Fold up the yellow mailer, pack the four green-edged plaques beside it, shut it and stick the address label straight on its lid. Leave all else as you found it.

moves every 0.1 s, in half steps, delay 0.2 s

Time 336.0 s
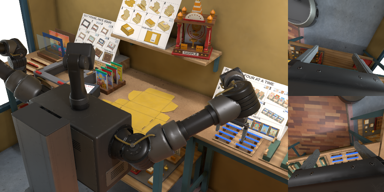C531 R603718526500600500421500562110e585634469 L345724612500600500422500562110e322629561

hold
R500498500 L500498500
R500490500e500490500 L500490500e500490500
R500480500e500480500 L500480500e500480500
R500468500e500468500 L500468500e500468500
R500460498e500460500 L500460498e500460500
R500450500e500452500 L500450498e500452498
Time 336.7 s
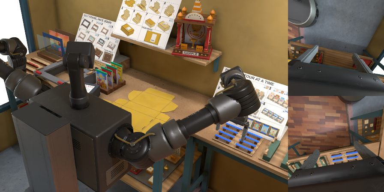C531 R603715526500600500422500562110e585631469 L345721612500600500422500562110e323625561

R500444500e498448500 L500444500e502448498
R500446500e498450500 L500446500e502450498
R500452500e500454500 L500452500e502454500
R500456500e500456500 L500454500e500456500
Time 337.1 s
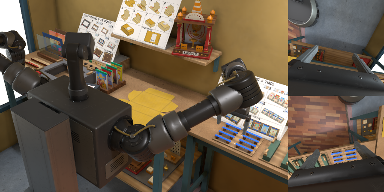C531 R603705526500600500422500562110e585620469 L345711612500600500422500562110e323615560

R500454500e500456500 L500454500e500456500
R500456500e500456500 L500458500e500456500
R500456500e500456500 L500456500e500456500
R500458500e500456500 L500456500e500456500
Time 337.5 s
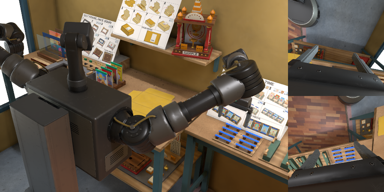C531 R603696526500600500422500562110e585612469 L345702612500600500422500562110e323606560

R500456500e500456500 L500454500e500456500
R500456500e500456500 L500458500e500456500
R500454500e500456500 L500456500e500456500
R500456500e500456500 L500456498e500456500
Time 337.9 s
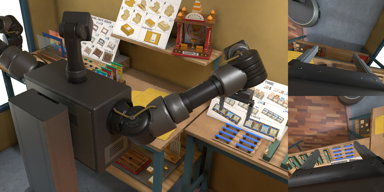C531 R603687526500600500422500562110e585603469 L345693612500600500422500562110e323597560

R500456500e500454500 L500454500e500456500
R500456498e500456500 L500456500e500456500
R500458498e500458500 L500458500e500458500
R500458500e500458500 L500458498e500458500
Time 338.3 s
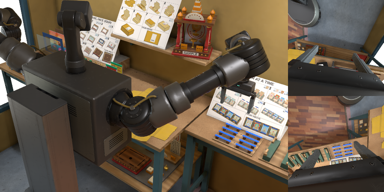C531 R603678526500600500422500562110e585594469 L345684612500600500422500562110e323589560

R500460500e500458500 L500460500e498458500
R500454500e500456500 L500454500e500456500
R500456500e500458500 L500456500e500456500
R500458500e500458500 L500458500e500458500
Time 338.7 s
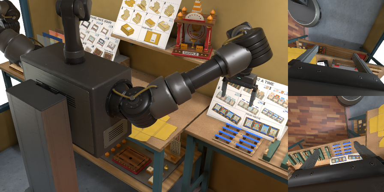C531 R603669526500600500421500562110e585585469 L345676612500600500422500562110e323580560

R500458500e500458500 L500458500e500458500
R500462500e502460500 L500462500e498460502
R500468500e504462499 L500468500e497462504
R500480500e502474500 L500480498e499474504
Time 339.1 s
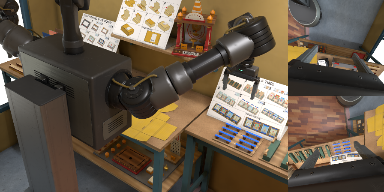C531 R603661526500600500422500562110e585577469 L345667612500600500422500562110e323572560

hold
hold
hold
hold
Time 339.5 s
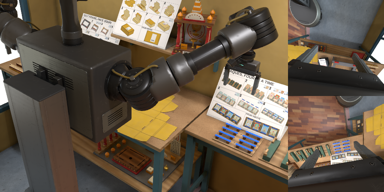C531 R603658526500600500422500562110e585574469 L345664612500600500422500562110e322568561

L500498500
R500498498
R490504499500496500460
R472516500500488500460
R444532501500476502460
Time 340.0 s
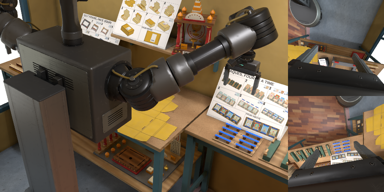C531 R602658526500600500421500561110e585574469 L345664612500600500422500562110e323568561

R416548503502464502460
R396558503502454502460
R387560502502452502460e506516513
R387560502502452504460e501516526
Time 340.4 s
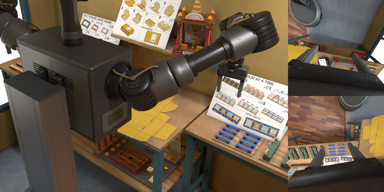C531 R587666527500600501409499542064e587577468 L345664612500600500422500562110e323568561

R389562502504452503460e499520536
R389564502504452501464
R387562502504452501500
R387562502502452502500
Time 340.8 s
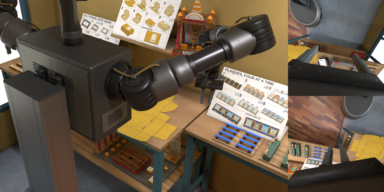C531 R565679527498600502401498510007e587581475 L345664612500600500422500562110e322568561

R388562504502452502500
R390562504504452501500
R390560504504452501500e465544589
R389562502504452501500e454548597
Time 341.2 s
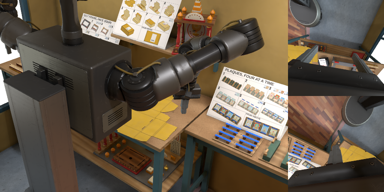C531 R543691528497600503403498477000e583589491 L345664612500600500422500562110e322568561

R389562502504452501500e446552598
R387562502504452501500
R387562502504452501500
R399556501504456499500
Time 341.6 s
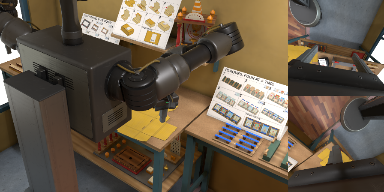C531 R521704529495600505416498446000e572599511 L345664612500600500422500562110e322568561

R419544500504464499500
R448528501504478499500
R476514501502490502500
R496504499
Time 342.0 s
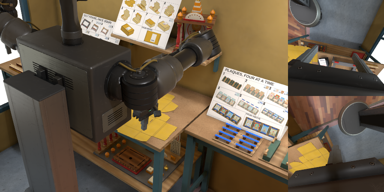C531 R504713529494600505432500427000e560610524 L345664613500600500422500562110e322568561

hold
hold
hold
L500502500
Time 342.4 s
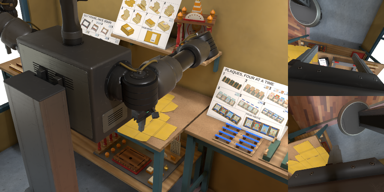C531 R503714529493600506433500426000e560611524 L345664612500600500422500562110e322568561

L506510501500502498500
L514520502497504494500
L523532503497506492500e488534518
L529544506497508490500e485548524
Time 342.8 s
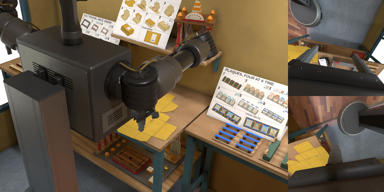C531 R503714529493600506433500426000e560611524 L346666613502600499422502563110e322570562

L539558507496510486500e486558532
L549566508494512485500e489566540
L566572508494516483500e492576547
R500500500 L579578506494520483500e497586553
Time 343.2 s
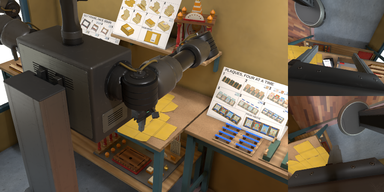C531 R503714529493600506433500426000e560611524 L354676614510599496427510568110e319581568

L594582506494522481500e506590560
L607584505493524479500e516598566
L619580503495528478500e529598571
L633578497497532480500e542600575
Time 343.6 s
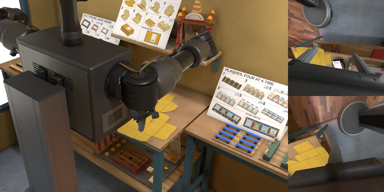C531 R503714529493600506433500426000e560611524 L372692615522597489440523577110e321599580

L642572494497536480500
L654564489497538480500
L657554484500540482500e587580582
L660546478502542484500e601572578
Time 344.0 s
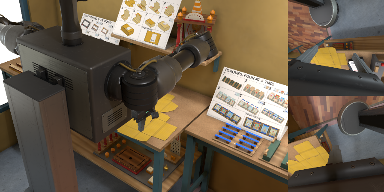C531 R503714529493600506433500426000e560611524 L400707614531593480464532588110e332619596

L662534475506544485500e614560576
L659530466508546487500e619552568
L657518464510546487500e627534563
L646510461513546488500e632524554
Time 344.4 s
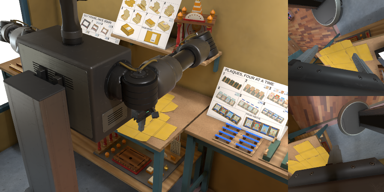C531 R503714529493600506433500426000e560611524 L432715609533590472496531595110e354632611

L636504461513544490500e631514544
L624500460515544492500e632504536
L614496459517542494500e626496526
L602494461517540494500e619484519
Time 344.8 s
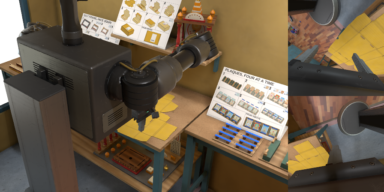C531 R503714529493600506433500426000e560611524 L460717601530590469528522593110e380635620

L590492464518536496500e614480512
L577492468518532496500e601478505
L565490472516528496500e587482499
L554492477514526496500e574482497
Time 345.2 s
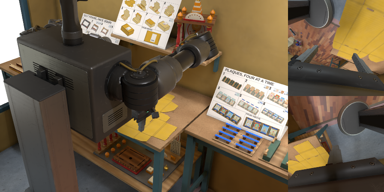C531 R503714529493600506433499426000e560611524 L478716594526593473552510585110e403632623

L544492480512522498500e562478496
L534494484512516498500
L527494489508512499500
L513498492504508499500
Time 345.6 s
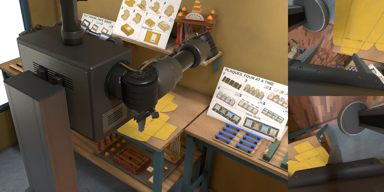C531 R503714529493600506433500426000e560611524 L488714590523595478565502576110e416628622

hold
L500500500
hold
hold
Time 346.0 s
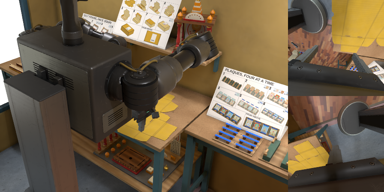C531 R503714529493600506433500426000e560611524 L490714589523595479567500574110e419627622

hold
B499500503
B494500513
B486500530
L494498499 B478499547
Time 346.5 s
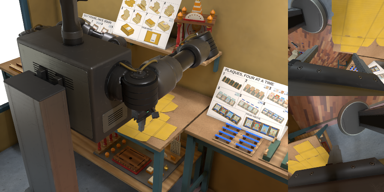C531 R503714529493600506433499426000e558611525 L489714589523595479567500574110e417628621

R492496497502498498500 B472499560
L490496497 B468498567
R496498499 B467498569
B468498567
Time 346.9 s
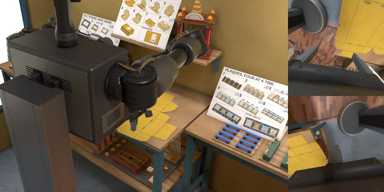C531 R489714530493600505445500417000e543611534 L467714587526595482556500583110e388627606

B472498558
B477499546
L504500499 B486500527
R504502501 B495500512
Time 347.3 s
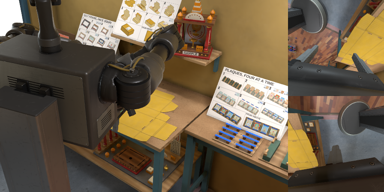C531 R471713527492600504461500408000e524611542 L438714579529595488539500592110e359627585

L509502505500500502500 B508500511
B523500520
B537501535
L495506509 B549502547
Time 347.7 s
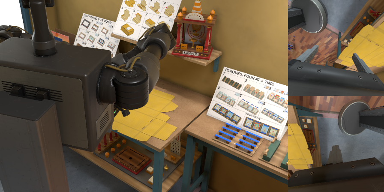C531 R468713528492600504466501406000e521611548 L433713579529595490535500594110e355627585

B557503555
B560503557
B559503556
L501496496 B554502551
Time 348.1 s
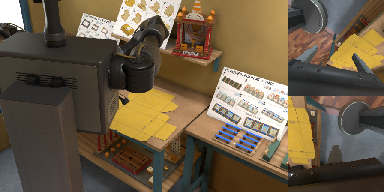C531 R462714554491600502479500402000e511611582 L420714599530595493521500598110e341627593

B544502542
B533501532
B518501518
R501498494500502500500 L503496494 B507500500
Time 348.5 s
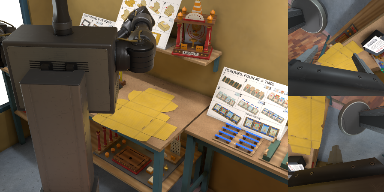C531 R452714579491600500493500400000e498611611 L405714618531595497508500600110e328627600

R505496491 B504500485
B508500470
R506500501 L506500503 B512500456
B516499443
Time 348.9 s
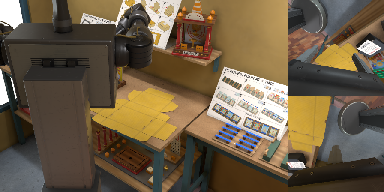C531 R453713581491600501491500400000e502611612 L406714620531595498509500600110e331627606

L503506508 B520499433
B522499427
B522499425
B522499424
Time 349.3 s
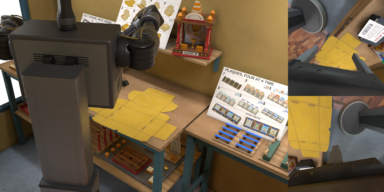C531 R467714585492600502474500403000e522611605 L428714632530595492525500597110e354628631

B522499425
R500500500 L500500502 B520499432
L500500502 B517499441
B514499453
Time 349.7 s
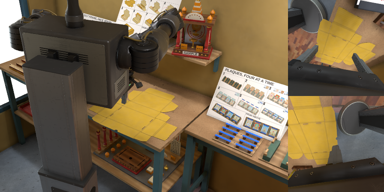C531 R486714585492600504455500411000e543611594 L457714639527595486545500589110e384628654

B509499468
L494496497 B505500484
R494498499
hold
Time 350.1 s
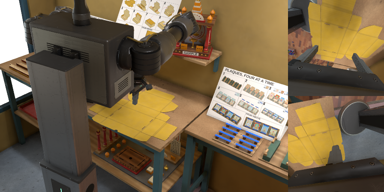C531 R496714583492600505444500417000e552611586 L475714640525595483556500583110e400627663

hold
hold
hold
hold
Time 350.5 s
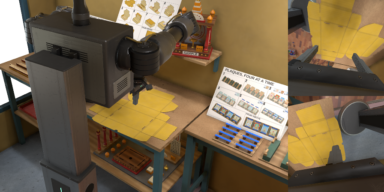C531 R495714583493600505444500417000e552611587 L474714641526595483556500583110e400627663

R500500500
L498500500
hold
hold
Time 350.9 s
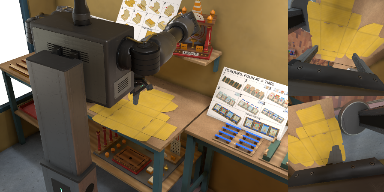C531 R496714583493600505444500417000e552611587 L474714640525595483556500583110e400627663

R500504500 L502504500500500500460
R490522499 L510522497
R476548499498500498500 L519546494500500498500
R459576497498498496500 L531576490498500496500
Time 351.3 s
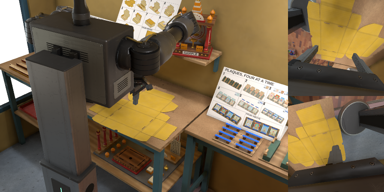C531 R496714584493600505444500417000e552613587 L474714641525595483556500583103e400628663

R451596498497498494500 L539594491498498496500
R445606499497498494500 L541606489498498496500
R445606499497500494500e443620497 L543606487497498494500e545568472
R447606497497500494500e451632480 L543606487e546570466
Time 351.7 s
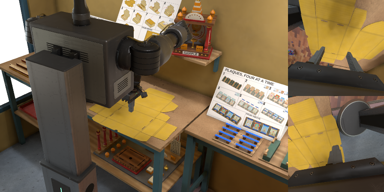C531 R488730583495600503445500417000e540630591 L481730639527594481556501583070e407641659

R449602494498498496500e454628470 L543602487499498494500e546568462
R457586497499498496500e460604469 L537586487
R468562498e470576472 L525562493499500496500
R482534498500500498500e484544482 L514534496
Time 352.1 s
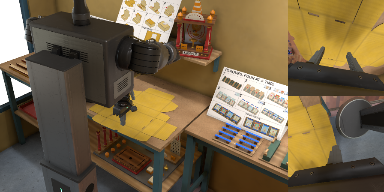C531 R477751583499600500445499416000e531654586 L489751636530593480555500584070e417654652

L504514498
hold
hold
hold
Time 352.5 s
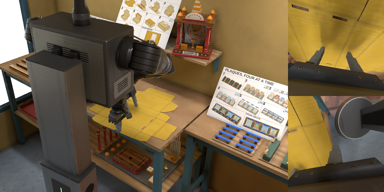C531 R474757583500600500445500416000e528660584 L491757635531593479555500583070e419657650

R500518500 L500516500
R500534500 L500534500
R502536498 L500538498
R502522500 L502526500
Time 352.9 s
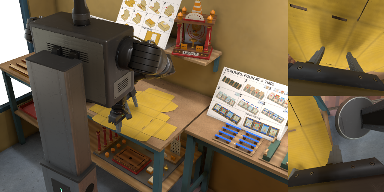C531 R474761583500600500445500416000e528662583 L491760635531593479555500583070e420659648

R502512500 L502520500
hold
hold
hold
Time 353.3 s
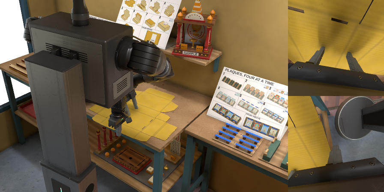C531 R474764582500600500446500416000e528664582 L491761635531593479555500583070e420660648

hold
hold
R502500504
R503500506
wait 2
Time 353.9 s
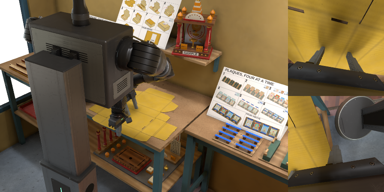C531 R474764582500600500445500416000e528664582 L491761635531593479555500583070e420660648

hold
R502496504 L502522500
R502492504
R505494505
R507500507
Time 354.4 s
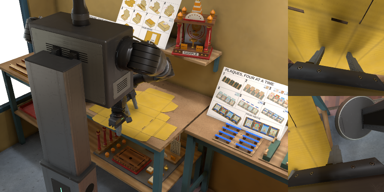C531 R474763583500600500445500416000e528663582 L491761635531593479555500583070e420660648

R507504509
R505504509
R507502511
R508502513
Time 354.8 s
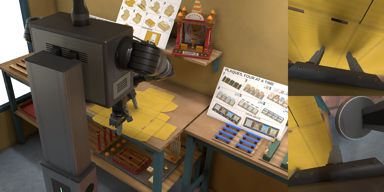C531 R475763584500600500445500416000e528663582 L491761635531593479555500583070e420660648

R509496511
R508490513
R508480513
R508474513
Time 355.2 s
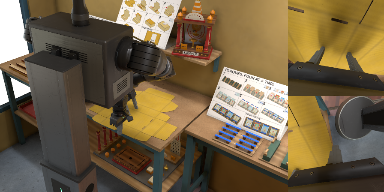C531 R475762584499600499445499416000e529662582 L492761636532593480555500584070e420660648

R510466519
R513462523
R518460530e512462517
R520462534504500501500
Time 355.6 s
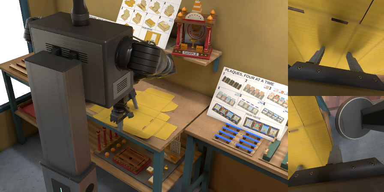C531 R476756585500600499445499416000e531658584 L492761636532593480555500584070e420660648

R525466541507500507500
R528474547512500515500
R538486558517502520500
R543500569519502520500
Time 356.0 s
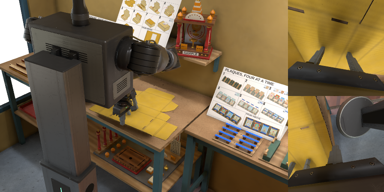C531 R480748591494600502446498416000e538652584 L492761636532593480555500584070e421660647

R548516575517502520500
R544526565514500518500e558506462
R539534554510500513500
R532542544
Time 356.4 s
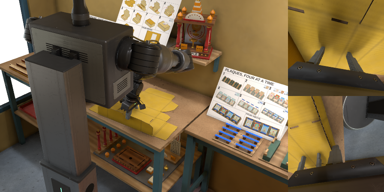C531 R487749603480597512445500416000e553652577 L492761636532593480555500584070e420660648

R524548531
R517548522
R514544514
R512544513
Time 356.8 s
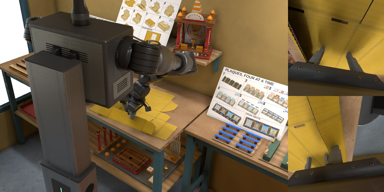C531 R491755609477596514446499416000e553654575 L492761636532593480555500584070e421660647

hold
hold
hold
hold
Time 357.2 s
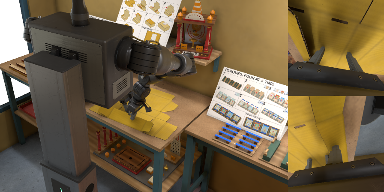C531 R491756609478596514446500416000e553655575 L492761636532593480555500584070e421660647

hold
R506524501
R497492488498500496500
R484460472493500493500
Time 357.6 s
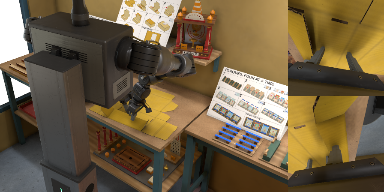C531 R492758610478596515446500416000e552656575 L492761636532593480555500584070e420660647

R473450449490500487500e480466531
R470460435488500481500
R474486421485500480500
R485510409485500480530
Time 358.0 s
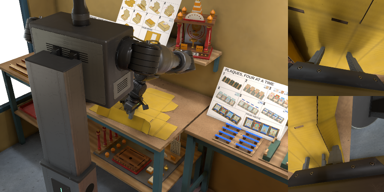C531 R487749601486599510445501416000e549651580 L492761636532593480555500584070e420660648

R513534398488500481500
R536542399490500485500
R534532433 L499522496500500502500
R517514474
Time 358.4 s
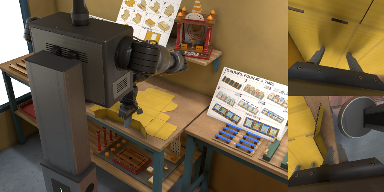C531 R488754582499600502445501416030e544656580 L492761636532593479555500584070e420660648

hold
hold
hold
R502502502498500500500
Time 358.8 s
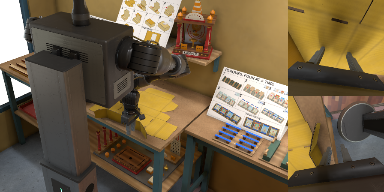C531 R490755578500600501445500416030e545658578 L492761636531593480555500584070e420660648

hold
hold
hold
hold
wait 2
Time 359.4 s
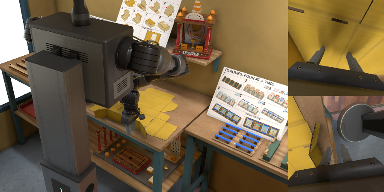C531 R490755578500600500445500416030e545658578 L492761636531593480555500584070e420660648

R500504502
hold
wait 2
R536512479e528498484
R566522461
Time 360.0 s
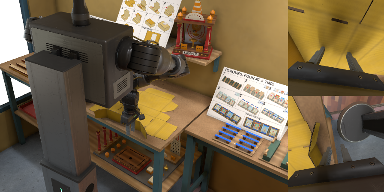C531 R490756578500600500445500416030e545658578 L492761636531593480555500584070e420660648

R581524468
R567516491500500500500
R557508517
R549504534
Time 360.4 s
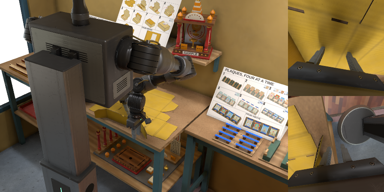C531 R501759572500600500445500416030e556658571 L492761636531593480555500584070e420660648

R542502545
R534502548500500500515
R516502548e494484515
R498502549500500500529
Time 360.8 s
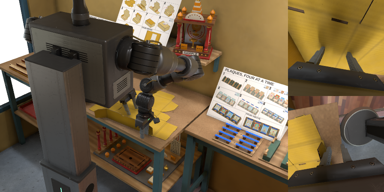C531 R510760579500600500445500416030e561655570 L492761636531593480555500584070e421660648

R480500551
R470500548
R463500541
R460502533500500500485
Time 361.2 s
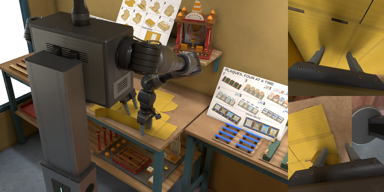C531 R509760588500600500445500416059e556654574 L492761636531593480555500584070e421660648

R459502529
R459502525500500500465
R464502519
R471502514500500502478e472500516
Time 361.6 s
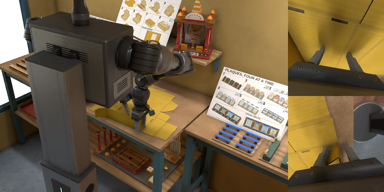C531 R501760594500600500445500416039e547655579 L492761636531593480555500584070e420660648

R481500508
R485500508500500500497
R490502503
R492500503498500502519
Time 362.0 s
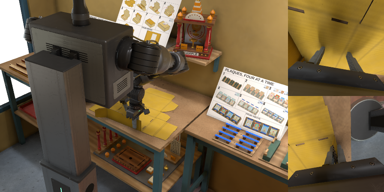C531 R496760596500600501445500416010e543655581 L492761636531593480555500584070e420660648

R505500505 L499522496
R519496506500500502533
R542490499500500500500
R557482487
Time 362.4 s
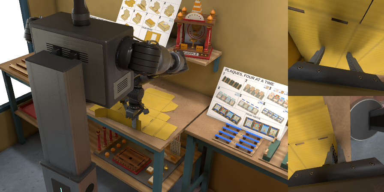C531 R496759597500600500445500416022e545654580 L492761636531593480555500583070e421660648

R558466481
R549448476500500500496
R539426475e551442491
R535420477498494500460
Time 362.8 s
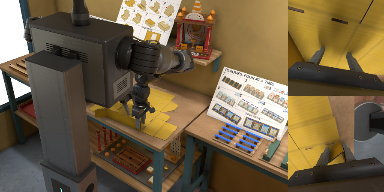C531 R505754593500600501445500416043e555649577 L492761636531593480555500584070e420660648

R549446502498460500461
R572482527498424500500
R584504546498404500500e527460491
R587512553500400500500e519466494
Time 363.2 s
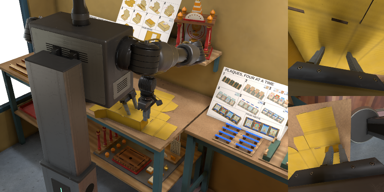C531 R514741591500600501460501408003e564638575 L492761636531593480555500584070e421660648

R584522560502398498500e515490490
R582536562501398496500e508518487
R579554569503398494500e497546488
R576564573505402493500e485552494
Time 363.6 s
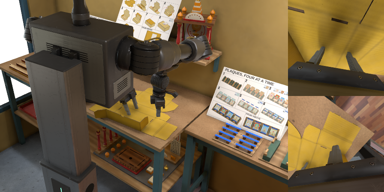C531 R531744601501600501528501404000e567635573 L492761636531593480555500584070e420660648

R562562563505418493500e480550499
R546548549505438495500e482538500
R522528528504466498500e490524499
hold
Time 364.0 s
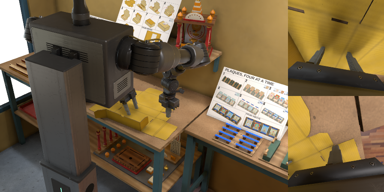C531 R544755614503600504578500437000e564644572 L492761636531593480555500584070e420660648

hold
R502502502
hold
R502512502
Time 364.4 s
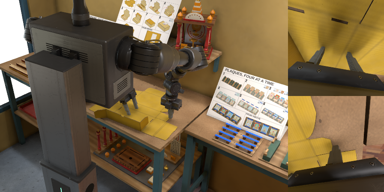C531 R546757616503600506584500445000e564646572 L492761636531593480555500584070e420660648

R502530502
R500536502
R500530502
R499516506
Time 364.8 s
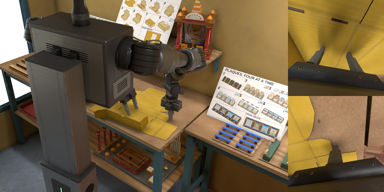C531 R546762616503600506584500445000e562649572 L492761636531593480555500584070e420660648

R495508507
R491506509
R487506510
R489502509
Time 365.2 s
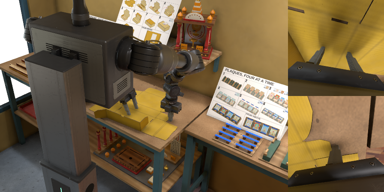C531 R546763616504600506584500445000e560650573 L492761636531593480555500584070e421660648

R491496507
R493488507
R491476507
R487468510
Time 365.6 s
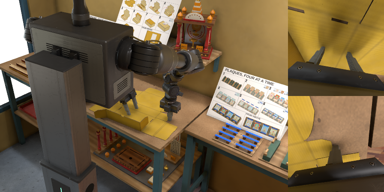C531 R545762617504600506584500445000e560649573 L492761636531593480555500584070e420660648

R483462512
R478462517
R471462522
R463466527
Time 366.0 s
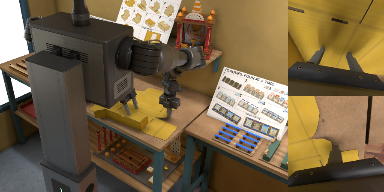C531 R543755618505600506584499445000e562644574 L492761636531593480555500584070e420660648

R457476530
R450488537
R439502542
R439510542
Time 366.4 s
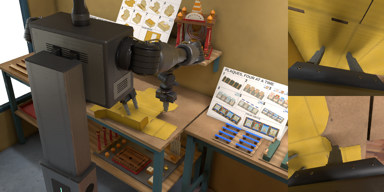C531 R536748623504600506584500445000e558641578 L492761636531593480555500584070e420660648

R441516540500500500500
R450526537
R458536532
R467544524
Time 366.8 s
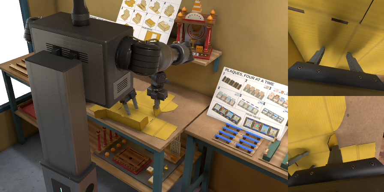C531 R524751630504600506584500445000e546645584 L492761636531593480555500584070e420660648

R478544517
R487538512
R495526507
R501516504
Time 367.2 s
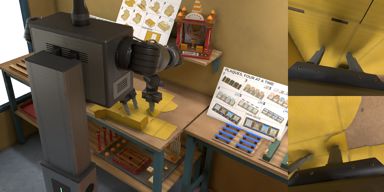C531 R519759634504600506584500445000e536652586 L492761636531593480555500584070e420660648

hold
R504492501
R506468499
R508440499e543448505
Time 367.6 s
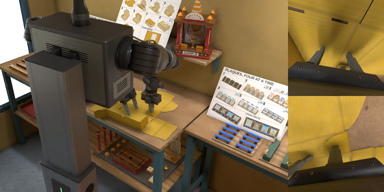C531 R519760634504600506584500445000e535652586 L492761636531593480555500584070e420660648

R508424499e547436504
R502424486499518506530e554444497
R492438465500548514500
R479458442499580520540
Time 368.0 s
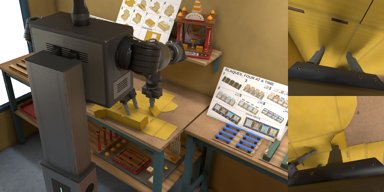C531 R520746632503600506582501442000e544642586 L492761636531593480555500584070e420660648

R464482426495602525540
R454504421493612525540
R447518428493614523540
R443534447493612523539e516570452
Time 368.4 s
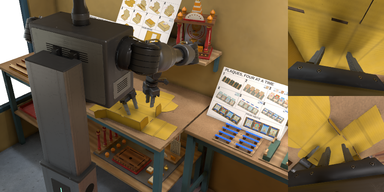C531 R513741619492599507530509405051e558646576 L492761636531593480555500584070e420660648

R446550471493606523500
R455564492493590521500
R467570506492562513500
R477568509495536507500
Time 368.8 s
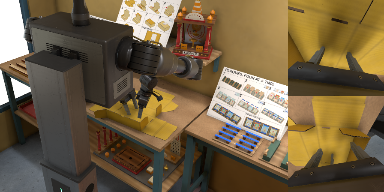C531 R502749611483598511459504409090e559660568 L492761636531593480555500584070e420660648

R487560508
R497550504
R501538504
R502524502
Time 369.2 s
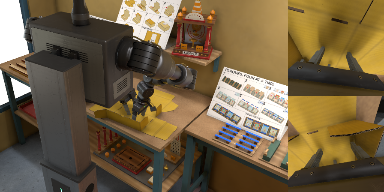C531 R499761613483598512445500416090e552668566 L492761636531593480555500584070e420660648

hold
hold
L488498498502500504460
L472472502505500509500
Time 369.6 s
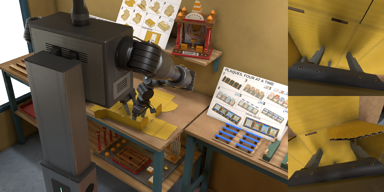C531 R499762613482598512445500416089e552669566 L492761636531593480555500584070e421660647

L452438506508500515500
L436416506510500517500
L413422501510500517500
L401434494510500517500e442440536
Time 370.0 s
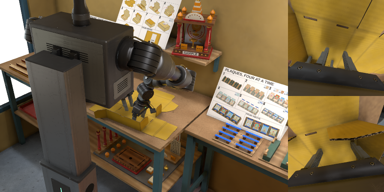C531 R499762613482598512445500416089e552669566 L483751636523596485555500584030e415652653

L395446485510500517500
L398458471510500517500
R502520502500500500500 L406474445508500517500
L418490422508500515500
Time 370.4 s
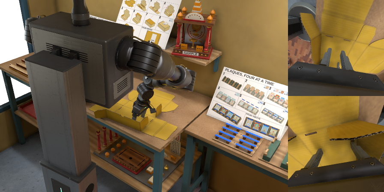C531 R499762613482598512445500416089e552669566 L463740632513599493555499584030e404643659

L426502407508500515500e523520491
L430512406506502513500e538528483
L444536424505502511500
L463560450503500508500
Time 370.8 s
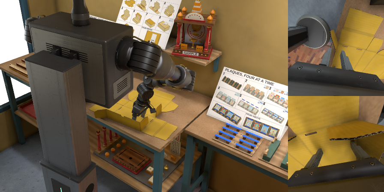C531 R499762613482598511445500416089e552669566 L447739615504600498555499584030e406646658

L481572474501500506500
L493564493
L498540502
hold
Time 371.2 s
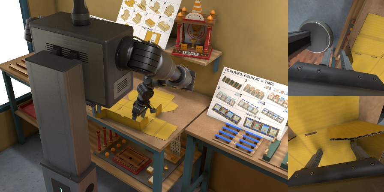C531 R499762613482598511445500416089e552669566 L442751608500600500555500584030e408657653

hold
hold
L502502504
L502506504
L499522508
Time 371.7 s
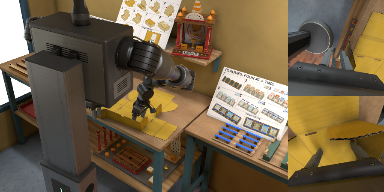C531 R499762613482598511445500416089e552669566 L442753608500600500555500584030e407658652

L494540515
L488538532
L488522546
L497508559e475480513
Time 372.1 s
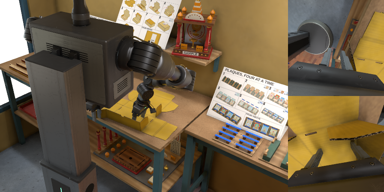C531 R499762613482598512445500416089e552669566 L441758610500600500555500584030e403660651

L510502561e488476514
L521502558e501480510
L533502550500500500515e513486506
L540502533
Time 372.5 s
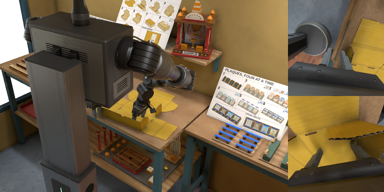C531 R499762613482598511445500416089e552669566 L441759621500600500555500584030e400656654

L545500519500500500527
L551500504
L556500493
L554502483
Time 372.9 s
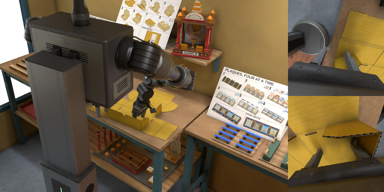C531 R499762613482598511445500416089e552669566 L450759625500600500555500583059e406656653

L548502478500500500486
L543502474
L541502473500500500465
L531502476
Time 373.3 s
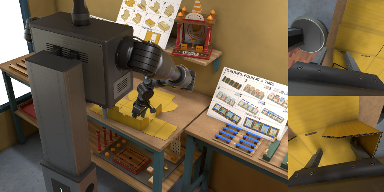C531 R499762613482598511445500416089e552669566 L459759621500600500555500584051e416658650

L524502481498500500473e529502490
L516502486
L511502489500500500497
L511502489
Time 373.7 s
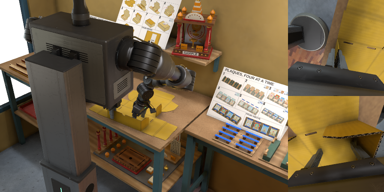C531 R499762613483598511445500416089e552669566 L464759617500600500555500584010e421659648

L509502491498500500520
L506500503
L500496516498502500534
L486490534
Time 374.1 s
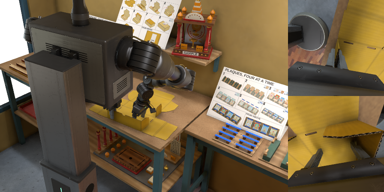C531 R499762613483598511446500416089e552669566 L464759616500600500554500584010e421659648

L466482547
L457466546
L456448538498500500495
L461426525e458442534
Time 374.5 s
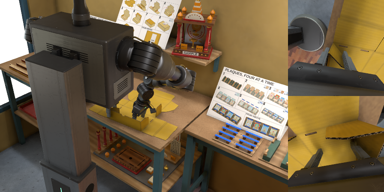C531 R499762613482598511445500416089e552669566 L459755623500600500555499584044e415655652

L467420522500506500460e466436531
L482446547500540502460
L498484577498574502472
L508504598498596502500
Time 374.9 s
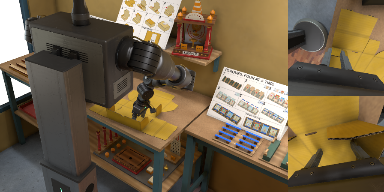C531 R499762613482598512445500416089e552669566 L452741629500600501562499578014e407643658

L511510601500602500500e501466510
L517522599502602500500e515476504
L525536602504602499500e530488498
L533554601506600499500e545506490
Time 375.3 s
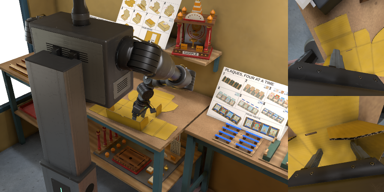C531 R499762613482598511445500416089e552669566 L454743648500600500598500522000e407637660

L537566600510598497500e542532483
L533562583510582497500e534542480
L524548561508562497500e522542481
L514528532504534499500e513528488
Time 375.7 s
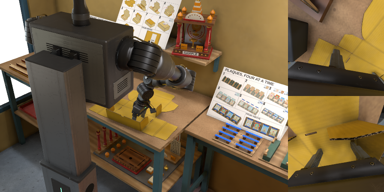C531 R499762613482598511445500416089e552669566 L460754667502600505591500458000e415642657

L506514513
hold
hold
hold
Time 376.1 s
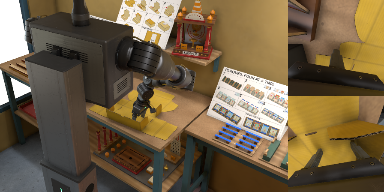C531 R499762613482598511445500416089e552669566 L462757670503600506584500445000e417645656

hold
L502506504
hold
L502506504
L501504504
hold
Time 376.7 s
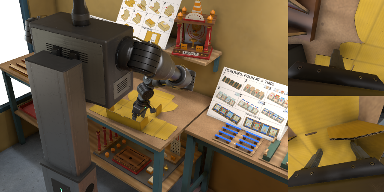C531 R499762613482598511445500416089e552669566 L462758671503600506584500445000e417645655

hold
L498520502
L496536502
L496538501500498500500
L500524502
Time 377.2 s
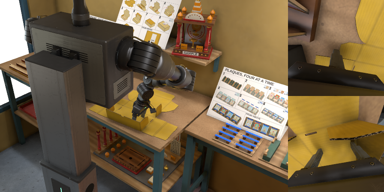C531 R499762613482598511445500416089e552669566 L462761671503600506584500445000e418648654

L508512499
L512508497
L513508494
L515508494
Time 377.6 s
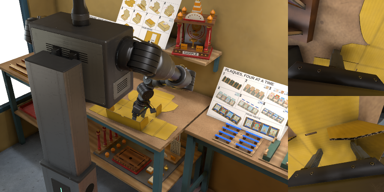C531 R499762613482598511445500416089e552669566 L462763671503600507584501446000e419650653

L512502497
L512494497
L510484497
L511474495
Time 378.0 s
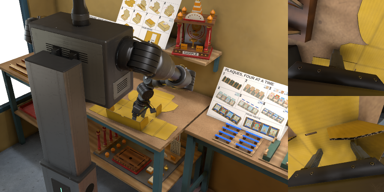C531 R499762613483598511445500416089e552669566 L463762670503600507584501446000e419649653

L517466492
L523462489
L530460484
L536464479
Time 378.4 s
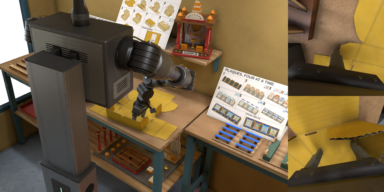C531 R499762613483598511445500416089e552669566 L464756669503600507584502446000e418645655

L543472476
L549484472
L560496464
L564508462
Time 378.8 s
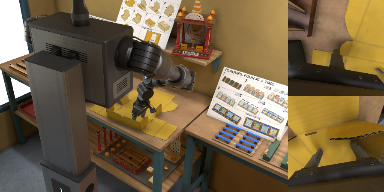C531 R499762613483598511445500416089e552669566 L470749665503600507584501446000e421641656

L564514464
L558520466
L551532471
L541540477
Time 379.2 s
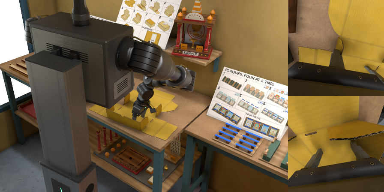C531 R499762613482598511445500416089e552669566 L482751657503600506584501446000e432644651

L530544484
L521544491
L510534497
L504522499
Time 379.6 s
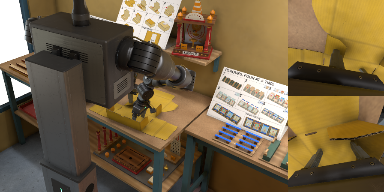C531 R499762613482598512445500416089e552669566 L489758653503600506584501446000e439650644

L502510502
L502504502
L499482504
L497456506498500500540e485458526
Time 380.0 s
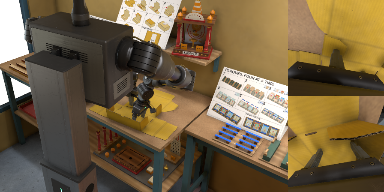C531 R499762613482598511445500416089e552669566 L489760653504600507584501446000e440652642

L495430509498500500540
L493422507498494500540
L491430507498462498540
L485450512498424496540
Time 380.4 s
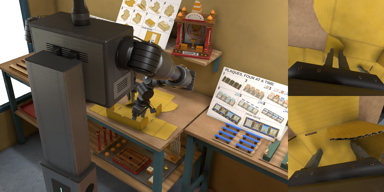C531 R499762613482598512445500416089e552669566 L488748654504600506585500447031e437643649

L476470517495396495540
L470484520495386493540
L468494518493382493536e455520512
L471502514493380493500e463524507
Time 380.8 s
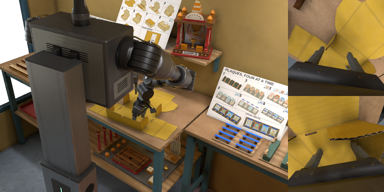C531 R499762613482598512445500416089e552669566 L484740656504600506600496507088e428642653

L481512510495386495500
L489526507496400497500
L495546507498432496500
L499564504500468498500
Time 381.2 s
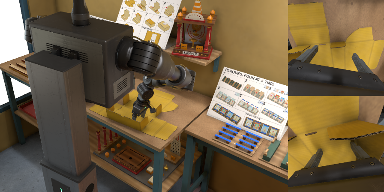C531 R499762613482598511445500416089e552669566 L479742658504600506566493575110e422648653

L500570500
L500560500500498500500
L500538500
hold
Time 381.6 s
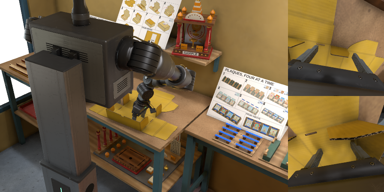C531 R499762613482598511445500416089e552669566 L479754658503600506554493584110e423656649

hold
hold
hold
L502502504
hold
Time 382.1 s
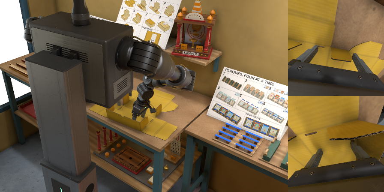C531 R499762613482598511445500416089e552669566 L479755657504600506554493584110e423657648

L502502504
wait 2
L497496494498500500500
L492488487496500502500
L487472479491500505500
L483458476485500510500
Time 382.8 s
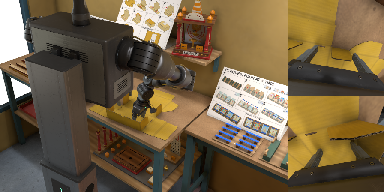C531 R499762613482598511445500416089e552669566 L478754656503600506554494584110e422656649

L478452467479500513500e504466516
L474454457479500513500e504460518
L467468448485500510500e490468517
L460486441e480478515
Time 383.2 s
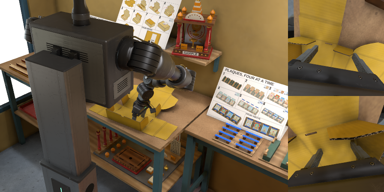C531 R499762613482598511446500416089e552669566 L475744650497600496553505584110e422650652

L458502441e475494509
L461514444e478508503
L468524452
L473528459
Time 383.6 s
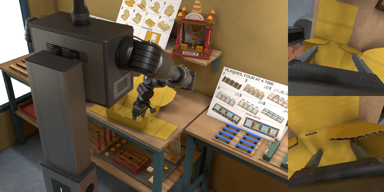C531 R499762613482598512446500416089e552669566 L468741640496600495553506584110e417646655

L478532469
R502514502 L483536476
R504486501 L488536487496500501500
R506450499500500500468 L494536497498500500500
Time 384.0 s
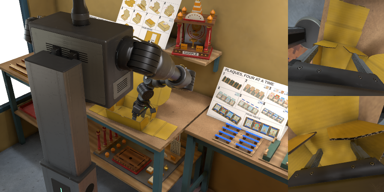C531 R499762613482598512446500416089e552669566 L464743633496600495553506584109e414649654

R514406498e545450506 L498534502498500500500
R527392489500496500500e553436507 L498532502496500502500
R559412470499476494500
R585448451498454486460 L501528504491500505496
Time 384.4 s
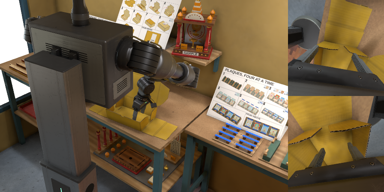C531 R501746611483598512446501416058e559661567 L463745632500600500554500584108e413651654

R600476443498436484460 L503528508
R602490445496426484460 L503528510489500505490
R602502447496416484471 L503522510
R595512452498412484500 L503520510
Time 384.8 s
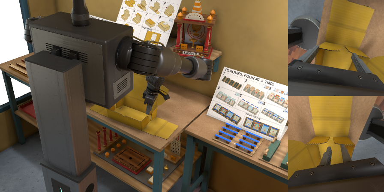C531 R519739600489599506483504402015e572651561 L463746632498600498554502584097e413651654

R593526456498408484500
R588538463496410486500
R587558471497408488500e519496475
R580572480497412492500e510506481
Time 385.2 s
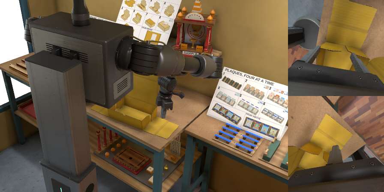C531 R537743590497600501543502410000e580647554 L464746633498600497554504584097e414651654

R563572490497428494500e501512490
R544560496498446496500
R522536501500470498500
hold
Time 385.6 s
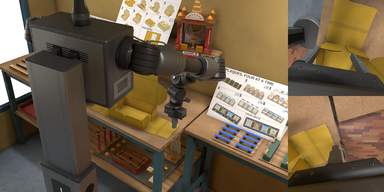C531 R550756587502600498582498442000e580649551 L464746633498600497554504584097e414651654

hold
hold
R501502504
hold
hold
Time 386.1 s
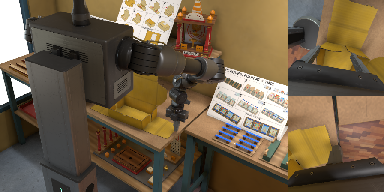C531 R551758587502600499584498446000e580649551 L464746633498600496554504584097e414651654

R499502504
hold
R501502504
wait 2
R508520515
R515534526
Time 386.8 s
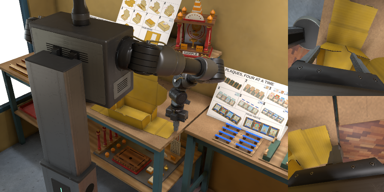C531 R551758587502600499584498446000e580649551 L464746633498600496554504584097e414651654

R513536523498498500500
R505524511
R500514502
R500508502
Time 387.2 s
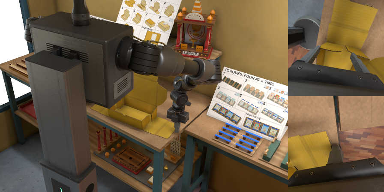C531 R553763590502600498585497447000e577653553 L464746633498600496554504584097e414651654

hold
hold
R495506505500500500500
R489506509
R485504512
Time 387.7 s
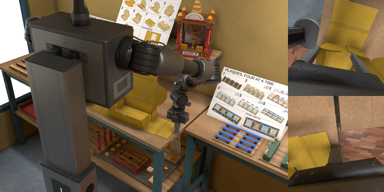C531 R553763590502600499585497447000e577653553 L463746633497600496554505584098e414651654

R483504512
R489498509
R491492507500500502500
R491482509505500507500 L503516506
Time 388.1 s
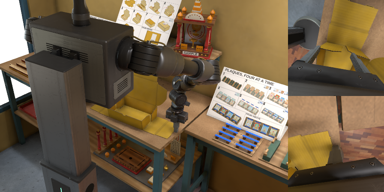C531 R552763591503600499585497447000e576653555 L463746633497600496554505584098e414651654

R489474509510500515500
R485468512518500530500
R481466512524500543500
R476468515531500553500
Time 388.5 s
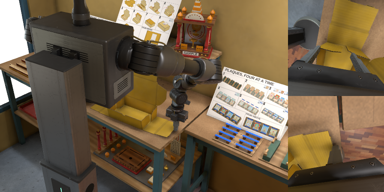C531 R551759591497600502584503447000e581650549 L463746633497600496554505584098e414651654

R472472520535500556500
R471478522537500552500
R471484522538504546500 L504514503500498498493
R478496521532508526500 L507510507501498496500
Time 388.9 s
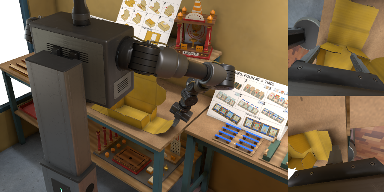C531 R548753593465591522577542451000e589651531 L463746633496600496554505584098e414651654

R488508518525512509500 L510506513505498493500
hold
R498502502506504499500 L505508505
R500500502
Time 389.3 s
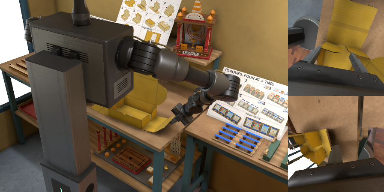C531 R545752597454579542567561458000e589656522 L464746635498600498554503584091e413651654

hold
hold
hold
hold
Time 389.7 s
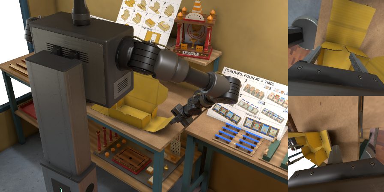C531 R545752597455578543567562458000e589656522 L464745635499600498554502584091e413651654

R494478513507508495515 L502512502498498500491
R487454524515514490535e511486478 L502514500494500503500
R476442531519518490500e510488481
R468446532517516490540
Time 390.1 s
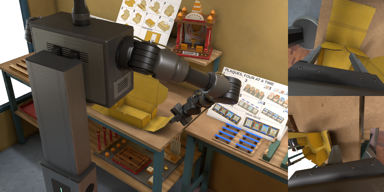C531 R543748599459577549567561458001e590655519 L464746635498600496554504584084e414651654

R456462536515514490540 L502510502500498500500
R449478541513512488540
R441494546510510487500
R435504546506510485500
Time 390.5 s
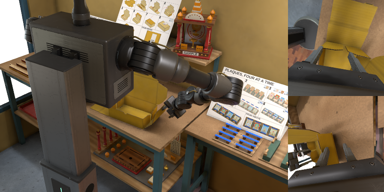C531 R536740605471574560567561458059e589656520 L464746635497600495554506584082e415651654

R433512547506510483500
R435520544504510483496
R446528539504508485500e450544553
R454530534504506485495
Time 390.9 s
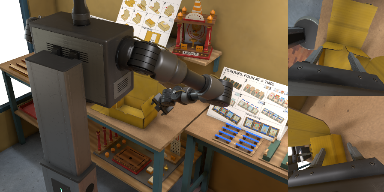C531 R523741614483574565570555455070e581665530 L464746635497600495554506584082e415651654

R469526522498504482500
R479518513489502477500
R491516507480500468500
R497520504473498459494
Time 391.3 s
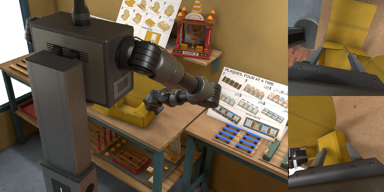C531 R517745619494576565575546452065e574671538 L464746635497600495553506584082e415651654

R501524504470498453500
R502526502470500453492
R506532499475502463500
R510536497483502474489
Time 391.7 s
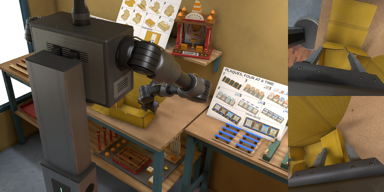C531 R516749619517585551584515448051e562674551 L464746635497600495553506584082e415651654

R513540494490500485500 L500510502
R511534493495500495487
R513518492
R511502493498500500488
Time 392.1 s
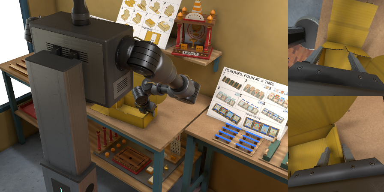C531 R517755619527585544585500447029e555677554 L464746635497600495553506584082e415651654

R515492494
R515490494498500498490
R514496496498502496490
R510502499498502496500
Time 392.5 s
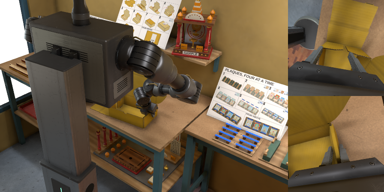C531 R519754617526586545585502447019e558676553 L464746635497600495553506584082e414651654

R508516499
R506530501
R506534501
R506536501498500498490
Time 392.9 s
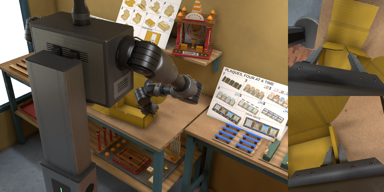C531 R519755617526585545585502447017e558676553 L465746634497600495553506585082e415651654

R506536499496500499500
hold
hold
hold
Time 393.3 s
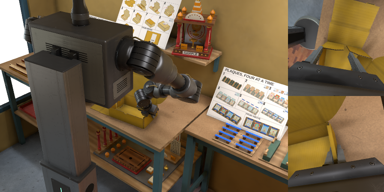C531 R520757617527585544585500447010e557676554 L464746634497600494553507585082e415651654

R502520502498502500495
hold
hold
hold
R502520502500502500517
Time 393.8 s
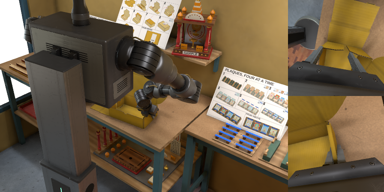C531 R520757617527585544585500448009e557676554 L464746634497600494553507585082e415651654

R504520503497502492500
R506520503496502482500
R507520505497502476500
R505526507499502476500
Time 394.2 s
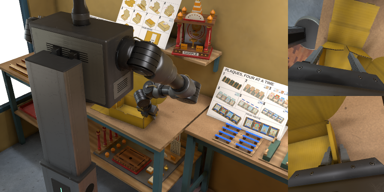C531 R520758617531586542585495448026e555678554 L464746634496600494553507585082e415651654

R503526508500502482500
R501522508
R501514510
R501506510509506491500
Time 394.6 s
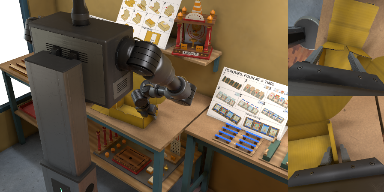C531 R521759616536585538585486450026e551680555 L464746634497600495553506584082e415651654

R501506510
hold
hold
hold
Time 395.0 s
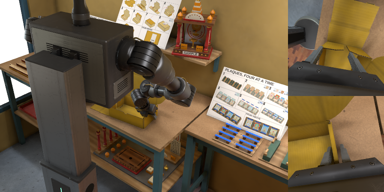C531 R521758616538584539585485449026e550681555 L464746634497600495553506584082e415651654

R497504506510506513500 L501498504
R493500505514506529474 L499486504
R496498502513504523500 L497464504e494468515
L496450501502506500460e503448520
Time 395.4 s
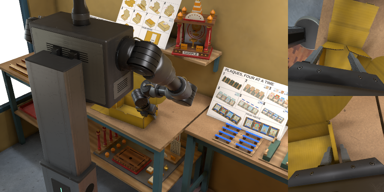C531 R520758617530586541585495447026e555679553 L464745635497600495553506585082e414650654

L496462501506532499460e510452515
R502498498 L494486503508562499460e515468506
R513498490 L495502507510580499460
R526500479 L499504510510584499460
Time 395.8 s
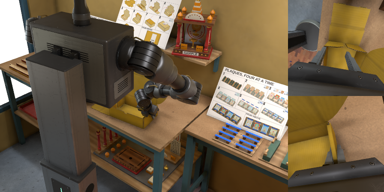C531 R520758617527586544585500447009e557677553 L463738635497600499569503572048e415642657

R544502462 L499504508510582501467
R554502451500502500500 L499504508510580499500
R563500444 L497504506512582498500
R561500442 L497504508512582498500e499486504
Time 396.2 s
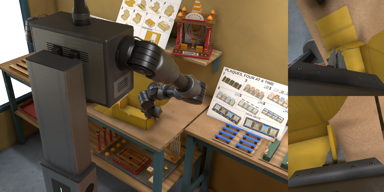C531 R527758610527586544584500446009e565674547 L463739637499600507597499523000e417640657

R559500442 L497504508510580499500e495482507
R559502444 L497508510508578499500
R549502456 L496522513502564502500
R536500467500502500500 L492540515499548506500
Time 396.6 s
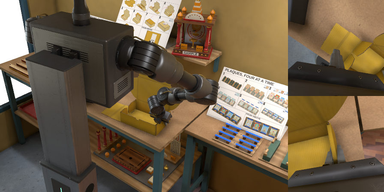C531 R539758599528586543584500446009e576668538 L462740639506599513595499468000e416637658

R520502481 L490562519491530509500
L489574524485516512500
L491568523485504512500
R500502502 L492554517489500509500
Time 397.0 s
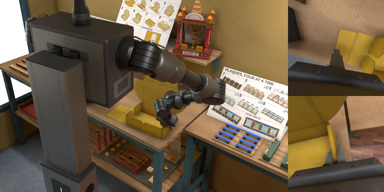C531 R544758594528586543584500445009e579665534 L461751642502600507584502446000e416642657

R500502502 L495530507495500505500
hold
hold
hold
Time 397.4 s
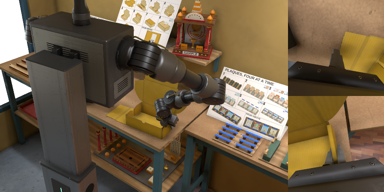C531 R544758594527586543584500445009e579665534 L460758645498600501584503445000e417646655

hold
hold
hold
L500498498
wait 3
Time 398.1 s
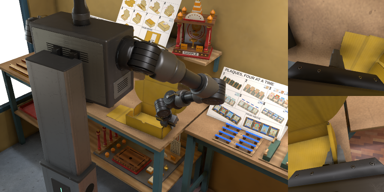C531 R544758594527586543584500445009e579665534 L460757644498600502584503445000e417646655

L503518506
L505532511500498500500
L505534509
L503522506
L502512500
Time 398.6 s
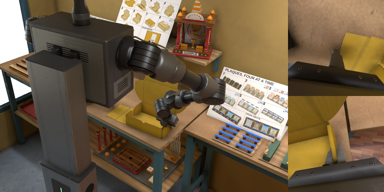C531 R544758594527586543584500445009e579666534 L460761646498600501584503446000e419649653

L500506500500500500500
hold
hold
L506504497
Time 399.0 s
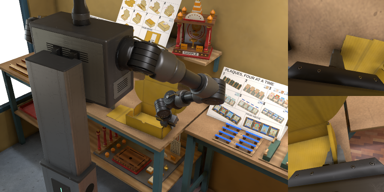C531 R544758594528586543584500445009e579666535 L460763646498600501584503446000e419650653

L511502493
L515502490
L513500492
L511496493
L509490495
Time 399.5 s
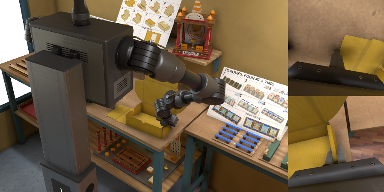C531 R544758594528586543584500445009e579666534 L462763645497600502584503446000e420650652

L509480495495500493500
L511472495490500485500e468478518
L513466490480500472500e433476527
L519464488473500459500e405484526
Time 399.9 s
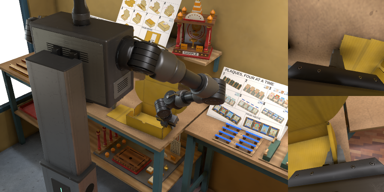C531 R545758594528586542584500445009e579665534 L462761645499600500584501446000e418648654

L524464485467500448500e385498519
L528468482467500444500
L530476482469498443500
L530484484475496447500
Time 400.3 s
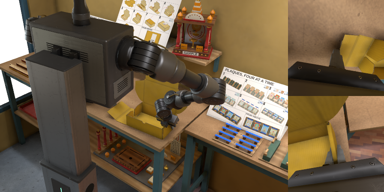C531 R545758594528586542584499445009e580665534 L465754643526595483580469449000e398647658

L525496491489492459500
L518506498503488473500
L510504501506490487500
hold
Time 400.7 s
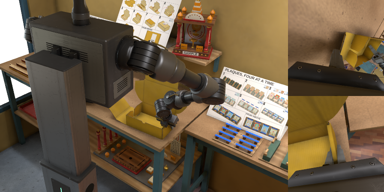C531 R545758594528586543584500445009e579665534 L469752641554580474568440457000e385654655

hold
hold
L508478501507496495515
L518456498515490490535
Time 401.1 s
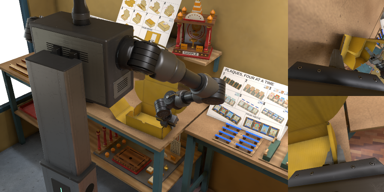C531 R545758594528586543584500445009e579665535 L470752641558578477567439458000e384654654

L529442492519486488500
L540446483519484488540
L551460475517486490535
L559476468515488492532e532520496
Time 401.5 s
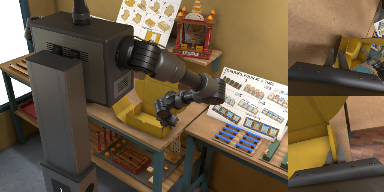C531 R545758594528586543583500445009e579665535 L474744640564576489566439456031e379653654

L566492463516490496500e554526495
L568502461516490500500
L569512459516490502500
L565518459516490502496
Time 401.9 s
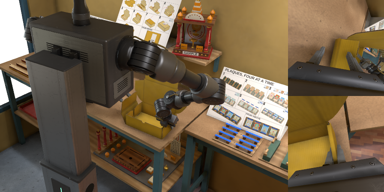C531 R545758594528586543583500445009e579666534 L485740634567574503567441455070e388658653

L558526464516492502500
L549530472517494504500
L534526480515496510500
L519518488514498518500
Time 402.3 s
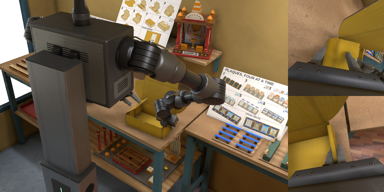C531 R545758594528586543583500445009e579666534 L498743627566574515570447453065e401667648

L507514495520500532500
L502518500527500541493
L502522502530500547500
L500526502530500547485
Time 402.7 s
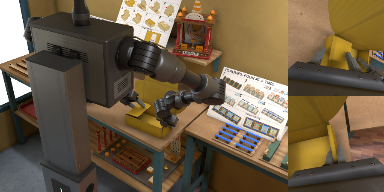C531 R545758594528586543583500445009e579666534 L501747624554580526578464449066e414668644

L497530504523500537500
L493536505515500526489
L489538507508500515500
L491534505503500506490
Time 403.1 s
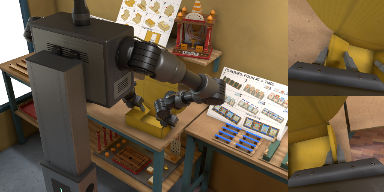C531 R545758594528586543583500445009e579666535 L501751625532585541583495445045e427674634

L489520507500500502487
L491504505498500500486
L491494507
L489490507500502500490
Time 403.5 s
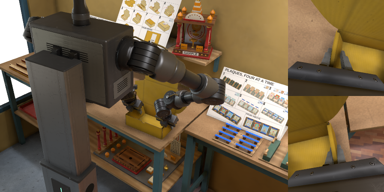C531 R545758594528586543583500445009e579666534 L499755626528585544583500445026e427674634

L491494507500502502490
L495502505
L499516504
L498528502
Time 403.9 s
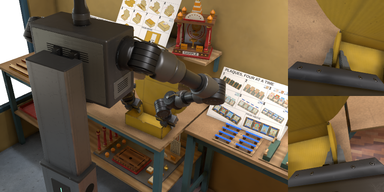C531 R544758594527586543583501445009e579666534 L498754627530586542583498444018e425674636

L498530502502500504493
L496536502502500504490
L496538502
hold
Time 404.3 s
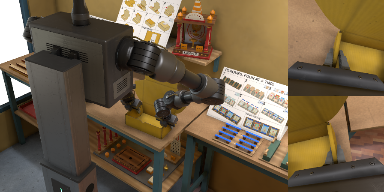C531 R544758594528586543583500445009e579666535 L498755627530585543583499444018e426673636

hold
L498520502497500506510e509502493
L502502500497500506491
L500496502499500504497
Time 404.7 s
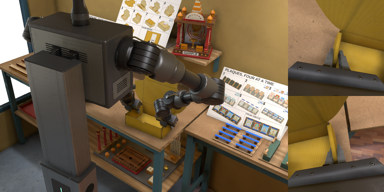C531 R544758594528586543583500445009e579666535 L498755627531585543583499444018e426673636

L499484504500498502489
L492490503
hold
hold
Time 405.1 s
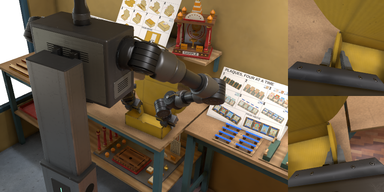C531 R544758594527586543584501445009e579665535 L498754627528586543583500445028e426674635

hold
R504502499500500498500 L500500502500500500494
hold
L498500502500500500493
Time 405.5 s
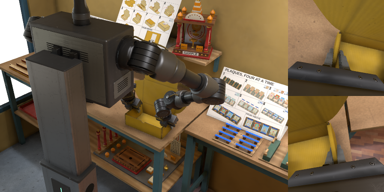C531 R544758594527586543584501445009e579665535 L498754627529586542583500445018e426673635

L498500502502500500504
hold
L498504500
L498516500
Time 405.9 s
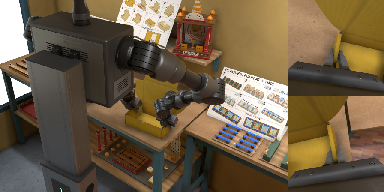C531 R544758594528586543584501445009e579665535 L498754627529586542583499445016e426673636

L500528502
L498534502
L498540502499502504490
L498532502
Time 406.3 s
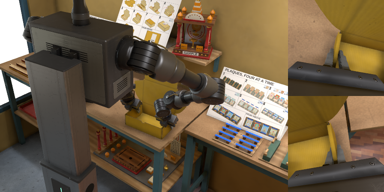C531 R544758594528586543584500445009e579665535 L498756627530585544583499445016e427673635

hold
hold
hold
hold
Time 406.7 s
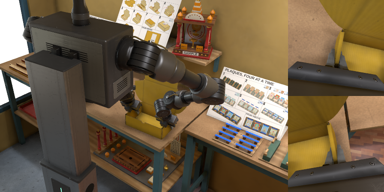C531 R544758594528586543584500445009e579666535 L497757627529586543583500445010e427673635

hold
hold
L502516500500500500495
hold
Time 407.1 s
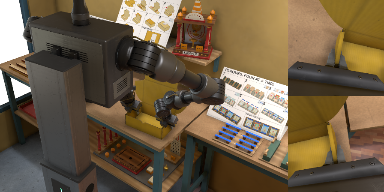C531 R544758594528586543584500445009e579666535 L497758627528586543583500445009e427673635

hold
hold
L502516500504500501517
L502516502511500509500
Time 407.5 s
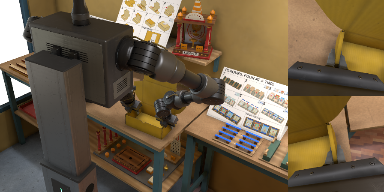C531 R544758594528586543584500445009e579666535 L497758627528586543583501445009e427674635

L502520504518502512500
L502526504522500515500
L504526503520498512500
L506524501
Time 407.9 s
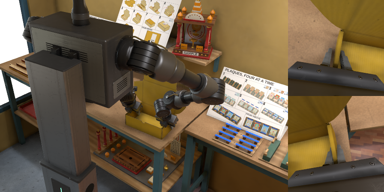C531 R544758594528586543584500445009e579666535 L497758628523585548582510443026e430675631

R501502504 L508518501
L508508501
L508504503
hold
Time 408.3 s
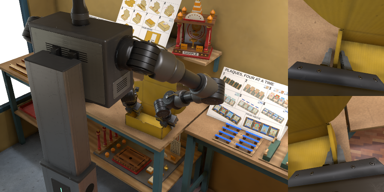C531 R544758594528586543584500445009e579666535 L497758628520585549580515442026e431676630

hold
hold
L504486498492494485500
L503462494479494474508
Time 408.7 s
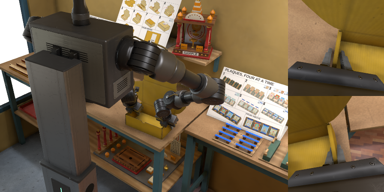C531 R544758594528586543584500445009e579666535 L497758628520584551581515443026e432676629

L496432501468496472500
L484414502464502474534
L460408499458514473500
R498502502 L435406496458524471540
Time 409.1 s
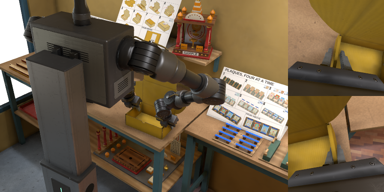C531 R544758594528586543584500445009e579665535 L496747627533588534582491444040e419672639

R491502505 L413416513467524476540
R477502513 L402428539480518482540
R460502521 L395444562493508491527
R451502528 L391452578502502498500
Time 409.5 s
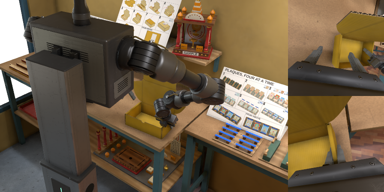C531 R543758595528586543584500445009e578666536 L481730630550586509571466438098e389662651

R445502531 L388458587508500501500e373434504
R444502533e458526536 L388460591508498501500e380432493
R443502531500498500500e458524536 L397468596510498503500e396440487
R445502531 L410474604515496504500e419450484
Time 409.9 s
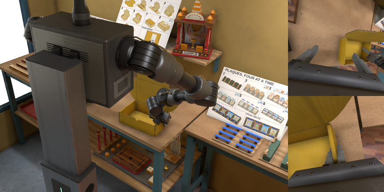C531 R533758601528586543584500445009e571672541 L459721646550586512570467437110e363649652

R455502526 L430488618521494509500
R468502520 L450498629528492513500
R483502510 L465506639532492514500
L469510639532490514500
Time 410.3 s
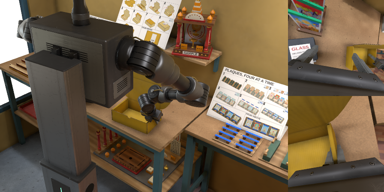C531 R523758606528586543584500446009e563677546 L444718669545585525574480436110e352641650

L477510618528492513500
L483508587521494509500
L492504547513496506500
hold
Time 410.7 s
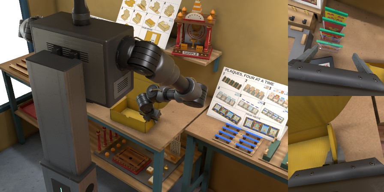C531 R522758607528586543584500446009e563677546 L439720693537583543578498437110e354642651

hold
hold
hold
L500502500
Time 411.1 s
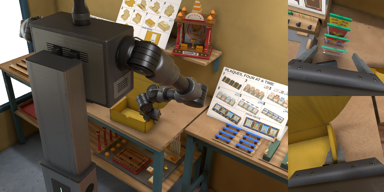C531 R522758607527586543584500446009e563677546 L438720695535582545579500438110e354642651

L502502500
L502502500
hold
hold
L503522510
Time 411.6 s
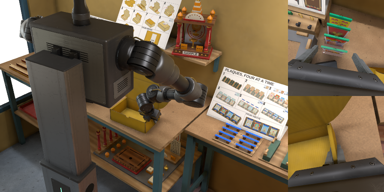C531 R522758607527586543584500446009e563677546 L438720695535582545579500438110e355642651

L506542517
L508548519
L508532515
L505518505
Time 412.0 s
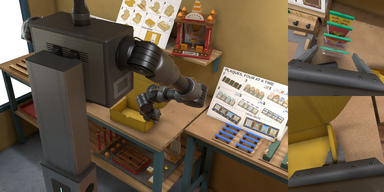C531 R522758607527586543584500446009e563677546 L439726698535582545579500438110e357646651

L502508500500500500460
L500502500500500500460
L500500500500500500460
L500500500500500500460
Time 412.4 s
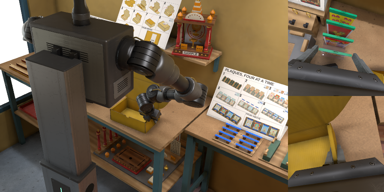C531 R523758607527586543584500446009e563677546 L440729699535582545579500438102e359647651

L500498500500500500490
L500484500500500500490
L500468502500500500490
L500450502
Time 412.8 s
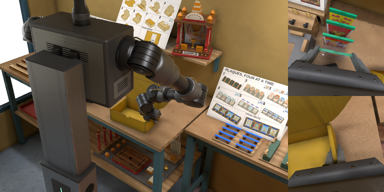C531 R523758607527586543584500446009e563677546 L440728698535582545579500438099e358647651

L503444494500498500500
L519446457491490495500e501472510
L534456415483480490500
L538472384472468487500
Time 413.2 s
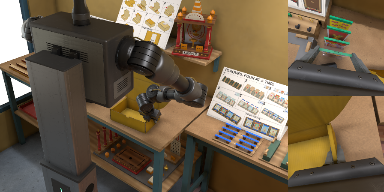C531 R522758607528586543584500446009e563677546 L441718696535583544580498440099e357642652

L532490373464458484500
L527500376460452483500
L518508387454448484500
L515510407452444488500
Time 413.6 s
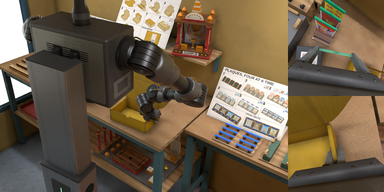C531 R523758607527586543584500446009e563677546 L447714672534588535591478466100e362643654

L509512428449440492500
L505512445447436495500e530498510
L502514455445434497500
L501514460445434497500
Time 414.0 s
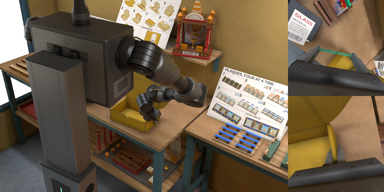C531 R523758607527586543584500446009e563677546 L449716657530594516594468514099e369644656

L503512459447436497500
L515516456449440498500
L530518452456446500500
L557526444466456502500
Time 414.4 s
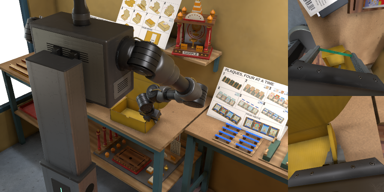C531 R522758607528586543584500446009e563677546 L450719649529596494576481562099e370646655

L579532440474466503500
L600544429482478504500
L606550432489484505500
L607558434494492503500
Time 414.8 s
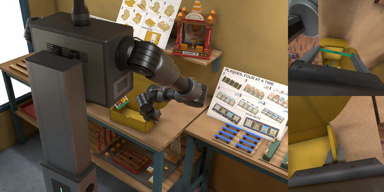C531 R523758607527586543584500446009e563677546 L464726637529594483557497582100e384654655

L599564437496496501500
L580556450
L558542462e557526475
L530524480e531510488
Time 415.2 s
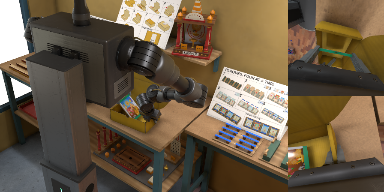C531 R523758607527586543584500446009e563677546 L483737624528594481554501584099e405665649

hold
hold
hold
L500500502
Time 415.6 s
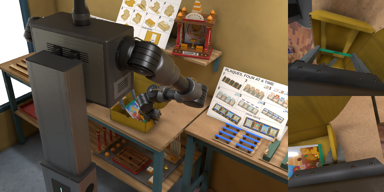C531 R523758607527586543584500446009e563677546 L487740622529594481554500584099e408666647

L500506502
L502518502
L497532504504498503500
L487540510507498511500
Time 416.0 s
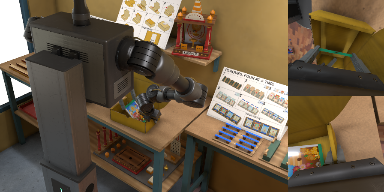C531 R523758606527586543584500446009e563677546 L487742622529594481554500584100e408666647

L481544512510500517500
L481546512513500521500
L483548510513500523500
L487546508513500521500
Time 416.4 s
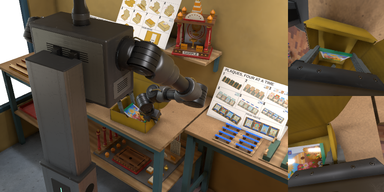C531 R523758607528586543584500446009e563677546 L484750624521597487554500584100e412668645

L491544507510500519500
L495540505510500515500
L496532502507500511500
L498524500505500507500
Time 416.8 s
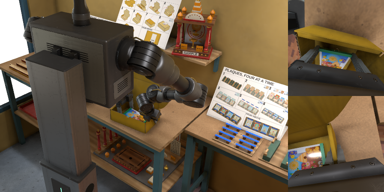C531 R523758607528586543584500446009e563677546 L482759625509599494554500584100e419670641

L500516500502500504510
L500508500502500502507
hold
hold
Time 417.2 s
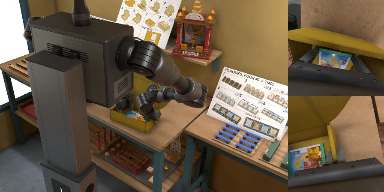C531 R523758607528586543584500446009e563677546 L482762625507600496553500585110e421671640

L500490500
L502470500498500498500
L502442500498500496500
L504418499497500494500e489452538
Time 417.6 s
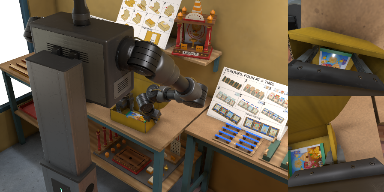C531 R523758607527586543584500446009e563677546 L482760625507600496554500584107e421670640

L495406507499506492503e485426554
L478406515501514492500e473414560
L451414528505526491500e447408563
L425426544511536491500e418418557
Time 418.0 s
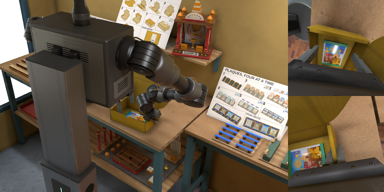C531 R523758607527586543584500446009e563677546 L481742627512599495557497582108e418658650

L407432558517546490500e389428548
L397436563521552489500
L406444570525558493500
L426452582532560496500
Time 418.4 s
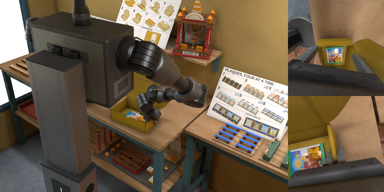C531 R523758607527586543584500446009e563677546 L464728637518598502577485562110e398644659

L455464594539562503500
L479476605544564511500
L494482614548568514500
L501484617550568516500
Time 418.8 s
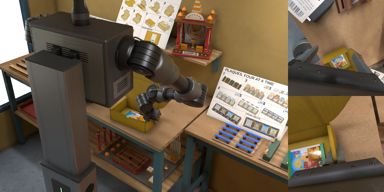C531 R522758607528586543584500446009e563677546 L453720655521596518595475518110e383635661

L497486619550566514500
L489492622546560512500
L480500626539554509500
L470508629531548506500
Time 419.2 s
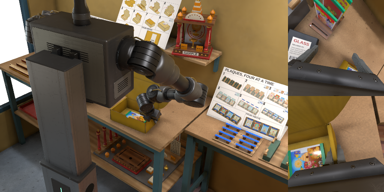C531 R523758607527586543584500446009e563677546 L453718678525589538594487467110e377633661

L465512619525540503500
L468510597518530502500
L479506561512518500500
L492504529
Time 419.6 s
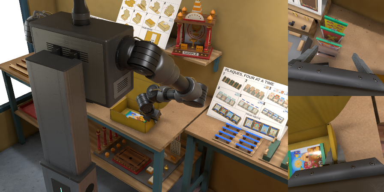C531 R523758607528586543584500446009e563677546 L446719701533583545581499441110e368633658

L499502506
L500500500500500500500
hold
L502504502
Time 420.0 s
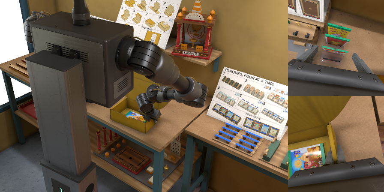C531 R523758607527586543584500446009e563677546 L445720705535582545579500439110e367633658

L507522507
L512540515
L510544515500502500500
L510534513
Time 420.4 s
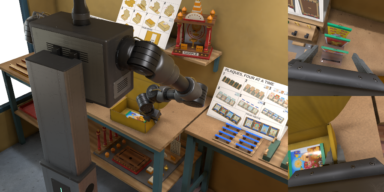C531 R523758607527586543584500446009e563677546 L446724706535582545579500439110e369636658

L503520506
L502508502500500500460
L500502500500500500460
L502500500500500500460
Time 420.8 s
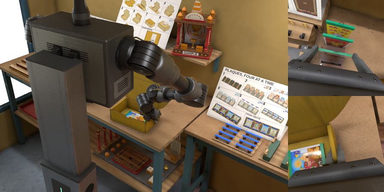C531 R523758607527586543584500446009e563677546 L447728708535582545578500438110e372639658

L500500500500500500460
L500498500500500500490
L500484500500500500490
L500468500500500500490e495476505
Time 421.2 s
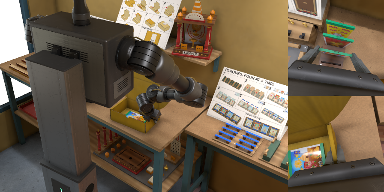C531 R523758607527586543584500446009e563677546 L447729708535582545578500438100e372639658

L502450500
L503442494500498498500
L513446460494492497500
L522456423485484494500
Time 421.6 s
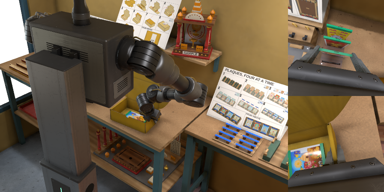C531 R523758607527586543584500446009e563677546 L448720708536582545579500438099e370633659

L524472390476474489500
L517488379472468487500
L510500372468464486500e506502501
L508506372466460484500
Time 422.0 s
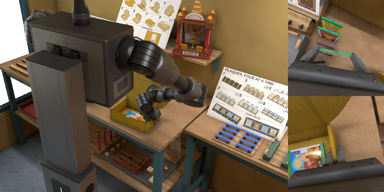C531 R523758607527586543584500446009e563677546 L451714689534585539587487452099e368631659

L504508385462454487500
L501510399458450489500
L498510422455446492500
L496514438451442494500
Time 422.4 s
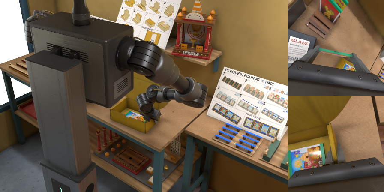C531 R523758607528586543584500446009e563677546 L452715666533590528594470485099e371633659

L494514450447440497500
L494514454447440499500
L494512454449440498500
L496512454451440498500e489510495
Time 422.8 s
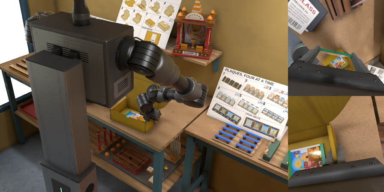C531 R523758607527586543584500446009e563677546 L451717655528596507589471535099e373635659

L510514452456444500500
L530518450460452501500
L559524442470462502500
L581528439478472503500
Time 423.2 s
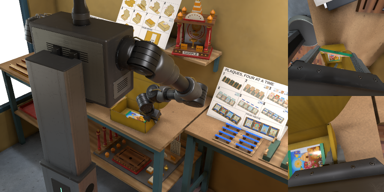C531 R523758607528586543584500446009e563677546 L452721645529595489568488572099e374638659

L595536436486480504500
L601542435490486503500
L601552437494492503500e613548482
L595558440496496501500e606546475
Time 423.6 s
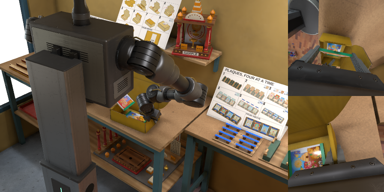C531 R523758607527586543584500446009e563677546 L470728633529594483555498583099e392647658

L577552452
L556538463
L530520482
L509508493500500500500
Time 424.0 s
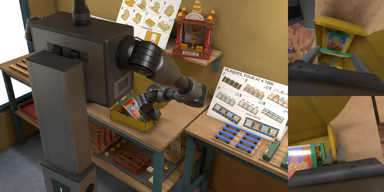C531 R523758607527586543584500446009e563677546 L486738623529594481554500584099e409655653

hold
hold
hold
hold
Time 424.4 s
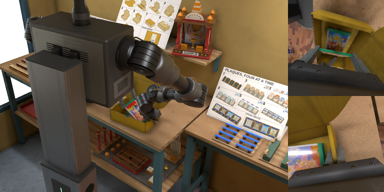C531 R523758607528586543584500446009e563677546 L487739622529594482554500584099e411656652

hold
L500498502
hold
hold
L500498500
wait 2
L500512500
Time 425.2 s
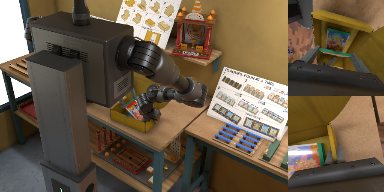C531 R523758607527586543584500446009e563677546 L487739622529594482554500584099e411656652

L498524502
L491536507505500505500
L483538512507500511500
L479546513512500519500
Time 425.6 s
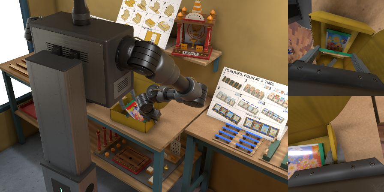C531 R523758607527586543584500446009e563677546 L487742623528594482554500584100e411658651

L481550510513500523500
L487546508513500523500
L489546505513500521500
L493540505510500517500
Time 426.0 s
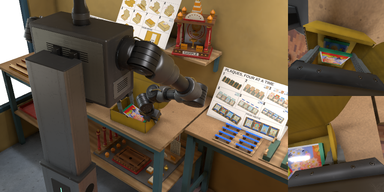C531 R523758607528586543584500446009e563677546 L483752625516598490554500584100e418660648

L494536503508500513500
L496528502505500509500
L498522500505500505510
L500512500502500504507
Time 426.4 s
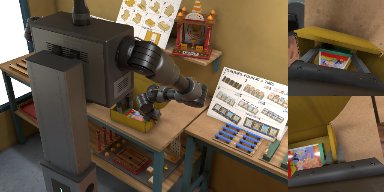C531 R523758607528586543584500446009e563677546 L482759626508600495553500585100e424663644

L500506500
hold
L500496500
L500480500
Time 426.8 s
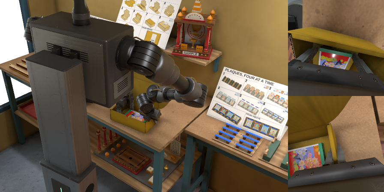C531 R523758607527586543584500446009e563677546 L482760626506600496553500585107e425664643

L502458500498500496500e492474519
L502434500497500494500
L500418500497502492503
L487416510499510492500
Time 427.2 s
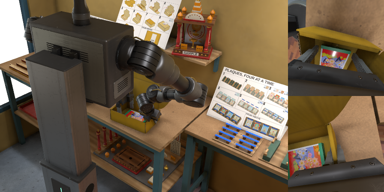C531 R523758607527586543584500446009e563677547 L482753625508600495554500584107e424659647

L470420520503518492500
L444428533509528491500
L425434544513538490500
L408438556517546490500
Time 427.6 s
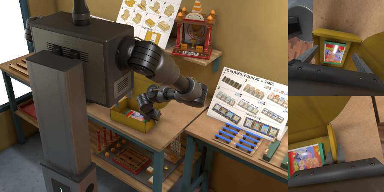C531 R523758607527586543584500446009e563677546 L477737629514599496562494578110e414650654

L407444560521548489500e381444529
L420450569525552493500
L439458578528554498500
L465468593533556504500
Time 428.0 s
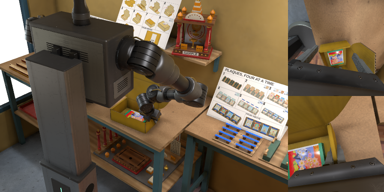C531 R523758607528586543584500446009e563677546 L459725641521598505583480551110e391639661

L487476606539560509500
L505482616546562512500
L511484620548562514500
L511488622548560512500e490480503
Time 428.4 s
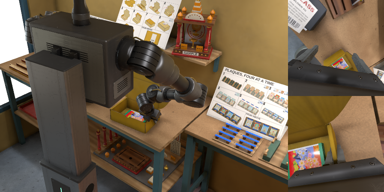C531 R523758607527586543584500446009e563677546 L455719661522595521597476508110e384633662

L509490622550558510500
L504494625551550504500
L496500626552544497500
L486508629551536491500
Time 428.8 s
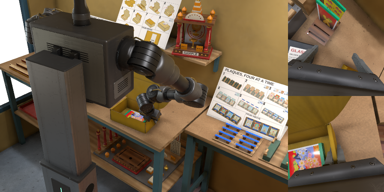C531 R523758607527586543584500446009e563677546 L457717685528586542592488464110e380631662

L478510626551532486500
L479508605542524485500e460528483
L484506579533518488500
L495502541519510492500
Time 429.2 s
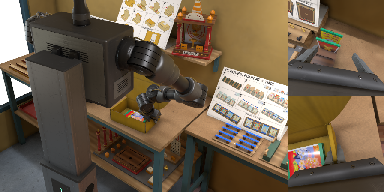C531 R523758607528586543584500446009e563677546 L453719709544567559581498442110e370636658

L498502514
L500500500
hold
L502500500500500500500
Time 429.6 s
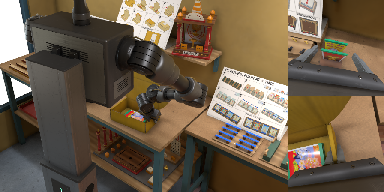C531 R523758607527586543584500446009e563677547 L453719715549561562579500438110e369638657

hold
L502500500
hold
hold
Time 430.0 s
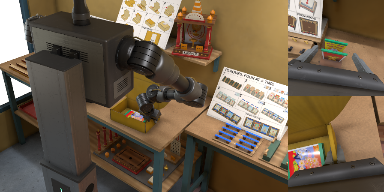C531 R523758607527586543584500446009e563677546 L453719715549561562579500438110e369638658

L500502498
hold
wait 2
L507522509
L510542517
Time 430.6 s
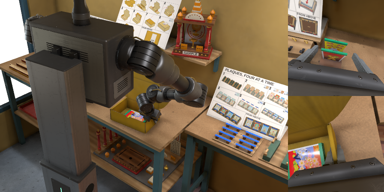C531 R523758607528586543584500446009e563677546 L453720714549561562579500438110e369638657

L512546517
L507534511
L505518505
L500510502500500500460
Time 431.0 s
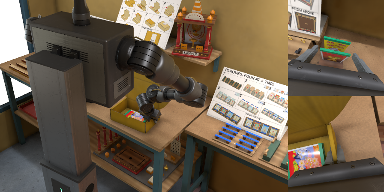C531 R523758607528586543584500446009e563677546 L455727717549561562578500438110e374643657

L500502500500500500460
L502502500500500500460
L502500500500500500460
L502498500500500500490
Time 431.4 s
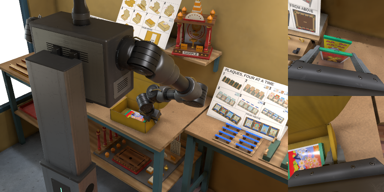C531 R523758607528586543584500446009e563677546 L455728718549561562579500438100e375644657

L500484500500500500490
L500468500500500500490
L500450500
L501442494
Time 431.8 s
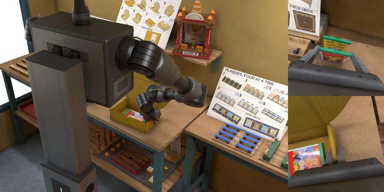C531 R523758607528586543584500446009e563677546 L455726718549561562578500438099e374643657

L511444458494494497500
L518456417487486494500e480474503
L515472383480478488500e482488498
L506486370476472487500e485500496
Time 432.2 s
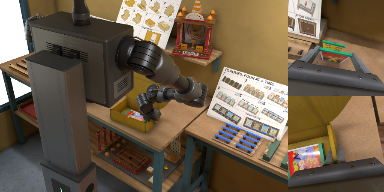C531 R523758607528586543584500446009e563677546 L456715710548562562581496442099e369636658

L499500363474468485500e489516493
L495506364472466483500e503520496
L493510378470466486500
L493506396468466490500
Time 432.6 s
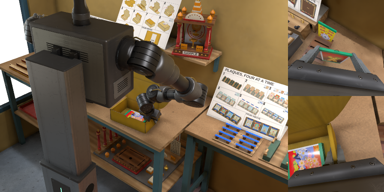C531 R523758607528586543584500446009e563677546 L456714684541568560590479462099e367638657

L493508416469464494500
L492508438467460496500
L492510453468458498500
L491510457462454501500e591472519
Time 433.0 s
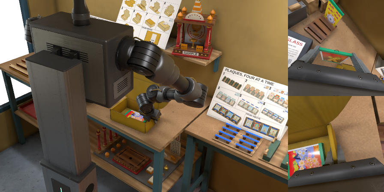C531 R523758607528586543584500446009e563677546 L455715666532578553594468490099e377641659

L488512449452446500500e583438520
L483512448444438501500e569416518
L483512444440434502500e542424513
L491512443444438501500e519460506
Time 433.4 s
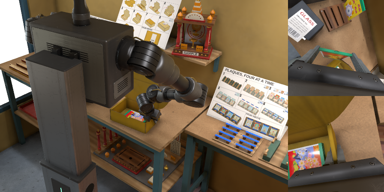C531 R523758607527586543585500447009e563677546 L452717657516591537590471533100e394631662

L503514441448444501500e506492501
L527518440458450501500
L556522436470458502500
L586530431480468503500
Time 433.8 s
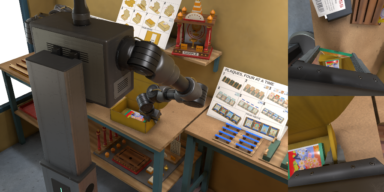C531 R523758607528586543584500446009e563677546 L452720646506600508569490572100e398627663

L610546426486478502500
L614554427493486505500
L612554431496494501500
L595554438e597544451
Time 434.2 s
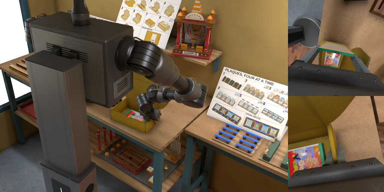C531 R523758606528586543584500446009e562677546 L471728633502600499555500584100e419635658

L575546452e569534459
L548532468e541524473
L525514487498500496500e515514488
Le500506498
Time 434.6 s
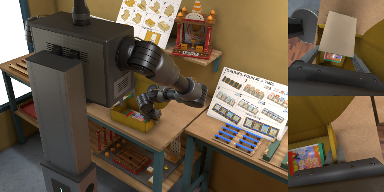C531 R523758606528586543584500446009e563677546 L486737623502600499554500584100e435643649

hold
hold
hold
L500514500
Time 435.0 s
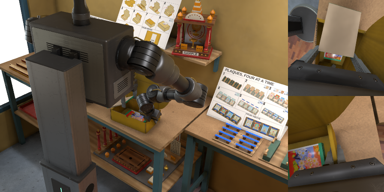C531 R523758606528586543584500446009e563677546 L487737622503600498554500584100e435643649

L498526502
L491538507
L483542512
L479546513498500496500
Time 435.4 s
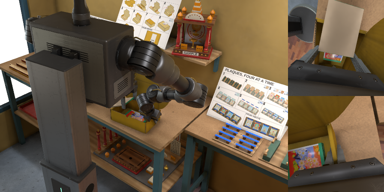C531 R523758606528586543584500446009e563677546 L486741623503600498554500584100e435646648

L483548510
L485548508
L489546507498500498500
L491542505e489520495
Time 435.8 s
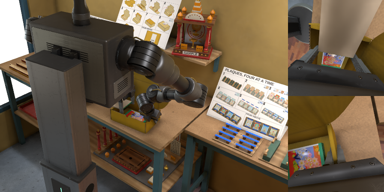C531 R523758606528586543584500446009e563677546 L483750625504600497554500584099e431651648

L495538505e493520493
L496530502498498498500e497516494
L498522500498498498510e494510497
L496514502498500498508
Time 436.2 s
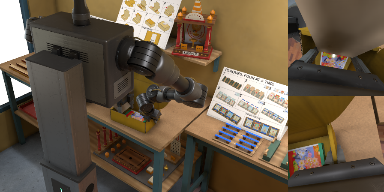C531 R523758607528586543584500446009e563677546 L482757625505600497554500584099e430655646

L498510500498500498500
hold
L502496498
L502478500498500498500
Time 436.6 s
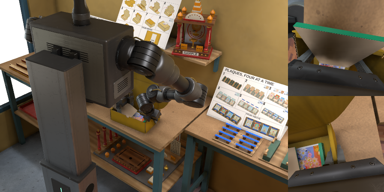C531 R523758607528586543584500446009e563677546 L482759626506600496554500584107e430656646

L502456500498500496500
L500432502497502494500
L496418502497504492503
L479416513501512492500
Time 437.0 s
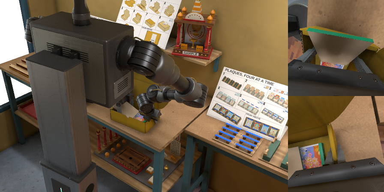C531 R523758607527586543584500446009e563677546 L482751625508600495554500584107e427652649

L459420525505522489500
L433430541511534489500e417440543
L414434553517542488500e396434541
L407440560521548489500
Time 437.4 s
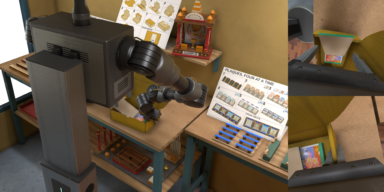C531 R523758607527586543584500446009e563677546 L475735630515599497565493576110e415641657

L412446568523552491500
L431454579526554497500
L455462594532556502500
L488472610539560507500
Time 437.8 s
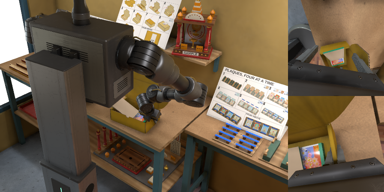C531 R523758607528586543584500446009e563677546 L457724643521598506586478546110e393630663

L507482622544562511500e502466504
L522484630546562514500
L525484632548560514500
L523486632550558510500
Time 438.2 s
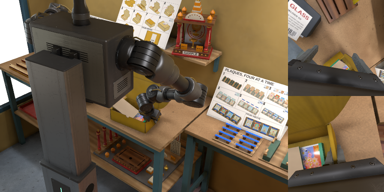C531 R523758607528586543584500446009e563677546 L457719667522594525597478501110e390623664

L517492635549554506500e488500498
L509500634550544500500e473510497
L505504632550536494500
L497510633551530486500e452554490
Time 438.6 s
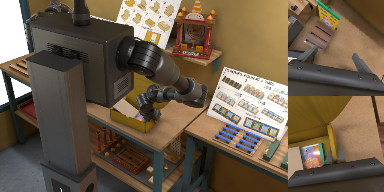C531 R523758607528586543584500446009e563677546 L461717693530584545591489460110e389622664

L494510630550526482500e456568485
L489508606542520485500
L494504579533516488500
L499502542519510492500e493536491
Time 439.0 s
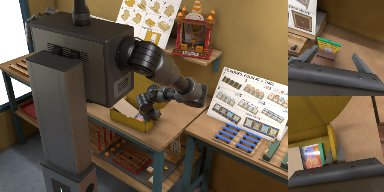C531 R523758607528586543584500446009e563677546 L460719718546563562581498442110e382632661

hold
hold
hold
hold
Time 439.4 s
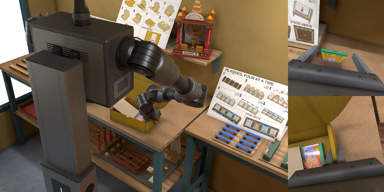C531 R523758607527586543584500446009e563677546 L460719724551556565578500438110e381637660

hold
L505522507
L510542517
L512546517
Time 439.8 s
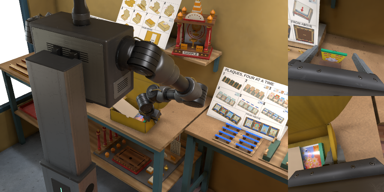C531 R523758607528586543584500446009e563677546 L460721724551556565579500438110e382638660

L508534513
L505518505
L500508502500500500460
L500502500500500500460
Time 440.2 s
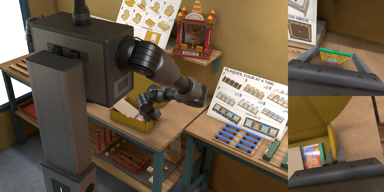C531 R523758607527586543584500446009e563677546 L462728727551556565578500438110e387644659

L500502500500500500460
L502500500500500500460
L502498500500500500490
L502486500500500500490
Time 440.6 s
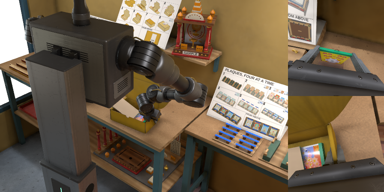C531 R523758607528586543584500446009e563677546 L462728727551556565578500438100e387644659

L500468500500500500490
L500450502
L501442494500498498500
L509444461496494497500
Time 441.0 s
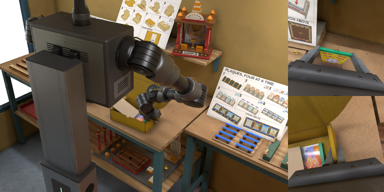C531 R523758607528586543584500446009e563677546 L462723727551556565578500438099e385640660

L514456420491488493500e470460506
L508472390485484492500
L497488377480478488500
L490498370478474487500
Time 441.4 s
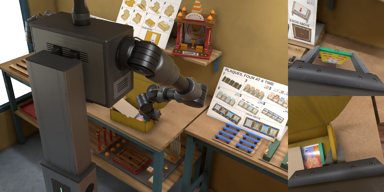C531 R523758607528586543584500446009e563677546 L464714714548558565583494444099e379633661

L485504369476472487500
L483506369476472487500e487516494
L484506373474472487500e499520494
L486508393472470489500e522518499
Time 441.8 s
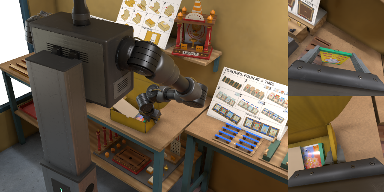C531 R523758607528586543584500446009e563677546 L461714688542564564590479462099e374635659

L487508415473470493500e549514504
L488508433473468495500e567514508
L487508447469464498500e583516504
L486510455466460500500e592498507
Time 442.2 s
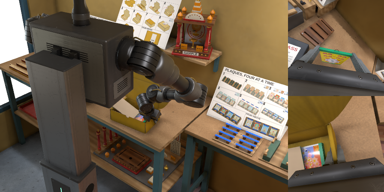C531 R523758607528586543584500446009e563677546 L458715670534573559594468485099e380638660

L483510458462454503500e594466512
L480512452456448504500e587434515
L477512444448442503500e566416512
L477512442444438503500e541420509
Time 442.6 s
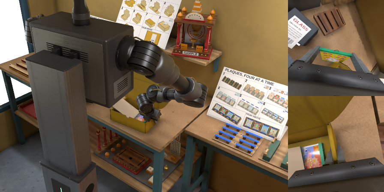C531 R523758607527586543585500447009e563677546 L455717661518586547592469522100e397633662

L480512440444440503500e515452504
L496514438450444500500e504486501
L518514437460452499500
L550518435470460502500
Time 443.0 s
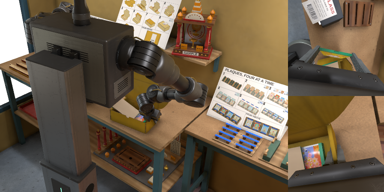C531 R523758607527586543584500446009e563677546 L451719649503598518575486565100e403623663

L578524432478470503500
L606538428484478502500
L610548430492484501500
L609550434496492501500e615544451
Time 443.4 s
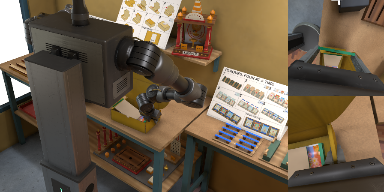C531 R523758606528586542584499445009e562678546 L464724636498600502557499582100e417629660

L597550437498496498490e602542447
L580544448499498496490e581536452
L556532463499500496490
L532518482499500496490
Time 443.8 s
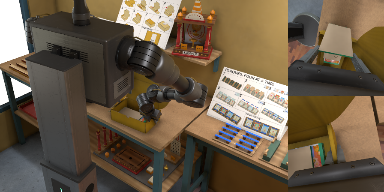C531 R523758606528586543584500446009e563677546 L483733625497600501553501585100e438637650

L511506495499500496490
L502502500
hold
hold
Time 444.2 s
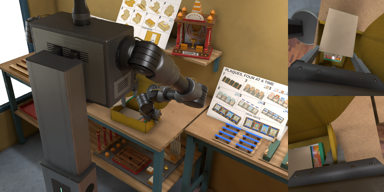C531 R523758606528586543584500446009e563677546 L487735622498600501554500584100e441639647

hold
L500512502
L499526504
L491538507498500496500
L483542512497500494500
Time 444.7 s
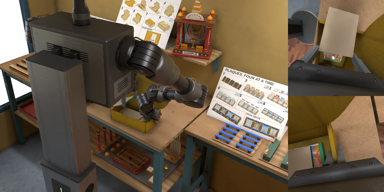C531 R523758606528586543584500446009e562677546 L487737622498600501554500584100e441640647

L479546513495500493500
L481548512495500493500
L485548510495500493500
L489546507495500495500
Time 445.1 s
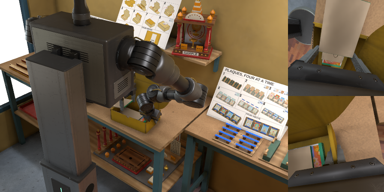C531 R523758606528586543584500446009e562677546 L484746624501600499554500584100e435646648

L491544505497500494500
L492540503498500496500
L496532502
L498524502498500498510
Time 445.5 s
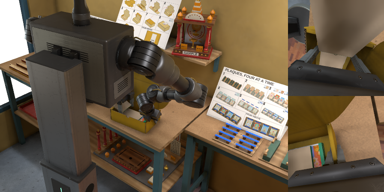C531 R523758606528586543584500446009e562677546 L482754625505600497554500584100e431651647

L498514502498500498507
hold
hold
R499500504502500500513 L498500500
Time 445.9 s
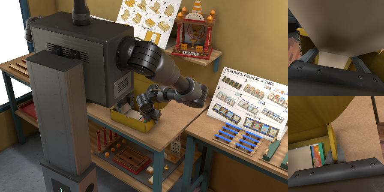C531 R523758606528586543584500446009e562677546 L482757626505600496554500584107e431653647

R501492510 L500482500499500496500
R504480514502498504524 L500460500497500494500e486472520
R507450509505498522500 L498434502495500493500e476454531
R511424493504498544507 L493418505495500491460e462448537
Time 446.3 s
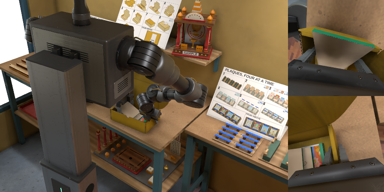C531 R523756608527586543584501446033e563677546 L482753626507600495554500584107e429651649

R515410472505500568500 L478412515492500487460e429446545
R513406458505502586500 L461414525488500481460e397448547
R511404458502510593500 L437420542485500478460
R508402469493518592500 L420424554483500474468
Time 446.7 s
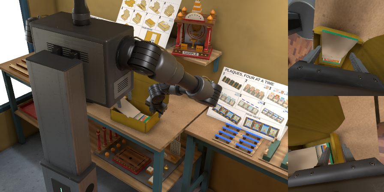C531 R525741604490588546576536447040e580666531 L478737628516598490554500584077e416641657

R506404483483528587500 L409426562482500472500
R509402495474536584500 L412428566480500470492
R510404503466542581500 L434434571478500469500
R513406508461544577500 L465442573478500467500
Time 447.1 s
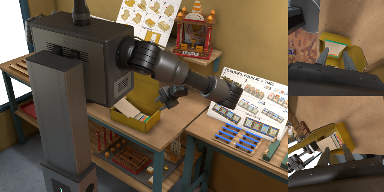C531 R526721600450574545533565432040e590657514 L462722640534592479553500585040e382632662

R513416521457546576500 L508458576477500463500
R513424537455544576500 L539478572477500463500
R512436561451542577500 L555502552482500472500
R512448575453536572500 L554516525490500485500e541520505
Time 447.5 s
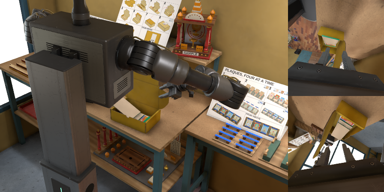C531 R529704603430554546478545414040e591654511 L461713654554577466554500584040e369632659

R509462569459530560500 L535516506495500495500
R507472554469522544500
R502484528483512524500 L500500498
hold
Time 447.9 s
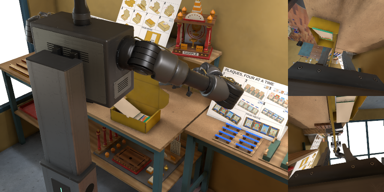C531 R531696617421536550448504415040e588659519 L468715658559571461554501584040e375635660

R500500500
hold
hold
R500500500
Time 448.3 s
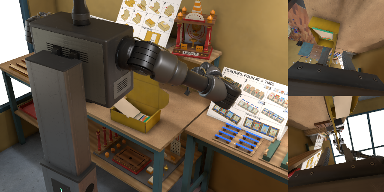C531 R531695618420534550447500415040e588659520 L468715657559571462554500584040e375635660

hold
R498496496
L498498500
R499498496
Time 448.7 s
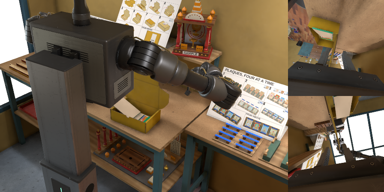C531 R531695618420534550447500415040e588659520 L468715657559571462554500584040e375635660

hold
hold
hold
L482500484507500509505
L465502464512500519540
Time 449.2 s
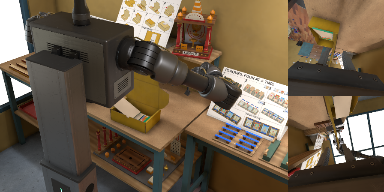C531 R531695617420534550447500415040e588659519 L468715658559571462554501584040e375635660

L462514436520502534540
L478528418528502543540
L507542410532502548538
L536550417533502550500
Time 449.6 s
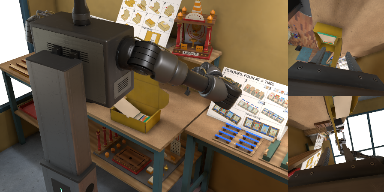C531 R530695617420534550447500415040e588659519 L462717649547583469554501584079e375632661

L565560423531506553500e724508498
R504502501 L581562435533506552500e754510468
L584566445532506548500
L576570448530504545500
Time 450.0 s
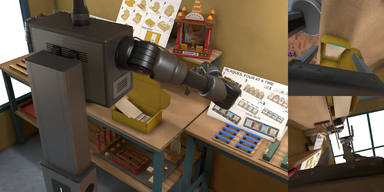C531 R530695618420534550447500415040e588659519 L469727634516598489555500583110e413633660

L554566461523502535500
L533554476517500524500
L515534490
hold
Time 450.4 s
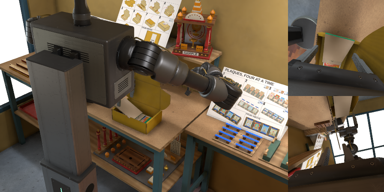C531 R531695617420534550447500415040e588659519 L482740625489599507557501582110e447641643

hold
hold
hold
L508516499500504500500
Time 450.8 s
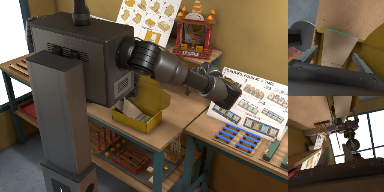C531 R530695618420534550447500415040e588659519 L484743624486599510557500582110e449642641

L512532498500508500500
L510538497
L502530500
L498518500
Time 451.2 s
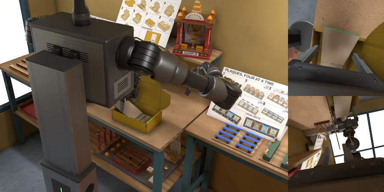C531 R531695618420534550447500415040e588659519 L485747624486599510560500580110e450645638

L498510500
hold
hold
hold
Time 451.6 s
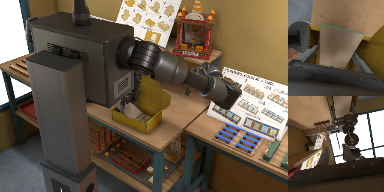C531 R531695618420534550447500415040e588659519 L485750624486599510560500580110e450647638

L500498500500500500460
L500498500500500500460
L500500500500500500460
L500500500500500500460
L500500500500500500490
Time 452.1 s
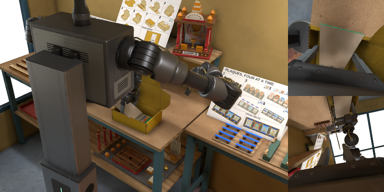C531 R531695618420534550447500415040e588659519 L485750624486599510560500580100e450647638

L500500500500500500490
L502498498500500500490
L507494493500500498500
L517494488495498495500
L526498481493496489500
L524508479488496483500
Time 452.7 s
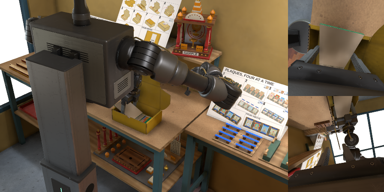C531 R531695618420534550447500415040e588659519 L486750623487599510560500580100e450647638

L516520482483496476500e457516526
L507526491480496472500e434520537
L501528496480496470500e424528536
L500524498480496472500e427526531
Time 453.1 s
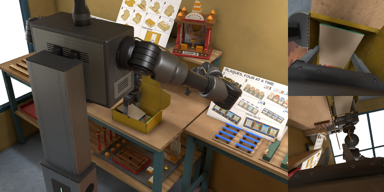C531 R531695617420534550447500415040e588659519 L490752619499600500558500582099e443649642

L500518500485498478500
L500512500492500487500
hold
L498506500498500500500
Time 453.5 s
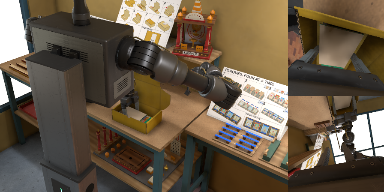C531 R530695618420534550447500415040e588659519 L491756619516598489556500583099e432653646

hold
hold
hold
L498506498498500502511
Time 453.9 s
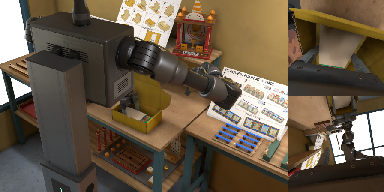C531 R531695617420534550447500415040e588659519 L491757619518598489556499583099e431654647

hold
hold
hold
hold
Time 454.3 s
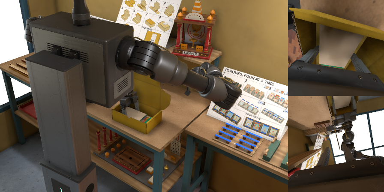C531 R531695617420534550447500415040e588659519 L491757619518598489556499583108e431654646

hold
L498500500503500506500
L498502500510500517500
L498504500515500522500
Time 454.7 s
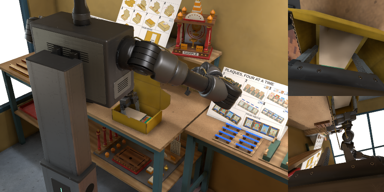C531 R531695618420534550447500415040e588659519 L491757619517598488556500583110e432654646

L498504500512500517500
L498504502507498509500
hold
hold
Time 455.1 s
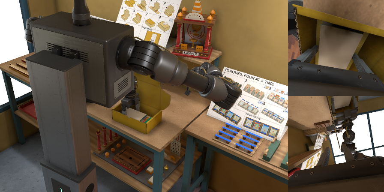C531 R531695617420534550447500415040e588659519 L490758619505600496556500583110e440653641

hold
L500500500500500500460
L500500498500500500460
L500500500500500500460
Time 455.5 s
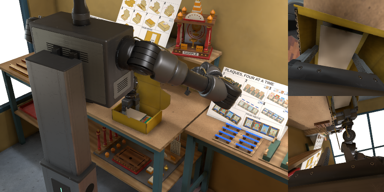C531 R530695618420534550447500415040e588659519 L490758620505600497556500583110e441653641

L500500500500500500460
L500500500500500500490
L500500500500500500490
L502498498500500500490
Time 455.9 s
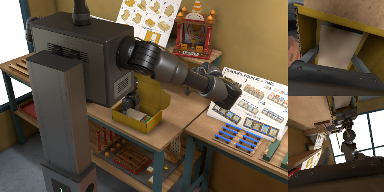C531 R531695617420534550447500415040e588659519 L490758619505600497556500583100e441653641

L504494498
L513492490
L528492484
L536496479
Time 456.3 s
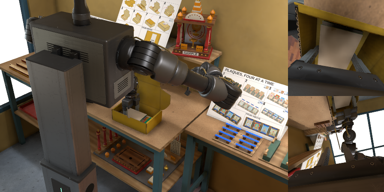C531 R531695618420534550447500415040e588659519 L491758619505600497556500583100e442653641

L534498480
L522500485
L511504493
hold
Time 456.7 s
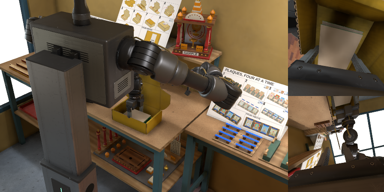C531 R531695617420534550447500415040e588659519 L497758615504600497556500583100e447654636

hold
hold
hold
L500500500500500500510
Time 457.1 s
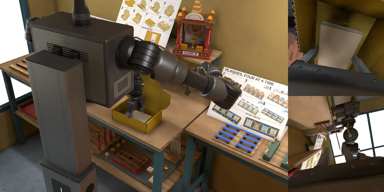C531 R531695618420534550447500415040e588659519 L498758615505600497556500583100e447654636

L500500500500500500507
hold
hold
L498498500
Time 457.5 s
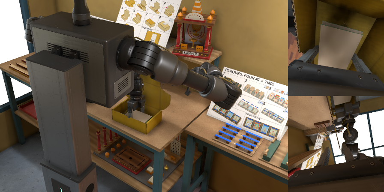C531 R531695618420534550447500415040e588659519 L498758615505600497556500583107e447654636

L493482505498502498500
L485462510498502496500
L476440517495500495500e462456549
L468428520495500491460
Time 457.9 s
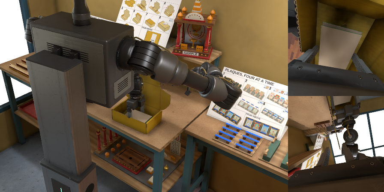C531 R531695617420534550447500415040e588659519 L497755616506600496556500583107e445652639

L457422530493500489460
L446422535490502487460
L433426547486502484460
L422432554485500480462
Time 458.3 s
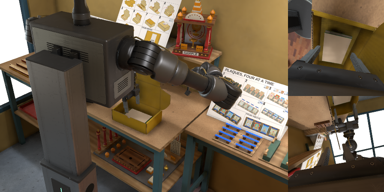C531 R531695617420534550447500415040e588659519 L489740621513599492557499582083e431642651

L413434561483500478500e335458551
L409436564483500478500e333454535
L412436566483500476500
L418438567483500474496
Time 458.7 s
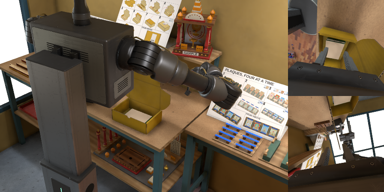C531 R530695618420534550447500415040e588659519 L472726633527595482557500582045e401634662

L443442572480500472500
L473450576478500469500
L516466579476500467500
L545484571476500469500
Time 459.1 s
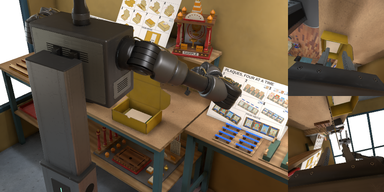C531 R530694617420534550447500415040e588659519 L461714647544584470557500582041e374629661

L560504547483500476500
L555516519490500485500
L534516502
hold
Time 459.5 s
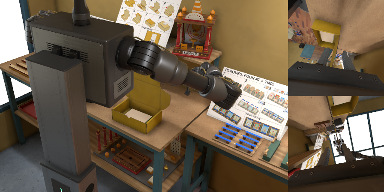C531 R531695618420534550447500415040e588659519 L470714657557571460557501582041e378634661

hold
hold
L502500500
R494504501500504500492 L502500500
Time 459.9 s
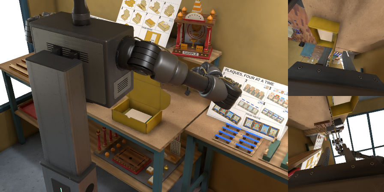C531 R530695617420534550447500415040e588659519 L472715657558571460557500582041e380635661

R482512502500508500500
R469520508500508500482
R462520519
R466516520500502500480
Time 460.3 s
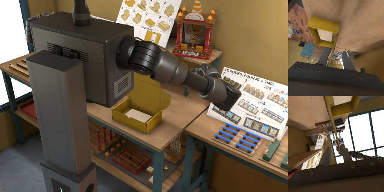C531 R528697618422534553444500417020e586662518 L472715657558571460557500582041e380635661

R482508514
hold
hold
R495502491511500493500
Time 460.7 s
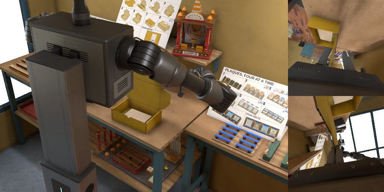C531 R523699621423534554443500418002e584664521 L472715657558571460557500582041e380635661

R483504474531500478500
R473508461556500461500
R468514452580500446500
R470522457595500436500
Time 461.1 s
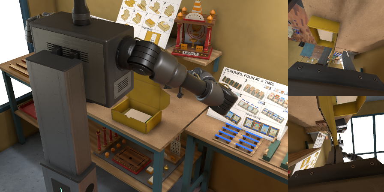C531 R520699617427533560445523420002e584666514 L472715657558571460557500582041e380635661

R478526467602500431500
R486530482602500431500e462546442
R491534491602500431500e457546465
R495534495598500433500e458546485
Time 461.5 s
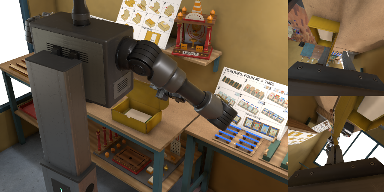C531 R516703610439517577471586458002e579674499 L472715657558571460557500582041e380635661

R498532498593502438500e460544503
R500528502580502446500e466536518
R503522506567502455500
R505506509528502480528
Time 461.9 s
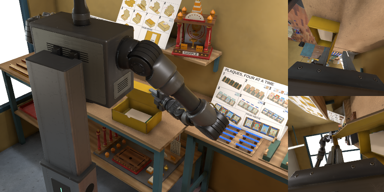C531 R515710609441492580512598518002e572682498 L472715657558571460557500582041e380635661

R508486515472502518500
R514470516430502549538
R519464510411500562500
R531464494409500562500
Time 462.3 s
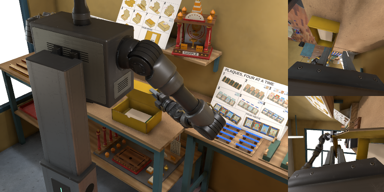C531 R517708612442496581506599510023e572681499 L472715657558571460557500582041e380635661

R547460474414500557500
R562470466421506548500
R569484473422514536500
R569504485421518526500
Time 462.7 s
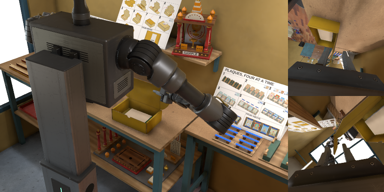C531 R526701608440520577468583454040e583669495 L472715657558571460557500582041e380635661

R568516493418518522500e541436535
R560534496416516519500
R552548497415514517500
R542556499423512514500
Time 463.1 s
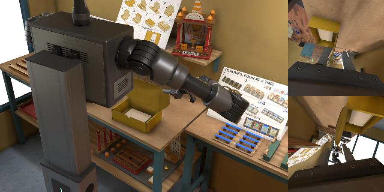C531 R539704606443551565449541424040e590657500 L472715657558571460557500582041e380635661

R528552500439508510500
R514538500460502505500
R504520499480500501500
hold
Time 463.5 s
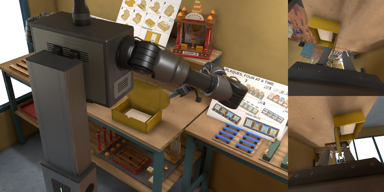C531 R545714606442569542443502418040e591654516 L472715657558571460557500582041e380635661

hold
hold
R486516514500498500494 L511516491500498500493
R473532528500496500480 L522532483500498500480
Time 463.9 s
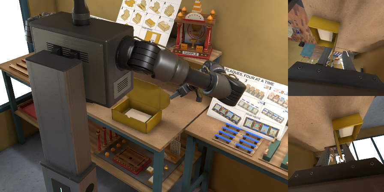C531 R545715606442571540443500418040e591654517 L472715657558571460557500582041e380635661

R464542533 L530542480
R469538526500500500465 L528538482500498500478e530520498
R480524515 L518524486e520512499
R494508503502500500500 L507508493
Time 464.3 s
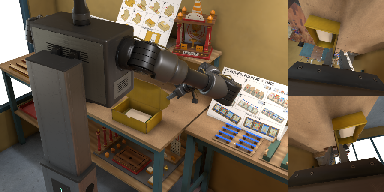C531 R539722611441571539444499417006e587659524 L477722653558571460556501583007e385640660

R496504501
R496504501500504500500 L503502494500496500500
R489506495500528500500 L500504488500472500500
R482506488500558500500 L497504478500444500500
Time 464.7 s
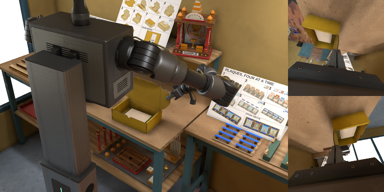C531 R539722611442571540444500417002e587659524 L477723653559571462554500584002e384641660

R469506482500586500500 L495504464500416500500
R464506482500602502500e468562421 L499504458498400500500e435558462
R464504488500594502500 L503502461496406499500e474556469
R469504498501578504500 L510502470496422499500
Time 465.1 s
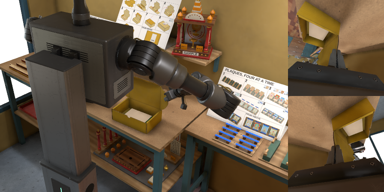C531 R535722608470571564410501457002e584668507 L476723648570571497505498600002e369649654

R474504505501564504500 L513502476498436498500
R476502505500560502510 L513502478498442498510
R480504501500544502500e431568497 L510502481498458498500
Re459538495
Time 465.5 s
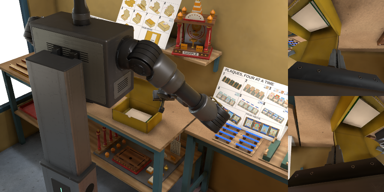C531 R530722608505570571400501506002e572682505 L477723643563570532456499590002e372660649

R496504499498504502500 L503502496498498500500
R500500500500500502512 L502500500498500500512
R484502502 L508500487
R460502503500498500508 L516502466500500500508
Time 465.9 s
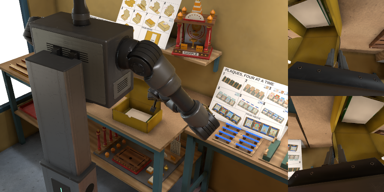C531 R529723607511571570401500516025e567687505 L478723642560571537448500585025e375663648

R449500509 L527500456500502500500e533520494
R453500514500500500504 L531500462500502500504e540516495
R465498523 L535500475e542512499
R471500526 L536500483
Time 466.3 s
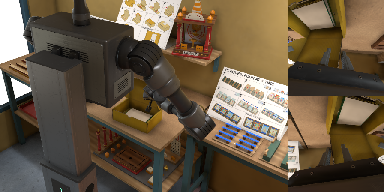C531 R521723609511571570401500516037e562690509 L482723635560571537448500586038e380666647

R484498514 L519500490
R501500494 L496498497
R515498478 L475498507
R525500475 L468498514
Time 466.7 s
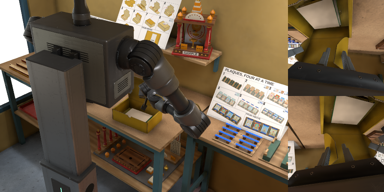C531 R518723611511571570401500516037e560692513 L485723633560571537448500586037e384668647

R531496476 L466496520
R531490478500498500503 L469490522500500500503
R525478475500490500500e545462476 L466480514500508500500e457464513
R516468466500480500500e571438487 L460468503500520500500
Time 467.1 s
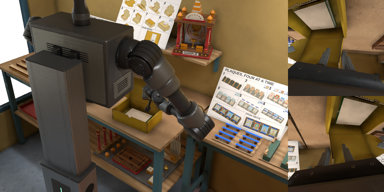C531 R524722607511571570401500515038e564689506 L479722637560571536449500586037e377665647

R511462458500472502500e577426490 L457462493500528500500
R523472459500458500506 L454468506500544500506
R548488466498436500500 L454484532500564500500
R569498475498420500506 L453496556500580500506
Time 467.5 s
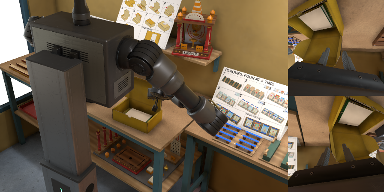C531 R527716599498570571400500497046e577676502 L471716637566571524466500594046e365654650

R566506500498404500500 L475506560498594500500
R550512526498392500500 L507512556498606500500e564448542
R523514552498390502500 L539516541498610500500
R500516566498396502500 L560516527498606500500
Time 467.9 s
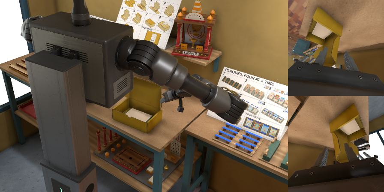C531 R538717598457571556421501438052e589659502 L465716647568571481527499596052e362641654

R491508554500424502500 L552510512498576502500
R491500527500462500500 L529502502500536502500
hold
hold
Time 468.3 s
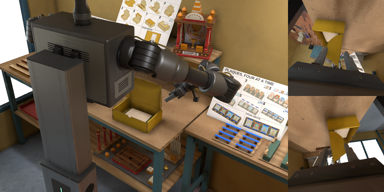C531 R539719608434570526462499407052e587656529 L475719652549570449572501570052e389636661

hold
R488500520500494500500 L524502495500506500500
R476502535500488500500 L543502487500510500500
R462500535 L547500476
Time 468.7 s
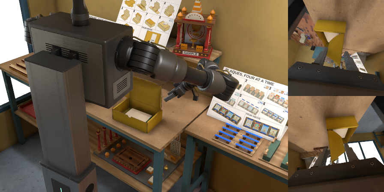C531 R537718608434571526464500407052e587655531 L475718650548571449573500569052e391637661

R460500521500496500500 L533500472
R461498509504498498500 L522498467504500498500
R464498501509500495500 L514500468507500493500
R470504490517500490500 L504504469517500488500
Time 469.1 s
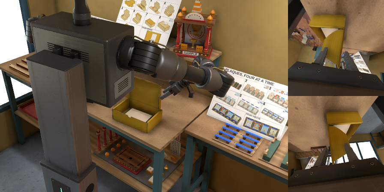C531 R530718613433571523468501405052e584656538 L483718645547571447575500566052e397638661

R475510481526500485500 L494510469526500483500e451508498
R474518469539500475500 L481516462539500475500
R468524458548502468500e508532402 L472524457548500468500
R468532454556502465500 L468532454554500463500
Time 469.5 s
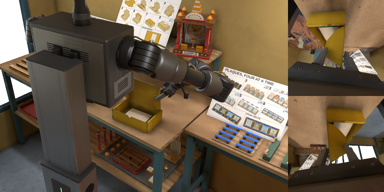C531 R525721611441573535470520407052e585661528 L482720639555573460574480564053e388640660

R468536456558500464500 L470536455556500461500
R475542463554500465500 L475542461554500463500
R480542470548500468500 L480542470548498468500
R487534479537502475500 L486536482537498475500
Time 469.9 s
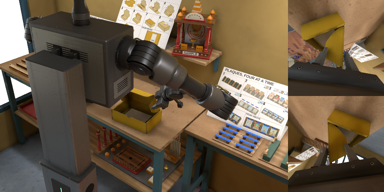C531 R519727602459567562480559422052e582670507 L477727630573567486564440549053e371651653

R494526485528502482500 L488528487526498483500
R511510491515500490500 L493516495515500490500
R527496493
R548476496494500503500 L500502502502500500500
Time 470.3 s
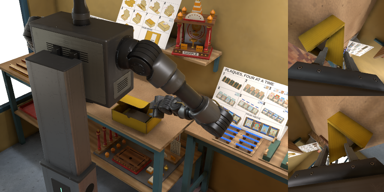C531 R518732599467558574488576436052e576677496 L474732627581558499555424536053e365661646

R552466495485504510540 L500502500
R532456496466514518540
R499456492448526523540
R479454493439532524540
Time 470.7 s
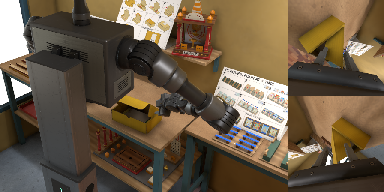C531 R526726597466564569481567429057e583669496 L474732627581558500554424535053e364662646

R475458491436532522538e525448632
R471462498432532521500
R461470507428528517500
R442482521425520512500e463432700
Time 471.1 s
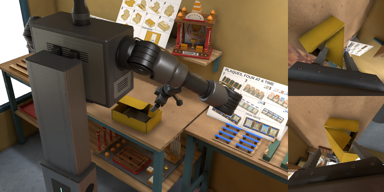C531 R521718596466582546456529415110e588659519 L474732627581558500554424535053e365662646

R424496536424510506500e434420712
R410510550428502501500e406414709
R400520557436498500500e377418693 Le505496505
R410524556451496498500e370436653
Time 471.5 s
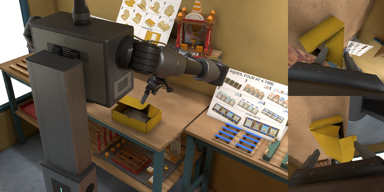C531 R507717602464593504447483417110e576646559 L474732627581558499555424535053e365662646

R431524547469496496500e386466603
R455518530486498498500
R479510511
R496502501500500500500
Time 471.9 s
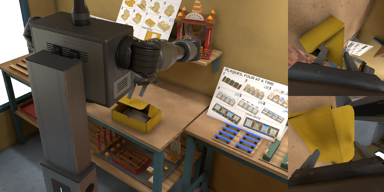C531 R492721612465592480449463423110e554638582 L474733628582558499554424535053e365661647

R502500498
hold
R498502500
R496518497
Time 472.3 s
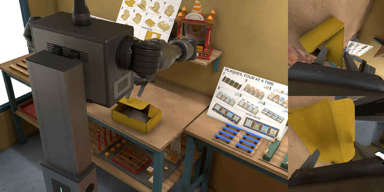C531 R492722612465591480449463423110e553638582 L474733627581558500555424535053e365661647

R495538491502500498500
R497542494507500495500
R505532505513500492500
R510528513515500490500
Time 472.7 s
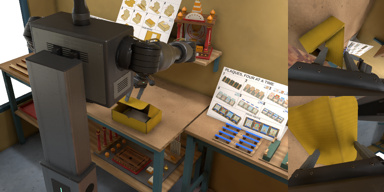C531 R491727611467592481448465422110e552642582 L474733627581558499555424535052e365661647

R510528515513500490494
R510526515513500490500
R508522513515500490485 L500500502
R505520507517500490500 L491496505
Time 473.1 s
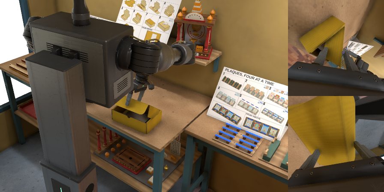C531 R493732614473596490446476419106e552643581 L474733627581558499555424535052e365661647

R502520502517498490493 L477488513
R502520504517500490500 L464478535494500503500
R500520502517500490500 L454470550489498505497
R502520502517500490500 L422474540494484503500
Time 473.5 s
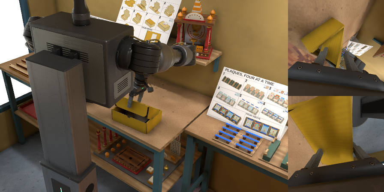C531 R493735615480598501445490417089e553645580 L470730630581559499555425536052e361658647

R502520500517500490500 L389486512505470495500
R499520496517500488500 L364494491513460490500e382498426
R495520493517500488517 L360494492517456488500
R492516487505498495500 L366500507517456490500
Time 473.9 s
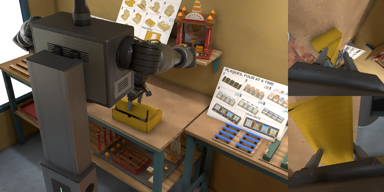C531 R493739615488598514444505417089e552648579 L450727635581557513547423544049e343652640

R490512483493498507520 L370508526515456490500
R492510487483500512500e500500500 L379518550515458490500
R495514491483500510500 L387524567515460490500
R495514493485500508500 L408524566515466492500
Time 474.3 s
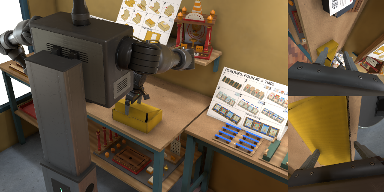C531 R492741612487598513445504417110e552649579 L425727639577549541528416547049e328652627

R497514494487500508500 L430518553511474493500
R497512494 L461512529505484495500e503512496
R499512496 L485504512
R499510496
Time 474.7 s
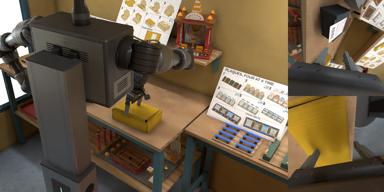C531 R491743612483598506445496417110e551650579 L410731649570542558515412545049e326654623

R499506496
R499486496
R503464496498500502460
R536448497500500500460
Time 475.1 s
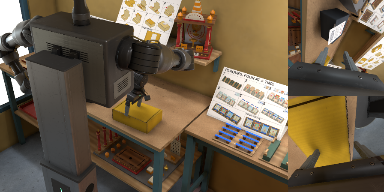C531 R491743611483598506445496417110e551650579 L410731650570542559515412545049e327654624

R578444494499500496460
R606446491501500494460
R608446490501500494460
R592456492501500494465e559448468
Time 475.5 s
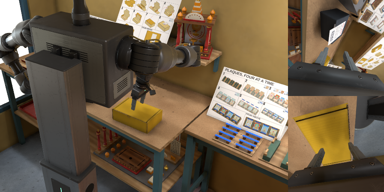C531 R503732610485599507445497417062e562642575 L410731650570542559515412545049e327654624

R564466496501500496500
R534482498 L498502500
R512492500
hold
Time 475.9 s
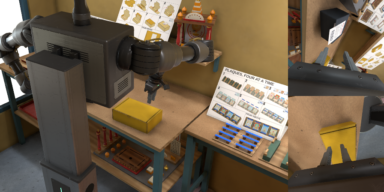C531 R518725609488599508445500417027e571634570 L410731650570542559515412545049e327654624

hold
hold
L501518504500500500477
L501536510500502500500
L505548522
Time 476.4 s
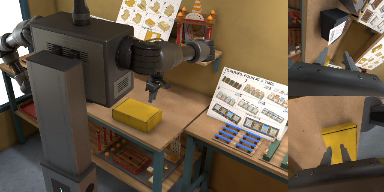C531 R518725609488599508445500417027e571634570 L410731650570542559515412545049e327655624

L510546531
L513536537
L512522533
L509510525
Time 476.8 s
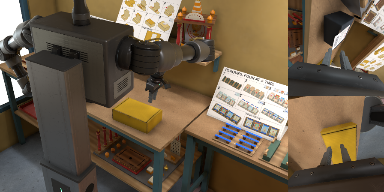C531 R518725609488599508445500417027e571634570 L411740654570541558515412545026e332660624

L506502515500500502474
L503500508
hold
hold
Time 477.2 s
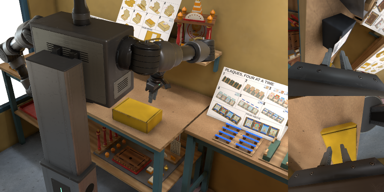C531 R518725609488599508445500417027e571634570 L413742659570542558516412544017e333661625

L498504498
L498498496
R500500502 L498484496
L497460492498500500500
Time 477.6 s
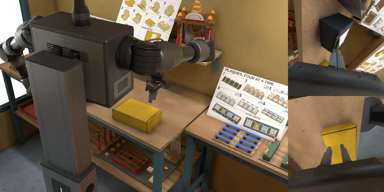C531 R518725609488599508445500417027e571634570 L413741660570541559515411543000e333660625

L502438486
L537426473
L576426462500502500500e508490515
L605440452500506500500
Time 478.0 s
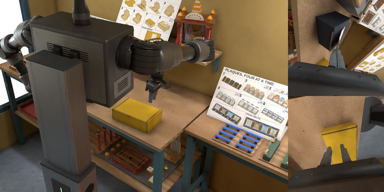C531 R518725609488599508445500417027e571634570 L413733658570542558516412544000e329654626

L612456446500510500500
L615476437500514500500
L616486431500516498500e566566510
L618492429500516498500e578570508
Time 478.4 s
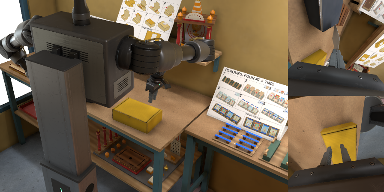C531 R518725609488599508445500417027e571634570 L434722648572542555518412544000e336661629

L622492428500516500500e585572505
L620496428500516500500e589570499
L620496428500516500500e594566496
L620500430500514500500e601566489
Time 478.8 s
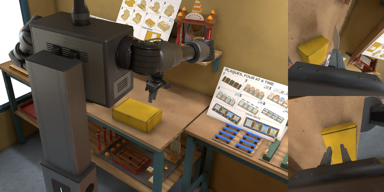C531 R518725609488599508445500417027e571634570 L457720634578542547522412541000e352675629

L618506431500512500500e608564478
L618518433e615566467
L617522435500504500500e616560457
L596522448e598546459
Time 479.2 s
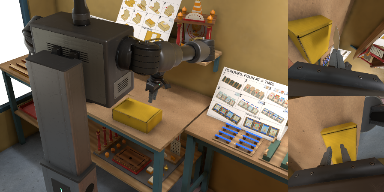C531 R518725609488599508445500417027e571634570 L481721620582541539526412539000e374688625

L570516461
L536510479
hold
L498500500
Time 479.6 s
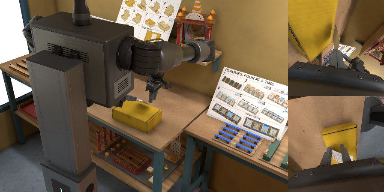C531 R518725609488599508445500417027e571634570 L499725610582541539526412539000e389695618

hold
hold
L502512500
R498500502 L500524498
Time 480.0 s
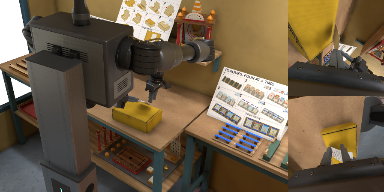C531 R518725609488599508445500417027e571634570 L499725610582541539526412539000e389695618

R489504511 L495530495
R477512525 L491530489
R456526534 L488536483
R439540540 L488540481
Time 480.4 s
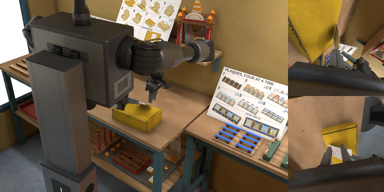C531 R517726611488599508445500417027e569635572 L499729609582542539526412539000e388696617

R436554534 L490540485
R447558529 L493536491
R466556516 L495528495e503502496
R483548508 L499520496
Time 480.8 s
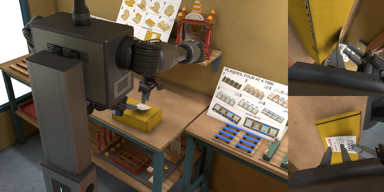C531 R506734618488599507445499417027e557642579 L497737606582541539526412539000e387698613

R496538501 L500510498
R498530498 L500504498500500500511
R500516500
hold
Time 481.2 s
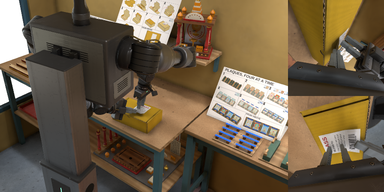C531 R502743620488599507445500417028e553648579 L496741606582541539526412539000e388698612

hold
L498498496
L495492493
L488486483500500500503
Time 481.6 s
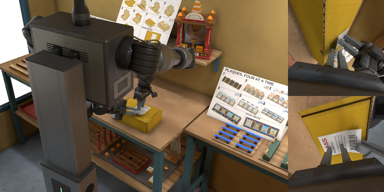C531 R502744620488599508445500417027e552648579 L496740605583541539526412539011e388698612

L475476465
R500504500 L464466454500500500526
R498492496 L443458465
R495480491 L426456487
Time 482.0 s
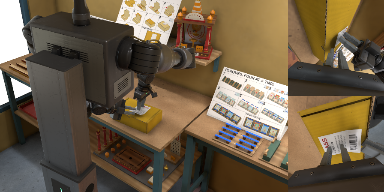C531 R502744620488599508445500417027e552648579 L493737601583541538526412539021e384700609

R482474472e510486501 L414454505e427480511
R470482455e506494499 L413454511500500500520e426474517
R473500459 L416454523e422464524
R485514476 L419456532e419456528
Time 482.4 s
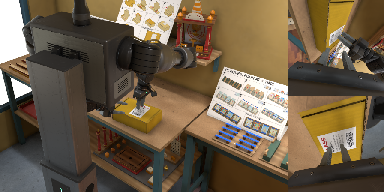C531 R500741616488599508445500417027e554646579 L478728598582542538527412539047e371697610

R495522493 L423458542e422446538
R498524498 L427460547e425438542
R500516500 L439468544e436442536
R500502500 L455476530e455454524
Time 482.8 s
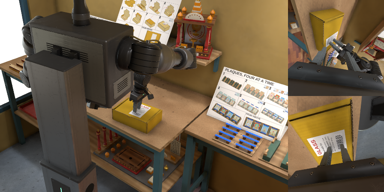C531 R497743612488599508445500417027e553649578 L462719605582542538527412539060e355687617

R500482500 L478486515
R502468500 L493494505
R502472500
hold
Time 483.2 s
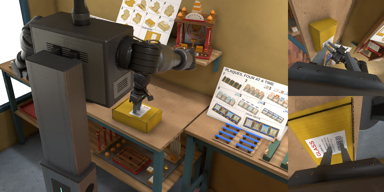C531 R497742612488599508445500417027e554648578 L454715610582542538526412539060e349680620

hold
hold
R522462485500500500522
R548426466500502500540 L500500500
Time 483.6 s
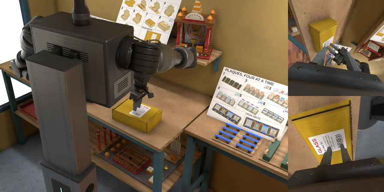C531 R497740612488599508445500417027e554647579 L454715610582542538526412539060e349680620

R567410453500502500540
R571422443500500500537
R577434438e582444443
R580444433e580448433
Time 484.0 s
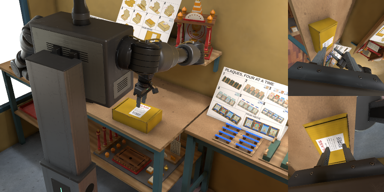C531 R506727605488599508444500417054e567637572 L454715610582542538526412539060e349680620

R567458443
R551472455
R529486476
R511494491
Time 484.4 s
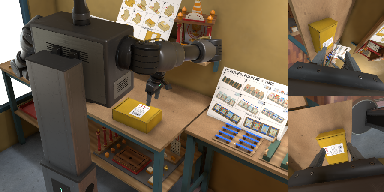C531 R520717593488599509444501417070e581629560 L454715610582542538526412539060e349680620

hold
hold
R500500500
hold
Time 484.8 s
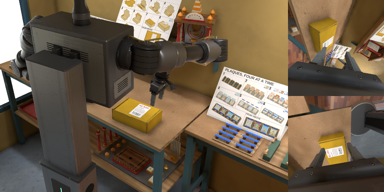C531 R523715591488599508444500417070e582629559 L454715610582542538526412539060e349680620

hold
R504500499
hold
hold
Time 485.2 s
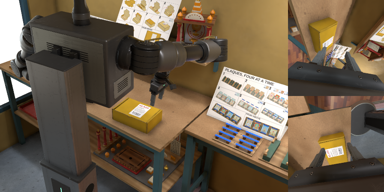C531 R523715591488599508444500417070e582629559 L454715610582542538526412539060e349680620

hold
hold
hold
hold
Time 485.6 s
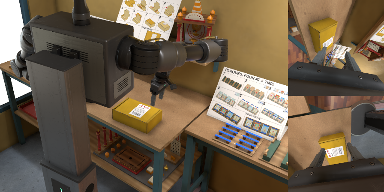C531 R523715591488599508444500417070e582628558 L454715610582542538526412539060e349680620

hold
hold
hold
hold
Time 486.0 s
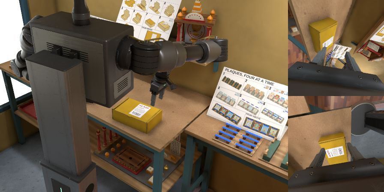C531 R523715591488599508444500417070e582628558 L454715610582542538526412539060e349680620

done
